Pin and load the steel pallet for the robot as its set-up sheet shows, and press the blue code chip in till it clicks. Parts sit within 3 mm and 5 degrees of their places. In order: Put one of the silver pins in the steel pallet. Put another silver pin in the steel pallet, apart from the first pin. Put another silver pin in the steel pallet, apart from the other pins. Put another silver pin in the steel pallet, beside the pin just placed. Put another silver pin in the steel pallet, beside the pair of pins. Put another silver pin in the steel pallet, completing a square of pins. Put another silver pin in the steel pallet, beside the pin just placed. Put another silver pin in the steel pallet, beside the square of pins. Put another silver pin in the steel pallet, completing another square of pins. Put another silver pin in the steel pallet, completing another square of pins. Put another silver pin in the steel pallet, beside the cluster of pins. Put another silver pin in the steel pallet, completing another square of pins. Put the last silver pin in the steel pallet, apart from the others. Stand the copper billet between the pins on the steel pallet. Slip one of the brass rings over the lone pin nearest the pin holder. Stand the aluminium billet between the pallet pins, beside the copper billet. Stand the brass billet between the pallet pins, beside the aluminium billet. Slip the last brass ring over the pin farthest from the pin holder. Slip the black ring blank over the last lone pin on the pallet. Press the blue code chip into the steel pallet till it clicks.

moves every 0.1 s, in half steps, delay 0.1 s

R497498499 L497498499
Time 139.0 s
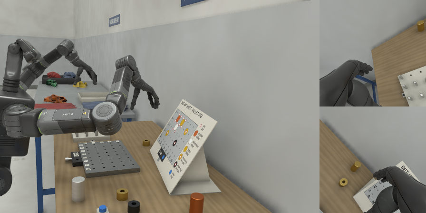C511 R485566570500600500584500555096t515488623i521606624m504606625r487607622l472604602e456563492 L398553646500600500416500445096t515512623i521394624m504394625r487393622l472396602e314539666

Lm500502500
Li498500500m500519499r500511501l500502501
L499498498i496500500m500544485r500542494l502524507
Li495500500m501554462r502563467l506554496
Lm502539457r503549448l507560468
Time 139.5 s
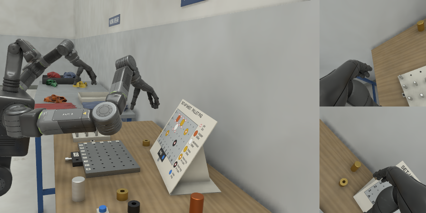C511 R485566570500600500584500555096t515488623i521606624m504606625r487607622l472604602e456563492 L398553646500600500416500445085t515512623i518395624m504430616r487425619l473413608e314539666

Li498500500m502516471r502521458l505536455
Ll501510466
Lm500501494l500499485
Lm500500495r500500498
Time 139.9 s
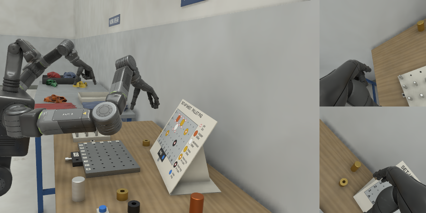C511 R485566570500600500584500555096t515488623i521606624m504606625r487607622l472604602e456563492 L398553646500600500416500445071t515512623i515395624m506457579r490461570l479462564e314539666

Lr500500498l500499497
Ri501500500r500489501l500498501 Lr500500498
Ri502500500m501500500r500458494l502476507 Lr500500498
Rm502500500r502437467l506446496
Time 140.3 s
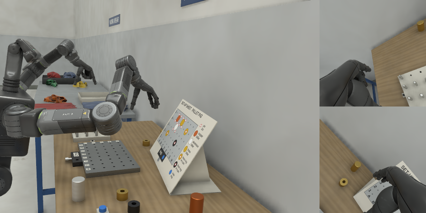C511 R485566570500600500584500555096t515488623i522605624m504606625r487598623l472602604e456563492 L398553646500600500416500445072t515512623i515394624m506456574r490461568l478461560e314539666

Rm502500500r503451448l507440468 Lr500499499l501500500
Ri501500500l505464455 Lr500499499
Rl501490466
Rl500501485
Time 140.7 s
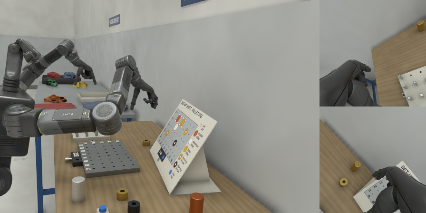C511 R485566570500600500584500555096t515488623i523605624m506606625r490539572l479538569e456563492 L398553646500600500416500445072t515512623i515394624m506456574r490460567l479461559e314539666

Rr500500498
R499496498r500501496l500501497
R499492498r500501496 L497500499
R497486497r500500498e496484495 Le496494500
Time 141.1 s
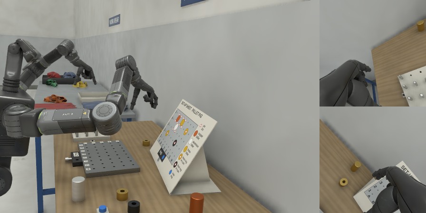C511 R485566570500600500584500555096t515488623i524605624m506606625r490540568l478539560e456563492 L398553646500600500416500445072t515512623i515394624m506456574r490460566l479461559e314539666

R497480497r500500499e493476494 Le494490500
R497474497e491470493 L499498498e493484498
R497474499e491470495 Le491484499
R497470499e490464496 Le491482499
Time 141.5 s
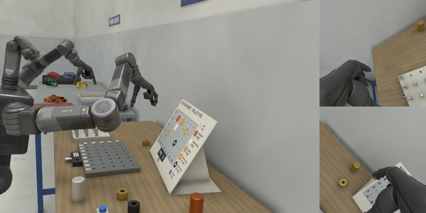C511 R485562570500600500584500555096t515488623i524605624m506606625r490540566l478539559e455557491 L398553646500600500416500445072t515512623i515394624m506456574r490460566l479461559e313537666

R499466498e490460496 Le489480500
R497462499e489456494 Le487476499
R497460499e488456496 Le487476499
R497456499501500497500e488452496 L497500499e487472499
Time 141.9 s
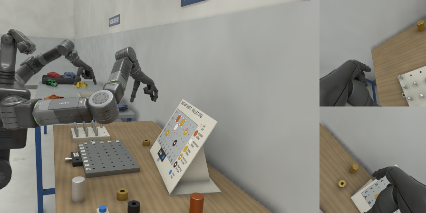C511 R485557570500600500584500555096t515488623i524605624m506606625r490540566l478539559e453551490 L398553646500600500416500445072t515512623i515394624m506456574r490460566l479461559e311533666

R499454498e488448496 Le487468499
R499454498e488446496 Le487468499
R500452500e488444498 Le488468498
R500450500e489446500 Le488470498
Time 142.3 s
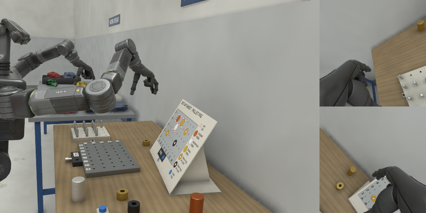C511 R485548569501600500584499555096t515488623i524605624m506606625r490540566l478539559e451541490 L397553646500600500416500445072t515512623i515394624m506456574r490460566l479461559e308527666

R500450500e490448502 Le491472499
R499448498e490448502 Le491470499
R497450499e491446499 Le491468499
R497450499e491446499 L497498499e491468499
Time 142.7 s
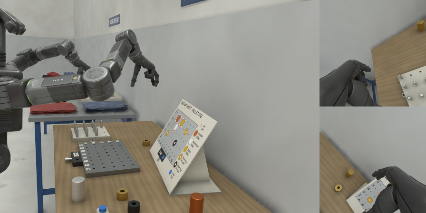C511 R485538570501600500584499555096t515488623i524605624m506606625r490540566l478539559e449530490 L398553646500600500416500445072t515512623i515394624m506456574r490460566l479461559e307522666

R499452498501500502500e492448501 Le494470500
R499454498e494450500 Le496468500
R499458498e495450498 L499496498e496468500
R499460498e495454498 Le496470500
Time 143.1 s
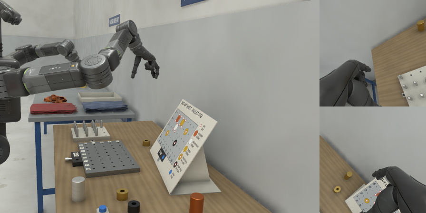C511 R485529570500600500584500555096t515488623i524605624m506606625r490540566l478539559e447520490 L398553646500600500416500445072t515512623i515394624m506456574r490460566l479461559e305515665

R499460498e496458500 Le496474501
R497464499e497458499 Le498472501
R497468499e497462499 Le498476501
R499474498e497470499 Le498480501
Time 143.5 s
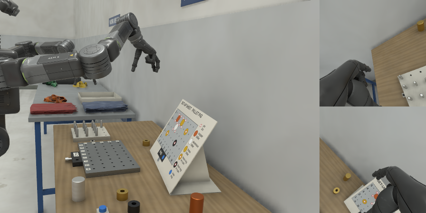C511 R485521570500600500584500555096t515488623i524605624m506606625r490540566l478539559e446509489 L398553646500600500416500445072t515512623i515394624m506456574r490460566l479461559e304508666

R499478498e498478501 Le498486501
R497480499500500500500e498480501 L497494499e500488500
R497486497e500486500 Le501494502
R499490496
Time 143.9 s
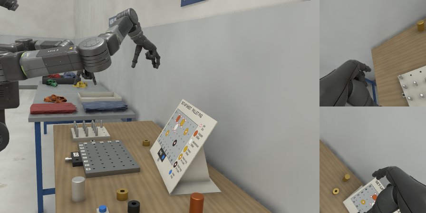C511 R485518570500600500584500555096t515488623i524605624m506606625r490540566l478539559e446505489 L398553646500600500416500445072t515512623i515394624m506456574r490460566l479461559e304506666

hold
R499498498
hold
hold
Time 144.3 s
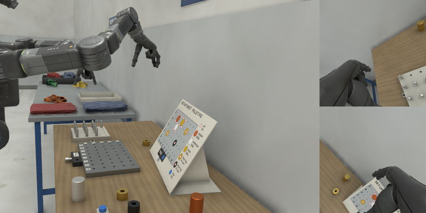C511 R485517570500600500584500555096t515488623i524605624m506606625r490540566l478539559e446505489 L398553646500600500416500445072t515512623i515394624m506456574r490460566l479461559e304506666

B503497500
B510487500
B519476500
B524470500
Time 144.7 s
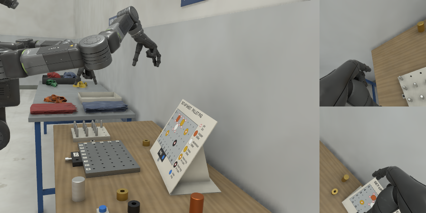C511 R487516570501600500584500555096t515488623i524605624m506606625r490540566l478539559e448505488 L400552646501600500416500445072t515512623i515394624m506456574r490460566l479461559e307506665

B522474500
B513484500
L489498504
hold
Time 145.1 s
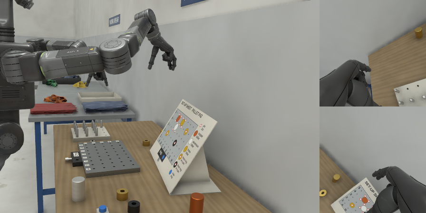C511 R504519564498600500584501555096t515488623i524605624m506606625r490540566l478539559e461505484 L416553640499600500416499445072t515512623i515394624m506456574r490460566l479461559e319506661

hold
hold
hold
hold
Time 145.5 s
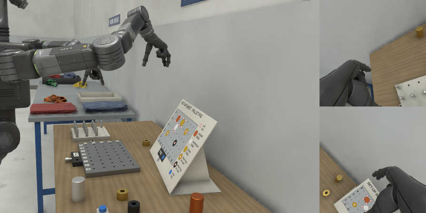C511 R499517566500600500584500555096t515488623i524605624m506606625r490540566l478539559e460505484 L411553642500600500416500445072t515512623i515394624m506456574r490460566l479461559e319506661

hold
hold
hold
hold
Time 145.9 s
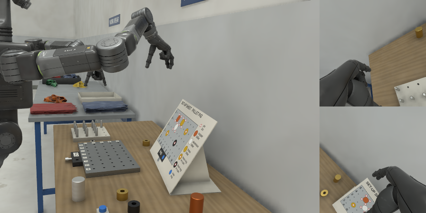C511 R500517565500600500584500555096t515488623i524605624m506606625r490540566l478539559e461505484 L412553641500600500416500445072t515512623i515394624m506456574r490460566l479461559e319506661

hold
R502500499
R499504503503500503500
R493506509509498507500
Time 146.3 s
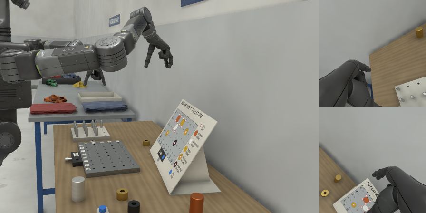C511 R500517566499600501584500555096t515488623i524605624m506606625r490540566l478539559e461505484 L412553642500600500416500445072t515512623i515394624m506456574r490460566l479461559e319506661

R485508517516498513500
R479510523521498520500e502514495
R476510531527498524500e502514495
R474508536531498531500e502518493
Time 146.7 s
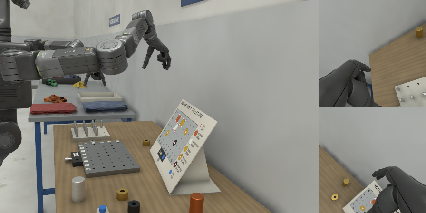C511 R496519571488598514583502556096t515488623i524605624m506606625r490540566l478539559e461508483 L412552642500600500416500445072t515512623i515394624m506456574r490460566l479461559e319506661

R469508540538498537500e503526490
R465498542543500543500e503532492
R463490543548504550500e503536492
R465478542553506558500e503540490
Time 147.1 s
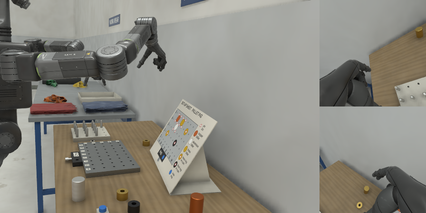C511 R489520581462584539581510558096t515488623i524605624m506606625r490540566l478539559e462514482 L412553642500600500416500445072t515512623i515394624m506456574r490460566l479461559e319506661

R470466538556510566500e501540487
R480452532558512571500e499538481
R494440522561516579500e499540481
R514434507563520587500e496550480
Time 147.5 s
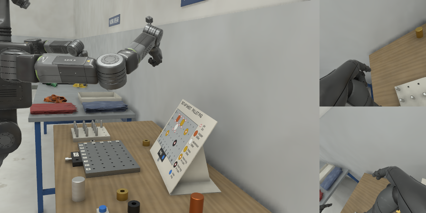C511 R484510589437537568577525558096t515488623i524605624m506606625r490540566l478539559e462521478 L412553642500600500416500445072t515512623i515394624m506456574r490460566l479461559e319506661

R537426490564522595500e496548480
R562424473564524602500e492546475
R590434456564526608500e490550474
R614448435566528612500e490548474
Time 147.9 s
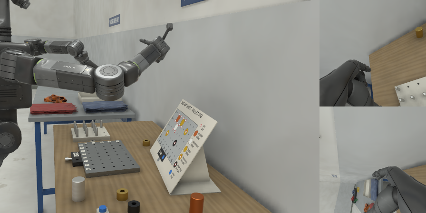C511 R493495586444473579565544561096t515488623i524605624m506606625r490540566l478539559e461528475 L412553642500600500416500445072t515512623i515394624m506456574r490460566l479461559e319506661

R635472416565530614500e486548471
R649502398564530617500e486546469
R658532383563532621500
R661568369563532621500
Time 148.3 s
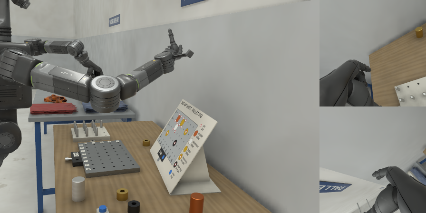C511 R526490566513417555535556575096t515488623i524605624m506606625r490540566l478539559e458539468 L412553641500600500416500445072t515512623i515394624m506456574r490460566l479461559e319506661

R655598354565534621500
R643626344567538620500
R624646330567542620500e479526463
R600658318570546616500e480518461
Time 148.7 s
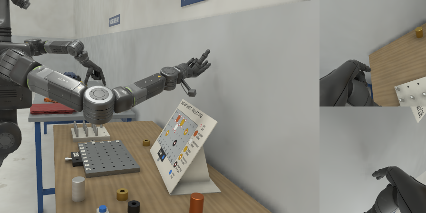C511 R555510539576437515516541590096t515488623i524605624m506606625r490540566l478539559e455545463 L412553641500600500416500445072t515512623i515394624m506456574r490460566l479461559e319506661

R574660307573550613500e479512459
R545648304574554606500e482504460
R518632301576558599500
R491606314574560589500
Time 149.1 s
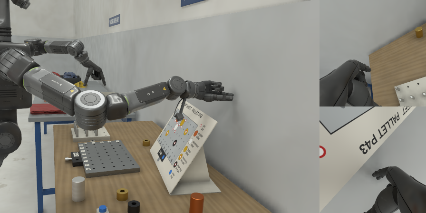C511 R569543499595510470529510595096t515488623i524605624m506606625r490540566l478539559e451547455 L412553641500600500416500445072t515512623i515394624m506456574r490460566l479461559e319506661

R472580331572560579500
R455556350569556570500
R447538371564552563500
R441520394558548554500
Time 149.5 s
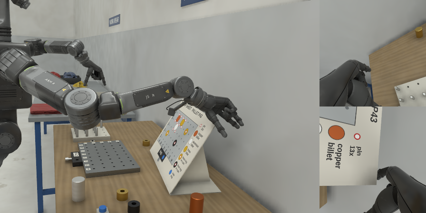C511 R560563464553575461567490573096t515488623i524605624m506606625r490540566l478539559e447543445 L412552641500600500416500445072t515512623i515394624m506456574r490460566l479461559e319506661

R440508414555544547500
R442498430549538541500
R446492446544532536500
R451488459538526530500
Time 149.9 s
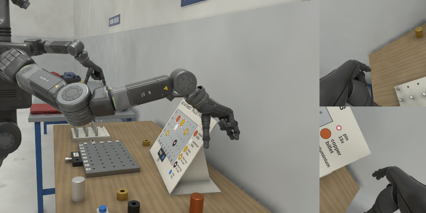C511 R548565450520596482587491549096t515488623i524605624m506606625r490540566l478539559e444539440 L412553641500600500416500445072t515512623i515394624m506456574r490460566l479461559e319506661

R457486468531522524500
R465488477524516518500
R474490484519512514500
R481492490513508510500
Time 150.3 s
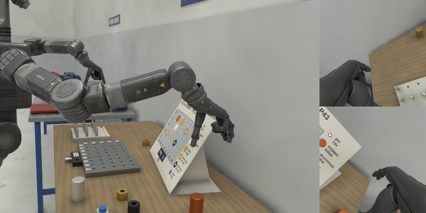C511 R541563445505600499593496537096t515488623i524605624m506606625r490540566l478539559e443537437 L412553641500600500416500445072t515512623i515394624m506456574r490460566l479461559e319506661

hold
hold
hold
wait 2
R496494501
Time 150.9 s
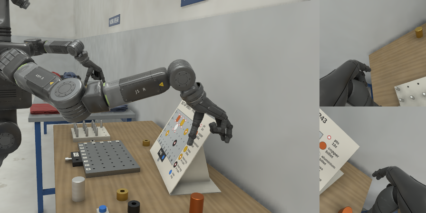C511 R540563445503600501594497535096t515488623i524605624m506606625r490540566l478539559e443536437 L412553641500600500416500445072t515512623i515394624m506456574r490460566l479461559e319506661

hold
R496494501
hold
hold
Rt500503501i500494501m500497500 L502506488500506500500t500497501i500503501
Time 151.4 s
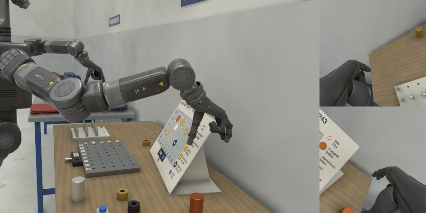C511 R540562445503600501594497535096t515488623i524605624m506606625r490540566l478539559e443536436 L412553641500600500416500445072t515512623i515394624m506456574r490460566l479461559e319506661

R498496501500498500500t500509501i500488501m500491500 L504514477500510500500t500491502i500508502
Rt500512501i500486500m500488500 L507520469499514498500t500489501i500511501
Rt500512500i500489500m500488500 L507520469499514498500t500488500i500513500
R496498501t500511500i500488500m500488500 L508520467501516497500t500490500i500511500
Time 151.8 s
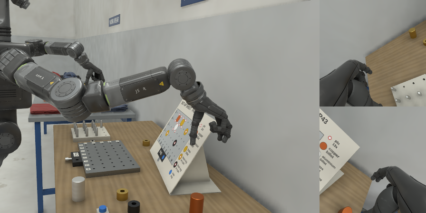C511 R540562445503600501593497536080t515499624i524591625m506596625r490540566l478539559e443536437 L414555637500600500413500451056t515502625i515405626m506456574r490460566l479461559e320507661

Rt500513500i500489500m500488500 L508522465501516497500t500489500i500512500
Rt500507500i500495500m500488500 L507526463499516498500t500487500i500513500
Rt500505500i500496500m500495500 L509526462499516498500t500489500i500512500
Rt500504500i500498500m500496500 L509528462499518498500t500490500i500512500
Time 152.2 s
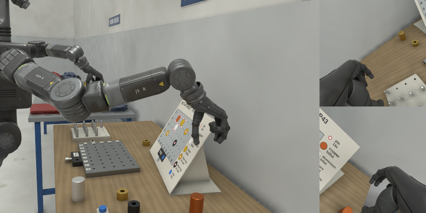C511 R540562445503600501593497536054t515511624i524580625m506580625r490540566l478539559e443536437 L416561629501600500408501462031t515486625i515423625m506456574r490460566l479461559e324509661

L509528464501518497500t500491500i500511500
Rt500503500i500498500m500497500 L508530465499518498500t500491500i500505500e521506498
Rt500510499i500494500m500494499r500501498l501500498 L508528465499518498500t500497500
Rt500501500i500501500m500501500r500501500l501500500 L508530465499518498500t501492498i501511498m500500499r500500499l500500499
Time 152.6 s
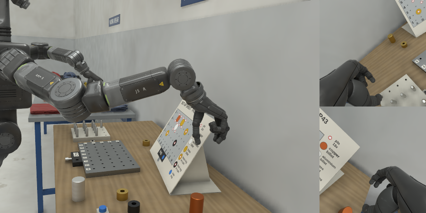C511 R540562445503600501593497536044t515517624i524576625m506576625r490540566l479539559e443536436 L418567621502600500404502474017t515476625i515432626m506456574r490460566l479461559e328511661

Ri500502500m500502500r500500501 L508532467501518497500t500498500i500503500m499500500l500501500
Rl500500501 L507534469501518497500t500494499i500505499m499500500l500501500
L507534469499518498500t501483495i502513495m500500498r500499498l500500498
L505536470499518498500t499500500i499499500m501500500r500500501l500499500
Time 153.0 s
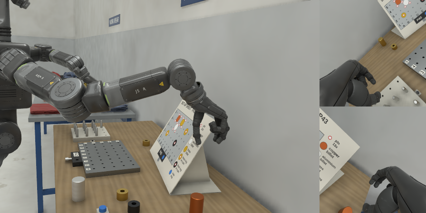C511 R540562445503600501593497536047t515516624i524578625m506578625r490540566l479539559e443536436 L420574615503600500401503486002t516467623i517442623m506457573r490460565l479461559e332514661

L506538472499518498500i498493502r500500501l500500501
L506540476499516498500i498490503m500500502
L505540479499516498500t500503501
L503542480501518497500
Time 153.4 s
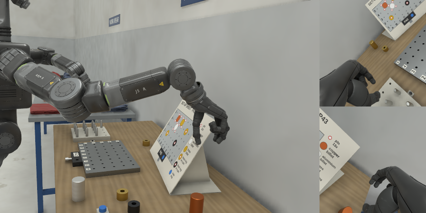C511 R540562445503600501593497536047t515516624i524578625m506578625r490540566l479539559e443536436 L422582610504600499400504497011t515472624i515436625m506456575r490460566l478461559e336519660

L503546481501520497500e517518495
L502560484501524497500
L502572488499526498500
L497564493499520498500
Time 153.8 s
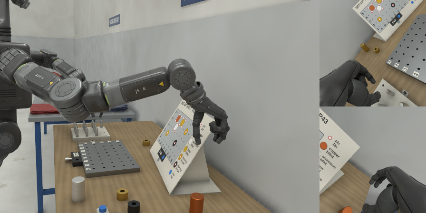C511 R540562445503600501593497536047t515516624i524578625m506578625r490540566l479539559e443536436 L423593606505600499401505513011t515472624i515435625m506456575r490460566l478461560e338524660

L497542499
L496520500
L498506501
hold
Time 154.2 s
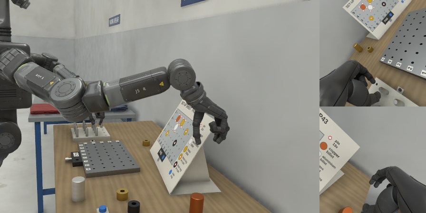C511 R540562445503600501593497536047t515516624i524578625m506578625r490540566l479539559e443536436 L423599606506600499402506517011t515472624i515435625m506456575r490460566l478461560e339528660

hold
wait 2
L496496501
hold
L496496501
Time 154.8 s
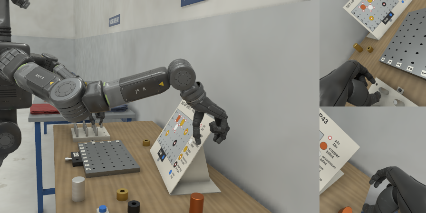C511 R540562445503600501593497536047t515516624i524578625m506578625r490540566l479539559e443536436 L423599606506600499402506516011t515472624i515435625m506456575r490460566l478461560e339528660

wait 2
L498498501
L498510501
L496534500
L494548500t500495500i500505500
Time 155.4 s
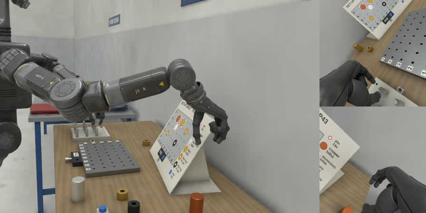C511 R540562445503600501593497536047t515516624i524578625m506578625r490540566l479539559e443536436 L423600606506600499402506516011t515472624i515435625m506456575r490460566l478461560e338528660

L496544500
L498526501t500495500i501506500
L498512501t500495500i501506500
Lt500498500i500501500
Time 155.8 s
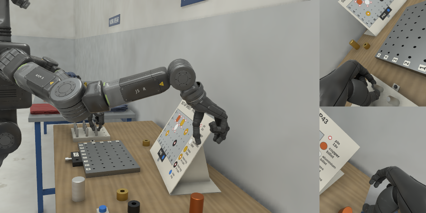C511 R540562445503600501593497536047t515516624i524578625m506578625r490540566l479539559e443536436 L422608606506600499402506516003t515467625i516441626m506456575r490460566l478461560e339533659

Lt500496499i500505498m500500499r500500499
Lt501494498i501508497m500500497r500500497l501499498
hold
Lt501492498i501508498m500500497r500500497l501499497
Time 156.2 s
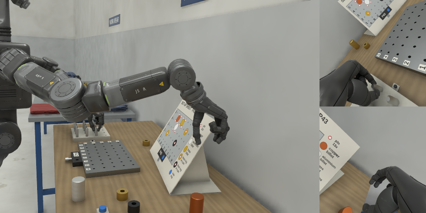C511 R540562445503600501593497536047t515516624i524578625m506578625r490540566l479539559e443536436 L422608606506600499402506516002t515466624i516442625m506456572r490460563l479460558e339534659

Lm500500497r500500497
L498496501m500500497r500500497l500500498
L498494501m500500497r500500497l500500498e506490500
L498482501
L497462499m500500497r500499498l500499498
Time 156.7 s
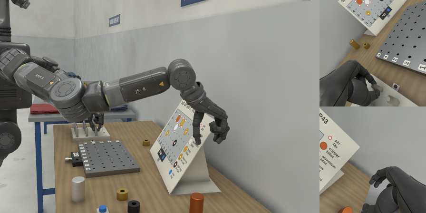C511 R540562445503600501593497536047t515516624i524578625m506578625r490540566l479539559e443536436 L422608606506600499402506516002t515466625i516442626m506456569r490460560l479460555e339533659

L506452483500502500500
L526454451500510500500
L544464420500516500500m500500498r500499499l500499499
L552476404500518500500e597490464
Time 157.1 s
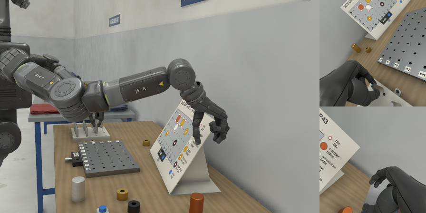C511 R540562445503600501593497536047t515516624i524578625m506578625r490540566l479539559e443536436 L425600600506600499402506520002t515466625i516442626m506456566r490459558l478459553e346528657

L553484400500518500500
L553488400500518500500
L551490400500518500500
L551492400499518498500e589498437
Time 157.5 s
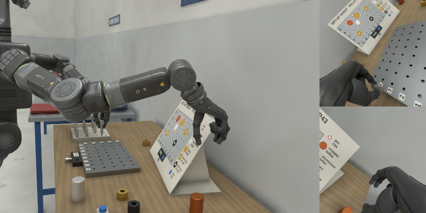C511 R540563445503600501593497536047t515516624i524578625m506578625r490540566l479539559e443536436 L435597583505600498405505531002t515466625i516442626m507456565r490458558l478458552e361528650

L553492400499518498500
L553492401499518498500
L553494400500520500500
L552496398500520500500
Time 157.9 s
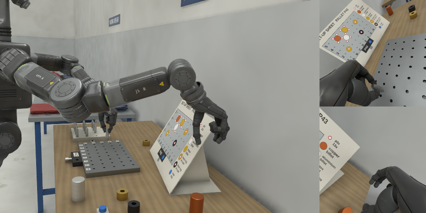C511 R540562445503600501593497536047t515516624i524578625m506578625r490540566l479539559e442536436 L446596563505600498409505542002t515466625i516442626m507456565r490458558l478458552e377528637

L554496397499518498500e565500410
L555498399499518498500e559516404
L553500401499518498500e543548408
L552504402499518498500e531576404
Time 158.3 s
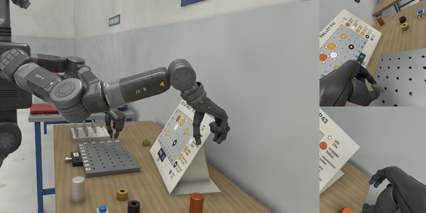C511 R540563445503600501593497536047t515516624i524578625m506578625r490540566l479539559e442536436 L457596543504600497416505554002t515466625i516442626m507456565r490458558l478458552e390528620

L541516419499516498500e520578410
L528528441499512498500e509568425
L512534471e502554450
L503532490e493542472
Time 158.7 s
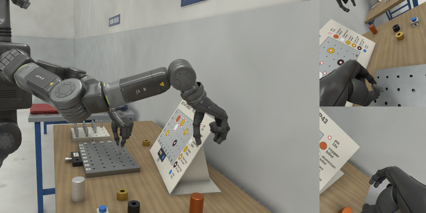C511 R540563445503600501593497536047t515516624i524578625m506578625r490540566l479539559e442536436 L466600525504600496422505563002t515466625i516442626m507456565r490458558l478458552e394544602

L498522501e494528485
hold
hold
hold
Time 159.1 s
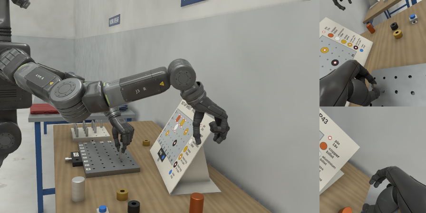C511 R540562445503600501593497536047t515516624i524578625m506578625r490540566l479539559e442536436 L466604525504600496423506563002t515466625i516442626m507456565r490458558l478458552e393548601

hold
L499498503
L501500502
L499506503
L498510501
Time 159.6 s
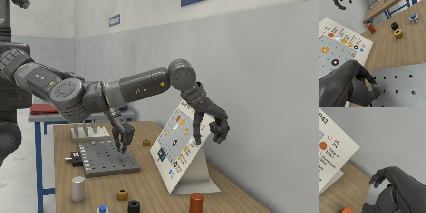C511 R540562445503600501593497536047t515516624i524578625m506578625r490540566l479539559e442536436 L467604525504600496422506563002t515466625i516442626m507456565r490458558l478458552e393548601

L498516501
L497518499t501494498i501506498
L497514499t500498499i500502499
Lt500501500i500499500
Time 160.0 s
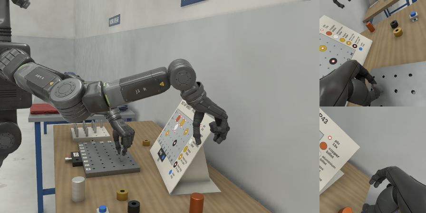C511 R540562445503600501593497536047t515516624i524578625m506578625r490540566l479539559e442536436 L467608525504600496422506563002t515466625i516442626m507456565r490458558l478458552e393550599

L498496501t500501500i500499500
L496490500t500502500i500498500
L496468501t500502500i499498500
L496444501t500505500i499494500m500500502r500500501l500501501
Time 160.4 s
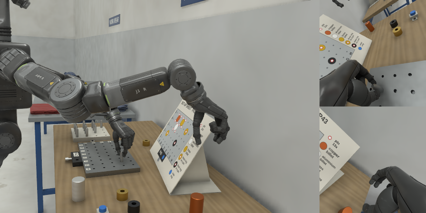C511 R540562445503600501593497536047t515516624i524578625m506578625r490540566l479539559e442536436 L467608525504600496422506563005t515468625i516440626m507456565r490458558l478458552e393550599

L494416507t500503500r500501504l501502503
L487400511m500503504r500501504l500501502
L480390525m500502505r500500504l501502503e505442539
L470394538m500502504r499499503l501502503e498442550
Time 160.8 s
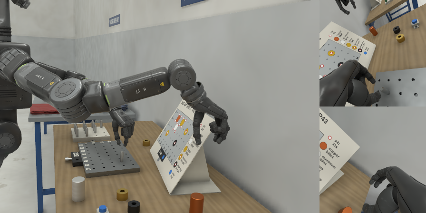C511 R540562445503600501593497536047t515516624i524578625m506578625r490540566l479539559e442536436 L466591526505600496422506563010t515472624i515434626m507458568r490459562l478460555e394541606

L459404555m500500502r500500502e490440562
L450414565i500501500m500499502r500500502l500500502e479446571
L443426574e468452577
L437440581r500501501e458466579
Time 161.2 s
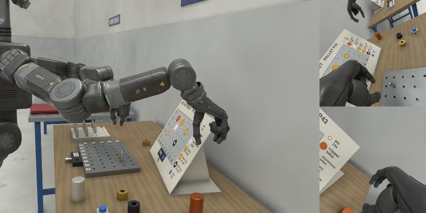C511 R540562445503600501593497536047t515516624i524578625m506578625r490540566l479539559e442536436 L460575535505600496422506563011t515472624i515434626m507458571r490459564l479462558e391532616

L433452587m500499502r500501501l500499501e447476583
L430464590e441482579
L429474593
L427484593m499499501
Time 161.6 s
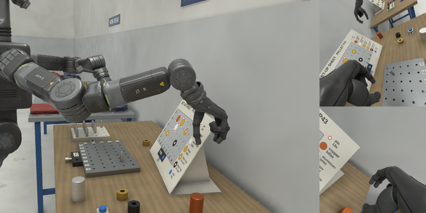C511 R540562445503600501593497536047t515516624i524578625m506578625r490540566l479539559e442536436 L446565553505600496422506563011t515472624i515435626m507457574r490460566l479461559e378526637

L428496595
L428506595
L429516593
L429526593e397510556
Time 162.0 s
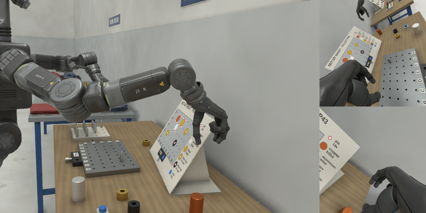C511 R540562445503600501593497536047t515516624i524578625m506578625r490540566l479539559e443536436 L433564572505600496422506563011t515472624i515435626m506456574r490460566l479461559e359528651

L431538587
L435548586
L438562578
L446574571
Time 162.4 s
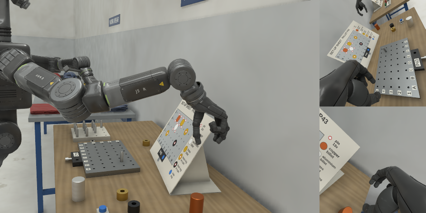C511 R540562445503600501593497536047t515516624i524578625m506578625r490540566l479539559e443536436 L421571587505600496422506563011t515472624i515435626m506456574r490460566l479461559e344531658

L455588559
L463596549
L475596534
L484590519
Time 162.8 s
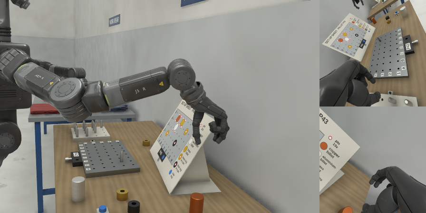C511 R540562445503600501593497536047t515516624i524578625m506578625r490540566l479539559e443536437 L412590600504600496422506563011t515472625i515435626m506456574r490460566l479461559e326539660

L492576507e495524493
L495564504
L499546503
L498534501
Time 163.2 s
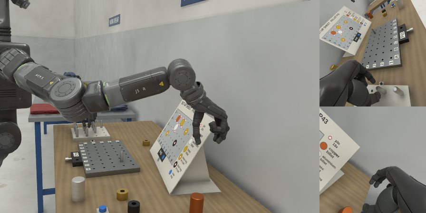C511 R540562445503600501593497536047t515516624i524578625m506578625r490540566l479539559e443536436 L411603601504600496423506563011t515472625i515435626m506456574r490460566l479461559e325543659

L498518501
hold
hold
hold
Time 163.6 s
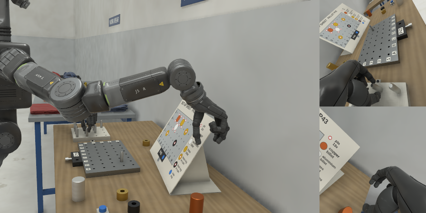C511 R540562445503600501593497536047t515516624i524578625m506578625r490540566l479539559e443536436 L411608601504600496422506563011t515472624i515435626m506456574r490460566l479461559e325545658

L500498500t500495500i501507500
L502500499
Lt500495500i501508500
Lt500495500i501507500
Lt500498500i500504499
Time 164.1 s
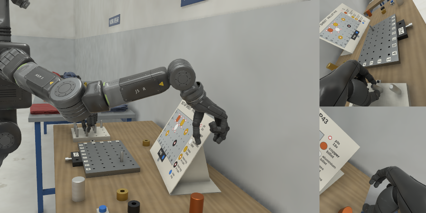C511 R540562445503600501593497536047t515516624i524578625m506578625r490540566l479539559e443536436 L411608601504600496422506563004t515467625i516441627m506456574r490460566l479461559e326545658

Lt501494498i501508497m500500498r500500499l500500499
Lt501492497i501509496m500500497r500500497l501500497
L499498503t501490497i502510497m500500497
L499494503m500500497r500500497l501500497
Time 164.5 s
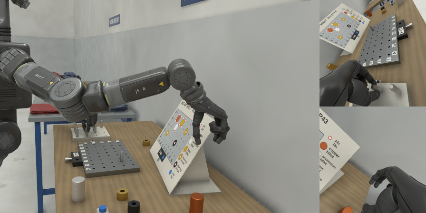C511 R540562445503600501593497536047t515516624i524578625m506578625r490540566l479539559e443536436 L411608601504600496422506563003t515467625i516443626m506456572r490460564l479461557e326545658

L498488501m500500497r500500497
L498472501m500500497r500500497l500500498
L500456496
L515452466i501509497m501500497r500499498l500499498
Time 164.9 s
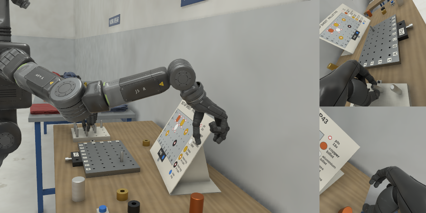C511 R540562445503600501593497536047t515516624i524578625m506578625r490540566l479539559e443536436 L411605601504600496422506563002t515467625i517443626m506456568r490460560l479461555e326543659

L528458431
L541470402m500500497r499499498
L547478395e603522468
L548486393r500499499l500499499e607522460
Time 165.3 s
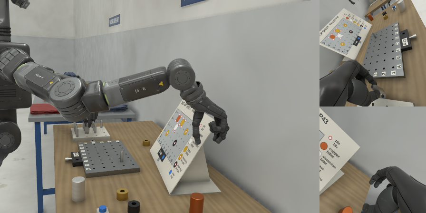C511 R540562445503600501593497536047t515516624i524578625m506578625r490540566l479539559e443536436 L416598590504600496422506563002t515467625i516443626m507456566r490459559l479460553e335545657

L546490394
L544492394
L544492394
L545494392
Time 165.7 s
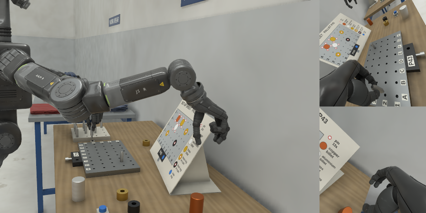C511 R540563445503600501593497536047t515516624i524578625m506578625r490540566l479539559e443536436 L426596569504600496422505563002t515467625i516443626m506456565r490458558l479459552e356549648

L547496391
L546498394e585510415
L544500394
L541502398
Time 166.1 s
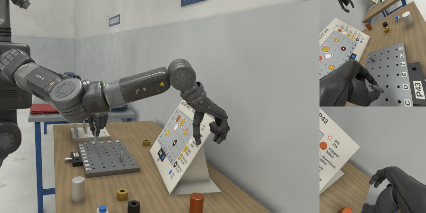C511 R540563445503600501593497536047t515516624i524578625m506578625r490540566l479539559e443536436 L436596545504600496422505563002t515467625i516443626m506456565r490458558l479459552e377553628

L539508407
L528522431
L515532457
L504534483
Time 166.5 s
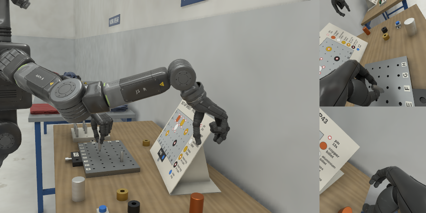C511 R540563445503600501593497536047t515516624i524578625m506578625r490540566l479539559e442536436 L443598529504600496422505563002t515467625i516443626m506456565r490458558l479459552e384555616

L500526496
L499516503
Lt503490498
hold
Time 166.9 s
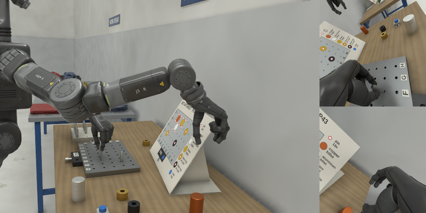C511 R540562445503600501593497536047t515516624i524578625m506578625r490540566l479539559e442536436 L444604527504600496422506563002t515467625i516443626m506456565r490458558l479459552e384558613

hold
hold
L498498501
L500500500
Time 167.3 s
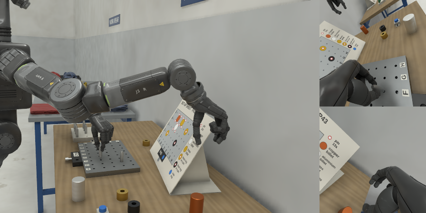C511 R540562445503600501593497536047t515516624i524578625m506578625r490540566l479539559e442536436 L444604527504600496422506563002t516467625i516443626m506456565r490458558l479459552e384558613

L500506500
L498510501
L497516499
L497518499t501493498i501507498
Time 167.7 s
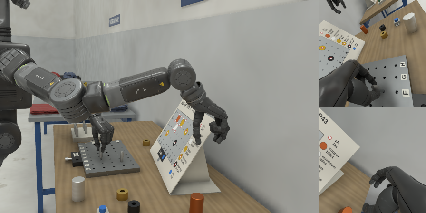C511 R540562445503600501593497536047t515516624i524578625m506578625r490540566l479539559e442536436 L445606527504600496422506563002t516467625i516443626m506456565r490458558l479459552e383559613

L497514499t500498499i500502499
Lt500501500i500499500
L498496501t500501500i500499500
L498490501t500502500i500498500
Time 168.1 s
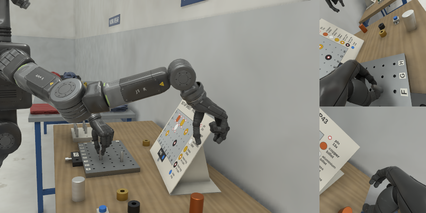C511 R540562445503600501593497536047t515516624i524578625m506578625r490540566l479539559e442536436 L445608527504600496422506563004t516468625i516442626m506456565r490458558l479459552e383561612

L498470501t501502500i500498500
L495446504t500505500i499493500m500500502r500500501l500501501e516468507
L485422521i499493499m500499504r500501504l500500503
R496496501 L471408542t499501499i499496499m500500504l500500503
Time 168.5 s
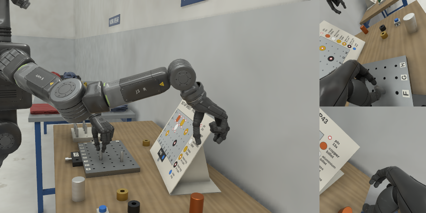C511 R540562445503600501593497536047t515516624i524578625m506578625r490540566l479539559e442536436 L445603527504600496422506563009t516471625i516439626m506456565r490458558l479459552e384558613

L459406559m500500504r500500504l500501503
L453410570m500500502r499499503l500501502
L449418576m500500502r500500502
L446422580m500500502r500500502l500500502
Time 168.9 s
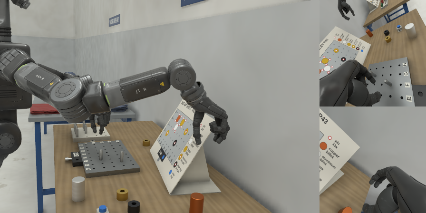C511 R540562445503600501593497536047t515516624i524578625m506578625r490540566l479539559e443536436 L437584539505600496422506563012t515472624i515434625m506456570r490459563l478460556e380548628

L441430584m500500502
L440438586m500500502r500500502e443456572
L437450592m500500502r500501501l501500501
L435458597r500501501
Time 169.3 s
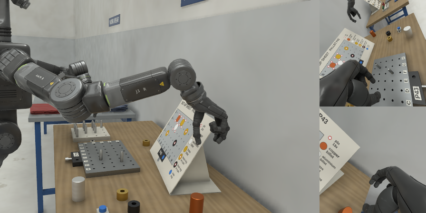C511 R540562445503600501593497536047t515516624i524578625m506578625r490540566l479539559e443536436 L428573553505600496422506563012t515472624i515434625m506456572r490459565l478460558e371542639

L432476600
L431488603l500501501
L432510600
L435530597
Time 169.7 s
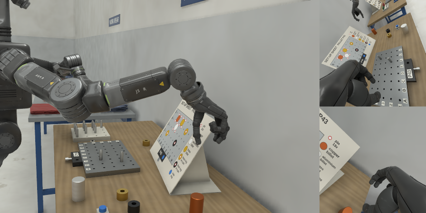C511 R540562445503600501593497536047t515516624i524578625m506578625r490540566l479539559e443536436 L414567574505600496422506563012t515472624i515434625m506456574r490460566l479461559e345538656

L440554588
L447572577
L458588562
L467600547
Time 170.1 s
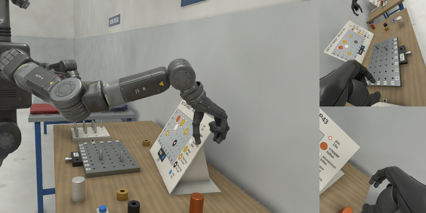C511 R540562445503600501593497536047t515516624i524578625m506578625r490540566l479539559e443536437 L404576589505600496422506563012t515472624i515434625m506456574r490460566l479461560e327540660

L477604533
L485598521e471524492
L494580511
L496566506
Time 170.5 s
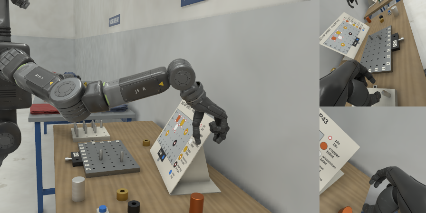C511 R540562445503600501593497536047t515516624i524578625m506578625r490540566l479539559e443536437 L399598596504600496423506563012t515472624i515434625m506456574r490460566l479461560e315546658

L498548501
L498536501
L498518501
hold
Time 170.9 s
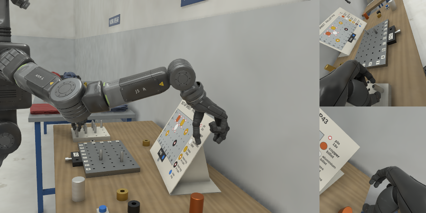C511 R540562445503600501593497536047t515516624i524578625m506578625r490540566l479539559e443536437 L399607597504600496422506563012t515472624i515434625m506456574r490460566l479461560e315549657

hold
L500500500t500498500i500503500
L503502501t500496500i500505500
Li500505500
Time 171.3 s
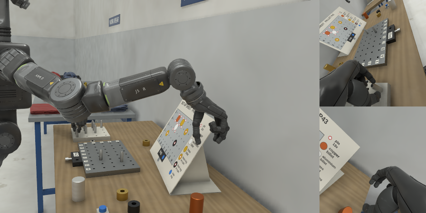C511 R540562445503600501593497536047t515516624i524578625m506578625r490540566l479539559e443536437 L399608597504600496422506563009t515470624i515437625m506456574r490460566l479461560e315550657

Lt500496500i501505500m500501501
Lt500497500i501505500
Lt500497500i501505500
Lt500499500i500503499
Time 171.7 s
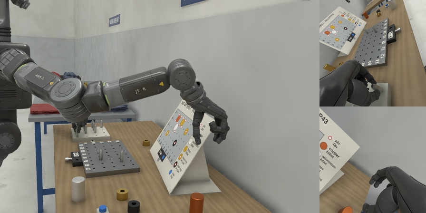C511 R540562445503600501593497536047t515516624i524578625m506578625r490540566l479539559e443536437 L400608597504600496422506563003t515467624i516441626m506457575r490460566l479461560e315550657

Lt500495498i500506497m500500498r500500498l500500498
L498496501t501493498i501507497m500500497r500500497l501500497
L498490501t500492498m500500497r500500497
L498472501m500500497r500500497l501499497
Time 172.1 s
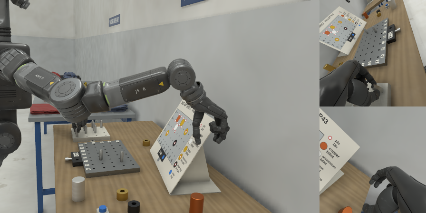C511 R540562445503600501593497536047t515516624i524578625m506578625r490540566l479539559e443536437 L399607597504600496422506563002t515467624i516442625m507457572r490460563l479461557e315549657

L504454499m500500497r500500497
L524440484500496500500t501493498m500500497r500500497l500500498
L550436463500494500500m500500497r500500497l500500498
L575448445500492500500
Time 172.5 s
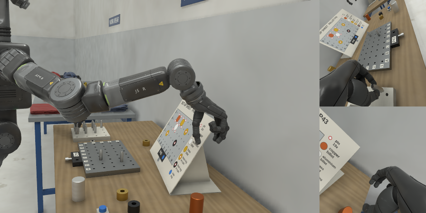C511 R540562445503600501593497536047t515516624i524578625m506578625r490540566l479539559e443536437 L402599595505600496422506562002t515467624i516442625m507456569r490460560l479460554e317548658

L591468436500490500500m500500497r500499498l500499498
L598482431500490500500e627524462
L598488431500488500500e623520453
L596494432500490500500m500499499r499499499l500499500e616518445
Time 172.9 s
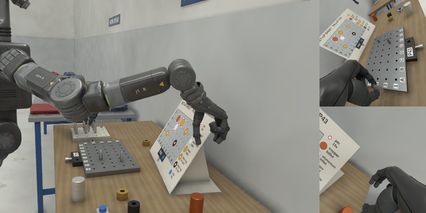C511 R540563445503600501593497536047t515516624i524578625m506578625r490540566l479539559e443536437 L420593582504600497418505557002t515467624i516442625m507456566r491459558l479459552e339552653

L595498430499490498500e610518437
L595500430501490497500
L595502430501490497500
L595506430501490497500
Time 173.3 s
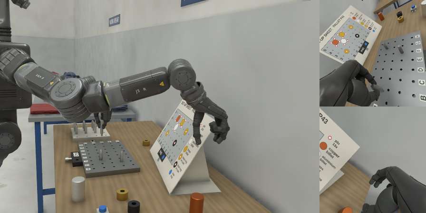C511 R540562445503600501593497536047t515516624i524578625m506578625r490540566l479539559e443536436 L439593568504600497414505551003t515467624i516442625m507455565r490458557l478459552e361555642

L596508432499490498500
L596510432499488498500
L592516433499490498500
L577530444501492497500e557492417
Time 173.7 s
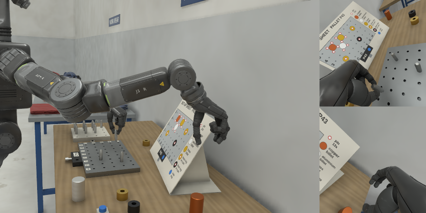C511 R540562445503600501593497536047t515516624i524578625m506578625r490540566l479539559e442536436 L461596553504600497410505544003t515467624i516442625m507455565r490458557l478459552e381556620

L555542459501492497500t502492498i501506499r500499500e543484440
L531540479e525484466
L511530496e512492487
L499516503e503496497
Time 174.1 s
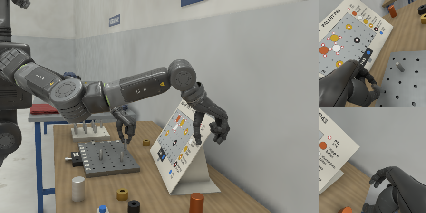C511 R540562445503600501593497536047t515516624i524578625m506578625r490540566l479539559e442536436 L469603547505600498409505541002t516466624i516441626m507455565r490458558l478459552e387553612

L495506504
hold
hold
hold
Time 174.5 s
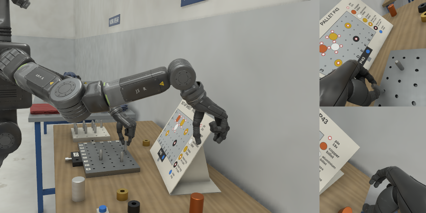C511 R540562445503600501593497536047t515516624i524578625m506578625r490540566l479539559e442536436 L469604547505600498409506541002t516466624i516441626m507455565r490458558l478459552e386553613

L500498500
L502498499
L502498499
L500500500
L498506501
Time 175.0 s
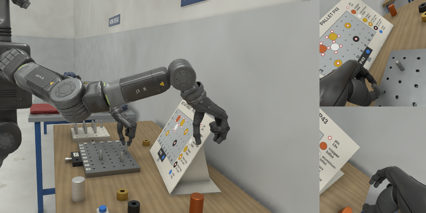C511 R540562445503600501593497536047t515516624i524578625m506578625r490540566l479539559e442536436 L469604547505600498409506541002t516466624i516441626m507455565r490458558l478459552e387553612

L496512501
L496518501
L494520502t501495499i501506498
Lt500498500i500502500
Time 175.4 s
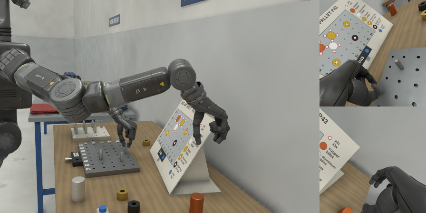C511 R540562445503600501593497536047t515516624i524578625m506578625r490540566l479539559e442536436 L470607547505600498409506541002t516466624i516441626m507455565r490458558l478459552e386555611

L496504501t500501500i500499500
L498498501i500498500
L498492501t500502500i500498500
L498470501t500502500i499497500
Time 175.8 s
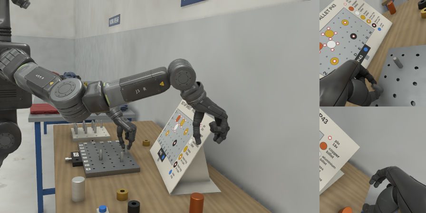C511 R540562445503600501593497536047t515516624i524578625m506578625r490540566l479539559e442536436 L469609547505600498409506541005t516467624i516440626m507455565r490458558l478459552e386556611

L490446502t500505500i499494500m500500501r500501501l500501501
L460434507i499495499m500500502r500500503l501502503
L423440513t500502500m500503505r500500504l500501502
L397456523i500500499m500502505r500500504l500500502e462492571
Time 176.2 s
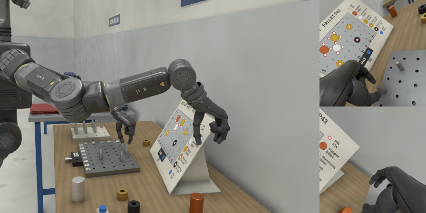C511 R540563445503600501593497536047t515516624i524578625m506578625r490540566l479539559e442536436 L467601547505600498409506541011t516472624i515435626m507455566r490458559l478460554e386553615

L385470530m500500503r500500503l500500502
L380482539m500500502
L380488543m499500502r500500502l500500502
L383492553m499500502
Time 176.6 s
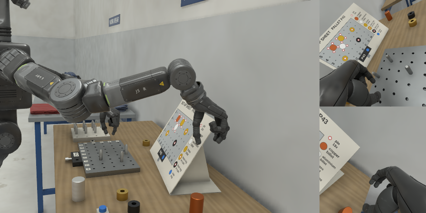C511 R540562445503600501593497536047t515516624i524578625m506578625r490540566l479539559e443536436 L444594554506600498409507541011t516472624i515435625m507457571r490458563l478460557e372553633

L391496561m500500502l500500502
L398500573m500499502r500501501e408490571
L406502583l501500501
L419502594r500501501
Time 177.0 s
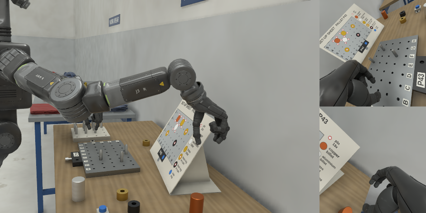C511 R540562445503600501593497536047t515516624i524578625m506578625r490540566l479539559e443536436 L423593566506600498409506541011t516472624i516435625m506457573r490459565l478460559e354552647

L432506605l501501501
L452508612
L469510618
L492512621
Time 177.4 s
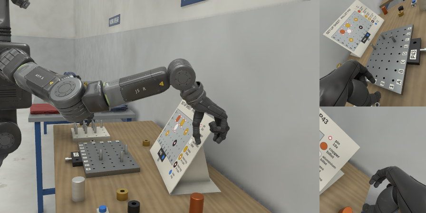C511 R540562445503600501593497536047t515516624i524578625m506578625r490540566l479539559e443536437 L412594587506600498409506541011t516472624i516435625m506457574r490460566l479461560e331546657

L510514623
L528518618e468466513
L535522604
L531534572
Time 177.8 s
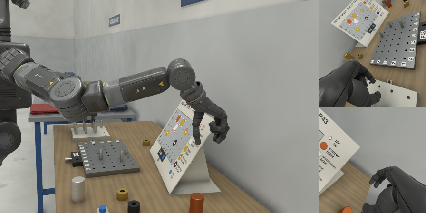C511 R540562445503600501593497536047t515516624i524578625m506578625r490540566l479539559e443536437 L413597607505600498409506541011t516472624i516435625m506457574r490460566l479461560e323541660

L518546540
L506548515
L500536504
L498518501
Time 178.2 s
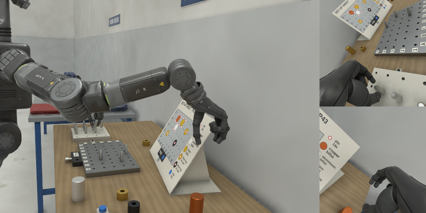C511 R540562445503600501593497536047t515516624i524578625m506578625r490540566l479539559e443536437 L418606617505600497409506541011t516472624i516435625m506457574r490460566l479461560e324542659

hold
hold
hold
L498500501t500495500i500503500
hold
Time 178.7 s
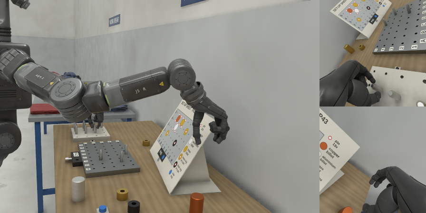C511 R540562445503600501593497536047t515516624i524578625m506578625r490540566l479539559e443536437 L418608617505600498409506541011t516472624i516435625m506457574r490460566l479461560e324543659

Lt500495500i500503500
L498500501t499496500i500503500
Lt499496500i500503500
Lt500496500i500503500
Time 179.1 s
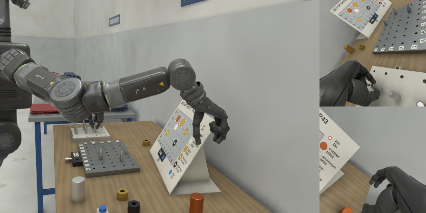C511 R540562445503600501593497536047t515516624i524578625m506578625r490540566l479539559e443536437 L418608617505600498409506541004t515466624i516438625m506457574r490460566l479461560e324543659

Lt500498499i500501500
L498498501t501494498i501505498m500500499r500500499l500500499
L498496501t501493498i501506498m500500497r500500497l500500497
L498490501i501507498l501500497
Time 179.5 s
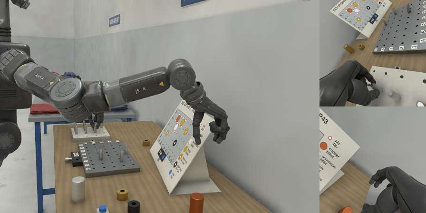C511 R540562445503600501593497536047t515516624i524578625m506578625r490540566l479539559e443536437 L418608617505600498409506541001t515465624i516439625m506457573r490460565l479461559e324543659

L498472501m500500497r500500497
L501452497m500500497r500500497l501499498
L514438475m500500497l500500498
L530436445m500500497r500500497l500500498
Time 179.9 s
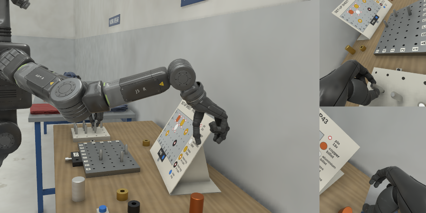C511 R540562445503600501593497536047t515516624i524578625m506578625r490540566l479539559e443536437 L418604617505600498409506541001t515464624i516440625m506456570r490460562l479461556e324541659

L545450418m500500497l500500498e576494491
L554464403e595506479
L556482396m500499498r500499498l500499499e602514470
L556490396
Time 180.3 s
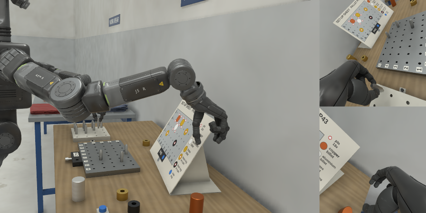C511 R540562445503600501593497536047t515516624i524578625m506578625r490540566l479539559e443536437 L426594603505600498409505541001t515464624i516440625m506456566r490460559l479460553e337540658

L556494396
L556496396m500500499r500498499l500499499
L556500396
L555502394
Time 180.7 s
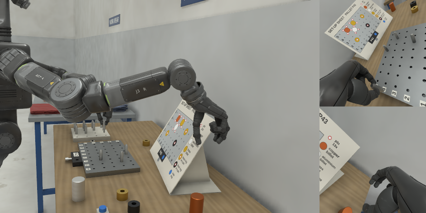C511 R540562445503600501593497536047t515516624i524578625m506578625r490540566l479539559e443536436 L439593580505600498409505541002t515464624i516440625m506455565r490458557l478459552e361546646

L555504394e590512423
L556508396e585510417
L556510398e577510413
L553516400e569514408
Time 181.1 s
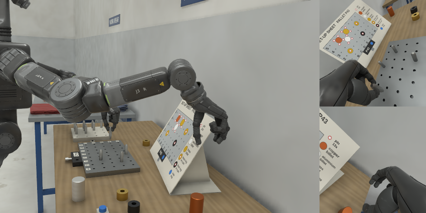C511 R540562445503600501593497536047t515516624i524578625m506578625r490540566l479539559e443536436 L449594562505600498409505541002t515464624i516440625m506455564r490457557l478459552e374548634

L544528416
L531540438
L516542466
L504530490
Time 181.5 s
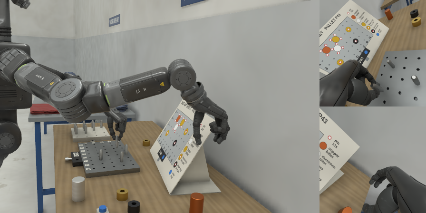C511 R540563445503600501593497536047t515516624i524578625m506578625r490540566l479539559e442536436 L459601544504600498409505541002t515464624i516440625m506455564r490457557l478459552e385552617

L496516501
hold
L496498501
hold
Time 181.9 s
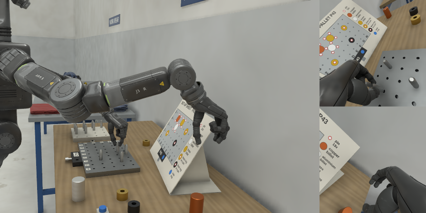C511 R540562445503600501593497536047t515516624i524578625m506578625r490540566l479539559e442536436 L460604543505600498409506541002t515464624i516440625m506455564r490457557l478459552e384554616

hold
L498504501
L496514501
L496520501
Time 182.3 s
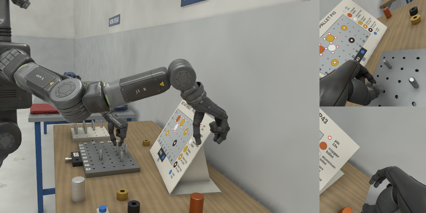C511 R540562445503600501593497536047t515516624i524578625m506578625r490540566l479539559e442536436 L460605543505600498409506541002t515464624i516440625m506455564r490457557l478459552e384554616

L496520501t500495498i500504499
L498514501t500498500i500501500
Lt500501500i500499500
L498496501t500501500i500499500
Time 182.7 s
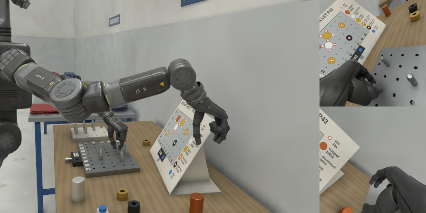C511 R540562445503600501593497536047t515516624i524578625m506578625r490540566l479539559e442536436 L460609543505600498409506541003t515465625i516439625m506455564r490457557l478459552e384556615

L496490501t500502500i500498500
L496470501t500503500i500498500
L492446501t500504500i500497500
L472424505t500505500i500498500m500501503r500501502l500501502e505462524
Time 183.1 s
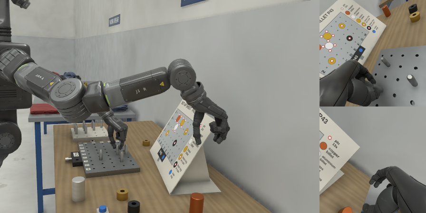C511 R540562445503600501593497536047t515516624i524578625m506578625r490540566l479539559e443536436 L459607543505600498409506541006t515467625i516437625m506455564r490457557l478459552e384555616

L441418508m500502504r500502504l501502503
L410430518t500502500i499500500m500502505r500503504l501503503
L392450526m500502504r500502504l501502503
L384468533m500500502r500501503l500500502
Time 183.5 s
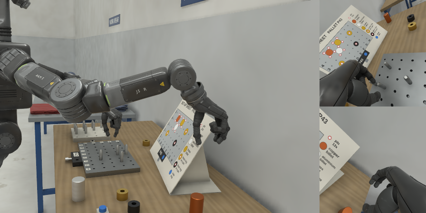C511 R540562445503600501593497536047t515516624i524578625m506578625r490540566l479539559e442536436 L450593545506600498409506541010t515472625i516435625m507457568r491460561l479461555e382549624

L382478538m500500502l500500502
L383488546m500500502r500500502e439498563
L384494555m500500502l500500502e428496567
L391500567m500499502e413496569
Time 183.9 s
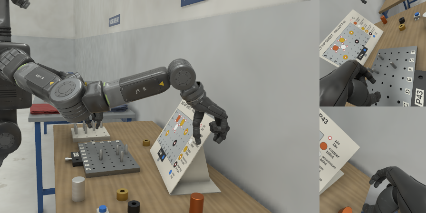C511 R540562445503600501593497536047t515516624i524578625m506578625r490540566l479539559e443536436 L426588554506600498409507541010t515472625i515435625m507458572r491461564l479462558e367549640

L397506575r499499501e398494568
L409510586l500499501
L422514596m500499501r500499501
L439518606
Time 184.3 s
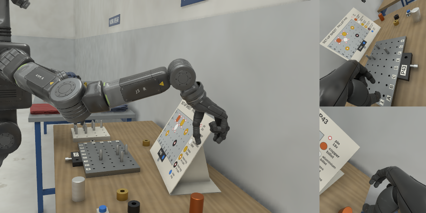C511 R540562445503600501593497536047t515516624i524578625m506578625r490540566l479539559e443536436 L407589569506600498409506541011t515472625i515435625m507457573r490460566l478461559e344547653

L455520615
L476522619
L497526622
L517528618
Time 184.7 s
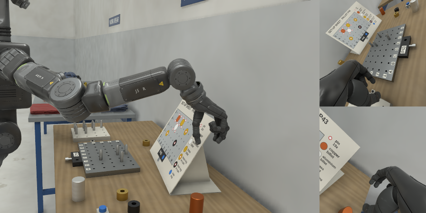C511 R540562445503600501593497536047t515516624i524578625m506578625r490540566l479539559e443536437 L400592588505600498409506541011t515472625i515435625m507457574r490460566l478461560e323542659

L529530611e465472505
L530544587m499500501e492490501
L526556561e506506500
L514554529e512516497
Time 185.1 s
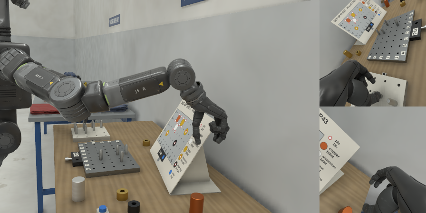C511 R540562445503600501593497536047t515516624i524578625m506578625r490540566l479539559e443536437 L405601610505600498409506541011t515472625i515435625m506457574r490460566l478461560e315537661

L504538511
L498520501
hold
hold
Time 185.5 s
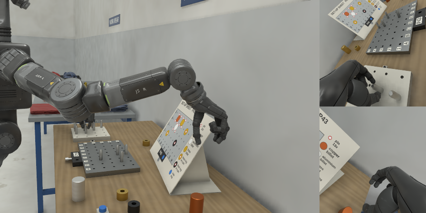C511 R540562445503600501593497536047t515516624i524578625m506578625r490540566l479539559e443536437 L406607613505600498409506541011t515472625i515435625m506457574r490460566l478461560e316539660

hold
L499500503t500494500i500505500
L501500502
Lt500494500i501505500
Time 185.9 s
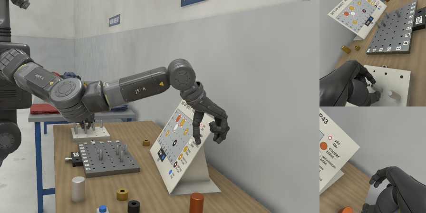C511 R540562445503600501593497536047t515516624i524578625m506578625r490540566l479539559e443536437 L407608613505600498409506541005t515468625i515438626m506457574r490460566l478461560e316539660

Lt500495500i501505500
Lt500499500i500502500
Lt500495498i500505498m500500499r500500499l500500499
Lt501492497i501507497m500500497r500500497l501500497
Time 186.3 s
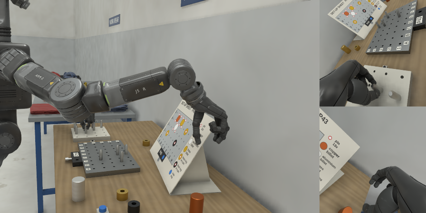C511 R540562445503600501593497536047t515516624i524578625m506578625r490540566l479539559e443536437 L407608613505600498409506541003t515467625i516440626m506457574r490460566l478461560e316539660

hold
L498496501t501491498i501507498m500500497r500500497l501500497
L498490501m500500497r500500497
L498472501m500500497l500500498
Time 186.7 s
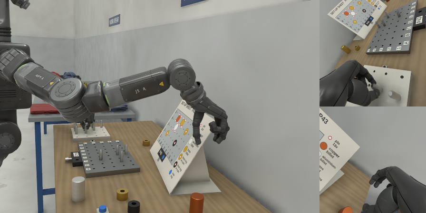C511 R540562445503600501593497536047t515516624i524578625m506578625r490540566l479539559e443536437 L407608613505600498409506541001t515465624i516441625m506457571r490460562l479461556e316539660

L503456497i501508498m500500497r500500497l500500498
L526452474
L553458449m500500497r500499498l500499498
L574470427
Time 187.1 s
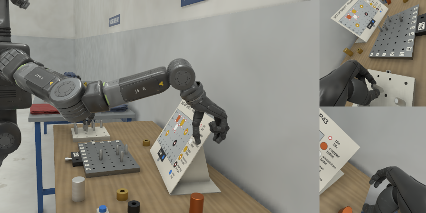C511 R540562445503600501593497536047t515516624i524578625m506578625r490540566l479539559e443536437 L410600610505600498409506541002t515465625i516441626m506456568r491460559l479461554e318537661

L583480422e617518480
L586486419m500499498r499499499l500499499e619520470
L584490419e616516462
L582492418
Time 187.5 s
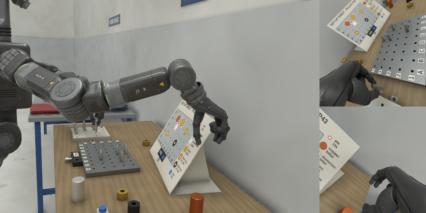C511 R540563445503600501593497536047t515516624i524578625m506578625r490540566l479539559e443536437 L428597592505600498409505541002t515465625i516441626m506455565r490458558l478459552e345542655

L580492421
L582492418
L582494420
L583498417e595506426
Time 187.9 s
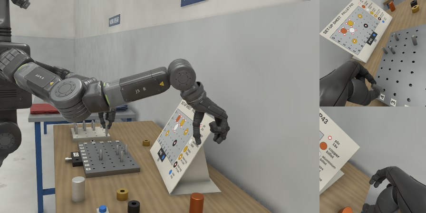C511 R540562445503600501593497536047t515516624i524578625m506578625r490540566l479539559e443536436 L445596576505600498409505541002t515465625i516441626m506455565r490458558l478459552e365545644

L582500420e589502422
L579504421e581502416
L571508429e565506420
L552520447
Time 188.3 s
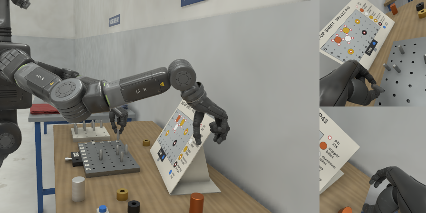C511 R540562445503600501593497536047t515516624i524578625m506578625r490540566l479539559e442536436 L461597560504600498409505541002t515465625i516441626m506455565r490458558l478459552e381545628

L529532469
L510536487
L501528497
L499516503
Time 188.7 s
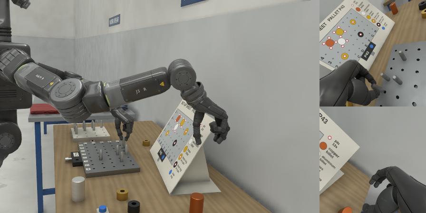C511 R540562445503600501593497536047t515516624i524578625m506578625r490540566l479539559e442536436 L465603556505600498409505541002t515465625i516441626m506455565r490458558l478459552e383549622

hold
L498498501
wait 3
L498498501
L498500501
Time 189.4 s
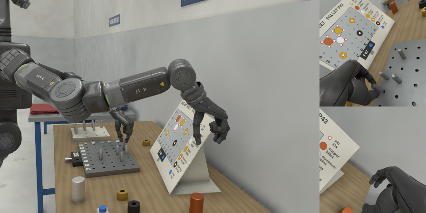C511 R540562445503600501593497536047t515516624i524578625m506578625r490540566l479539559e442536436 L465604556505600498409506541002t515465625i516441626m506455565r490458558l478459552e383549622

L498506501
L498512501
L497516499
L496518500t501494498i501506498
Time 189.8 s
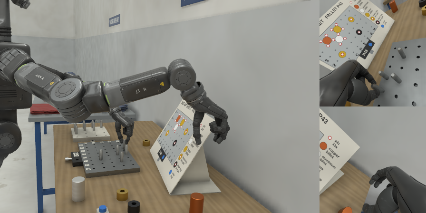C511 R540562445503600501593497536047t515516624i524578625m506578625r490540566l479539559e442536436 L466607556505600498409506541002t515465625i516441626m506455565r490458558l478459552e383550621

L496512501t500498499i500502499
Lt500501500i500499500
Lt500501500
L498492501t500502500i500498500
L498470501t500502500i500497500
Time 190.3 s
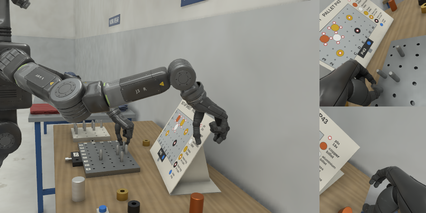C511 R540562445503600501593497536047t515516624i524578625m506578625r490540566l479539559e442536436 L466608556505600498409506541005t515467625i516439626m506455565r490458558l478459552e383551621

L492446501t500505500i499494500m500500502r500500501l500500501
L465432510i499496500m500501505r500501504e491464536
L433432520m500500504l501503503
L409436532m500501506r500500504l501502504
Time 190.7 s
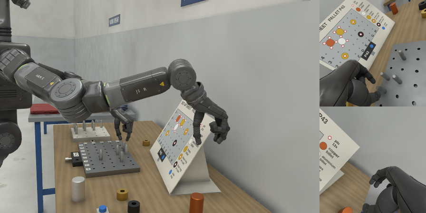C511 R540563445503600501593497536047t515516624i524578625m506578625r490540566l479539559e442536436 L462599557506600498409506541011t515472625i515434626m506456568r490459560l478459553e381546627

L401442537r500499503l500501503
L400446540i500501500r500500502l500501502
L401450544m500500502r500500502l500500502
L403452547e434470563
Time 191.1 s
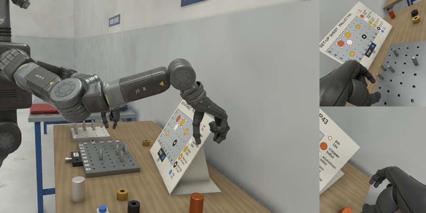C511 R540562445503600501593497536047t515516624i524578625m506578625r490540566l479539559e442536436 L446589563506600498409506541012t515472625i515434626m506457573r490459564l478461557e372543638

L400456552r500500502l501500502
L400458557r500501501
L401464561r500501501l500500501
L404468566
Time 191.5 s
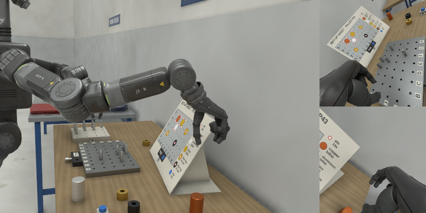C511 R540562445503600501593497536047t515516624i524578625m506578625r490540566l479539559e443536436 L427580573506600498409506541011t515472625i515434626m506457574r490459566l479462559e357538650

L406476572
L412486576e374468539
L416498581e365472528
L424518586
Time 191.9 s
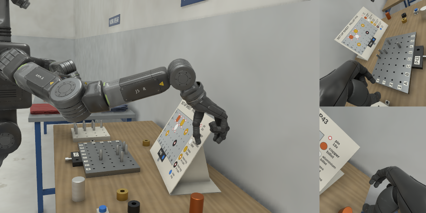C511 R540562445503600501593497536047t515516624i524578625m506578625r490540566l479539559e443536436 L410575587506600498409506541011t515472625i515434626m506457574r490460566l478461560e335533660

L434538584
L450566576
L468584560
L481594540
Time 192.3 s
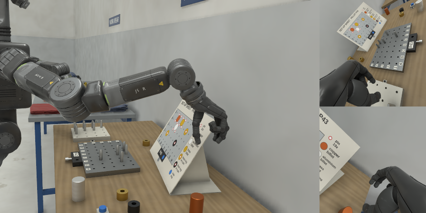C511 R540562445503600501593497536047t515516624i524578625m506578625r490540566l479539559e443536437 L396585604505600498409506541011t515472625i515435626m506457574r490460566l478461560e307532661

L492590523
L496578510
L498564505
L497548503
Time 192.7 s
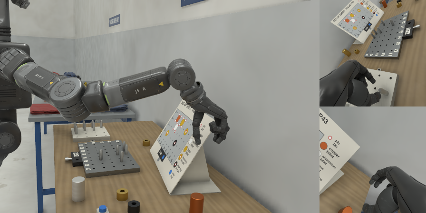C511 R540562445503600501593497536047t515516624i524578625m506578625r490540566l479539559e443536437 L395601608505600498409506541011t515472625i515435626m506457574r490460566l478461560e305537659

L498534501
L498518501
L498506501
hold
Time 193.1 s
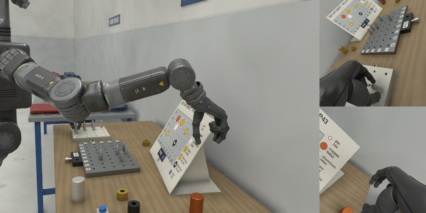C511 R540562445503600501593497536047t515516624i524578625m506578625r490540566l479539559e443536437 L395607608505600498409506541011t515472625i515435626m506457574r490460566l478461560e306539659

hold
hold
L501500502t500494500i501506500
L503500501
Lt500494500i501507500
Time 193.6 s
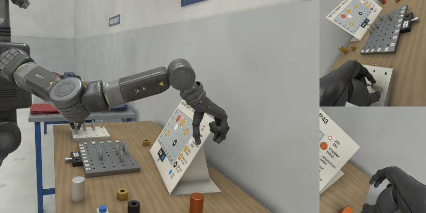C511 R540562445503600501593497536047t515516624i524578625m506578625r490540566l479539559e443536437 L395608608505600498409506541005t515468625i516439626m506457574r490460566l478461560e306540659

Lt500494500i500506500
Lt500498499i500503499
Lt501494498i501506498m500500499r500500499l501499499
Lt501492497i501508497m500500497r500500497l501499497
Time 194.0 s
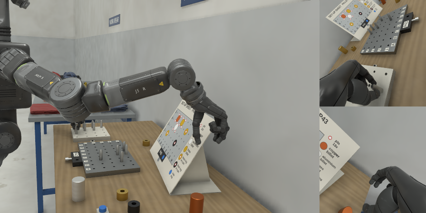C511 R540562445503600501593497536047t515516624i524578625m506578625r490540566l479539559e443536437 L395608608505600498409506541003t515467625i516441626m506457574r490460566l478461559e306540659

Lt501490497i501508497
L499496503m500500497r500500497l500500497
L498490501t500492498m500500497r500500497
L498472501m500500497r500500497l500500498
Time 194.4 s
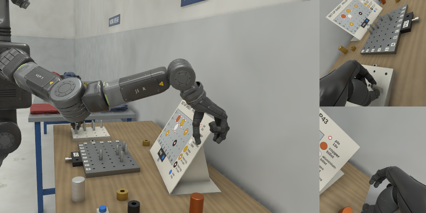C511 R540562445503600501593497536047t515516624i524578625m506578625r490540566l479539559e443536437 L395607608505600498409506541002t515466624i516442625m506456570r490460562l479460556e306539659

L503456497m500500497r500500497l501499498
L527452476e539494506
L557460449m500500497r500499498l500499498e584512505
L579470428e618528498
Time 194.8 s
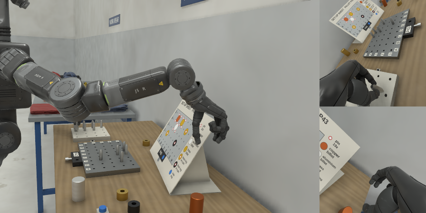C511 R539562445503600501593497536047t515516624i524578625m506578625r490540566l479539559e443536437 L398600605505600498409506541002t515466625i516442625m507456567r490460559l479460554e308538660

L586480423e627534488
L587486422m500499499r500499499e629534477
L585490421e627530467
L585490421
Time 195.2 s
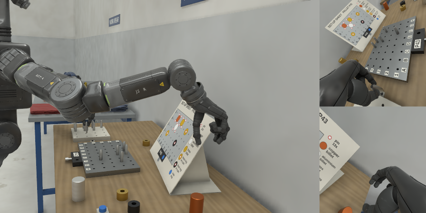C511 R540563445503600501593497536047t515516624i524578625m506578625r490540566l479539559e443536437 L417597588505600498409505541002t515466625i516442625m507455565r490458558l478459552e338545656

L585492421
L587494420
L589496420
L587498420e601508430
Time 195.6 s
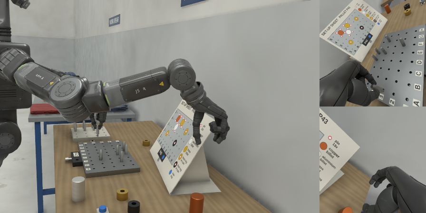C511 R540562445503600501593497536047t515516624i524578625m506578625r490540566l479539559e443536436 L433596574505600498409505541002t515466625i516442625m507455565r490458558l478459552e355548648

L585500421e595504424
L579504423e583504422
L573508430e570506423
L555522448
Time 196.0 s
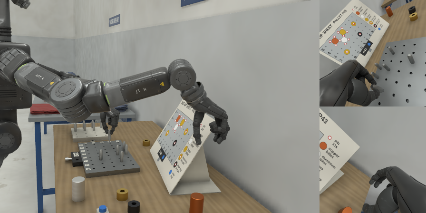C511 R540562445503600501593497536047t515516624i524578625m506578625r490540566l479539559e442536436 L451597557504600498409505541002t515466625i516442625m507455565r490458558l478459552e377550630

L533532470
L513536489
L501526497
L496516501
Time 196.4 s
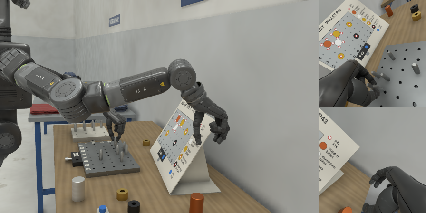C511 R540562445503600501593497536047t515516624i524578625m506578625r490540566l479539559e442536436 L456603553505600498409505541002t515466625i516442625m507455565r490458558l478459552e380552625

hold
hold
hold
L498504501
L498512501
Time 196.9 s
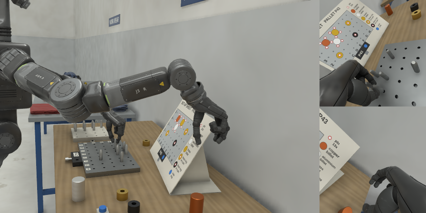C511 R540562445503600501593497536047t515516624i524578625m506578625r490540566l479539559e442536436 L456604553505600498409506541002t515466625i516442625m507455565r490458558l478459552e379554624

L497520499
L497520499t501493498i501506498
L497514499t500498500i500502500
L498504501t500501500i500499500
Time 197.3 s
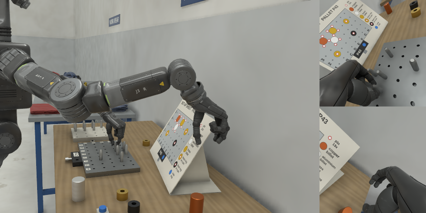C511 R540562445503600501593497536047t515516624i524578625m506578625r490540566l479539559e442536436 L456608552505600498409505541003t515466625i516441625m507455565r490458558l478459552e379556623

L498496501t500502500i500499500
L498492501t500502500i500498500
L498470501t500502500i500498500
L490446502t500504500i499495500m500500501r500500501l500500501
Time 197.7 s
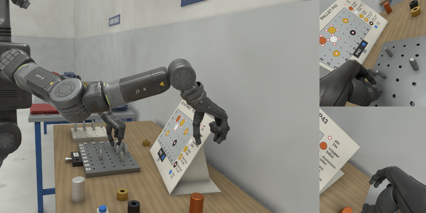C511 R540562445503600501593497536047t515516624i524578625m506578625r490540566l479539559e443536436 L456608552505600498409506541006t514468625i516440626m507455565r490458558l478459552e379556623

L461434509m500501505r500502503l500500503e495468530
L425440517m500500504r500503504l500501503
L398454530t501501500m500499504r500502503l500500503
L386470539m500499503r500500502l500500502
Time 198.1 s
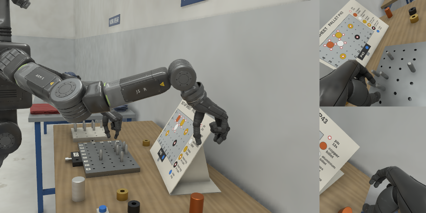C511 R540563445503600501593497536047t515516624i524578625m506578625r490540566l479539559e442536436 L447596554506600498409506541011t514472625i515435626m507456569r490461561l478460555e374551632

L382482549r500500502
L385490556m499500502r500500502l500500502
L391494567r500500502e407488569
L398496575m500500502r500499503l501501502e397480567
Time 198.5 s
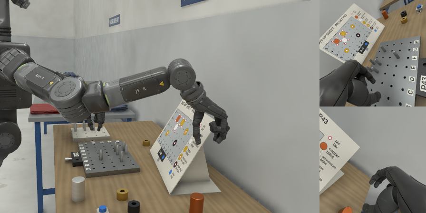C511 R540562445503600501593497536047t515516624i524578625m506578625r490540566l479539559e443536436 L426593564506600498409507541012t515472625i515435626m506455572r490461564l478460558e358551646

L407500586e385472563
L418502597m500501501
L437504607m500501501
L453506615
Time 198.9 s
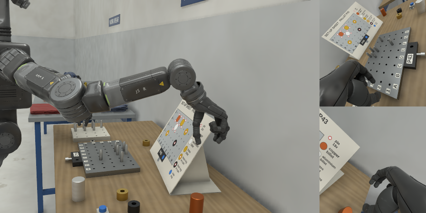C511 R540562445503600501593497536047t515516624i524578625m506578625r490540566l479539559e443536436 L409593581506600498409506541012t515472625i515435626m506456573r490460566l479460559e333545657

L473508621
L489510625
L510512623
L524514620
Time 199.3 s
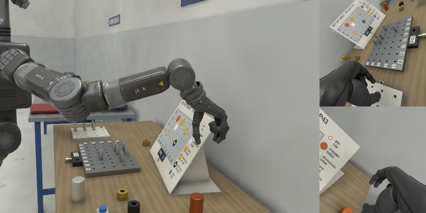C511 R540562445503600501593497536047t515516624i524578625m506578625r490540566l479539559e443536437 L404595602505600498409506541011t515472625i515435626m506456574r490460566l479460559e318538660

L537516614
L541522604
L535534572e520504501
L520548539e525510499
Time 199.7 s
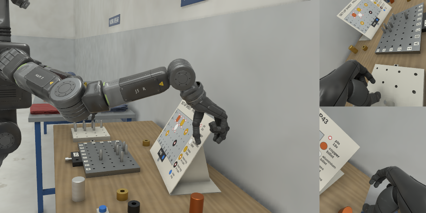C511 R540562445503600501593497536047t515516624i524578625m506578625r490540566l479539559e443536437 L412599626505600497409506541011t515472625i515435626m506456574r490460566l479460559e316535661

L508546514e516514498
L500536504
L496518501
L496506501
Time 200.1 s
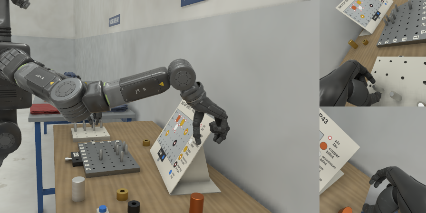C511 R540562445503600501593497536047t515516624i524578625m506578625r490540566l479539559e443536437 L414607629505600498409506541011t515472625i515435626m506456574r490460566l479460559e318538661

hold
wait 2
L500500500t500494500i501507500
L500502500
Lt500494500i501507500
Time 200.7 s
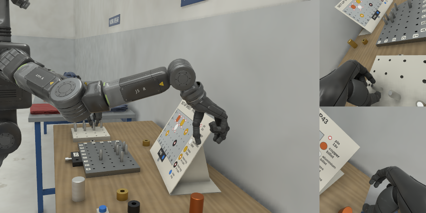C511 R540562445503600501593497536047t515516624i524578625m506578625r490540566l479539559e443536437 L414608629505600498409506541009t515471625i515436626m506456574r490460566l479460559e318538660

Lt500494500i501507500
Lt500497499i501505499
Lt500493497i501509496m500500498r500500498l500500499
Lt501492497m500500497r500500497l500500497
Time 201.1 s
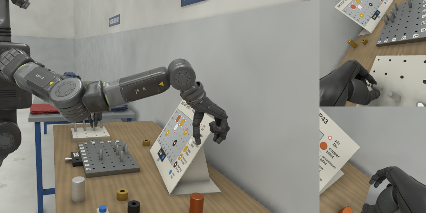C511 R540562445503600501593497536047t515516624i524578625m506578625r490540566l479539559e443536437 L414608629505600498409506541003t515467625i516442627m506456574r490460566l479460559e318538660

L499498503t501489497i501509497m500500497
L498494501m500500497r500500497l500500498
L498488501m500500497r500500497l500499498
L498472501
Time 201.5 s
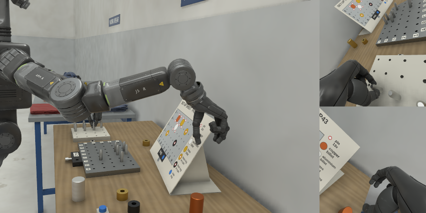C511 R540562445503600501593497536047t515516624i524578625m506578625r490540566l479539559e443536437 L414608629505600498409506541002t515466625i516442626m507456570r490460563l479460556e318538660

L500454496i502510497m500500497r500500497l500499498
L510438470
L522436442m500500497r500499498l500499498
L534448413
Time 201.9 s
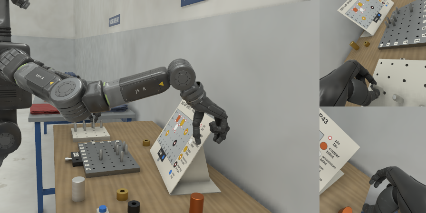C511 R540562445503600501593497536047t515516624i524578625m506578625r490540566l479539559e443536437 L415600627505600498409506541002t515466625i516442626m507456567r491460559l478459554e318535661

L541468398
L545482390m500500499r499499499e589514486
L546490387e597516479
L546494387e600520471
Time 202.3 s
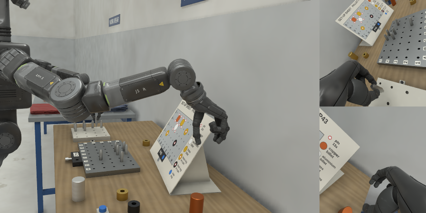C511 R540562445503600501593497536047t515516624i524578625m506578625r490540566l479539559e443536437 L422593608505600498409505541002t515466625i516442626m507456565r490459558l478458553e331537660

L543498386e601526462
L543500386e602528453
L544502388e599528446
L544504388e598528438
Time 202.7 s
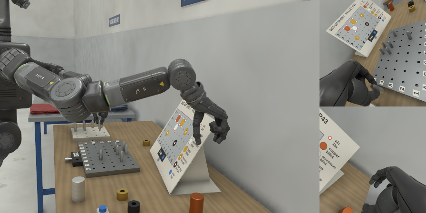C511 R540562445503600501593497536047t515516624i524578625m506578625r490540566l479539559e443536436 L432593586505600498409505541002t515466625i516442626m507456565r490459558l478458553e351541653

L544506388e594530428
L542510389e587528422
L541514391e583524416
L533530409e562526424
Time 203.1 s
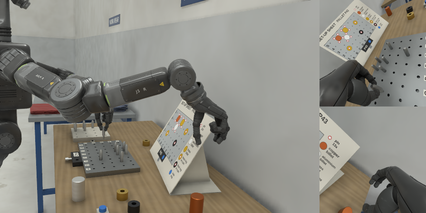C511 R540562445503600501593497536047t515516624i524578625m506578625r490540566l479539559e443536436 L441595564505600498409505541002t515466625i516442626m507456565r490459558l478458553e369546639

L525542432
L511540463
L502528488
L498514501
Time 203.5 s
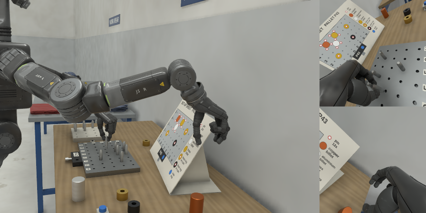C511 R540563445503600501593497536047t515516624i524578625m506578625r490540566l479539559e442536436 L447603549505600498409505541002t515466625i516442626m507456565r490459558l478458553e378552627

Lt502491498i501510497r500499499
hold
hold
hold
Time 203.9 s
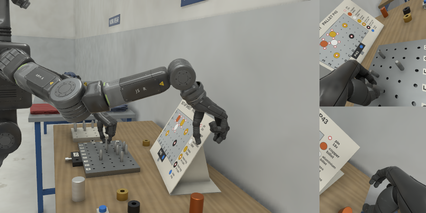C511 R540562445503600501593497536047t515516624i524578625m506578625r490540566l479539559e442536436 L447604549505600498409506541002t516466625i516442626m507456565r490458557l478458553e378553627

L498506501
L499514503
L498522501
L498520501t501493498i501507498
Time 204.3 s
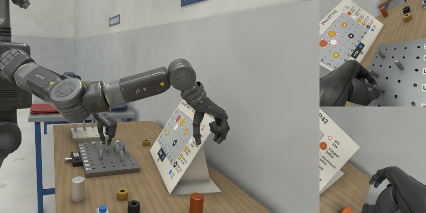C511 R540562445503600501593497536047t515516624i524578625m506578625r490540566l479539559e443536436 L447606549505600498409506541002t516466625i516442626m507456565r490458557l478458552e377554626

L497514499t500498499i500502499
Lt500501500i500499500
L498498501t500501500i500499500
L498490501t500502500i500498500
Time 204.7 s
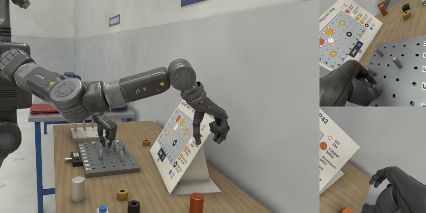C511 R540562445503600501593497536047t515516624i524578625m506578625r490540566l479539559e443536436 L447609549505600498409506541004t516467625i516441626m507456565r490458557l478458552e377556626

L498470501t500503500i500498500
L494444502t500505500i499494500m500500502r500501501l500501501
L484420508r500500502l500502503e508456520
L471404518t500502499m500503504r500501506l500500503e502446532
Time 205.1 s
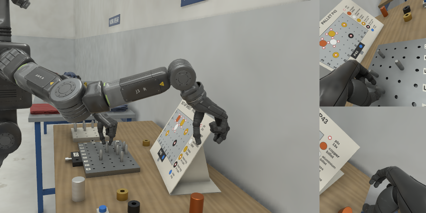C511 R540562445503600501593497536047t515516624i524578625m506578625r490540566l479539559e443536436 L447602549505600498409506541010t515471625i515436626m507456566r490458558l478459553e378551628

L452404532i500499499m500502505l501501505e485450545
L438414544t500499500m500502504r500500504e471454552
L428426557m500500502r500500502l501501503e455458561
L426436564m500500502r500500502e445460563
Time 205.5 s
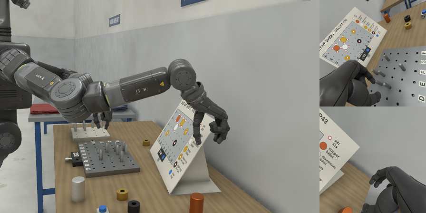C511 R540562445503600501593497536047t515516624i524578625m506578625r490540566l479539559e443536436 L439586554506600498409506541011t516472624i515435625m507458571r490459563l479460558e375544635

L425444571e433462565
L425450577m499499502r500501501
L427458583
L430466588
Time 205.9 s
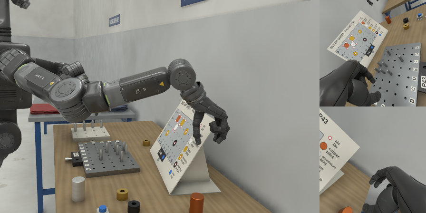C511 R540562445503600501593497536047t515516624i524578625m506578625r490540566l479539559e443536436 L425575568506600498409506541010t516472625i515434625m507458572r490459565l479461559e362537648

L432474594m500499501
L438484598
L445492601m500499501
L450504606
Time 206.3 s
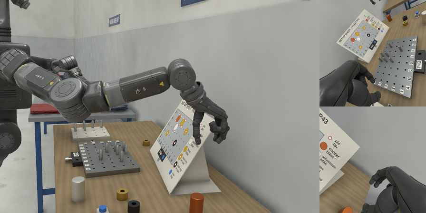C511 R540562445503600501593497536047t515516624i524578625m506578625r490540566l479539559e443536437 L411570588506600498409506541011t516472625i515434625m506457574r490460566l479461559e333531660

L458516605e381486510
L466530604e396486503
L474548598
L481562594
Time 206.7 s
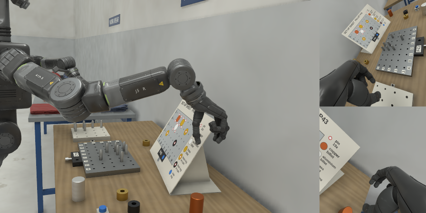C511 R540562445503600501593497536047t515516624i524578625m506578625r490540566l479539559e443536437 L404574608505600498409506541011t516472625i515434625m506457574r490460566l479461559e311529662

L489580580
L493590563
L497596542
L499590524
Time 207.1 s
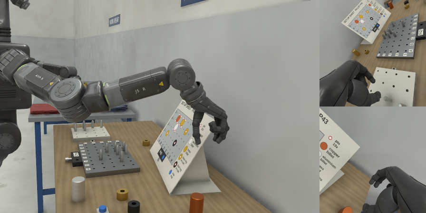C511 R540562445503600501593497536047t515516624i524578625m506578625r490540566l479539559e443536437 L402587621505600497409506541011t516472625i515434625m506457574r490460566l479461559e305532660

L498576512
L498562505
L498546501
L498534501
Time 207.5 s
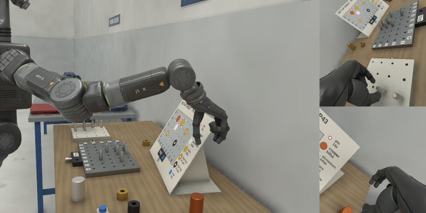C511 R540562445503600501593497536047t515516624i524578625m506578625r490540566l479539559e443536437 L402603624505600498409506541011t516472625i515434625m506457574r490460566l479461559e306537660

L499518503
hold
hold
hold
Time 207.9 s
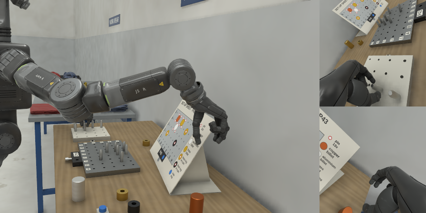C511 R540562445503600501593497536047t515516624i524578625m506578625r490540566l479539559e443536437 L402608624505600498409506541011t516472625i515434625m506457574r490460566l479461559e307539659

Lt499494500i500504500
L500500500
Lt500494500i500505500
Lt500494500i500505500
Lt500494499i500505500
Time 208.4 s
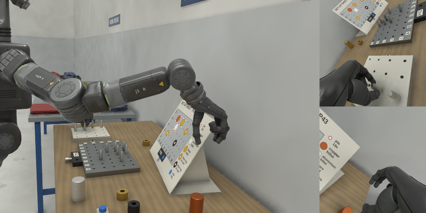C511 R540562445503600501593497536047t515516624i524578625m506578625r490540566l479539559e443536437 L402608624505600498409506541003t515465625i515439626m506457574r490460566l479461559e307539659

Lt500497499i500503499
Lt501493497i501507497m500500498r500500498l500500498
Lt501492497m500500497r500500497
L499496503t501491497i501508498m500500497r500500497l501500497
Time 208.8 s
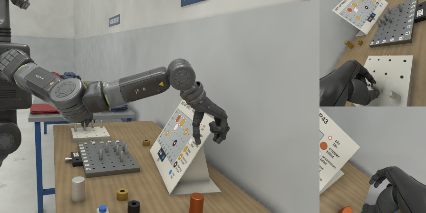C511 R540562445503600501593497536047t515516624i524578625m506578625r490540566l479539559e443536437 L402608624505600498409506541001t515465625i516440625m506456573r490460564l479460558e307539659

L498490501i501507498m500500497r500500497
L498472501m500500497r500500497l501500498
L503456497t501492498m500500497r500500497l500500498
L528450474e530490505
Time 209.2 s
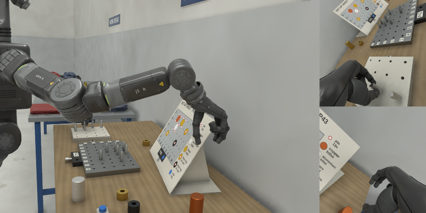C511 R540562445503600501593497536047t515516624i524578625m506578625r490540566l479539559e443536437 L402603624505600498409506541001t515464624i516440625m506456569r490460560l479460555e307538660

L554458446m500500497r500499498l500499498e567502506
L576470425
L584482419m500500497
L587486416r500499499l500499499
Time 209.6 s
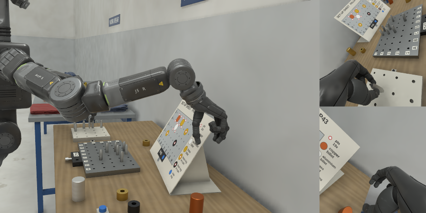C511 R540562445503600501593497536047t515516624i524578625m506578625r490540566l479539559e443536437 L415597611505600498409505541001t515464625i516440625m506456566r490459559l479459553e323540660

L585490415
L585492415
L585492415r499499499
L583492416e610514452
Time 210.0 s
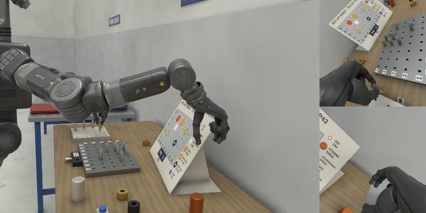C511 R540562445503600501593497536047t515516624i524578625m506578625r490540566l479539559e443536437 L432596595505600498409505541001t515464625i516440625m506456565r490458558l478459552e345546654

L585494415e609510444
L585498415e604508437
L583500416e597512429
L580504419e589508426
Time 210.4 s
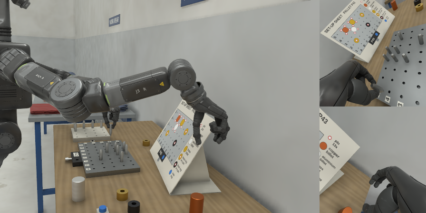C511 R540563445503600501593497536047t515516624i524578625m506578625r490540566l479539559e443536436 L448596580505600498409505541001t515464625i516440625m506456565r490458557l478459552e361547645

L570508427
L553522444
L532532466
L513536489
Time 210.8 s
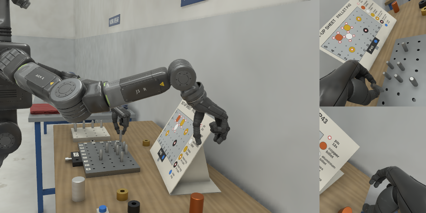C511 R540563445503600501593497536047t515516624i524578625m506578625r490540566l479539559e442536436 L461600566504600498409505541001t515464625i516440625m506456565r490458557l478459552e377550630

L501526497
L496514501
hold
hold
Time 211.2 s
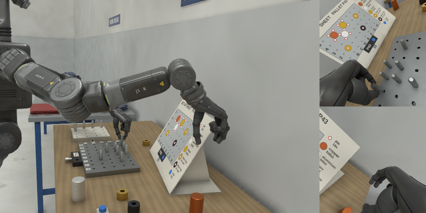C511 R540562445503600501593497536047t515516624i524578625m506578625r490540566l479539559e442536436 L462604566505600498409506541001t515464625i516440625m506456565r490458557l478459552e377552628

L498498501
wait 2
L498498501
L498504501
L498510501
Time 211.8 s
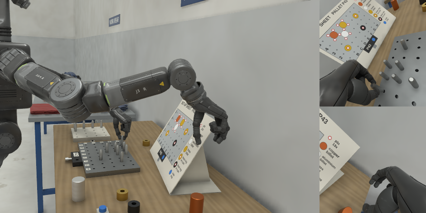C511 R540562445503600501593497536047t515516624i524578625m506578625r490540566l479539559e442536436 L462605566505600498409506541001t515464625i516440625m506456565r490458557l478459552e377553628

L498516501
L498518501
L498516501t500496499i500504499
Lt499500500i500501500
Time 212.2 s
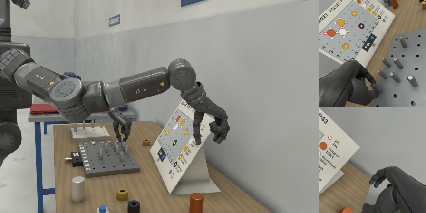C511 R540562445503600501593497536047t515516624i524578625m506578625r490540566l479539559e442536436 L462608566505600498409506541001t515464625i516440625m506456565r490458557l478459552e377554627

Lt500501500i500499500
L496498501t500501500i500498500
L496484501t501502500i500497500
L496458501t500503500
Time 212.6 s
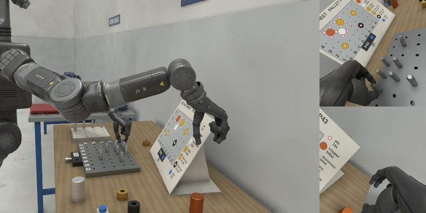C511 R540562445503600501593497536047t515516624i524578625m506578625r490540566l479539559e443536436 L462608566505600498409505541005t515467625i516437625m506456565r490458557l478459552e377554627

L489430504t500506500i499497500m500501503r500501502l500501502
L473410508t500504500m500500505r500501504l500500503e499454530
L452404515i500499500m500500504l501502505e487452542
L432412523m500500502l500501503e471456552
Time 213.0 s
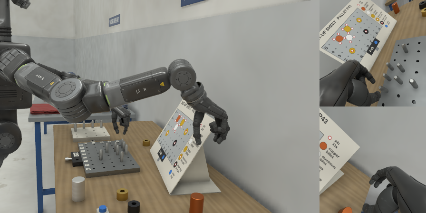C511 R540563445503600501593497536047t515516624i524578625m506578625r490540566l479539559e443536436 L459595567506600498409506541011t515471625i515434626m506457568r490459560l478459555e376550631

L416422531m500500502r500500502
L409434536m500500502r500500502l500500502
L405442542m500500502r500500502
L404448545m500500502r500500502
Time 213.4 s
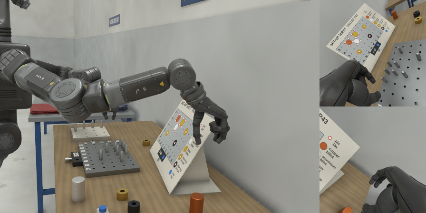C511 R540562445503600501593497536047t515516624i524578625m506578625r490540566l479539559e443536436 L441579574506600498409506541011t515471625i515434626m506457571r490459563l478460558e365541645

L402456552m500500502r500500502
L401460554m500500502r500500502l501500501
L401468561m500500502
L401474565r500501501l501501501e390472544
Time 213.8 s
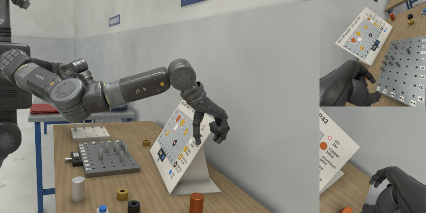C511 R540562445503600501593497536047t515516624i524578625m506578625r490540566l479539559e443536436 L425572582506600498409506541011t515471625i515434626m507457573r490459565l478460559e352538653

L405484570e379472537
L407494575
L413506580
L417518584
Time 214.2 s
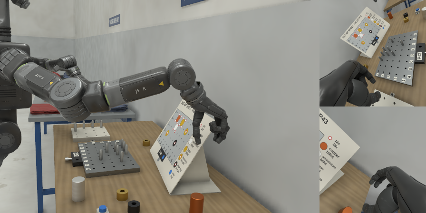C511 R540562445503600501593497536047t515516624i524578625m506578625r490540566l479539559e443536436 L407570596506600498409506541011t515471625i515434626m507457574r490460566l479461560e329533661

L427536583
L439554580
L453574572
L468588560
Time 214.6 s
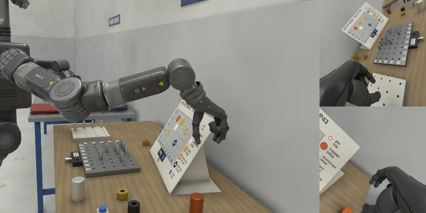C511 R540562445503600501593497536047t515516624i524578625m506578625r490540566l479539559e443536437 L394578612506600498409506541011t515471625i515434626m507457574r490460566l479461560e302531660

L479596545
L488596529
L493586516
L498570507
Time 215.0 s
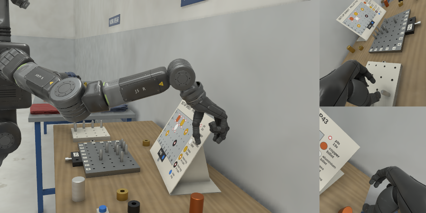C511 R540562445503600501593497536047t515516624i524578625m506578625r490540566l479539559e443536437 L390598620505600497409506541011t515471625i515434626m507457574r490460566l479461560e295534658

L499554503
L498542501
L498526501
L499512503
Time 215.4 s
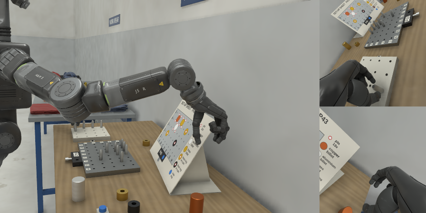C511 R540562445503600501593497536047t515516624i524578625m506578625r490540566l479539559e443536437 L390607620505600498409506541011t515471625i515434626m507457574r490460566l479461560e296537657

hold
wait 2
L498500501t500493500i500505500
L501502502
Lt500493500i500506500e506492504
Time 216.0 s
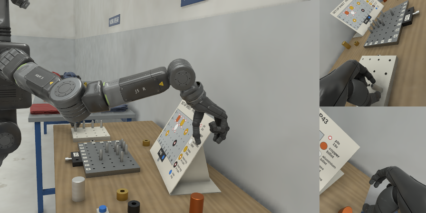C511 R540562445503600501593497536047t515516624i524578625m506578625r490540566l479539559e443536437 L390608620505600498409506541009t515470625i515436626m507457574r490460566l479461560e296538657

Lt500494500i501506500
L499498503t500497499i500503499
Lt500493497i501507497m500500498r500499498l500499498
Lt501491497i501508497m500500497r500500497l501500497
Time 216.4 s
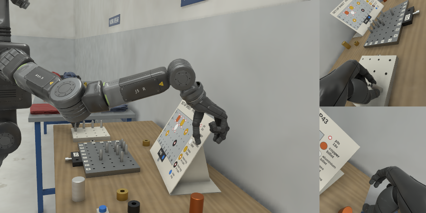C511 R540562445503600501593497536047t515516624i524578625m506578625r490540566l479539559e443536437 L390608620505600498409506541002t515465625i515440626m507457574r490460566l479461560e297536658

Lt501490497i501508498m500500497r500500497l501500497
L498496501m500500497r500500497l501500497
L498490501m500500497r500500497
L498472501m500500497r500500497l500500498
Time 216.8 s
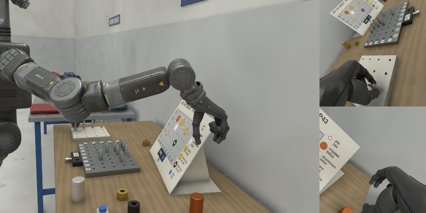C511 R540562445503600501593497536047t515516624i524578625m506578625r490540566l479539559e443536437 L390608620505600498409506541001t515464625i515440626m507457571r490460562l479461556e297536658

L504454499m500500497r500500497l500500498
L522438480
L544436459m500500497r500499498l500499498
L567450437
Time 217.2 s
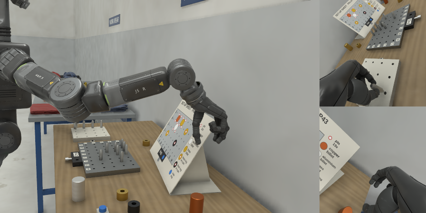C511 R540562445503600501593497536047t515516624i524578625m506578625r490540566l479539559e443536437 L392600619505600498409506541001t515464625i515440626m507457567r490460559l479461554e297535658

L579468428
L587482420m500499499r500498499l500499499
L587490420
L586494419
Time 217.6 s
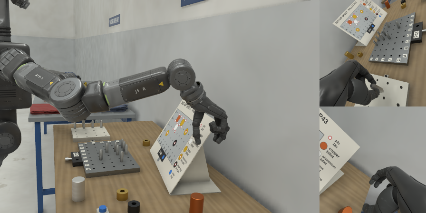C511 R540562445503600501593497536047t515516624i524578625m506578625r490540566l479539559e443536437 L409593603505600498409505541001t515464625i515440626m507456565r490458557l478459552e323544659

L584498419
L586500419e624528460
L584504419e618522451
L584504419
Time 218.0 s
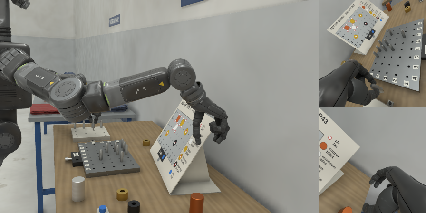C511 R540562445503600501593497536047t515516624i524578625m506578625r490540566l479539559e443536436 L426593587505600498409505541001t515464625i515440626m507455564r490458557l478459552e347550651

L586506419
L584510419
L581516423
L569530434
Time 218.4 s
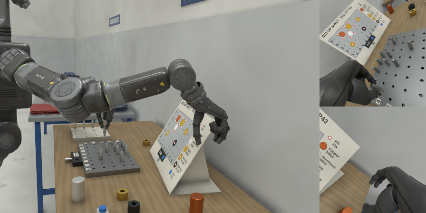C511 R540562445503600501593497536047t515516624i524578625m506578625r490540566l479539559e443536436 L443595571504600498409505541001t515464625i515440626m507455564r490458557l478459552e367553638

L549542450
L524542473
L507530491e507510486
L499514503e501502497
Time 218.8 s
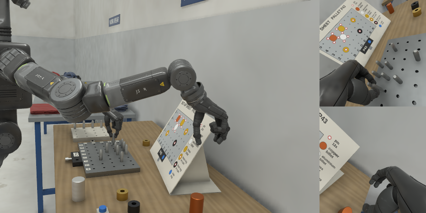C511 R540563445503600501593497536047t515516624i524578625m506578625r490540566l479539559e442536436 L452602562504600498409505541001t515464625i515440626m507455564r490458557l478459552e372557630

hold
L496498501
hold
hold
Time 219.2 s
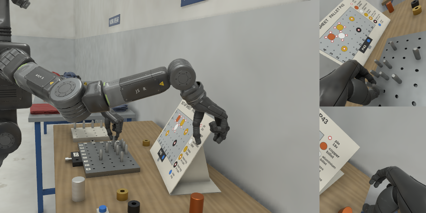C511 R540562445503600501593497536047t515516624i524578625m506578625r490540566l479539559e442536436 L452604562505600498409506541001t515464625i515440626m507455564r490458557l478459552e372557630

hold
L498498501
L501502502
L500508500
L498514501
L496518500
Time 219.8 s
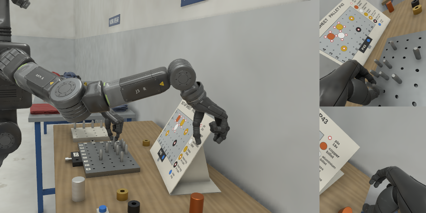C511 R540562445503600501593497536047t515516624i524578625m506578625r490540566l479539559e442536436 L453605562505600498409506541001t515464625i515440626m507455564r490458557l478459552e372558630

L496520500t501494498i501507498
L496514500t500498499i500502499
Lt500501500i500499500
L496498501t500501500i500498500
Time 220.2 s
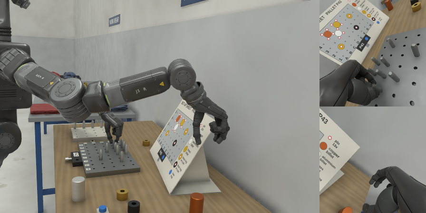C511 R540562445503600501593497536047t515516624i524578625m506578625r490540566l479539559e442536436 L453609562505600498409506541002t515465625i516440626m507455564r490458557l478459552e372559629

L496492501t500501500i500498500
L496470501t500502500i499497500
L494444502t500506500i499495500m500500502r500501501l500500501
L471426514i499497500m500499503r500501502
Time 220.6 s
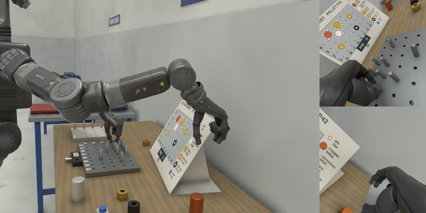C511 R540562445503600501593497536047t515516624i524578625m506578625r490540566l479539559e443536436 L452606562505600498409506541006t515467625i515437626m507455565r490458557l478459552e372558630

L444424527i500499500m499499504r500502506l501502505
L414438543t500501500m499501507r500501506
L398456551m500502505l500500503e432478568
L392476558m500501504r500500502l500500503e415482568
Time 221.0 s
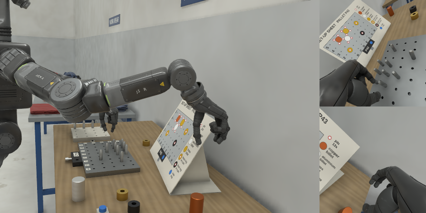C511 R540562445503600501593497536047t515516624i524578625m506578625r490540566l479539559e442536436 L441593568506600498409506541012t515472625i515434626m506456571r490460563l479461557e363553641

L392486564m500500502r500500502l500500502e405482564
L397492571
L403496581m500500501l500500501
L418498593
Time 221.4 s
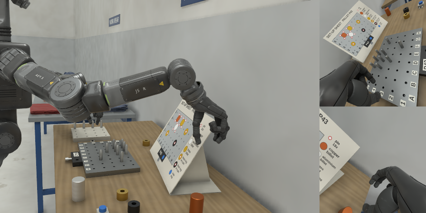C511 R540562445503600501593497536047t515516624i524578625m506578625r490540566l479539559e443536436 L421590581506600498409506541011t515472625i515434626m506457574r490460565l478461559e342549653

L434500604
L455502615r500500501
L477502621
L499504621
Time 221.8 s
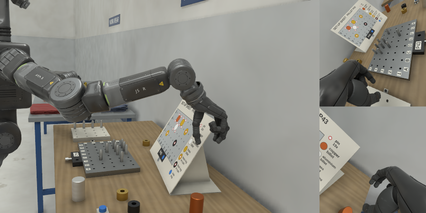C511 R540562445503600501593497536047t515516624i524578625m506578625r490540566l479539559e443536437 L410590601505600498409506541011t515472625i515434626m506457574r490460566l478461559e320542659

L514506621
L525512622
L533514620
L539520616e520498501
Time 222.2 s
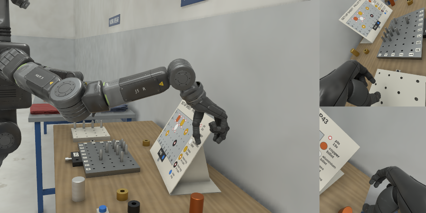C511 R540562445503600501593497536047t515516624i524578625m506578625r490540566l479539559e443536437 L413592624505600497409506541011t515472625i515434626m506457574r490460566l478461559e315539660

L540530607
L532552582
L518570551
L507562523
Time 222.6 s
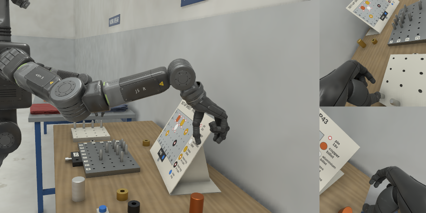C511 R540562445503600501593497536047t515516624i524578625m506578625r490540566l479539559e443536437 L420598642505600497409506541011t515472625i515434626m506457574r490460566l478461559e320540660

L499542509
L496518501
hold
hold
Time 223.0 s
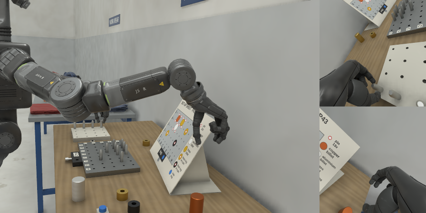C511 R540562445503600501593497536047t515516624i524578625m506578625r490540566l479539559e443536437 L421608645505600498409506541011t515472625i515434626m506457574r490460566l478461559e322545659

hold
L500500500t500496500i500505500
Lt500494500i500507500
L500500500t500494500i501507500
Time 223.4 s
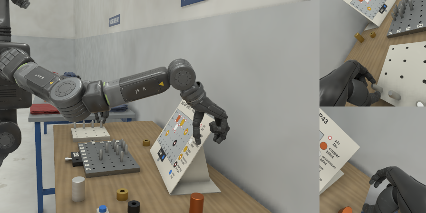C511 R540562445503600501593497536047t515516624i524578625m506578625r490540566l479539559e443536437 L421608645505600498409506541006t515469625i515438626m506457574r490460566l478461559e322545658

Lt500494500i501507500
Lt500498499i500503499
Lt501494498i501507497m500500499r500500499l501500499
Lt501492497i502509496m500500497r500500497l501500497
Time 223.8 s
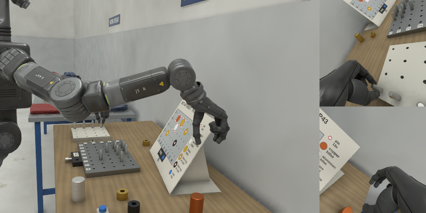C511 R540562445503600501593497536047t515516624i524578625m506578625r490540566l479539559e443536437 L421608645505600498409506541003t515467625i516441626m506457574r490460566l478461559e322545658

Li501508497
L498496501t501491498i501508498m500500497r500500497l500500497
L498490501t501492498m500500497r500500497
L498472501m500500497l500500498
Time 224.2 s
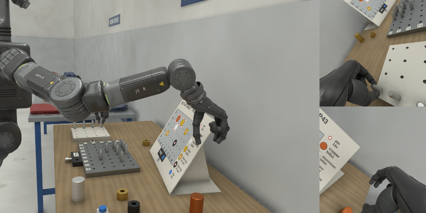C511 R540562445503600501593497536047t515516624i524578625m506578625r490540566l479539559e443536437 L421608645505600498409506541002t515466625i516442626m506456570r491460562l479461556e322545659

L499454496m500500497r500500497l500499498
L507448463
L515454425m500500497r499499498l500499498e519482505
L525466395e537490500
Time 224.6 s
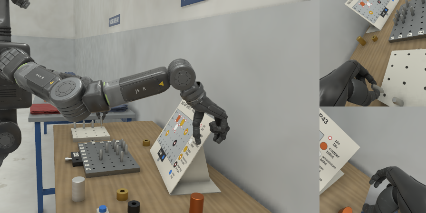C511 R540562445503600501593497536047t515516624i524578625m506578625r490540566l479539559e443536437 L422600641505600498409506541002t515466625i516442626m507456567r491460559l479460554e322542659

L528478386e548500496
L528488381m500499499r500499499e556510491
L527494379e563516486
L528494381e567522480
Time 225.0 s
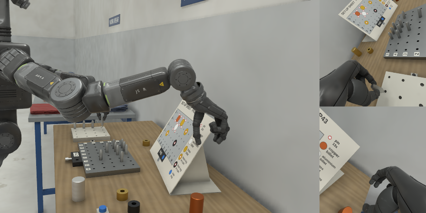C511 R540563445503600501593497536047t515516624i524578625m506578625r490540566l479539559e443536437 L428596618505600498409505541002t515466625i516442626m507456565r490458558l478459553e330542659

L526496382e573526473
L526498382e577528467
L527498379e583526460
L528498381e585526453
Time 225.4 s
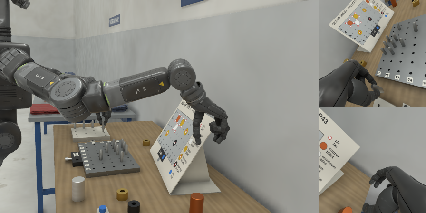C511 R540562445503600501593497536047t515516624i524578625m506578625r490540566l479539559e443536437 L435596592505600498409505541003t515466625i516442626m507455565r490458558l478459552e348548652

L528498381e584526447
L526502382
L526506386
L521520401
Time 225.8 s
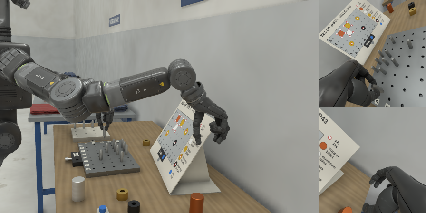C511 R540562445503600501593497536047t515516624i524578625m506578625r490540566l479539559e443536436 L440597572505600498409505541003t515466625i516442626m507455565r490458558l478459552e360552644

L517532424
L507534458
L500528485
L496514501
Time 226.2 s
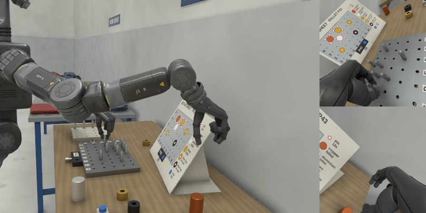C511 R540562445503600501593497536047t515516624i524578625m506578625r490540566l479539559e443536436 L443603558505600498409505541003t515466625i516442626m507455565r490458558l478459552e369558632

L496504501
hold
hold
hold
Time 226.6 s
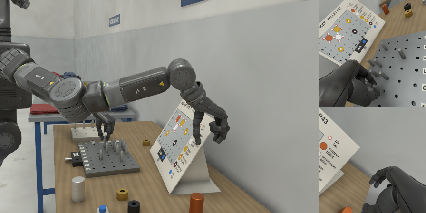C511 R540562445503600501593497536047t515516624i524578625m506578625r490540566l479539559e443536436 L443604558505600498409506541003t515466625i516442626m507455565r490458558l478459552e369559632

L500498500
L501500502
L501506502
L498512501
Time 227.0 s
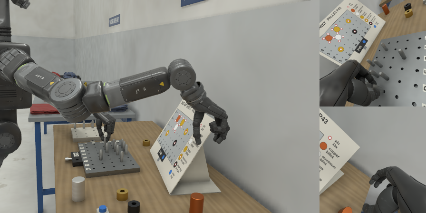C511 R540562445503600501593497536047t515516624i524578625m506578625r490540566l479539559e443536436 L443605558505600498409506541003t515466625i516442626m507455565r490458558l478459552e369559632

L497518499
L497520499t500494498i501506498
Lt500498499i500502499
L496504501t500501500i500499500
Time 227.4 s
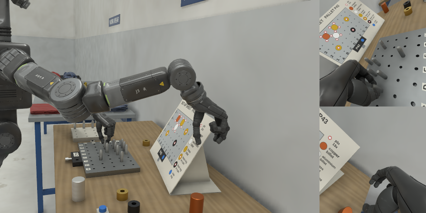C511 R540562445503600501593497536047t515516624i524578625m506578625r490540566l479539559e443536436 L443608558505600498409506541003t515467624i516442626m507455565r490458558l478459552e368561631

Lt500501500i500499500
L496492501t500502500i500498500
L498470501t500502500i499498500e510480504
L493446503t500505500i499494500m500500501r500500501l500500501
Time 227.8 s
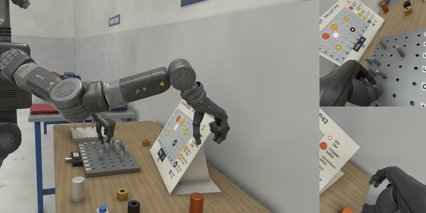C511 R540562445503600501593497536047t515516624i524578625m506578625r490540566l479539559e443536436 L443607558505600498409506541007t515469625i515439626m507455565r490458558l478459552e369560632

L463434510t500503500m500502504r500501504l500501504
L426436521m500501503r500501504l500501503
L400448535m500500502r500500504l500500503
L388462544m500500502r500500503l500500502
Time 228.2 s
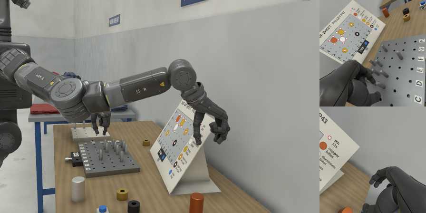C511 R540563445503600501593497536047t515516624i524578625m506578625r490540566l479539559e443536436 L435596561506600498409506541011t515472624i515434626m507456568r490459562l478460556e367556637

L388474555
L392480564m500500502r500500502l500500502e403476564
L401486576m499500502r500500502e390466563
L407490586m499500502l501500501
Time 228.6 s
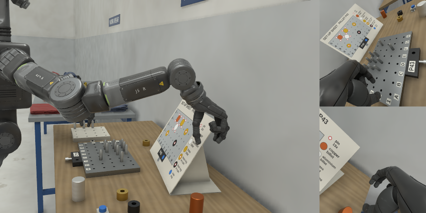C511 R540562445503600501593497536047t515516624i524578625m506578625r490540566l479539559e443536436 L414591572506600498409506541012t515472624i515434626m507457570r490459565l478460558e350553649

L421492598m500500502r500501501
L433494608m500500502l501501501
L453496614m500500502
L468500620m500500502
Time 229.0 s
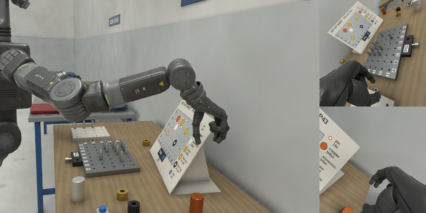C511 R540562445503600501593497536047t515516624i524578625m506578625r490540566l479539559e443536437 L399590594506600498409506541012t515472624i515434626m506457573r490460566l479461560e317541660

L487504624
L503508626
L518512622
L531516621
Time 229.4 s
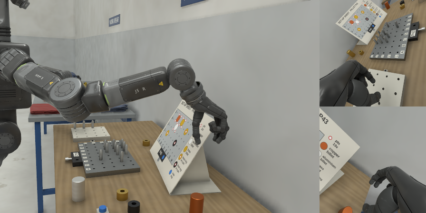C511 R540562445503600501593497536047t515516624i524578625m506578625r490540566l479539559e443536437 L399591618505600498409506541012t515472624i515434626m506457574r490460566l479461560e303534660

L543524614e519498503
L548532604
L540552579
L526568550
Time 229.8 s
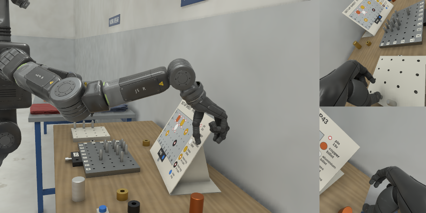C511 R540562445503600501593497536047t515516624i524578625m506578625r490540566l479539559e443536437 L407596636505600497409506541012t515472624i515434626m506457574r490460566l479461560e307534660

L511564523
L503544507
L496520501
hold
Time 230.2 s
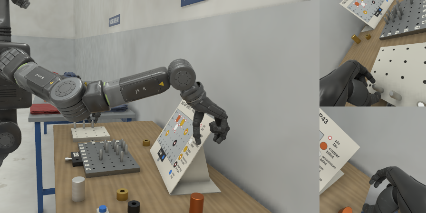C511 R540562445503600501593497536047t515516624i524578625m506578625r490540566l479539559e443536437 L409607641505600497409506541012t515472624i515434626m506457574r490460566l479461560e311539660

hold
hold
L500500500t500497500i500505500
L500502500t500495500i501507500
L500502500t500495500i501508500
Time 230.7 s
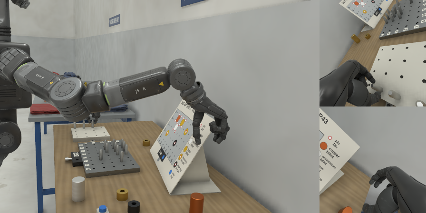C511 R540562445503600501593497536047t515516624i524578625m506578625r490540566l479539559e443536437 L409608640505600498409506541009t515471625i515436626m506457574r490460566l479461560e312540660

Lt500495500i501508500
Lt500495500
Lt500497499i501506498
Lt501493497i502510496m500500498r500500497l500500498
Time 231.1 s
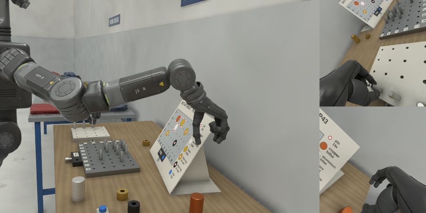C511 R540562445503600501593497536047t515516624i524578625m506578625r490540566l479539559e443536437 L410608640505600498409506541003t515467625i516442627m506457574r490460566l479461560e312540660

Lt501492497m500500497
L499496503t501489497i501509497m500500497r500500497l501500497
L498490501t501490498m500500497r500500497
L498472501m500500497r500500497l501499497
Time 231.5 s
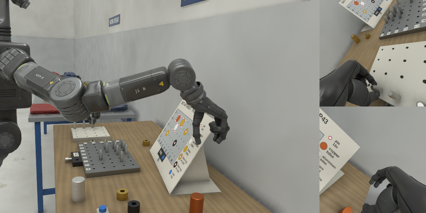C511 R540562445503600501593497536047t515516624i524578625m506578625r490540566l479539559e443536437 L409608641505600498409506541002t515467624i516443626m506457571r490460563l479461557e312540660

L501454497
L518436476m500500497r500500497l500500498
L536434449m500500497r500499498l500500498e535480508
L555448422
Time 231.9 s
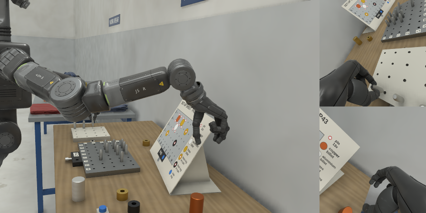C511 R540562445503600501593497536047t515516624i524578625m506578625r490540566l479539559e443536437 L412599638505600498409506541002t515467625i516443626m507457568r490460560l479460554e314537661

L566466411m500499498r500499499l500499499
L571482403
L573488402r499499499l500499499
L569496404
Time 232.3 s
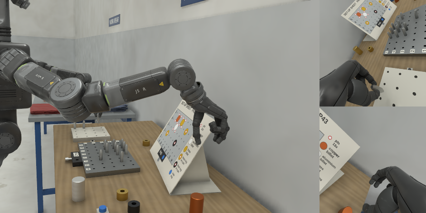C511 R540562445503600501593497536047t515516624i524578625m506578625r490540566l479539559e443536437 L425593620505600498409505541003t515467625i516443626m507455565r490459558l479459553e331538659

L570498405e601514473
L571502403
L570504401
L569508402
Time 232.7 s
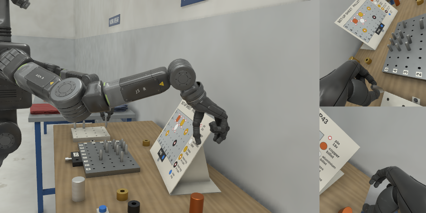C511 R540562445503600501593497536047t515516624i524578625m506578625r490540566l479539559e443536436 L439593601505600498409505541003t515467625i516443626m507455565r490459558l478459552e351542653

L569508404
L566512407
L560518414e582512435
L543528436e558514447
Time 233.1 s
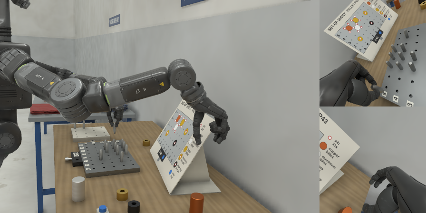C511 R540562445503600501593497536047t515516624i524578625m506578625r490540566l479539559e443536436 L453596582505600498409505541003t515467625i516443626m507455565r490459558l478459552e368546641

L528536461
L509536486
L500528496
L496512501
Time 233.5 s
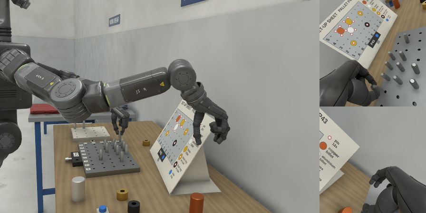C511 R540562445503600501593497536047t515516624i524578625m506578625r490540566l479539559e442536436 L458602575505600498409505541003t515467625i516443626m507455565r490459558l478459552e372549636

hold
L498498501
L498498501
hold
L496502501
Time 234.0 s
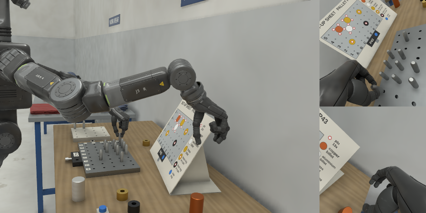C511 R540562445503600501593497536047t515516624i524578625m506578625r490540566l479539559e443536436 L458604575505600498409506541003t515467625i516443626m507455565r490459558l478459552e372550635

L498510501
L498518501
L499520498
L499516498t501495499i501505499
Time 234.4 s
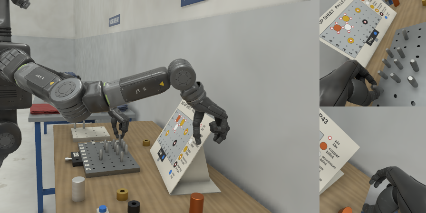C511 R540562445503600501593497536047t515516624i524578625m506578625r490540566l479539559e443536436 L458607575505600498409506541003t515467625i516443626m507455565r490459558l478459552e372551634

L499508498t499500500i500501500
Lt500501500i500499500
Lt500502500i500499500
L496482501t500502500i499498500
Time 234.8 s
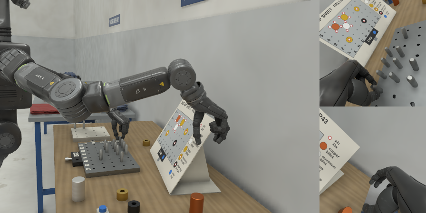C511 R540562445503600501593497536047t515516624i524578625m506578625r490540566l479539559e443536436 L459609574505600498409506541005t515469625i516441626m507455565r490459558l478459552e372552634

L496458501t500503500i499497500
L475442503t500505500i499493499m500501503r500500502l500501502
L438444505t501502500m500501505l500501504
L402454513i500496499m500500504r500501506l500501503
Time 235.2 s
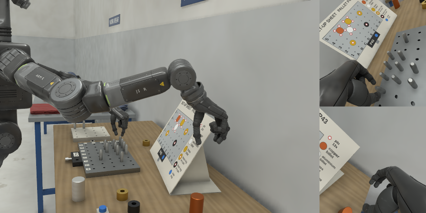C511 R540563445503600501593497536047t515516624i524578625m506578625r490540566l479539559e443536436 L454600575505600498409506541012t515473625i515435626m507456568r490459559l478460554e369549638

L385462520i500499500m500499504e431482560
L381470526m500500502r500501505l500500502
L383474529m500500502r500500502
L385476535m499500502r500500502
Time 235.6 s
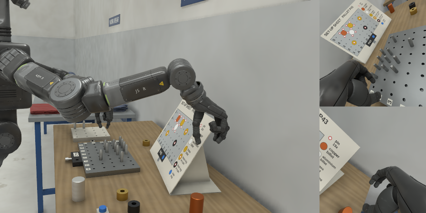C511 R540562445503600501593497536047t515516624i524578625m506578625r490540566l479539559e443536436 L432594580506600498409506541012t515472625i515434626m507456572r490460565l478460557e354546650

L387478541l501500502
L389480551m500500502
L392482558
L398484568l500501501
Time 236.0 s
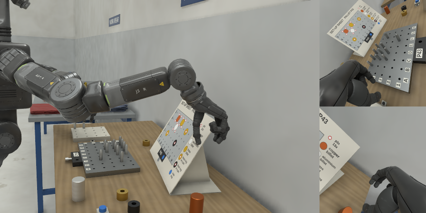C511 R540562445503600501593497536047t515516624i524578625m506578625r490540566l479539559e443536436 L411590589506600498409506541012t515472625i515434626m506456574r490460566l479460559e332542658

L407488580
L422494591
L435500603
L456508612l501500500
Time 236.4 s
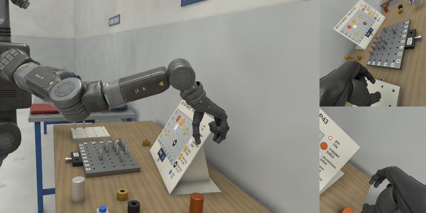C511 R540562445503600501593497536047t515516624i524578625m506578625r490540566l479539559e443536437 L395588606506600498409506541012t515472625i515434626m507456574r490460566l478461559e305533660

L479514616
L502526618
L519538613e498492501
L525554591e521506505
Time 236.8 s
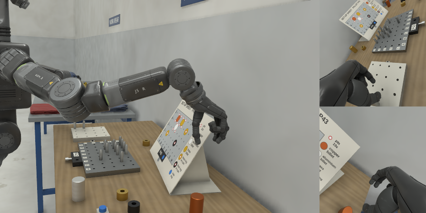C511 R540562445503600501593497536047t515516624i524578625m506578625r490540566l479539559e443536437 L393592625505600497409506541012t515472625i515434626m507456574r490460566l479461559e296530659

L522570562
L513572532
L503554512
L499530503
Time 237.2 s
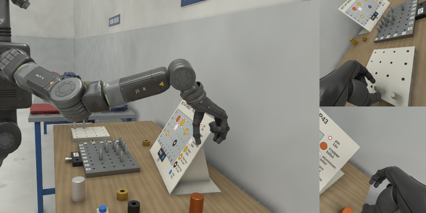C511 R540562445503600501593497536047t515516624i524578625m506578625r490540566l479539559e443536437 L397606636505600497409506541012t515472625i515434626m507456574r490460566l479461559e301534659

L497512499
L498504501
hold
hold
L500500500t499495500i500504500
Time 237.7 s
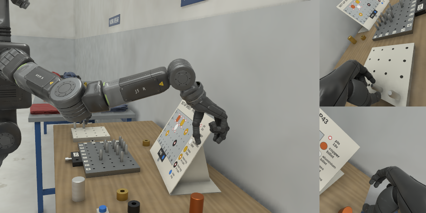C511 R540562445503600501593497536047t515516624i524578625m506578625r490540566l479539559e443536437 L397608636505600498409506541012t515472625i515434626m507456574r490460566l479461559e302534659

L501500502t500493500i501506500
L501500502t500493500i501506500
Lt500493500i501506500
Lt500498499i500502499
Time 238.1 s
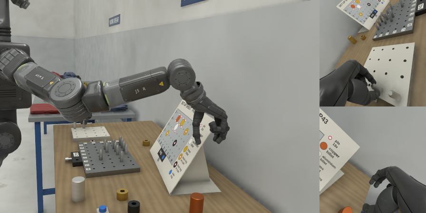C511 R540562445503600501593497536047t515516624i524578625m506578625r490540566l479539559e443536437 L398608636505600498409506541003t515466625i516440626m506456574r490460566l479461559e302534659

Lt500494498i500506498m500500499r500500499l500500499
Lt501491497i501508497m500500497r500500497l500500497
Ll501500497
L498496501m500500497r500500497
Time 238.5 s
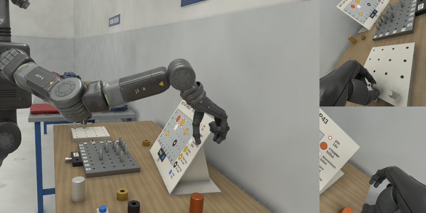C511 R540562445503600501593497536047t515516624i524578625m506578625r490540566l479539559e443536437 L398608636505600498409506541002t515465625i516441625m507456572r490460564l479461557e302534659

L498490501i501508498m500500497r500500497l501499498
L498472501m500500497l500500498
L501454497m500500497r500500497l500500498
L518438476
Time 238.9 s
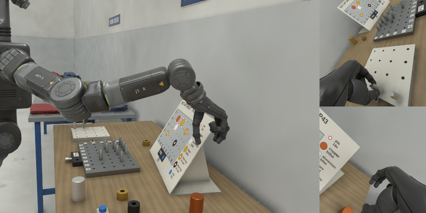C511 R540562445503600501593497536047t515516624i524578625m506578625r490540566l479539559e443536437 L398605636505600498409506541002t515465625i516441626m507456569r490460561l479461555e302534659

L538434450m500500497r500499498l500499498
L559448425
L570466412e590508510
L576484405m500500499r500499498l500499499
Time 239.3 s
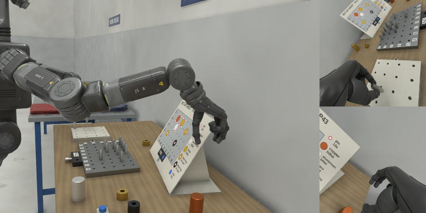C511 R540562445503600501593497536047t515516624i524578625m506578625r490540566l479539559e443536437 L408594623505600498409506541002t515465625i516441626m507456565r490459559l479460553e312533661

L576492403
L574496404
L572498405
L572502405
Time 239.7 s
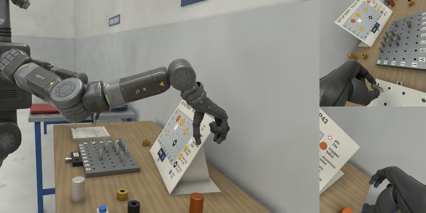C511 R540562445503600501593497536047t515516624i524578625m506578625r490540566l479539559e443536437 L421593606505600498409505541002t515465625i516441626m507456565r490459557l478459552e328537660

L574504404
L574506404e612522451
L573508407e607520445
L569512408e599520439
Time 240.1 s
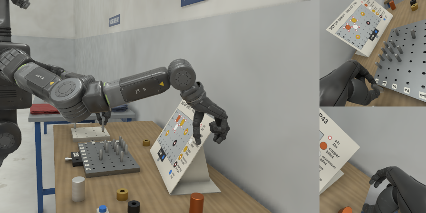C511 R540562445503600501593497536047t515516624i524578625m506578625r490540566l479539559e443536437 L436594587505600498409505541002t515465625i516441626m507456565r490459557l478459552e350542653

L564518417e586524436
L547528438e560526446
L528538461e535526463
L509538484
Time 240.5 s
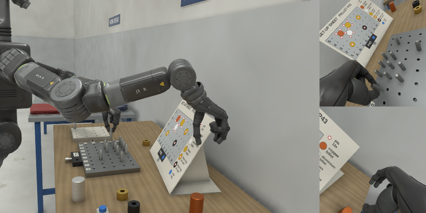C511 R540563445503600501593497536047t515516624i524578625m506578625r490540566l479539559e442536436 L448600572504600498409505541002t515465625i516441626m507456565r490459557l478459552e368548640

L500526496
L496514501
hold
L498498501
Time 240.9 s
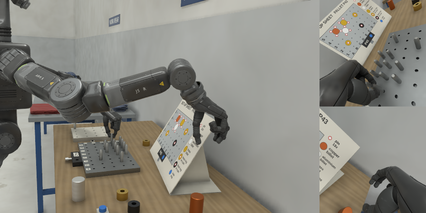C511 R540562445503600501593497536047t515516624i524578625m506578625r490540566l479539559e443536436 L449604571505600498409506541002t515465625i516441626m507456565r490459557l478459552e368550639

hold
hold
L499498503
L501500502
L501506502
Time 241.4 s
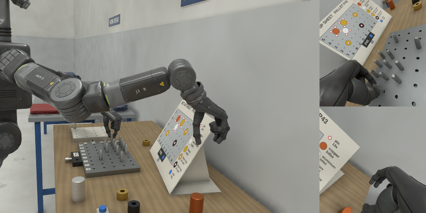C511 R540562445503600501593497536047t515516624i524578625m506578625r490540566l479539559e443536436 L449604571505600498409506541002t515465625i516441626m507456565r490459557l478459552e368550638

L497512499
L498518501
L498520501t500494498i501506498r500499500
L498514501t500498499i500502499
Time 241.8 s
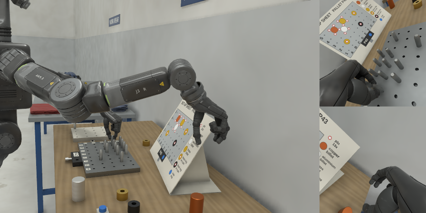C511 R540562445503600501593497536047t515516624i524578625m506578625r490540566l479539559e443536436 L449608572505600498409506541002t515465625i516441626m507456565r490458557l478459552e368552638

L496504500t500501500i500499500r500501500
Lt500501500i500498500r500501500
L496492501t500502500i500498500
L498470501t500502500i499498500
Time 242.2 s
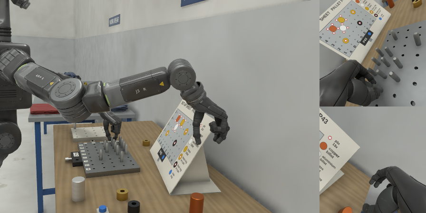C511 R540562445503600501593497536047t515516624i524578625m506578625r490540566l479539559e443536436 L449608571505600498409506541005t515467625i516439626m507456565r490459558l478459552e368552638

L497444503t500505500i499495500m500500501r500500501l500500501
L485418512500506500500m500499503r500501504
L471406524500510500500i500498500m500499504l501502505
L455400539500514500500m499499504r500502503e471434546
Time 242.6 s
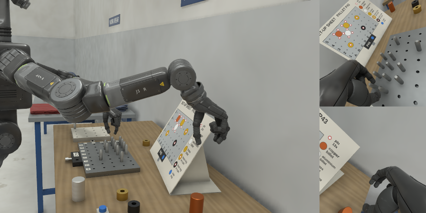C511 R540563445503600501593497536047t515516624i524578625m506578625r490540566l479539559e443536436 L448597573505600498410506543012t515472625i515434626m507455567r490460560l478459553e368548640

L446408547498514501500m499502505r500500502l500500503e457436549
L439414557500514500500m500502504r500500502l500500503
L436422560500514500500m500501504r500500502l500500502
L430426567501514502500r500500502
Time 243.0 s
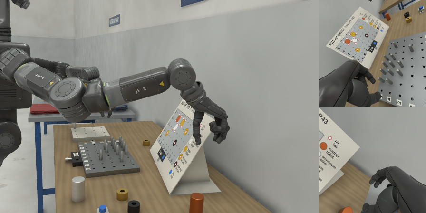C511 R540562445503600501593497536047t515516624i524578625m506578625r490540566l479539559e443536436 L436578584506600497415506552011t515472625i515434626m506457573r490460564l479461558e356534652

L426436568499514503500r500500502l500500501
L421444572499516503500
L420454575498516501500r500499501
L417466578500514500500
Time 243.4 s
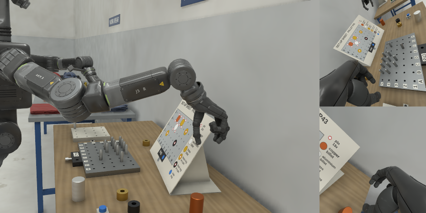C511 R540562445503600501593497536047t515516624i524578625m506578625r490540566l479539559e443536436 L424568595505600497420506559011t515472625i515435626m506457574r490460565l478461559e343529658

L414478581500514500500
L412494582501514502500
L414510581499514503500e391496502
L417530578499514503500e397498496
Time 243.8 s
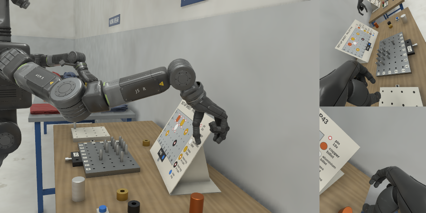C511 R540562445503600501593497536047t515516624i524578625m506578625r490540566l479539559e443536437 L408564611505600497425506566011t515472625i515435626m506457574r490460566l478461559e321528662

L421544577498516501500e406500490
L430564567500516500500
L437578559501514502500
L449592546501514502500
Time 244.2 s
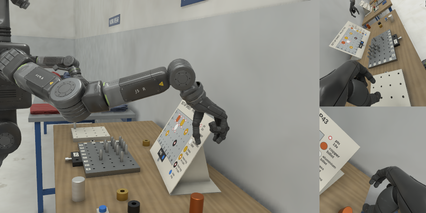C511 R540562445503600501593497536047t515516624i524578625m506578625r490540566l479539559e443536437 L393574624505600496433506574011t515472625i515435626m506457574r490460566l478461559e303528660

L460600540501514502500
L474602527500514500500
L483596517500512500500
L492582507500508500500
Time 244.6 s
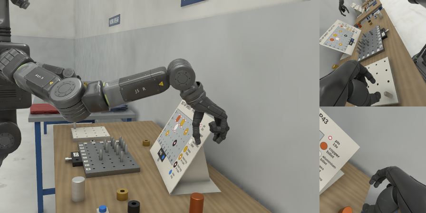C511 R540562445503600501593497536047t515516624i524578625m506578625r490540566l479539559e443536437 L386596631503600495440506580011t515472625i515435626m506457574r490460566l478461559e298533659

L495566504
L498548501
L497534499
L498518501
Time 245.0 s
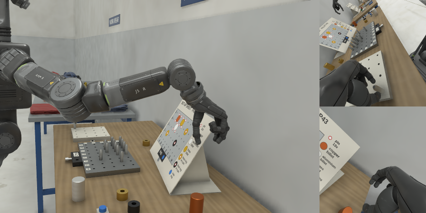C511 R540562445503600501593497536047t515516624i524578625m506578625r490540566l479539559e443536437 L386606632503600495441506581011t515472625i515435626m506457574r490460566l478461559e299536658

Le503496501
hold
hold
hold
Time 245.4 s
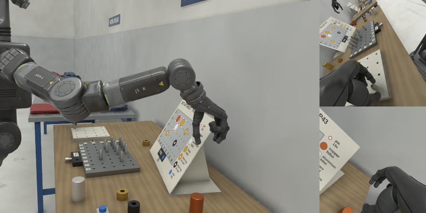C511 R540562445503600501593497536047t515516624i524578625m506578625r490540566l479539559e443536437 L386608632503600495441506581011t515472625i515435626m506457574r490460566l478461559e300536659

L501500502t500493500i500506500
L501502502
Lt500494500i501507500
Lt500494500i501507500
Lt500496499i500504499
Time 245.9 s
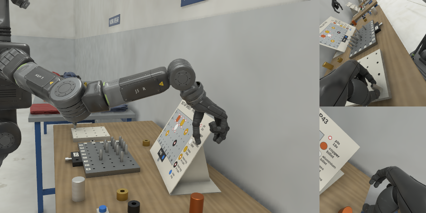C511 R540562445503600501593497536047t515516624i524578625m506578625r490540566l479539559e443536437 L386608632503600495441506581003t515466625i516440626m506456574r490460566l478461559e300536659

Lt501492497i501508497m500500498r500500498l501500498
Lm500500497r500500497
Lt501490497i502510497m500500497l501500497
L500496500m500500497r500500497
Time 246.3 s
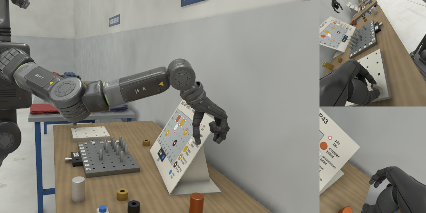C511 R540562445503600501593497536047t515516624i524578625m506578625r490540566l479539559e443536437 L386608632503600495441506581002t515466625i516441626m506456572r491460564l479461558e300536659

L500490500m500500497l500500498
L498472501m500500497r499500497l500500498
L501454497
L516438474m500500497r500499497l500499498
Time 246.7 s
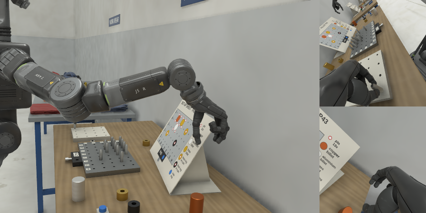C511 R540562445503600501593497536047t515516624i524578625m506578625r490540566l479539559e443536437 L386605632503600495441506581001t515465625i516441626m506456569r490460560l479461555e300536659

L531436449
L549448423
L559468410m500499498r499499499l500499499e571508511
L566482401
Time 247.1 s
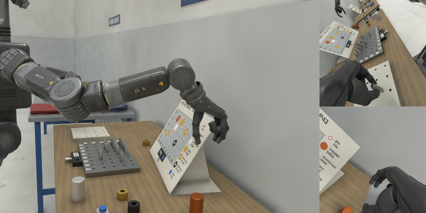C511 R540562445503600501593497536047t515516624i524578625m506578625r490540566l479539559e443536437 L395594618503600495441506581002t515465625i516441626m506456566r490459558l479459553e308535660

L566490401
L563496400
L563498400
L563500400
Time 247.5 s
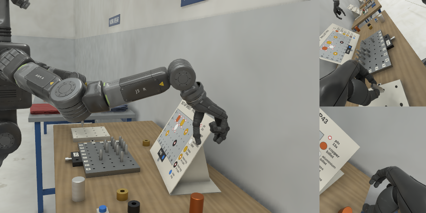C511 R540562445503600501593497536047t515516624i524578625m506578625r490540566l479539559e443536437 L408593598502600495441505581002t515465625i516441626m506455565r490458558l478459552e327540660

L565504399e612518473
L563508400
L564510401
L559512405
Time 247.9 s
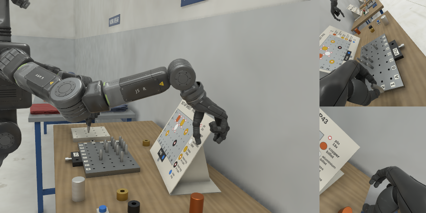C511 R540562445503600501593497536047t515516624i524578625m506578625r490540566l479539559e443536436 L421595578502600495441505581002t515465625i516441626m506455565r490458558l478459552e349544653

L554518414
L537528436
L522538463
L507536484
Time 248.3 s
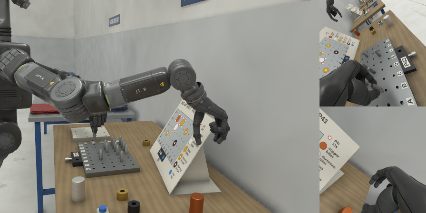C511 R540563445503600501593497536047t515516624i524578625m506578625r490540566l479539559e443536436 L430600565502600495441505581002t515465625i516441626m506455565r490458558l478459552e362549644

L500528496
hold
hold
L498498501
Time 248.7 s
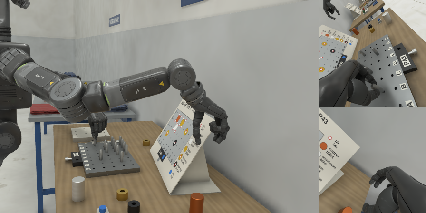C511 R540562445503600501593497536047t515516624i524578625m506578625r490540566l479539559e442536436 L430604564503600495441506581002t515465625i516441626m506455565r490458558l478459552e362551643

Lt502490498
hold
hold
L501500502
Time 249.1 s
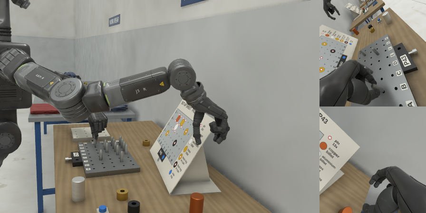C511 R540562445503600501593497536047t515516624i524578625m506578625r490540566l479539559e443536436 L430604564503600495441506581002t516465625i516441626m506455565r490458558l478459552e362551643

L501504502
L500510500
L498516501e503502497
L498520501
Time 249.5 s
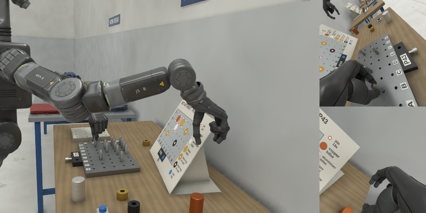C511 R540562445503600501593497536047t515516624i524578625m506578625r490540566l479539559e443536436 L431605564503600495441506581002t516465625i516441626m506455565r490458558l478459552e362552643

L496522501t500495499i500505499
Lt500499500i500500501
Lt500501500i500499500
L498498501t500502500i500499499
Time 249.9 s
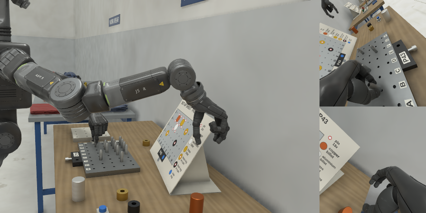C511 R540562445503600501593497536047t515516624i524578625m506578625r490540566l479539559e443536436 L431609564503600495441506581004t516466626i516440627m506455565r490458558l478459552e362553642

L498482501t500502500i500498499
L498458501t501502500i500497500
R492510497 L483442511t500506499i499494500m500500502r500500502l500501502
R482534488 L457440528t500505499i499496499m500503504l500501504
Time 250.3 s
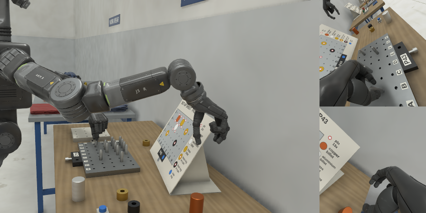C511 R540563445503600501593497536047t515516624i524578625m506578625r490540566l479539559e442536436 L430602565503600495441506581009t516470625i516436626m506455565r490458558l478459553e362550644

R475564480 L432452546502500499500t499503499m500502505r500501506
R473586476 L417464557503500501500m500500502l500500503
R477598481 L411476559t500499500m500500502r500501505
R483602485 L412482561t500499500m500500502r500500502l501500502e411472542
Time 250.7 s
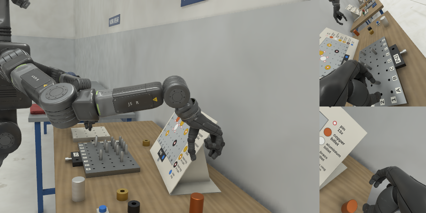C511 R536576441503600501593497536047t515516624i524578625m506578625r490540566l479539559e437539432 L418595573503600496441505581012t515473624i515434625m506457569r490459564l478460557e352546651

R488592492 L412488561i500501500r500500502
R494576496 L413490563501502502500m500500502
R496554500 L417500557m500500502l500501501
R496540501 L431512549501500504500m500500502
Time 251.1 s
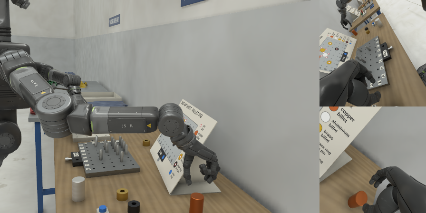C511 R535595439503600501593497536047t515516624i524578625m506578625r490540566l479539559e434547432 L399593586503600497442504581011t515472624i515434625m507457572r490460566l478460559e327540660

R498526501 L452516532m500500502
L478510515501500502500m500499502
L493502505l501500500
hold
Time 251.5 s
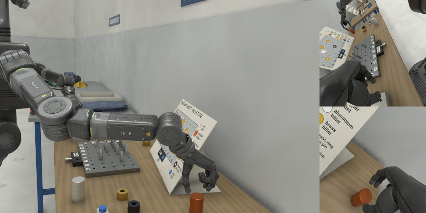C511 R534598439503600501593497536047t515516624i524578625m506578625r490540566l479539559e434549433 L393596590502600497442503581011t515472624i515435625m507457574r490460566l478461559e319539660

hold
hold
hold
L525498486496500501500
L553498470493500503500
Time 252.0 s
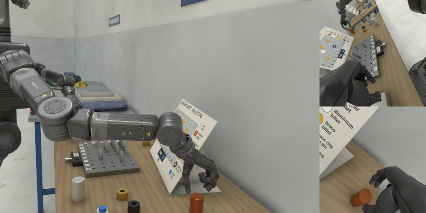C511 R534598439503600501593497536047t515516624i524578625m506578625r490540566l479539559e434549433 L393596590502600497441503581011t515472624i515435625m507457574r490460566l479461559e319539660

L578498458489500504500
L587498455486500503500e595518479
L590498451484500504500
L590498451484500504500
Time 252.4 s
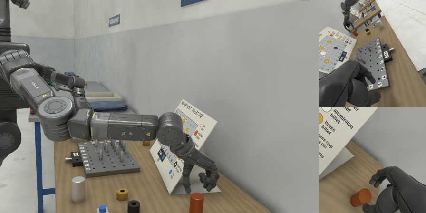C511 R535598439503600501593497536047t515516624i524578625m506578625r490540566l479539559e434549433 L409595581499599489442508581011t515472624i515435625m507457574r490460566l479461559e335543658

L589502452484498504500
L587506453486498503500
R496496501 L572516459488500503500
L556524467490500502500
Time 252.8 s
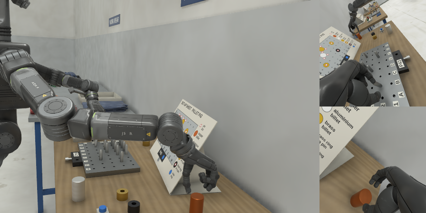C511 R535598439503600501593497536047t515516624i524578625m506578625r490540566l479539559e434549433 L428597570495598479441514579011t515472624i515435625m507456574r490460566l479461559e356549648

L529534480
L508534488
L495532493
L492526497e500510496
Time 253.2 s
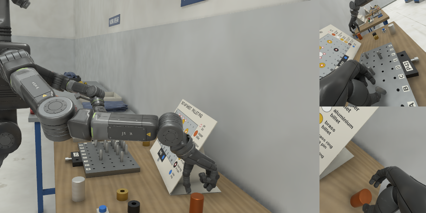C511 R535598439503600501593497536047t515516624i524578625m506578625r490540566l479539559e434549432 L432603567494597476441516579011t515472624i515435625m507456574r490460566l479461559e359553644

L495520498e501506497
L497512499e501504497
L497504499e501502497
Le502500499
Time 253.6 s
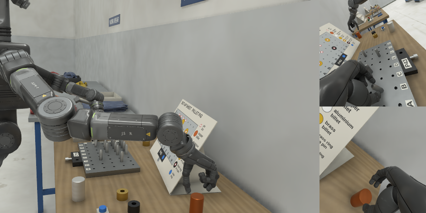C511 R535598439503600501593497536047t515516624i524578625m506578625r490540566l479539559e434549432 L431607567494597476441516579011t515472624i515435625m507456574r490460566l479461559e359555643

hold
hold
hold
L498500501t500495500i500504500
L500500500
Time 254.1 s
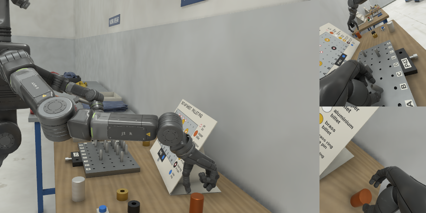C511 R535598439503600501593497536047t515516624i524578625m506578625r490540566l479539559e434549432 L431607566494597476441516579011t515472624i515435625m507456574r490460566l479461559e359555643

L500500500t500495500i500504500
Lt500495500i501504500
Lt500496500i501504500
Lt500499500i500501500
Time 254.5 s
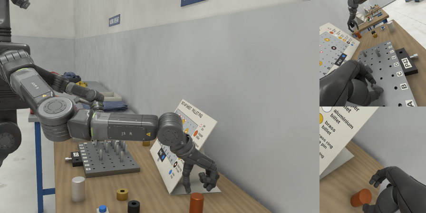C511 R535598439503600501593497536047t515516624i524578625m506578625r490540566l479539559e434549432 L431607566494597476441516579003t515466625i516439626m507456574r490460566l479461559e359555643

Lt500495498i500505498m500500498r500500499l500500499
Lt500493497i500507497m500500497r500500497l500500497
L497498497507500495500t500492498i501508498m500500497
L495496493514500492500m500500497r500500497l501500498
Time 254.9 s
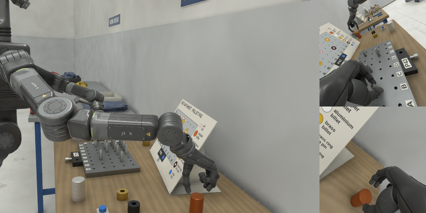C511 R535598439503600501593497536047t515516624i524578625m506578625r490540566l479539559e434549432 L431607566494597477441516579002t515465624i516441625m507456572r490460564l478460557e359554643

L494494490520500490500i501507498m500500497r500500497l501499498
L493494488522500489500m500500497l501499498
L492496490520500490500m500500497r500500497l500500498
L493498492516500492500t501492497m500500497l500500498
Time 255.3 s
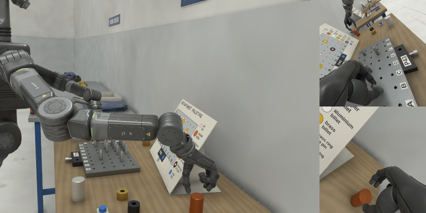C511 R535598439503600501593497536047t515516624i524578625m506578625r490540566l479539559e434549432 L431607565501599489442509581002t515465625i516441625m507456568r490460561l479460555e362551643

L496500495
L497504499504500499500m500500497r500499498l500499499
L498508501
L496510501
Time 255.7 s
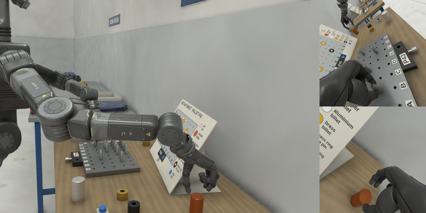C511 R535598439503600501593497536047t515516624i524578625m506578625r490540566l479539559e434549432 L431607564504600495442506581002t515465624i516441625m507456565r490459559l478459553e362551643

Lr500499499
hold
hold
hold
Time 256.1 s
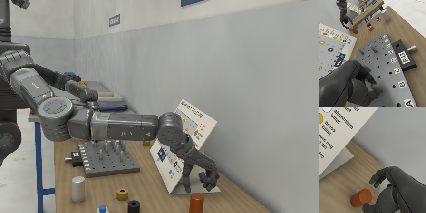C511 R535598439503600501593497536047t515516624i524578625m506578625r490540566l479539559e434549432 L430608564504600495442506581002t515465624i516441625m507456564r490458558l478459553e362551643

hold
L498500501
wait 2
Lt501496499i501503499
L498500501500498500500t500499500i500500501
Lt500501500i500499500
L497494499500500500500t500502500i500499500
L498470501t500503500i500498499
L493446503t500503500i499497500e504468511
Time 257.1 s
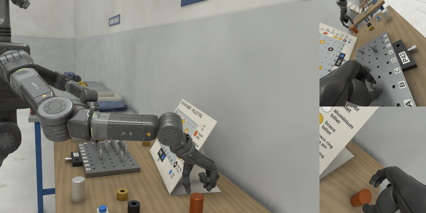C511 R535598439503600501593497536047t515516624i524578625m506578625r490540566l479539559e434549432 L430608564503600495441506581005t515467624i516439626m507456564r490458558l478459553e362551643

L471438520t500503500i499497500
L446446538m500501503r500500503l500502502
L424460554501500502500t500502500i500498500m500501507r500500504l500501504
L416470559i500499500r500501503
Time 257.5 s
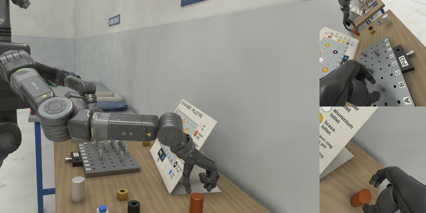C511 R535598439503600501593497536047t515516624i524578625m506578625r490540566l479539559e434549432 L424598569504600495441506581009t515470624i515436625m507457566r490458559l478460554e355544650

L412480561r500500502l500500503
L412486561503502501500m499500502r500500502
L410490561m499500502r500500502l501500502e401472533
L416496559m500500502r500500502e399470527
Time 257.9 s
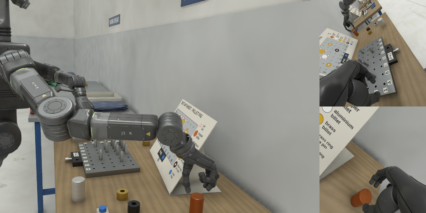C511 R535598439503600501593497536047t515516624i524578625m506578625r490540566l479539559e434549432 L409594579503600496441505581010t515471624i515435625m507457571r490459562l478460557e340541657

L426506553501500502500m500499502r500500502
L441514541l500501501
L466514522r500501501
L487506510501500502500m500500501r500501501
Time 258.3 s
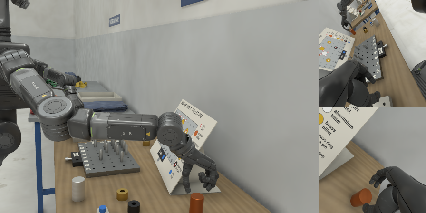C511 R534598439503600501593497536047t515516624i524578625m506578625r490540566l479539559e434549433 L395595589503600497442504581010t515471624i515435625m506457573r490459565l479460559e322537661

hold
Lr500500501
hold
hold
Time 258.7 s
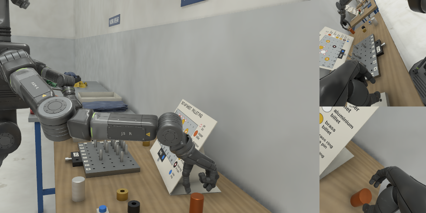C511 R535598439503600501593497536047t515516624i524578625m506578625r490540566l479539559e434549433 L393596590502600498442503581010t515471624i515435625m506457574r490460566l478461559e320537661

R499518503
R501540502t500504500i500497500m500497500
R501548504t500506500i500495500m500495500
R501536502i500495500m500495500
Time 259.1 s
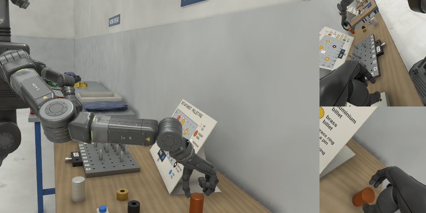C511 R535604439503600501593497536042t515519624i524575625m506575625r490540566l479539559e435552435 L393596590502600498442503581010t515471624i515435625m506457574r490460566l478461559e320537661

R499518503t500501500i500495500m500495500
Rt500499500i500495500m500495500
Ri500495500m500495500
Rt500501500i500499500m501500500
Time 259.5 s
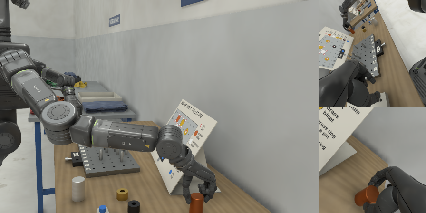C511 R535607440503600501593497536037t515518625i524570626m506570626r490540566l479539559e435553436 L393596590502600498442503581010t515471624i515435625m506457574r490460566l478461559e320537661

Rt501511498i499496499m500496498r500500498l500500499
Rt502521496i499492498m500492497r500500497l500500497
Rt502527493i499488497m499488496r500500497
R498496501r500500497l501501497
R498494501t502526493i498486497m499487496r500500497
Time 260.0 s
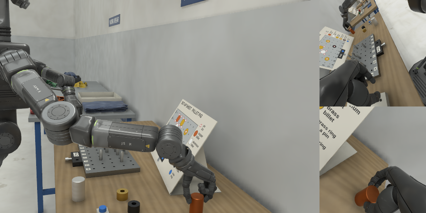C511 R535607440503600501593497536033t515521624i524569625m506570625r490540563l479539557e435553436 L393596590502600498442503581010t515471624i515435625m506457574r490460566l478461559e320537661

R500490500i498486496r500500497l501501498
R500482500500502500500t503526493r500500497l500500498
R497470503
R490444517500498500500i498487496r500501497l500500498
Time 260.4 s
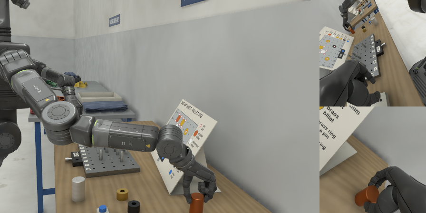C511 R535607439502600501593497535033t515520624i524568625m505569625r491540560l479540554e435552435 L394596590502600498442503581010t515471624i515435625m506457574r490460566l478461559e320537661

R477420535499492498500
R460410561499490498500
R444422582500488500500r499501499l500501499
R436440599501488502500
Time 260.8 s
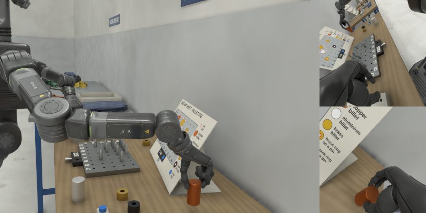C511 R530594447503600501592497540033t515520624i523568625m505569625r491541557l479540552e429546426 L394596590502600498442503581010t515471624i515435625m506457574r490460566l478461559e320537661

R435456603501488502500
R435466603502488499500t502527492r500501499l500501499
R434470606502488499500
R432474606502488499500
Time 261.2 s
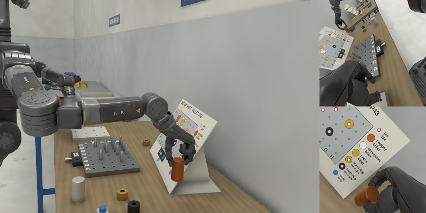C511 R520587465503600501589497546033t515520624i523568625m505569625r490542557l478542551e425543423 L393596590502600498442503581010t515471624i515435625m506457574r490460566l478461559e320537661

R432474606501488502500
R432478606501488502500
R434480606500488500500
R432482606502488499500t501526493m501487495r500501500
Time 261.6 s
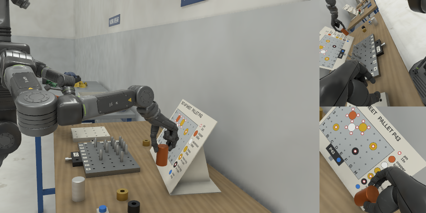C511 R505584488502600501584497554033t515521624i523569625m505569625r490542556l478542551e426542423 L393596590502600498442503581010t515471624i515435625m506457574r490460566l478461559e320537661

R432482606502488499500
R432486606500488500500
R433488608500488500500
R432488606501488502500
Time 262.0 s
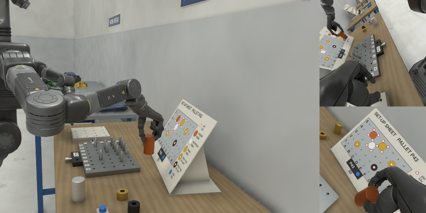C511 R492582508503600501580497560033t515520624i524568625m506569625r490543556l478542551e431547429 L393596590502600498442503581010t515471624i515435625m506457574r490460566l478461559e320537661

R433488608503486501500
R432488606502486499500
R432490606500488500500
R431492607500488500500
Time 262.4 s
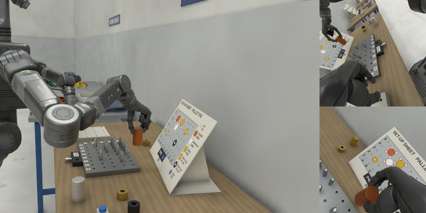C511 R482581526502600502575497566033t515520624i524568625m507569625r490543556l478542551e436556439 L394596590502600498442503581010t515471624i515435625m506457574r490460566l478461559e321537661

R431494607500488500500
R432494606500488500500
R432496606500488500500
R434498604502488499500
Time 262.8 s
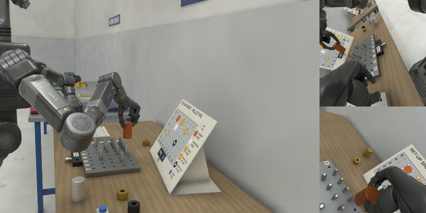C511 R467582550502600502569497573033t515520624i524568625m507569625r490543556l478542551e442568463 L394596590502600498442503581010t515471624i515435625m506457574r490460566l478461559e321537661

R437504596502488499500
R451516571
R468526545500494500500
R484528519
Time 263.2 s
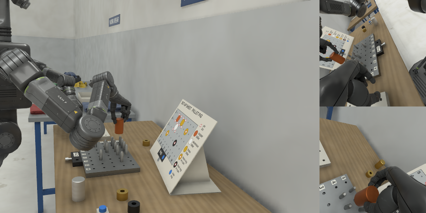C511 R458584566502600502564497577033t515520624i524568625m507569625r490543556l478542551e443572476 L393596591502600498442503581010t515471624i515435625m506457574r490460566l478461559e321537661

R493522505
hold
hold
hold
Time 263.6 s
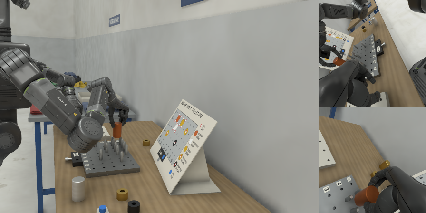C511 R456589569502600502563497578033t515520624i524568625m507569625r490543556l478542551e441575477 L393596591502600498442503581010t515471624i515435625m506457574r490460566l478461559e320537661

R497494499
hold
R497500499
R499510498
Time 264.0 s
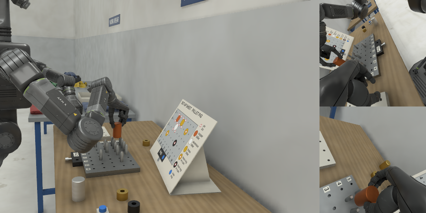C511 R456590569502600502563497578033t515520624i524568625m507569625r490543556l478542551e441575477 L393596591502600497442503581010t515471624i515435625m506457574r490460566l478461559e320537661

R499528498
R499544498
R499548498
R499540496
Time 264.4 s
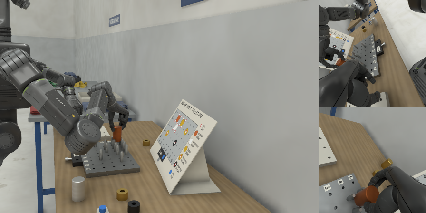C511 R456595569502600502563497578033t515520624i524568625m507569625r490543556l478542551e439577475 L393596591502600497442503581010t515471624i515435625m506457574r490460566l478461559e320537661

R497526499t501514498i499494499m500493498
R497512499t500501500i500499500m500499500
R497498499t500499500i500501500m500501500
Rt500499500i500502500m500502500
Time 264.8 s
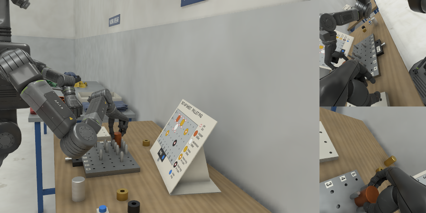C511 R456602569502600503563497578036t515519625i524569626m507570626r490543556l478542551e436579473 L393596591502600498442503581010t515471624i515435625m506457574r490460566l478461559e320537661

R499482498t500499500i500502500m500502500
R499458498t500498500i500503500m500502500
R500432506500498500500t500495500i500507500m500507500r500498503l500498503
R504418520500492500500t500497500r500497504l500499503
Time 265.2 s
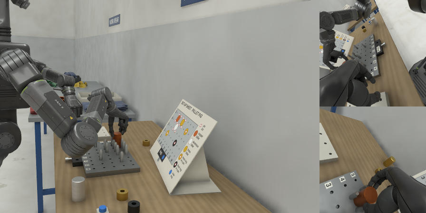C511 R456597569502600503563497578041t514517625i524572626m507573626r490543556l478542551e438577475 L393596591502600498442503581010t515471624i515435625m506457574r490460566l478461559e320537661

R524436538500486500500t501500500i500503500m500503500r500498507l501498506
R554478554500484500500t501502500l500499503
R581522563498484501500r500500504l500500503
R591542561500484500500l500500502
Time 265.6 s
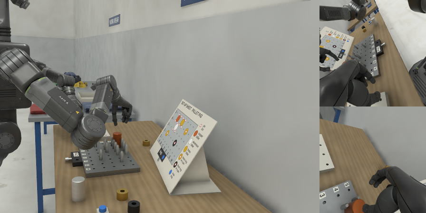C511 R462588577502600502556497583047t515516625i524577626m507578626r490540563l478540556e444572485 L393596591502600498442503581010t515471624i515435625m506457574r490460566l478461559e320537661

R594550557502484499500r500500502
R592554552502484499500
R588556547502484499500t500501500l501500501
R578560540502486499500
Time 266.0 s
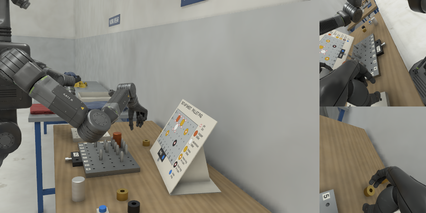C511 R480598588501600502546498589046t515516625i524577626m507577626r490540566l478540558e446569495 L393596591502600498442503581010t515471624i515435625m506457574r490460566l478461559e320537661

R556556527501490497500
R529546512l500499501
R507528502
hold
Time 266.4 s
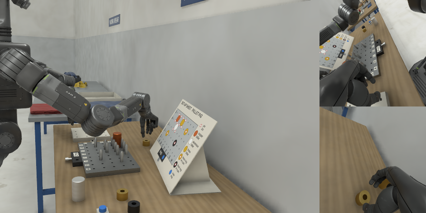C511 R490607593501600502541498591045t515517625i524577626m507577626r490540566l479539559e446568501 L393596591502600497442503581010t515471624i515435625m506457574r490460566l478461559e320537661

hold
hold
hold
hold
hold
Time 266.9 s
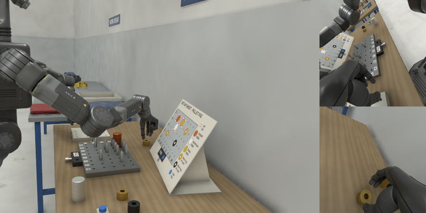C511 R490609593501600502541497591045t515517625i524577626m507577626r490540566l479539560e445569501 L393596591502600497442503581010t515471624i515435625m506457574r490460566l478461559e320537661

R500498496
hold
hold
hold
R499518498
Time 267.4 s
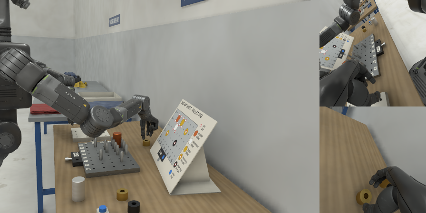C511 R490609593501600502541497591045t515517625i524577626m507577626r490540566l479539560e445569500 L393596591502600497442503581010t515471624i515435625m506457574r490460566l478461559e320537661

R502536499t500504500i500497500m500496500
R500544500t500506500i500495500m500494500
R499532498i500494500m500494500
R499518498t500502500i500494500m500494500
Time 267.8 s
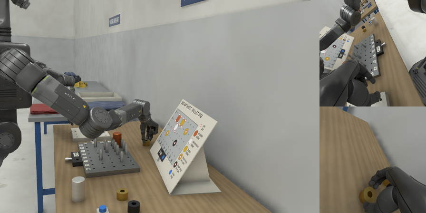C511 R490616593501600502541497591037t515520625i524573626m507573626r490540566l479539560e444570501 L393596591502600497442503581010t515471624i515435625m506457574r490460566l478461559e320537661

Rt500500499i500494500m500494500
Ri500499500m500494500
Rt500505499i500498499m500498499
Rt500511498i499496499m500497498r500500499l500501499
Rt501514498i499495499m500497498r500500497l501500497
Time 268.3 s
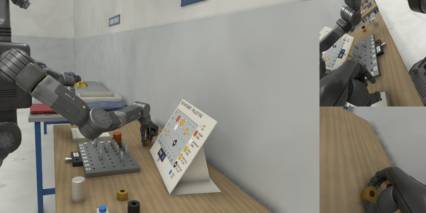C511 R490617593501600502541497591032t515521624i524569625m507568626r490540566l479539559e443571502 L393596591502600497442503581010t515471624i515435625m506457574r490460566l478461559e320537661

Rt501511498l501500497
Rt501511498m499495498r500500497l501500497
R499494498i499494499r500500497l501500497
R499490498t501511498r500500497
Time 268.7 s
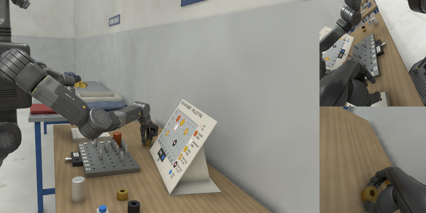C511 R490617593501600502541497591031t515522624i524569626m506568625r490540562l479539555e443571502 L393596591502600497442503581010t515471624i515435625m506457574r490460566l478461559e320537661

R499482498r500500497l500500498
R497470499t501512498r500500497l500500498
R494444496500494500500l500501498
R484416491500488500500t501513497i499493498m500494498r499501498
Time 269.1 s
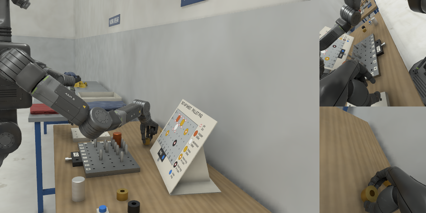C511 R490614593501600502541497591031t515522624i523569626m506568625r491540559l479539553e444570501 L393596591502600497442503581010t515471624i515435625m506457574r490460566l478461559e320537661

R467396483502482499500t501514497i499492498l500501499
R445396475501480502500t501515497m500493498r500501499l500501499
R428404466501480502500r500501499l500501499e517482457
R414414461498480501500r500501499e514486454
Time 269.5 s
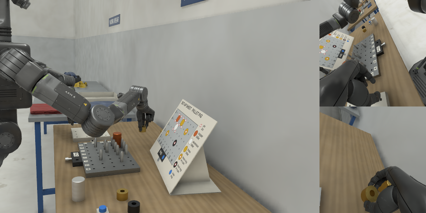C511 R481593589501600503528496596030t515523624i523569626m506567625r490541557l479541551e448566494 L393596591502600497442503581010t515471624i515435625m506457574r490460566l478461559e320537661

R404430454498480501500e509492451
R397442453499480503500
R394452450501480502500t500515497r500502499l500501500
R391460447501480502500
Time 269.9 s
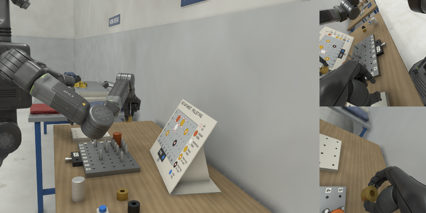C511 R462581580501600503516496599030t515523624i523569626m506567625r490542556l478542551e449565484 L393596591502600497442503581010t515471624i515435625m506457574r490460566l478461559e320537661

R388472445499480503500
R387484444499480503500
R390508445498480501500
R399532445498480501500
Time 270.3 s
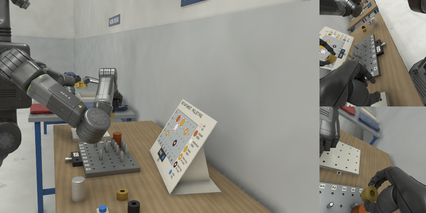C511 R441578570501600504502496600030t515523624i523569626m506568626r490543556l478542551e447567476 L393596591502600497442503581010t515471624i515435625m506457574r490460566l478461559e320537661

R428564460499482503500
R457586474499482503500
R484582487499488503500
R494562496500492500500
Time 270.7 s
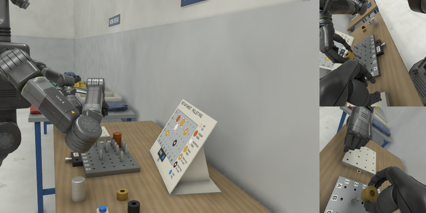C511 R431593564500600503491497600030t515523624i523569626m506568626r490543556l478542551e440572467 L393596590502600497442503581010t515471624i515435625m506457574r490460566l478461559e320537661

R500540500
R498528501
R499514498
hold
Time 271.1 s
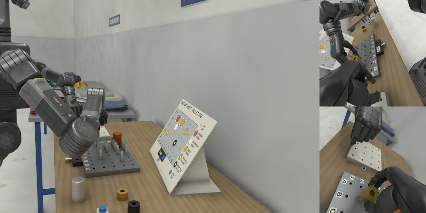C511 R431599564500600503490497599030t514523624i523569626m506568626r490543556l478542551e438574465 L393596591502600497442503581010t515471624i515435625m506457574r490460566l478461559e320537661

R499498498
hold
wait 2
R500508500
R498524501
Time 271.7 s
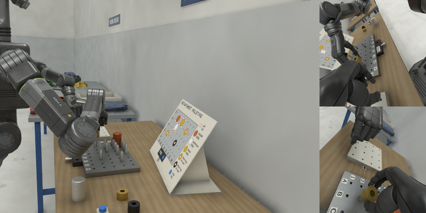C511 R431600564500600503490497599030t514523624i523569626m506568626r490543556l478542551e438574465 L393596591502600498442503581010t515471624i515435625m506457574r490460566l478461559e320537661

R497544499
R497552499
R499550498
R499538498t501511498i499494499m500495499
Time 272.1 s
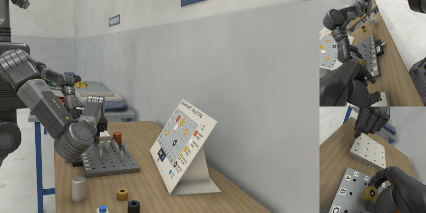C511 R430608564500600503490497599030t514523624i523569626m506568626r490543556l478542551e435576463 L393596591502600498442503581010t515471624i515435625m506457574r490460566l478461559e320537661

R500520500t500504499i500498499m500498499
R500504500500498500500t500499500i500501500m500501500
Rt500499500i500501500
R499492498500500500500t500499500i500502500m500502500
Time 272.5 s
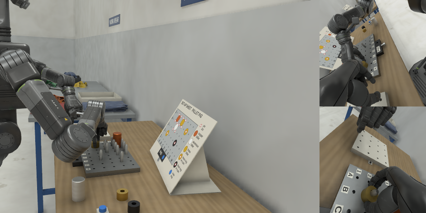C511 R430612564500600503489497599034t514521625i524570626m506569626r490543556l478542551e434577463 L393596591502600498442503581010t515471624i515435625m506457574r490460566l478461559e320537661

R499470498500502500500t500498500i500502500m500502500
R500444496500500500500t500495500i500506500m500507500r500499501l500499501
R502420478500492500500i500506500r500499502l500500503
R505412453500484500500t501500500i500501500m500502500r500498506l500499504
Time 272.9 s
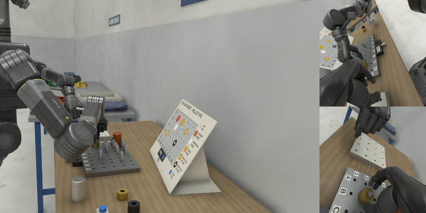C511 R430605564500600503489497599042t514518625i524575626m506574626r490543556l478542552e435576463 L393596591502600498442503581010t515471624i515435625m506457574r490460566l478461559e320537661

R508422424500478500500t501498500i500503500m500503500r500499504l501498506
R510440399500476500500r500499507
R510462384499476503500t500498500r500499505l500500502
R510474380499476503500r500499503l500500502
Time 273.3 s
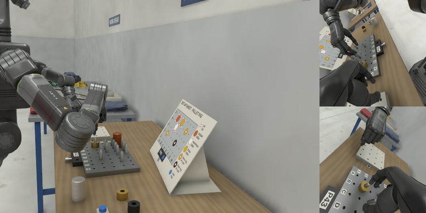C511 R432591545500600503473497596048t515515625i524578626m506578626r490540565l478540558e439560446 L393596591502600497442503581010t515471624i515435625m506457574r490460566l478461559e320537661

R511484377499476503500r500500501
R511488377500474500500
R511494377500474500500r500500501l501499501
R511496377498474501500
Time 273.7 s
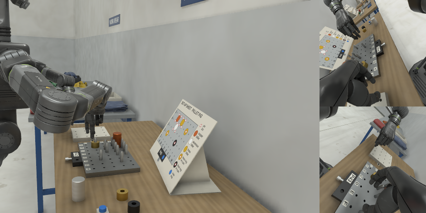C511 R434588521499600503457497590048t515515625i524579626m506578626r490540566l479539560e431534425 L393596590502600498442503581010t515471624i515435625m506457574r490460566l478461559e320537661

R512500379498476501500
R514502378500478500500
R514504378500478500500
R514504378500476500500
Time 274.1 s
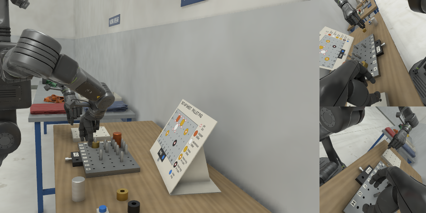C511 R437589500499600503446497584048t515515625i524579626m506578626r490540566l479539560e426506421 L393596590502600498442503581010t515471624i515435625m506457574r490460566l478461559e320537661

R510506380501474502500
R512510379498474501500
R511514377498474501500
R510516384498476501500
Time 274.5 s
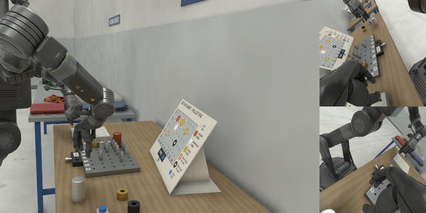C511 R439591473499600503431497573048t515515625i524579626m506578626r490540566l479539560e417493419 L393596590502600498442503581010t515471624i515435625m506457574r490460566l478461559e320537661

R508522400498478501500
R506528418498480501500
R505530453
R502528482498494501500
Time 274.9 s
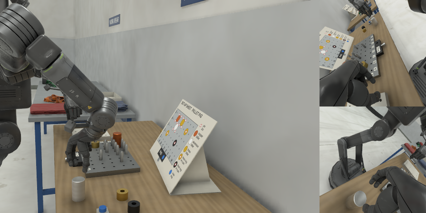C511 R441595457498600503423497564048t515515625i524579626m506578626r490540566l479539560e416493419 L393596590502600498442503581010t515471624i515435625m506457574r490460566l478461559e320537661

R500518500
L499500503
hold
hold
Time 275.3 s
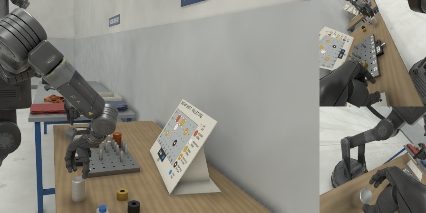C511 R441598456498600502423497563048t515515625i524579626m506578626r490540566l479539560e417496418 L393596590502600498442503581010t515471624i515435625m506457574r490460566l478461559e320537661

R499498503
hold
hold
R500498506
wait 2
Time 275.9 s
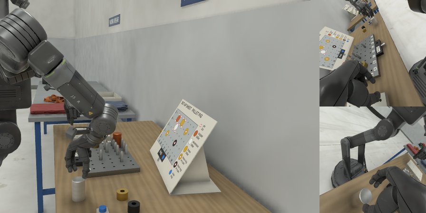C511 R441598457498600502423497563048t515515625i524579626m506578626r490540566l479539560e417496418 L393596590502600498442503581010t515471624i515435625m506457574r490460566l478461559e320537661

R499498503
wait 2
R499522503
R497542503t500503500i500497500m501496500
R497548503t500505500i500495500m501494500
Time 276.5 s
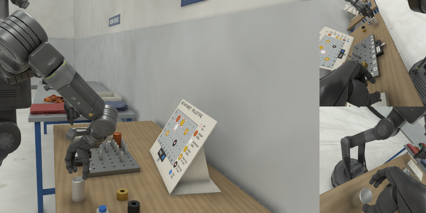C511 R440602457498600502423497563047t515516625i524578626m506577626r490540566l479539560e419499418 L393596590502600498442503581010t515471624i515435625m506457574r490460566l478461559e320537661

R499536503t500505500i500495500m500494500
R501518502t500505500i500494500m500494500
Rt500499500i500494500m500494500
R499498503t500499500i500494500m500497500
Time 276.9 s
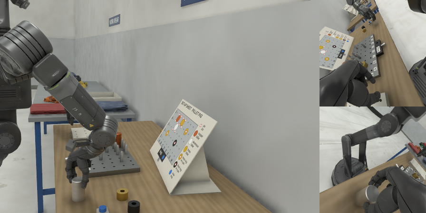C511 R441607457498600502423497563037t515519625i524571626m506571626r490540566l479539560e421502418 L393596590502600498442503581010t515471624i515435625m506457574r490460566l478461559e320537661

Rt500505499i500498499m500497498
Rt501518496i499495498m500494497r500500498l500500498
Rt502527493i499491497m499489496r500500497l500500497
Rt502528492i499488497m499487495
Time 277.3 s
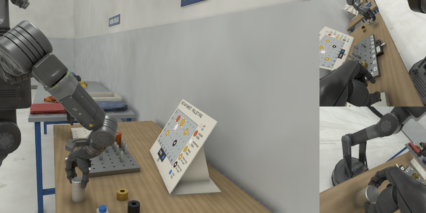C511 R441607457498600502423497563034t515520624i524569625m507569625r490540565l479539559e421502418 L393596590502600498442503581010t515471624i515435625m506457574r490460566l478461559e320537661

Rt502526493r500500497l501500497
R499494503r500500497
R499490503l501501498
R499484503i498488497r500500497l500500498
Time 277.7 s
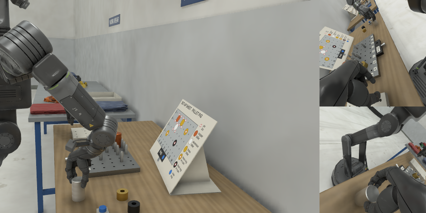C511 R441607457498600502423497563033t515521624i524569625m506569625r491540561l479539555e421502418 L393596590502600498442503581010t515471624i515435625m506457574r490460566l478461559e320537661

R500476506e497482503
R503464535500502500500r499500497l500500498e500482504
R506456569500506500500
R508456600500508500500
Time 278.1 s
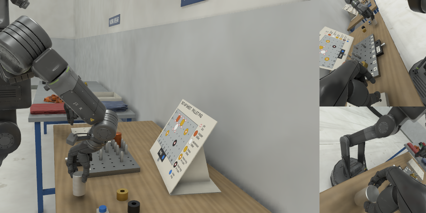C511 R441602461498600502423497564033t515521624i524569625m506569625r490540558l479539553e420499419 L393596590502600498442503581010t515471624i515435625m506457574r490460566l478461559e320537661

R509460615500510500500r500501499l500501499
R511464620500508500500
R511466620500508500500
R510468623502510499500r500501499l500501499
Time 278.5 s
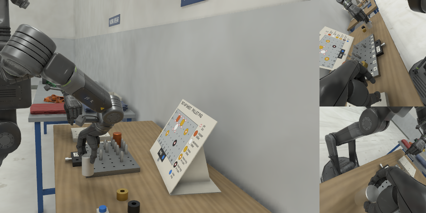C511 R443595482498600501427497568033t515521624i524569625m506569625r490540557l478540552e423504419 L393596590502600498442503581010t515471624i515435625m506457574r490460566l478461559e320537661

R510470623502510499500
R510472623500510500500
R511472625500510500500r500502499
R510474623500510500500
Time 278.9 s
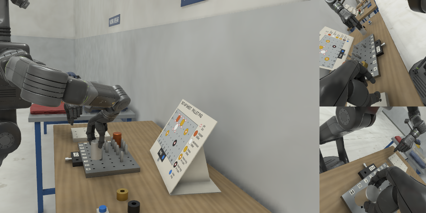C511 R445589509498600502432497573033t515521624i524569625m506569625r490542556l478541551e432532425 L393596590502600498442503581010t515471624i515435625m506457574r490460566l478461559e320537661

R510474623500510500500
R509476626500510500500
R509476626502510499500
R509480626502510499500
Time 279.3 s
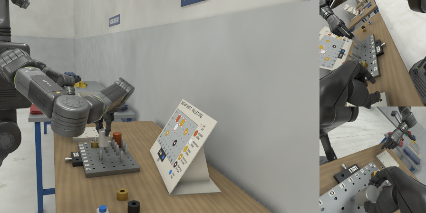C511 R448585533498600502437497577033t515521624i524569625m506569625r490543556l478541551e443551445 L393596590502600498442503581010t515471624i515435625m506457574r490460566l478461559e320537661

R509484619502510499500
R506502603500508500500
R504520580500506500500
R501528545
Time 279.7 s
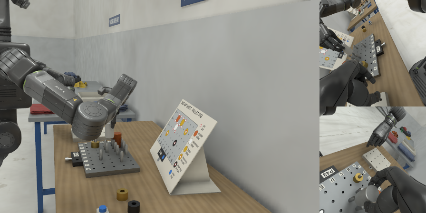C511 R450586554497600501441497581033t515521624i524569625m506569625r490543556l478541551e449558464 L393596591502600498442503581010t515471624i515435625m506457574r490460566l478461559e320537661

R500524515
R499512498
hold
hold
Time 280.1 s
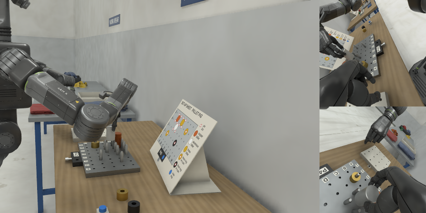C511 R450589556498600502441497581033t515521624i524569625m506569625r490543556l478541551e448560466 L393596590502600498442503581010t515471624i515435625m506457574r490460566l478461559e320537661

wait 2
R497498499
R497498497
R496498495
hold
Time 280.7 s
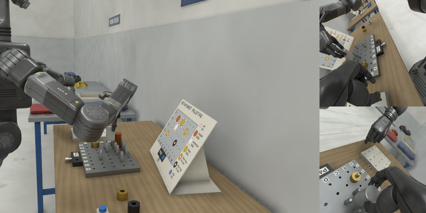C511 R450590556498600502441497581033t515521624i524569625m506569625r490543556l478541551e448560465 L393596591502600497442503581010t515471624i515435625m506457574r490460566l478461559e320537661

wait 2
R500498500
R502502499
R502510499
R500522500
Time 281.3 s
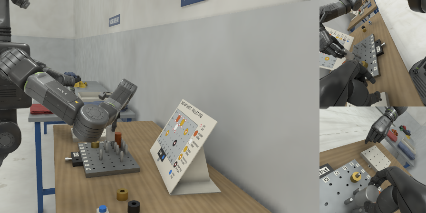C511 R450590556498600502441497581033t515521624i524569625m506569625r490543556l478541551e448560465 L393596591502600498442503581010t515471624i515435625m506457574r490460566l478461559e320537661

R498538501
R497552499
R497550497
R497538499t502520495i499490497m500491497
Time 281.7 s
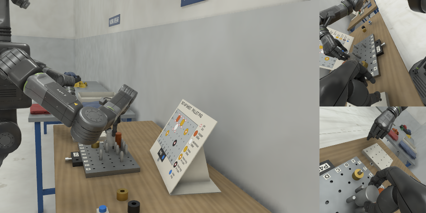C511 R450599556498600502441497581033t515521624i524569625m506569625r490543556l478541551e446564465 L393596591502600498442503581010t515471624i515435625m506457574r490460566l478461559e320537661

Rt501507499i500497499m500497499
R500504500t500499500i500501500m500501500
Rt500499500i500501500m500501500
R499494498t500498500i500502500m500502500
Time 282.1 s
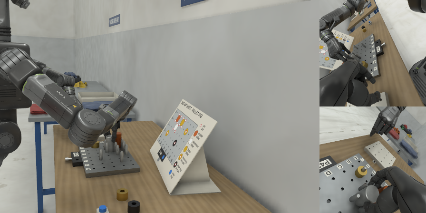C511 R450602556498600502441497581037t515519624i524571625m506571625r490543556l478541551e445565465 L393596590502600498442503581010t515471624i515435625m506457574r490460566l478461559e320537661

R499472498t500498500i500502500m500502500
R503450501502502499500t500495500i500506500m500507500r500499501l500499501
R517448515502514499500t500497500r500499502l501498503
R533462528500528500500i500504500r500498506l501498505e517484515
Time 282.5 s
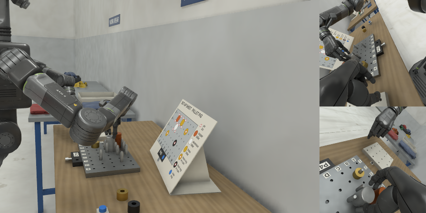C511 R451595557498600503444497583047t515515624i524576625m506577626r490542557l478540552e447563465 L393596590502600498442503581010t515471624i515435625m506457574r490460566l478461559e320537661

R546476540498538501500r500499504
R552484544500538500500
R554490545500540500500r500500502l500500502
R554492545501540497500
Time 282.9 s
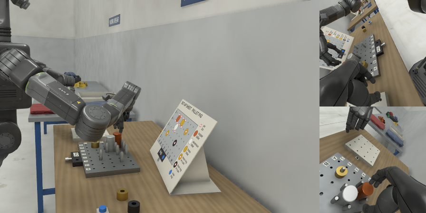C511 R460592564498600503463497593048t515515624i524578625m506578625r490541561l479539556e449561469 L393596591502600498442503581010t515471624i515435625m506457574r490460566l478461559e320537661

R554494543499540498500r500500502l500500502
R552494544501538497500r499500502l500500502
R554494543500538500500
R554496545502538499500r500500502
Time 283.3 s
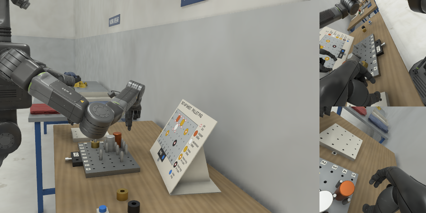C511 R472591574499600503493497600048t515515624i524578625m506578625r490541564l478539559e451561478 L393596591502600498442503581010t515471624i515435625m506457574r490460566l478461559e320537661

R554496545502540499500
R553498546499540498500
R553498546499540498500r500499501
R553498546499540498500
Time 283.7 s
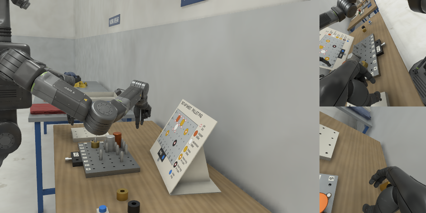C511 R482591582500600503516498599048t515515624i524578625m506578625r490541565l478539559e452560485 L393596591502600498442503581010t515471624i515435625m506457574r490460566l478461559e320537661

R554498543501538497500
R554498543501538497500
R554500543501538497500
R554500543499540498500
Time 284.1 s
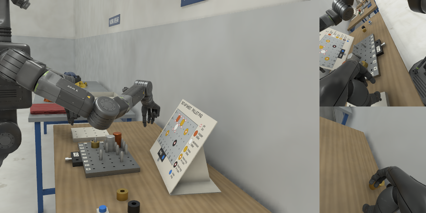C511 R492591591501600503541497591048t515515624i524578625m506578625r490540566l478539559e452559496 L393596591502600498442503581010t515471624i515435625m506457574r490460566l478461559e320537661

R554502545499540498500
R554502545499540498500
R553506546502540499500
R552506544502540499500
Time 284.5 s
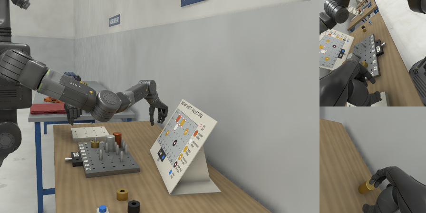C511 R503592600501600502564498577048t515515624i524578625m506578625r490540566l478539559e451555509 L393596591502600498442503581010t515471624i515435625m506457574r490460566l478461559e320537661

R548514539501536497500
R541518533499532498500
R524524518499520498500
R509524505499510498500
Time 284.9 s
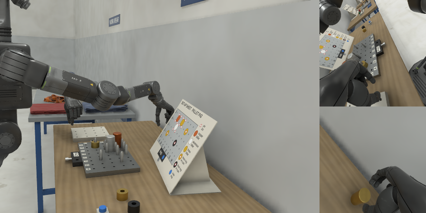C511 R513596608501600502580498559048t515515624i524578625m506578625r490540566l478539559e446547528 L393596591502600497442503581010t515471624i515435625m506457574r490460566l478461559e320537661

R500518496
hold
hold
hold
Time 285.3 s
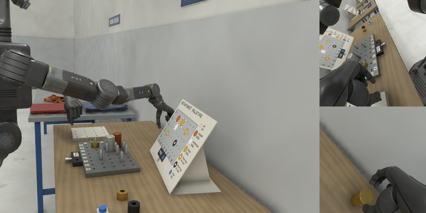C511 R513598608502600501581497558048t515515624i524578625m506578625r490540566l478539559e445547529 L393596591502600497442503581010t515471624i515435625m506457574r490460566l478461559e320537661

hold
hold
hold
R500496496
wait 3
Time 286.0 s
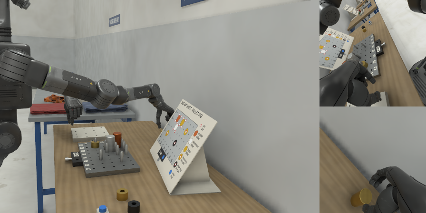C511 R513598608502600501581497558048t515515624i524578625m506578625r490540566l478539559e446547529 L393596591502600497442503581010t515471624i515435625m506457574r490460566l478461559e320537661

R501520497
R501542497t500503500i500498500m500497500
R499548498t500505500i500495500m500495500
R499536498t500505500m500495500
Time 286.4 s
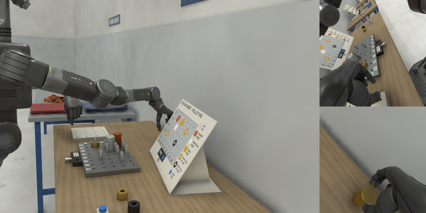C511 R513605608502600501581498558043t515517624i524575625m506576625r490540566l478539559e444547532 L393596591502600497442503581010t515471624i515435625m506457574r490460566l478461559e320537661

R499518498t500504500i500496500m500495500
Rt500499500i500496500m500495500
Ri500496500m500495500
Ri500496500m500499500
Rt500502500i499500500m500498499
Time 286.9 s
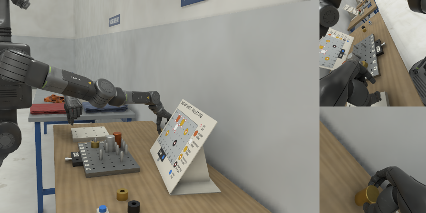C511 R514607608502600501581497558038t515517624i524570625m506570626r490540566l478539559e442547533 L393596591502600497442503581010t515471624i515435625m506457574r490460566l478461559e320537661

Rt501512498i499496499m500494498r500501499l501500499
Rt501521496i499492498m500490497r500500497l501500497
Rt502526493i499488497m500487495
R499494496t502525494r500500497l501500497
R499490496t502526494i498487497m499486495r500500497
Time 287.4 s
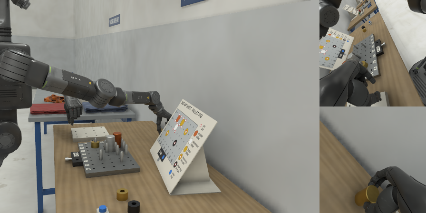C511 R514607608502600501581497558034t515520624i524569625m506569625r490540563l479539556e443547533 L393596591502600497442503581010t515471624i515435625m506457574r490460566l478461559e320537661

R499482498r500500497l501501498
R496474495t502525493r500500497l500500498
R487462484502494499500
R472456468502486499500r500501497l500500498e533534420 L499498496500500500500
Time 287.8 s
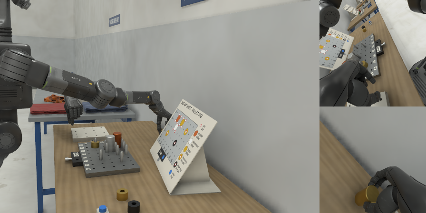C511 R514606608502600501581498558033t515520625i524569625m505569625r490540560l479540554e443548532 L393596591502600497442503581010t515471624i515435625m506457574r490460566l478461559e320537661

R463450455502480499500e533536405
R450450440500476500500e528534396
R438452426501472502500r499501499l500501499e524534387
R428456417501468502500e517528381
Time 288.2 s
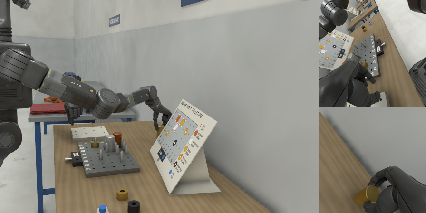C511 R507599600503600502574497567033t515521624i524569625m505569625r491541557l479540552e449556514 L393596591502600497442503581010t515471624i515435625m506457574r490460566l478461559e320537661

R426456415501468502500e513518385
R426458415500468500500t501525493r500501499l500501499e507510392
R425460414501468502500e504502395 L497498499
R425462414499466503500e498496397
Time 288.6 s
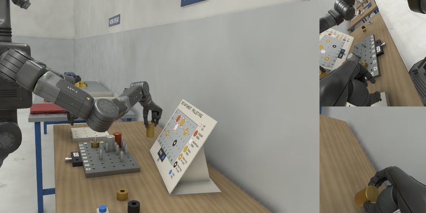C511 R491591582503600503556496583033t515520624i524569625m505569625r490542556l478541551e451561485 L393596591502600497442503581010t515471624i515435625m506457574r490460566l478461559e320537661

R424464412499466503500e494490399
R425466414501466502500e491484402
R425468414501466502500e486480400
R425470414500468500500e481476404
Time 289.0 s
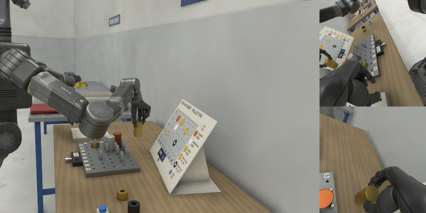C511 R476586565502600503536497593033t515520624i524569625m505569625r490542556l478541551e449559465 L393596591502600497442503581010t515471624i515435625m506457574r490460566l478461559e320537661

R428476417500470500500e478472412
R442496435501474502500e478478427
R464516458501482502500e481488452
R482524481e489498477
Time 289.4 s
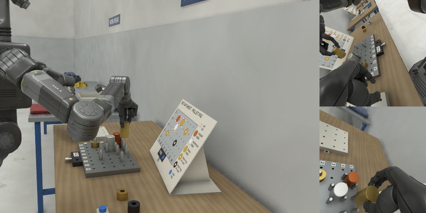C511 R464585551501600503518497598033t515520624i524569625m505569625r490542556l478541551e445555451 L393596590502600497442503581010t515471624i515435625m506457574r490460566l478461559e320537661

R494520496
R498508501
hold
Rt500525493r500501500
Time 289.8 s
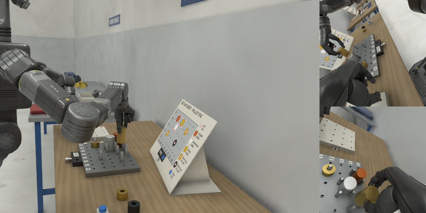C511 R463590550500600503516497599033t515520624i524569625m505569625r490542556l478541551e444556449 L393596591502600497442503581010t515471624i515435625m506457574r490460566l478461559e320537661

hold
hold
R498494501
hold
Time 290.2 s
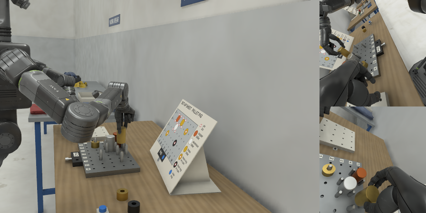C511 R463589550500600503516497599033t514521624i524569625m505569626r490543556l478541551e444556449 L393596590502600497442503581010t515471624i515435625m506457574r490460566l478461559e320537661

R498496501
R496498501
R496506501
R496516501
R497534499
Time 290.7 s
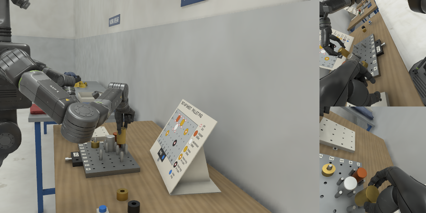C511 R463591550500600503516497599033t514521624i524569625m505569626r490543556l478541551e443557450 L393596591502600497442503581010t515471624i515435625m506457574r490460566l478461559e320537661

R497548499
R497546499
R498536501t501519496i499490498m500490497
R498518501500498500500t500507499i500497499m500496499
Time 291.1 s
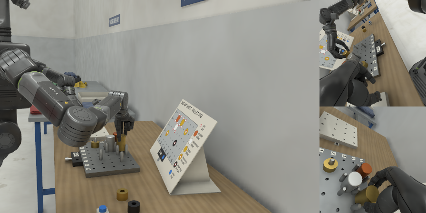C511 R463600550500600503516497599033t514520624i524569625m505569626r490543556l478541551e442559449 L393596591502600497442503581010t515471624i515435625m506457574r490460566l478461559e320537661

Rt500499500i500501500m500501500
R497498499t500499500i500502500
R497492499t500499500i500502500m500502500
R497470499t500499500i500502500m500502500
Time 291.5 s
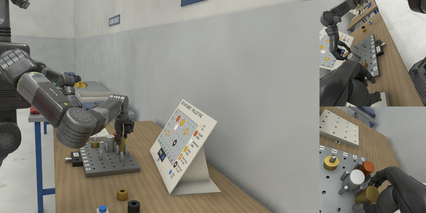C511 R463602550500600503515497599038t514518625i524570626m505571626r490543556l478541551e441560450 L393596590502600497442503581010t515471624i515435625m506457574r490460566l478461559e320537661

R499448492t500496500i500506500m500506500r500499501l500499501
R505438459500488500500t501495500i500507500m500507500r500498504l500499503
R510444423500476500500t501500500i500503500m501502499l501498506
R516450393500468500500i500501500m501500499r500499507
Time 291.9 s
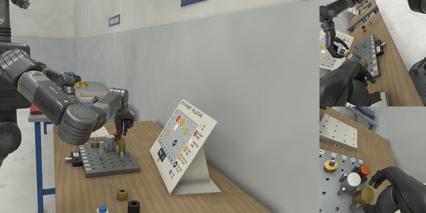C511 R463593546500600503511497599048t514514625i524577626m505578626r490541559l478540553e442552443 L393596591502600497442503581010t515471624i515435625m506457574r490460566l478461559e320537661

R516460384500466500500
R519466379498464501500r500500504l500500502
R517472381498464501500r500500502l500500502
R519476379499464503500
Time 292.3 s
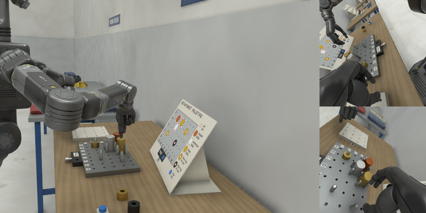C511 R467585523500600503488497599045t515516625i524577626m506577625r490541565l479539558e435537429 L393596590502600497442503581010t515471624i515435625m506457574r490460566l478461559e320537661

R519478379501464502500l500500502
R520482376500464500500
R520488376500464500500
R518498377498464501500
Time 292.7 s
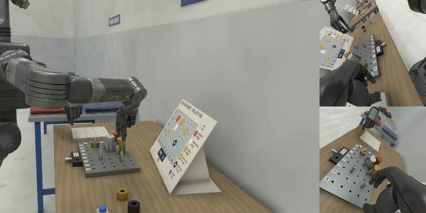C511 R470582502500600503467497594045t515516625i524577626m506577625r490540566l478539560e430525423 L393596590502600497442503581010t515471624i515435625m506457574r490460566l478461559e320537661

R519508379498464501500
R517524381498464501500
R516540384498464501500
R512564401498466501500
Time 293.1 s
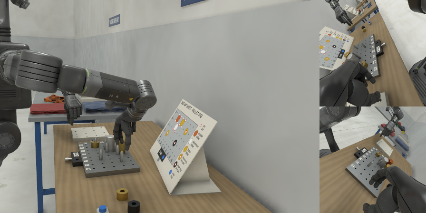C511 R474583479499600503446497584045t515516625i524577626m506577625r490540566l478539560e428516420 L393596590502600497442503581010t515471624i515435625m506457574r490460566l478461559e320537661

R511586418498466501500
R506600446496466501500
R503600469496470501500
R498576490498480501500
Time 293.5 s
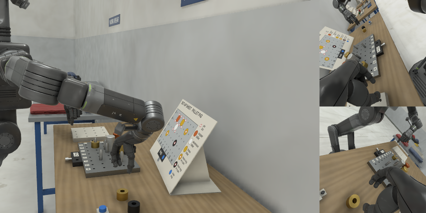C511 R476600461498600503426496568045t515516625i524577626m506577625r490540566l478539560e431530423 L393596590502600497442503581010t515471624i515435625m506457574r490460566l478461559e320537661

R497548499
R496522501497498499500
hold
hold
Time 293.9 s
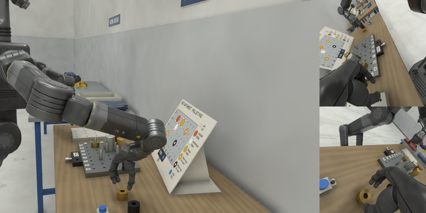C511 R476609461498600503422496563045t515517625i524577626m506577625r490540566l478539560e432535425 L393596590502600497442503581010t515471624i515435625m506457574r490460566l478461559e320537661

hold
R500498500
hold
hold
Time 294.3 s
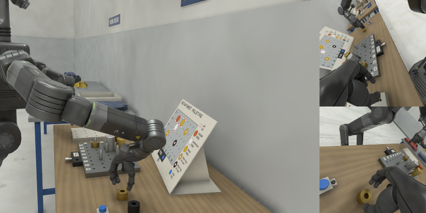C511 R476609460498600502423497563045t515517625i524577626m506577625r490540566l478539560e432535425 L393596590502600497442503581010t515471624i515435625m506457574r490460566l478461559e320537661

Re498510501
Re494522500
Re492532501
Re492532501
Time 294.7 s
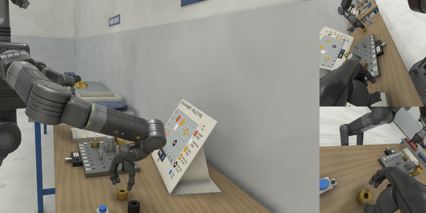C511 R476609460498600502423497563045t515517625i524577626m506577625r490540566l478539560e431536425 L393596590502600497442503581010t515471624i515435625m506457574r490460566l478461559e320537661

Re490536502
R499498503e487542505
Re488548509
Re488552513
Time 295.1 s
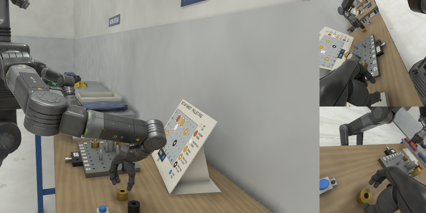C511 R476609461498600502423497563045t515517625i524577626m506577625r490540566l478539560e428546426 L393596590502600497442503581010t515471624i515435625m506457574r490460566l478461559e320537661

Re487556516
Re491546516
hold
hold
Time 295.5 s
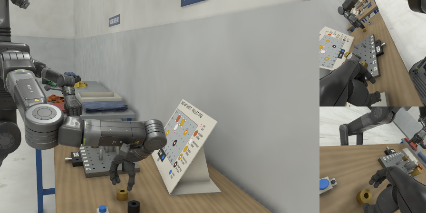C511 R476609461498600502423497563045t515517625i524577626m506577625r490540566l478539560e426554428 L393596590502600497442503581010t515471624i515435625m506457574r490460566l478461559e320537661

hold
R498516501e503500501
R496534501t500503500i500497500m500497500e505500502
R497542503t500505500i500494500m500495500e504504505
R499532503t500506500
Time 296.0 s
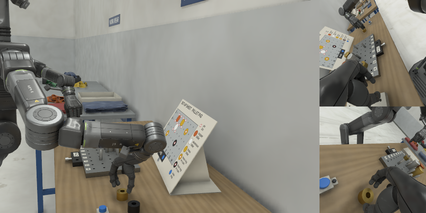C511 R476613460498600502423497563044t515517625i524576626m506576625r490540566l478539560e426554429 L393596590502600497442503581010t515471624i515435625m506457574r490460566l478461559e320537661

R499516503t500505500i500494500m500495500
Rt500505500i500494500m500495500
Rt500500499i500494500m500500501
Rt500504499i499498499m500499499
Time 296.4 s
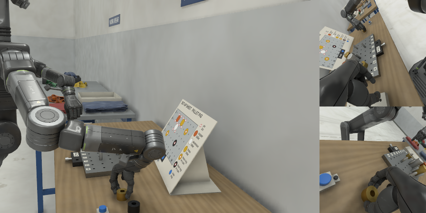C511 R476617461498600502423497563032t515522625i524569626m506570626r490540566l478539560e427555429 L393596590502600497442503581010t515471624i515435625m506457574r490460566l478461559e320537661

R500500500t501510498i499497499m500496499r500500499l501500498
Rt501513498i499496499r500500497
Rt501510498l501500497
R499498503t501510498m500495498r500500497
R499496503r500500497l501500497
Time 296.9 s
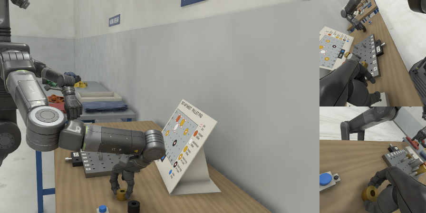C511 R476617461498600502423497563031t515523624i524569626m506571626r490540563l479539557e427555429 L393596590502600497442503581010t515471624i515435625m506457574r490460566l478461559e320537661

R499492503i499494498r500500497
R499484503t501511498r500500497l500500498
R499472503r500500497l500500498e502476488
R497448514500506500500t501513497m500494498l500501498e503458480
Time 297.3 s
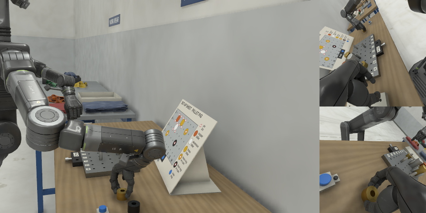C511 R476616461498600502423497563031t515523624i524568625m506570625r491540560l479539554e427555429 L393596590502600497442503581010t515471624i515435625m506457574r490460566l478461559e320537661

R496422527500512500500t501514497i499493499r499501498l500501498e500448474
R492404546500516500500e499452477
R488402563500516500500l500501499e500460483
R486406574500518500500t501514497i499493498r500501499e503468490
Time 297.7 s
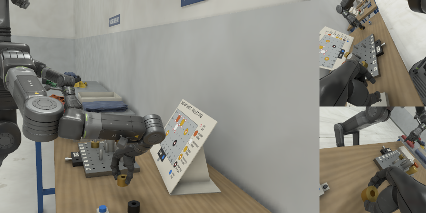C511 R475601467498600502428497569031t515523624i524568626m507570625r490541557l479540552e427544424 L393596590502600497442503581010t515471624i515435625m506457574r490460566l478461559e320537661

R488410582500518500500e507476497
R487416587501518502500
R487420591503518501500r500502499l500501499
R485428598503520501500
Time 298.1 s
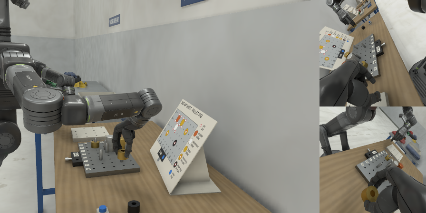C511 R473585483498600502436497577031t515523624i524568625m507570625r490542556l478541551e429541425 L393596590502600497442503581010t515471624i515435625m506457574r490460566l478461559e320537661

R485438603502520499500
R483450610500518500500
R482466612500518500500
R482496612502518499500
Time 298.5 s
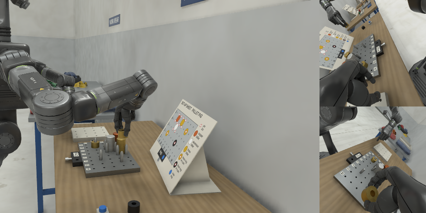C511 R470574503498600502447497585031t515523624i524568625m507570625r490543556l478542551e436547433 L393596590502600497442503581010t515471624i515435625m506457574r490460566l478461559e320537661

R484528605502520499500
R486566583502520499500
R489590558500518500500
R492602529500516500500
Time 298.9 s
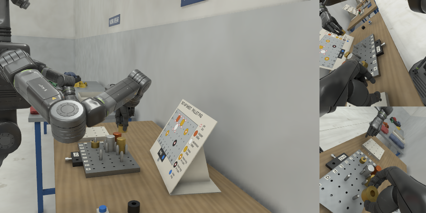C511 R467581522499600502458497591031t515523624i524568625m507570625r490543556l478542551e438556441 L393596591502600497442503581010t515471624i515435625m506457574r490460566l478461559e320537661

R496594512502512499500
R499570503
R497542499
R497516499
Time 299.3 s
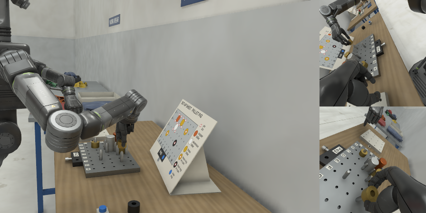C511 R467598524499600503464497593031t515523624i524568625m507570625r490543556l478542551e434561441 L393596590502600497442503581010t515471624i515435625m506457574r490460566l478461559e320537661

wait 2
R500496500
hold
R500502500
R498514501
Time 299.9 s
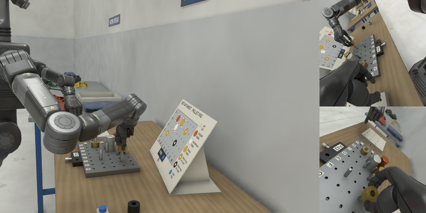C511 R467599524499600503464497593031t515523624i524568625m507570625r490543556l478542551e434562441 L393596590502600497442503581010t515471624i515435625m506457574r490460566l478461559e320537661

R498532501
R498548501
R498554501
R498544501
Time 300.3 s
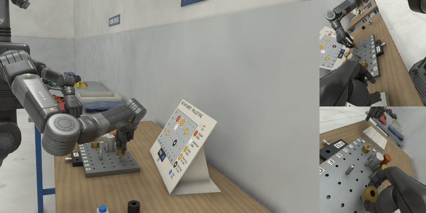C511 R467607524499600503464497593031t515523624i524568625m507570625r490543556l478542551e432565442 L393596590502600497442503581010t515471624i515435625m506457574r490460566l478461559e320537661

R498528501t500507498i500497499m500497499
Rt499500500i500499500m500499500
Rt500499500i500501500m500501500
R498496501t500499500i500502500m500502500
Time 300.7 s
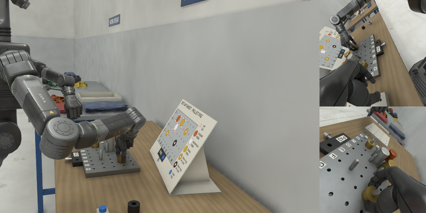C511 R467612524499600503464497593033t515522624i524569625m507571625r490543556l478542551e431566442 L393596590502600497442503581010t515471624i515435625m506457574r490460566l478461559e320537661

R498482501t500498500i500502500m500502500
R500458500t500498500i500503500m500503500
R503432490t500495500i500506500m500505500r500498504l500499503
R506414472500496500500t500496500
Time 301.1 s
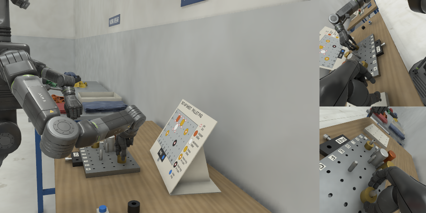C511 R467609524499600503464497593037t515520624i524571625m507573625r490543556l478542551e432565442 L393596590502600497442503581010t515471624i515435625m506457574r490460566l478461559e320537661

R513414441500492500500m500502500r500498507l501498506
R521434412500490500500l500500503
R526464391498490501500r500500504l500500503
R527484384499490503500r500500502l500500502
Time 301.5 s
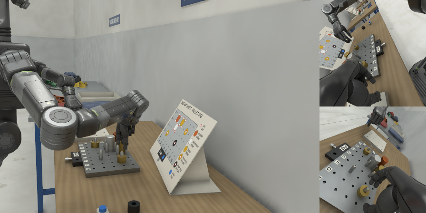C511 R470593512499600503460497591045t515516624i524576625m507577625r490541563l478540556e432552432 L393596590502600497442503581010t515471624i515435625m506457574r490460566l478461559e320537661

R528498381499490503500r500500502
R529506383500490500500
R529512383499490498500l500500501
R529516383498490501500r500500501
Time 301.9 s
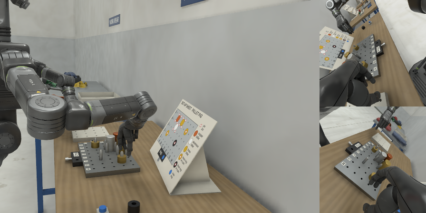C511 R475593491499600503454496589045t515516624i524576625m507577625r490541565l478540558e428545426 L393596590502600497442503581010t515471624i515435625m506457574r490460566l478461559e320537661

R527520384498490501500e496478489
R528522386498490501500l501499501
R528526386497490499500
R529530388498490501500
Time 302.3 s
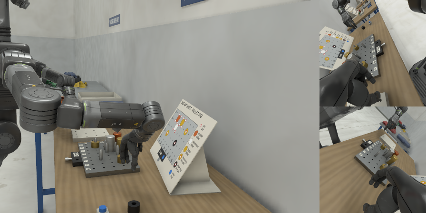C511 R481596468498600503448496586045t515516624i524576625m507577625r490541566l478540559e427541423 L393596590502600497442503581010t515471624i515435625m506457574r490460566l478461559e320537661

R526536393498490501500
R522542403498490501500
R516544431497492499500
R508538467
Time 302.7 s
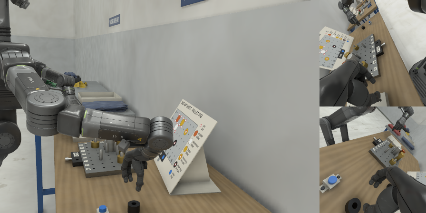C511 R486604445498600504443496582045t515516624i524576625m507577625r490541566l479539560e431545428 L393596590502600497442503581010t515471624i515435625m506457574r490460566l478461559e320537661

R502526493
R499512503
hold
hold
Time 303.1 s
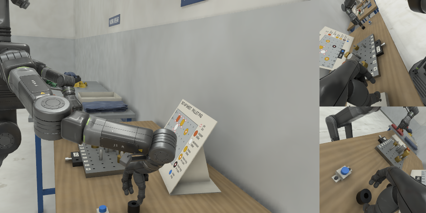C511 R487609442498600503442497581045t515516624i524576625m507577625r490541566l479539560e432547429 L393596590502600497442503581010t515471624i515435625m506457574r490460566l478461559e320537661

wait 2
R499498503
R500498504
hold
R500498504
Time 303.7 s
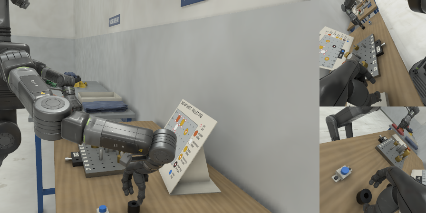C511 R487609443498600503442497581045t515516624i524576625m507577625r490541566l479539560e432548430 L393596590502600497442503581010t515471624i515435625m506457574r490460566l478461559e320537661

hold
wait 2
R496516501
R497534503t500503500i500497500m500497500
R497540503t500505500i500495500m500495500
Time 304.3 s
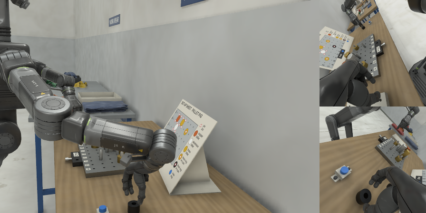C511 R487611443498600503442497581045t515516624i524576625m507577625r490541566l479539560e432549431 L393596590502600497442503581010t515471624i515435625m506457574r490460566l478461559e320537661

R501530502t500505500i500495500m500495500
R498518501t500505500i500495500m500495500
Rt500504500i500495500m500495500
Rt500499500i500495500m500495500
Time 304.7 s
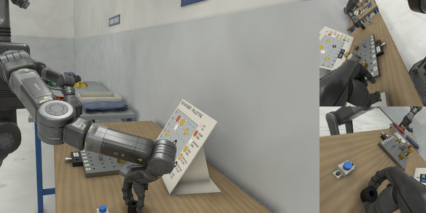C511 R487617443498600503442497581034t515521625i524570625m507570625r490541566l479539560e433552432 L393596590502600497442503581010t515471624i515435625m506457574r490460566l478461559e320537661

Rt500502500i499499500m500499500
Rt501508498i499498499m500498499r500500499l500500499
Rt502515497i499496499m500496498r500500497l500500497
Rt502516496i499494498m499494497l501500497
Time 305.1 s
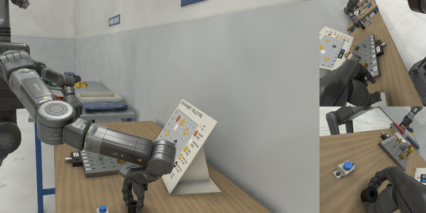C511 R487617443498600503442497581033t515521625i524568626m507569625r490541566l479539559e433552432 L393596590502600497442503581010t515471624i515435625m506457574r490460566l478461559e320537661

R499496503i499493498r500500497
R499494503i499492498m500493498r500500497l501501498
R499490503t501514497l500500498
R500482500r500500497l500500498
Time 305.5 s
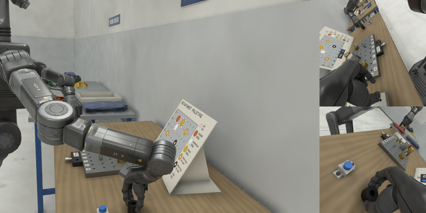C511 R487617443498600503442497581030t515523624i524569625m506569625r490540562l479540556e433551432 L393596590502600497442503581010t515471624i515435625m506457574r490460566l478461559e320537661

R499472503t500514497r500500497l500500498
R501448513500498500500
R502422527500496500500r500501497l500501498
R503408551500494500500
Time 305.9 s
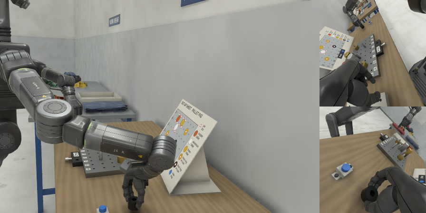C511 R487610444498600503441497581030t514523624i524568625m506569625r491540559l479540553e432548430 L393596590502600497442503581010t515471624i515435625m506457574r490460566l478461559e320537661

R501408573500494500500e504470490
R497418589500492500500r499501499l500501499e510478498
R493424597500492500500e514476503
R487434602501494502500e514486507
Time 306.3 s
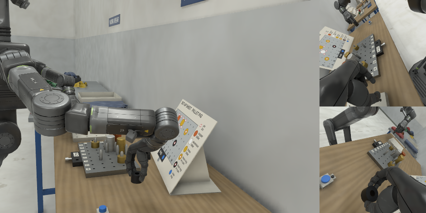C511 R488594459499600502437498578030t514523624i524568625m506569625r490542557l478541551e433543429 L393596590502600497442503581010t515471624i515435625m506457574r490460566l478461559e320537661

R479438605501494502500t502514497r500501499e515492511
R471444606503494501500e512508515
R464448605502492499500
R456454606502492499500 L498498501
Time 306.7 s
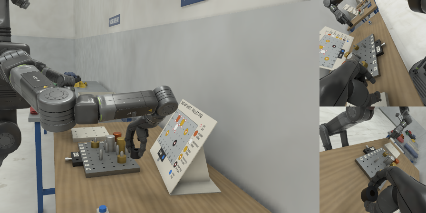C511 R484584476498600502434497575030t515523624i524568625m506569625r490542556l478541551e435542430 L393596590502600497442503581010t515471624i515435625m506457574r490460566l478461559e320537661

R450458606500492500500
R444464602501494502500
R436470599503494501500
R426480596502494499500
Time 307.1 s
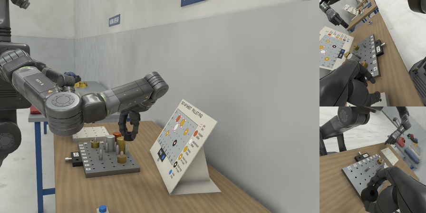C511 R475576496498600501430498571030t515523624i524568625m506569625r490543556l478541551e438546436 L393596590502600497442503581010t515471624i515435625m506457574r490460566l478461559e320537661

R420490592502494499500
R414504588500492500500
R415518579501492502500
R418542569501492502500
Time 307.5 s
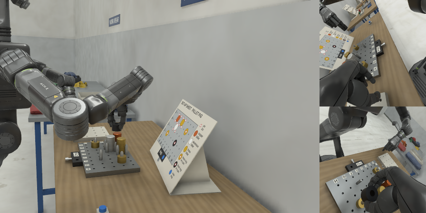C511 R459575516498600501426498568030t515523624i524568625m506569625r490543556l478541551e441553443 L393596590502600497442503581010t515471624i515435625m506457574r490460566l478461559e320537661

R426564557503494501500
R444576537502494499500
R463580521
R483568507500496500500
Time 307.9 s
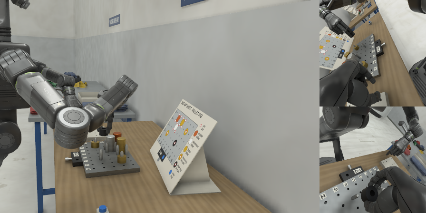C511 R446588526498600502423497564030t515523624i524568625m506569625r490543556l478541551e438561446 L393596590502600497442503581010t515471624i515435625m506457574r490460566l478461559e320537661

R494554502
R498538501
R500526500
R500514500
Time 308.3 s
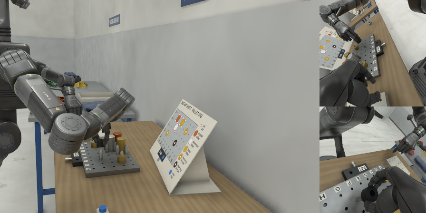C511 R445597527498600501423497563030t515523624i524568625m506569625r490543556l478541551e436564446 L393596590502600497442503581010t515471624i515435625m506457574r490460566l478461559e320537661

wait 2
R498496501
hold
R497502499
R499514498
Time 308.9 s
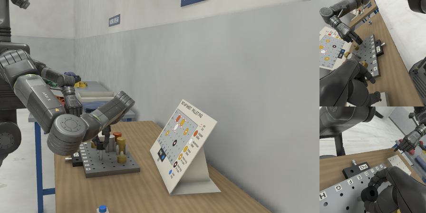C511 R445600527498600502423497563030t515523624i524568625m506569625r490543556l478541551e435565446 L393596590502600497442503581010t515471624i515435625m506457574r490460566l478461559e320537661

R499532498
R498548501
R498552501t500514497
R498542501
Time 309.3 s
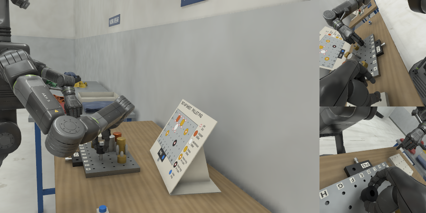C511 R445607527498600502423497563030t515523624i524568625m506569625r490543556l478541551e433567446 L393596590502600497442503581010t515471624i515435625m506457574r490460566l478461559e320537661

R500528500t500507499i500496499m500496499
Rt501500500i500501500m500499500
Rt501499500m500501500
Rt501499500i500502500m500502500
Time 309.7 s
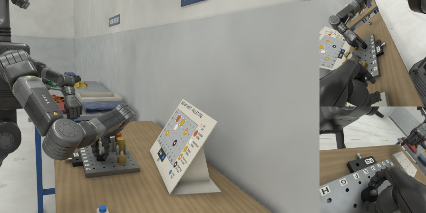C511 R445612527498600502423497563032t514522624i524569625m506569625r490543556l478541551e432568446 L393596590502600497442503581010t515471624i515435625m506457574r490460566l478461559e320537661

R498482501t500499500i500502500m500503500
R498458501t500498500i500503500m500503500
R500436485t500495500i500506500m500506500r500500503l500500502
R503428458r500499504l500499503
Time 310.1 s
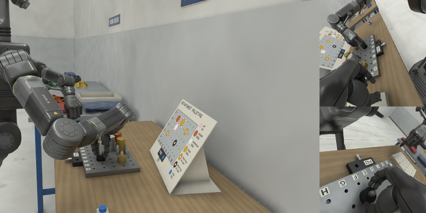C511 R445607527498600502423497563038t515519624i524572625m507573625r490543556l478541551e434566445 L393596590502600497442503581010t515471624i515435625m506457574r490460566l478461559e320537661

R504434428t500498500r500498507l501498506
R502448409
R502468407r500500503l500500503
R502492419r500500502l500500502
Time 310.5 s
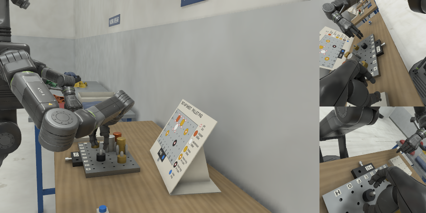C511 R445596515498600502423497563045t515516624i524576625m507577625r490541563l479539557e432556435 L393596590502600497442503581010t515471624i515435625m506457574r490460566l478461559e320537661

R502504445r500500502e483438457
R500504474
Rr500500501l500500501
hold
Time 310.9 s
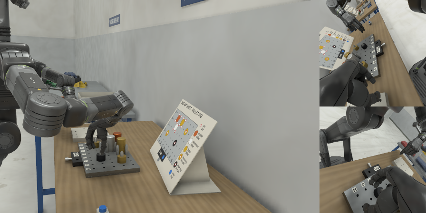C511 R446596503498600502423497563045t515516624i524576625m507577625r490541565l479539559e428544425 L393596590502600497442503581010t515471624i515435625m506457574r490460566l478461559e320537661

hold
hold
Re493526505
Re485552510
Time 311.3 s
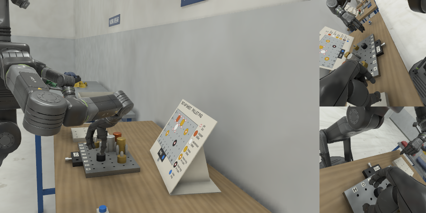C511 R446596503498600502423497563045t515516624i524576625m507577625r490541566l478539559e428545425 L393596590502600497442503581010t515471624i515435625m506457574r490460566l478461559e320537661

Re477574518
R500500500500500500500e475578523
Re476580531
Re476580537
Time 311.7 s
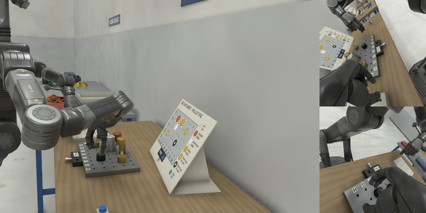C511 R446596503498600502423497563045t515516624i524576625m507577625r490541566l478539559e423560429 L393596590502600497442503581010t515471624i515435625m506457574r490460566l478461559e320537661

Re476576544
Re482556537
hold
hold
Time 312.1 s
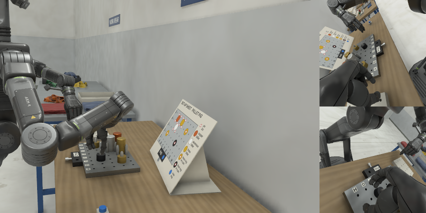C511 R446596503498600502423497563045t515516624i524576625m507577625r490541566l478539559e420571436 L393596590502600497442503581010t515471624i515435625m506457574r490460566l478461559e320537661

hold
R507500469500510500500t500504500i499496500m500496500e486472465
R517504435500522500500t500505500i499495500m500495500e470442430
R526506408500530500500t500505500i500495500m500495500e453436420
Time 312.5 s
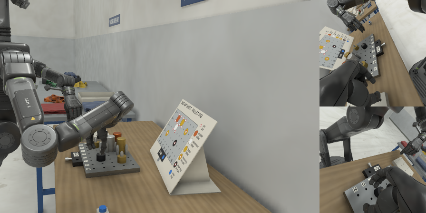C511 R446596502498600502424497565044t515517624i524576625m507576625r490541566l478539559e419569434 L393596590502600497442503581010t515471624i515435625m506457574r490460566l478461559e320537661

R528506396502534499500t500504500i500495500m500495500
R531506393503534501500t500504500
R529508394501536502500t500501500i500499500m500499500e441484465
R531510395498534501500t501506499i500497500m500497499r500500499l501500499e450482471
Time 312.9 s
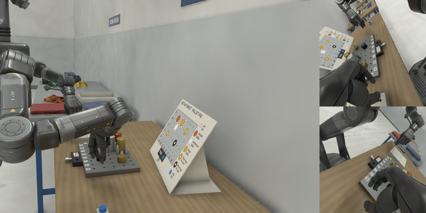C511 R452598480498600504442495581030t515523624i524569625m506569625r490541566l478539559e405561420 L393596590502600497442503581010t515471624i515435625m506457574r490460566l478461559e320537661

R531510393498536501500t500501500i500499500m500499500r500500501l501500500e455490479
R531510393500536500500t500506499i500497499m500496499r500500499l500500499e462504491
R529512394500536500500t500499500i500501500m500501500r500500501l500500501
R531514393498534501500
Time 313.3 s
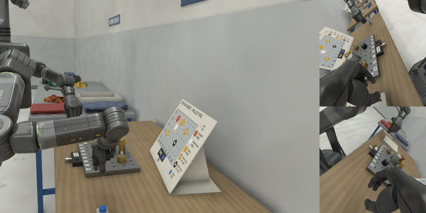C511 R457600461498600505461495592025t515526624i524567625m506567625r490541566l479539559e399560418 L393596590502600497442503581010t515471624i515435625m506457574r490460566l478461559e320537661

R530518398498534501500
R527524410498532501500
R520530430500526500500
R511532461500516500500
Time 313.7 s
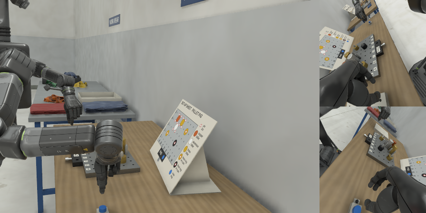C511 R463603441499600506483494598028t515525624i524568625m506568625r490541566l479539560e396560417 L393596590502600497442503581010t515471624i515435625m506457574r490460566l478461559e320537661

R504530488
R501518502
R501506504
hold
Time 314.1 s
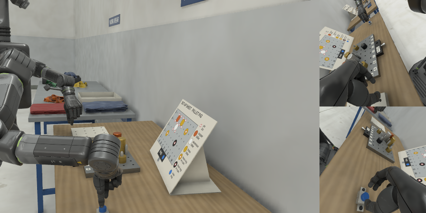C511 R464609435500600506490494599028t515525624i524568625m506569625r490541566l479539560e396562418 L393596590502600497442503581010t515471624i515435625m506457574r490460566l478461559e320537661

hold
hold
R499510503
R500522504t500501500i500498500m500498500
R500530504t500504500i500495500m500496500
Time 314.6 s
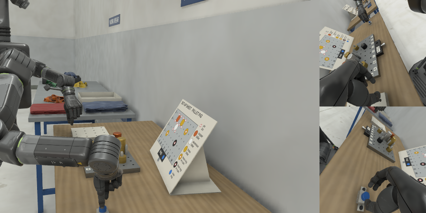C511 R464611435500600506490494599027t515526624i524568625m506568625r490541566l479539560e396562418 L393596590502600497442503581010t515471624i515435625m506457574r490460566l478461559e320537661

R499526503m500496500
R499516503i500495500m500496500
Rt500503500i500495500m500496500
Rt500498500i500495500m500496500
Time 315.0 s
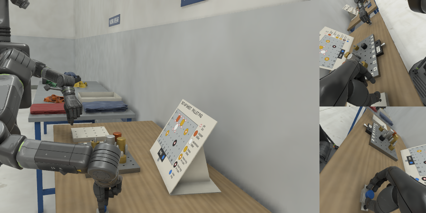C511 R464615436500600506490494599019t515529624i524562625m506563625r490541566l479539560e396563419 L393596590502600497442503581010t515471624i515435625m506457574r490460566l478461559e320537661

Ri500495500m500496500
Rt500502500i500499500m500499500
R501500502t501509499i499497499m500498499r500500498l500500498
Rt501514497i499495498m499496498r500500497
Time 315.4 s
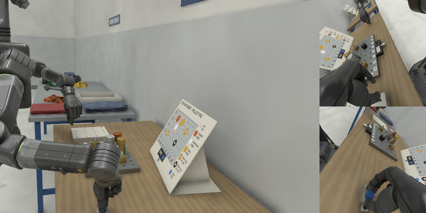C511 R464615436500600506490494599016t515528624i524559626m507561625r490541566l479539559e396563419 L393596590502600497442503581010t515471624i515435625m506457574r490460566l478461559e320537661

R501498502t501514496i499493497m499494497r500500497l501500497
R501496502t501514496i499491497m500493497r500500497
R501490502r500500497l501501498
R499476503r500500497l500500498
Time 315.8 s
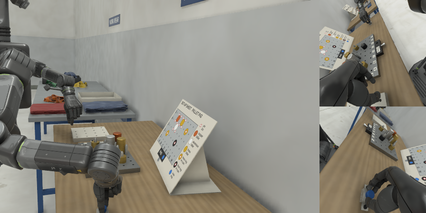C511 R464615435500600506490494599014t515530624i524558625m506560625r490541562l479540557e396563419 L393596590502600498442503581010t515471624i515435625m506457574r490460566l478461559e320537661

R497462508i498493497r500500497l500500498e496484489
R487446531500494500500e489486489
R473440558500488500500r500501497l500501498
R457450588500484500500
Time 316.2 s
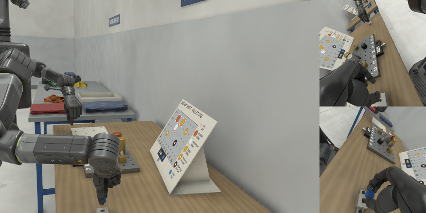C511 R463607439500600506488494599014t515530624i524558625m507560625r490540559l479540554e395561418 L393596590502600497442503581010t515471624i515435625m506457574r490460566l478461559e320537661

R448466602500482500500
R445480610501482502500i498493498r499501498l500501498
R445486612501482502500
R445492612501482502500e493508505
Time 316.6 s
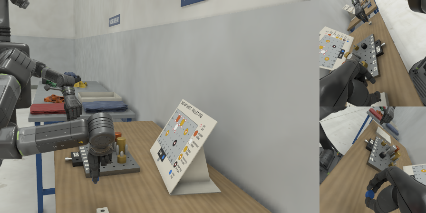C511 R453601458499600505476495597014t515530624i524558625m507560625r490542556l478541552e390564418 L393596590502600497442503581010t515471624i515435625m506457574r490460566l478461559e320537661

R444494615501482502500
R444498613501482502500
R444500615502482499500
R445502612502482499500
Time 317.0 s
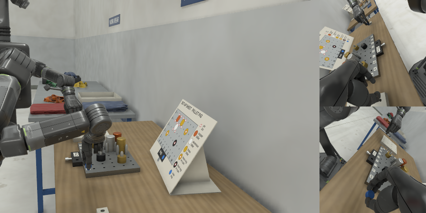C511 R441600482498600504463495593014t515530624i524558625m507560625r490542556l478542551e391566420 L393596590502600497442503581010t515471624i515435625m506457574r490460566l478461559e320537661

R444502615502482499500
R446504614503482501500
R448506613503482501500
R445510612503482501500
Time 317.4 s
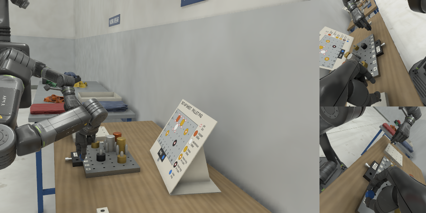C511 R431601502497600504453495588014t515530624i524558625m507560625r490542556l478542551e397567422 L393596590502600498442503581010t515471624i515435625m506457574r490460566l478461559e320537661

R447514609502482499500
R454528596502484499500
R467540573502488499500e518550557
R482542542
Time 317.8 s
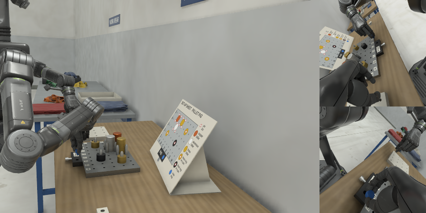C511 R421606523497600504442495582014t515530624i524558625m507560625r490542556l478542551e409576434 L393596590502600497442503581010t515471624i515435625m506457574r490460566l478461559e320537661

R493532516
R501516502500500500500t500514496r500501500
hold
R500500500
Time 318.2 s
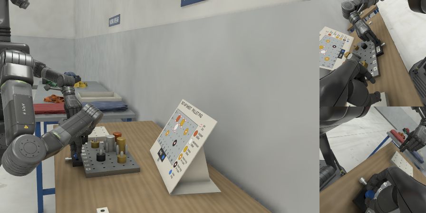C511 R420611525497600504442495581014t515530624i524558625m507560625r490542556l478542551e408578436 L393596590502600497442503581010t515471624i515435625m506457574r490460566l478461559e320537661

hold
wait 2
R500502500
R500506500
R500510500
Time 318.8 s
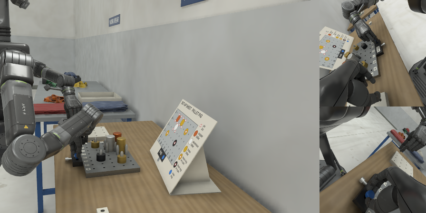C511 R420611524497600504442495581014t515530624i524558625m507560625r490543556l478542551e408578436 L393596590502600497442503581010t515471624i515435625m506457574r490460566l478461559e320537661

hold
hold
hold
R501504502t501522492i498490496m499491496
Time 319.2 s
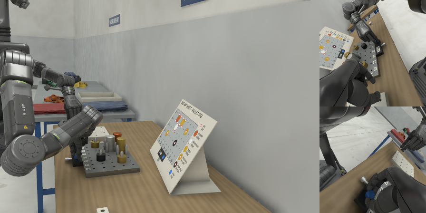C511 R420612524497600504442495581014t515530624i524558625m507560625r490543556l478542551e408578436 L393596590502600497442503581010t515471624i515435625m506457574r490460566l478461559e320537661

R501506502t502528490i498487495m499488495
R501508502t502528489
R499510503m499487494
R499514503
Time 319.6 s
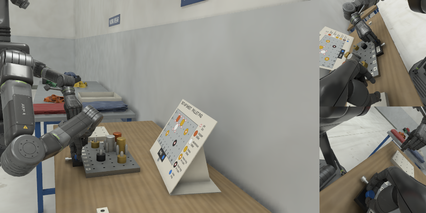C511 R420613524497600504442495581013t515531624i524557625m506560625r490543556l478542551e407579436 L393596590502600497442503581010t515471624i515435625m506457574r490460566l478461559e320537661

R499516503
R499516503
R499516503
R499510503
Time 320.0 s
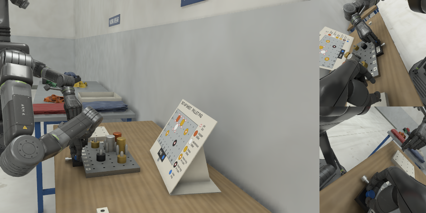C511 R420614524497600504442495581012t515531624i524557625m506560624r490543556l478542551e407579436 L393596590502600497442503581010t515471624i515435625m506457574r490460566l478461559e320537661

R499502503
R499500503t503527490
R499498503
hold
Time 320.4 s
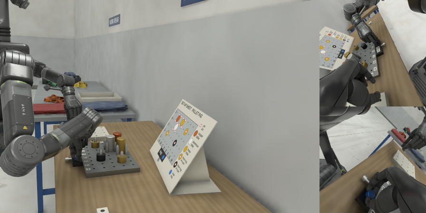C511 R420614524497600504442495581012t515531624i524557625m506560625r490543556l478542551e407579436 L393596590502600497442503581010t515471624i515435625m506457574r490460566l478461559e320537661

hold
Rt501514496i498494498m500494498
Rt500501500i500499500m500499500
R501496502t500499500i500501500m500501500
R501492502t500499500i500502500m500502500
R500476500t500499499m500502499
R497462503t500498500i500503500m500503500
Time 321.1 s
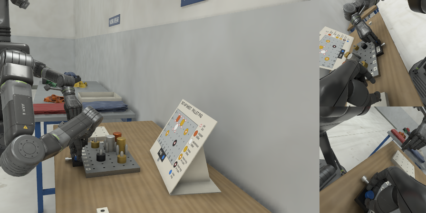C511 R420613524497600504442495581018t515528624i524559625m506562625r490543556l478542551e407579436 L393596590502600497442503581010t515471624i515435625m506457574r490460566l478461559e320537661

R490470517t500496500i500508500m500505500r500500503l500500502
R480490532t500497500i500508500m500505500r500499504l500499503
R482506526t500499500r500498507l501497504
R493510514l501498505
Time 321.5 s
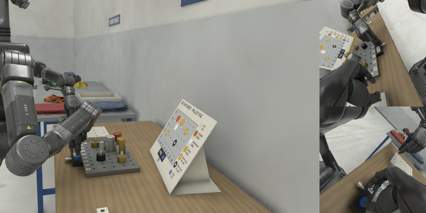C511 R417609529497600504442495581028t515525624i524568625m506567625r490541561l478540554e410580439 L393596590502600497442503581010t515471624i515435625m506457574r490460566l478461559e320537661

R499516503i499501500r500501503l500500503e488508503
R500518500m501501501r500500502l500500503e486508501
R500518500r500500502
R500520500r500499502
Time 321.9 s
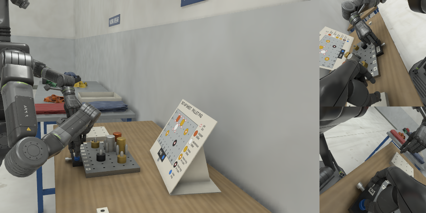C511 R417611529497600504442495581028t515525624i524568625m506568625r490541564l478539558e408581440 L393596590502600497442503581010t515471624i515435625m506457574r490460566l478461559e320537661

Rl501500501
R500516500
R500502500t500501501
R500490500
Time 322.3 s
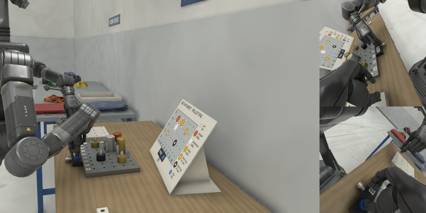C511 R417611529498600503442496581028t514525624i523568625m507569626r490540566l479539559e409581440 L393596590502600497442503581010t515471624i515435625m506457574r490460566l478461559e320537661

R500488500
R500490500
hold
Rt500499500
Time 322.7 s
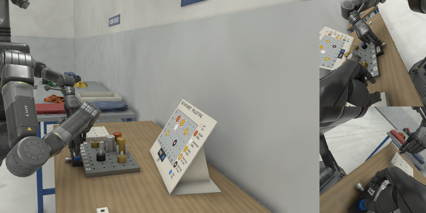C511 R417610529497600504442495581028t515526625i523568625m507569626r490540566l479539559e409581440 L393596590502600497442503581010t515471624i515435625m506457574r490460566l478461559e320537661

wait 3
R502500499
hold
hold
R503498501
hold
hold
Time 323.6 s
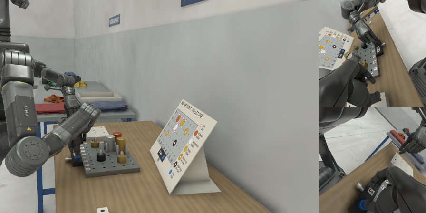C511 R417610529497600504442495581029t514525625i523568625m507569626r490540566l479539559e409581440 L393596590502600497442503581010t515471624i515435625m506457574r490460566l478461559e320537661

R500472500
R502446495
R512436470
R523446439e502456452
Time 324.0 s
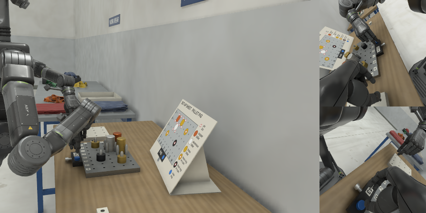C511 R418603528497600504442495581029t514525625i523568625m507569626r490540566l479539559e412578438 L393596590502600497442503581010t515471624i515435625m506457574r490460566l478461559e320537661

R533460414e484444433
R537470404497500499500e468444431
R537480399e459450439
R540484400e451464453
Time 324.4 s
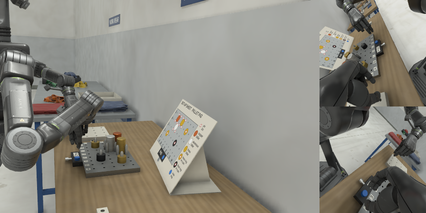C511 R423596514497600504442495581029t514525625i523568625m507569626r490540566l479539559e409570428 L393596590502600497442503581010t515471624i515435625m506457574r490460566l478461559e320537661

R540488400
R540494400497500499500
R534506413
R527516431
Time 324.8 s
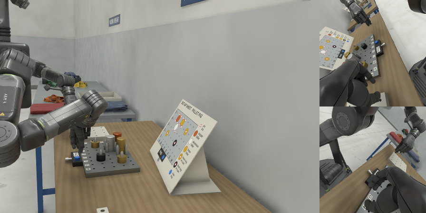C511 R431594492498600504442496581029t514525625i523568625m507569626r490540566l479539559e397564420 L393596590502600497442503581010t515471624i515435625m506457574r490460566l478461559e320537661

R515514462
R507506484
hold
hold
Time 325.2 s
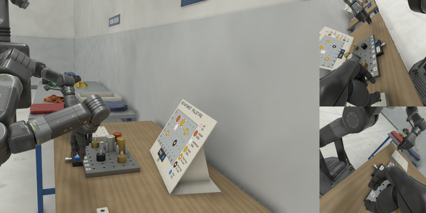C511 R434596485498600503442496581029t514525625i523568625m507569626r490540566l479539559e394564419 L393596590502600497442503581010t515471624i515435625m506457574r490460566l478461559e320537661

hold
hold
hold
hold
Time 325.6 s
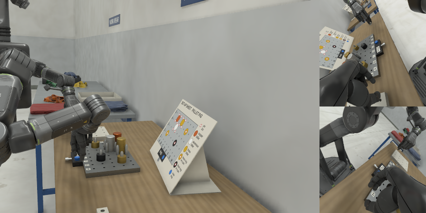C511 R434596485498600503442497581029t514525625i523568625m507569626r490540566l479539559e395564419 L393596590502600497442503581010t515471624i515435625m506457574r490460566l478461559e320537661

hold
hold
hold
hold
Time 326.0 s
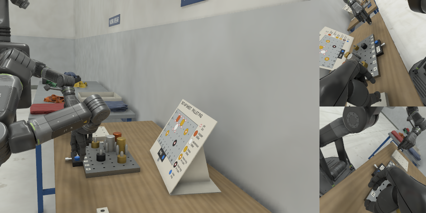C511 R434596485498600503442497581029t514525625i523568625m507569626r490540566l479539559e395564419 L393596590502600497442503581010t515471624i515435625m506457574r490460566l478461559e320537661

done
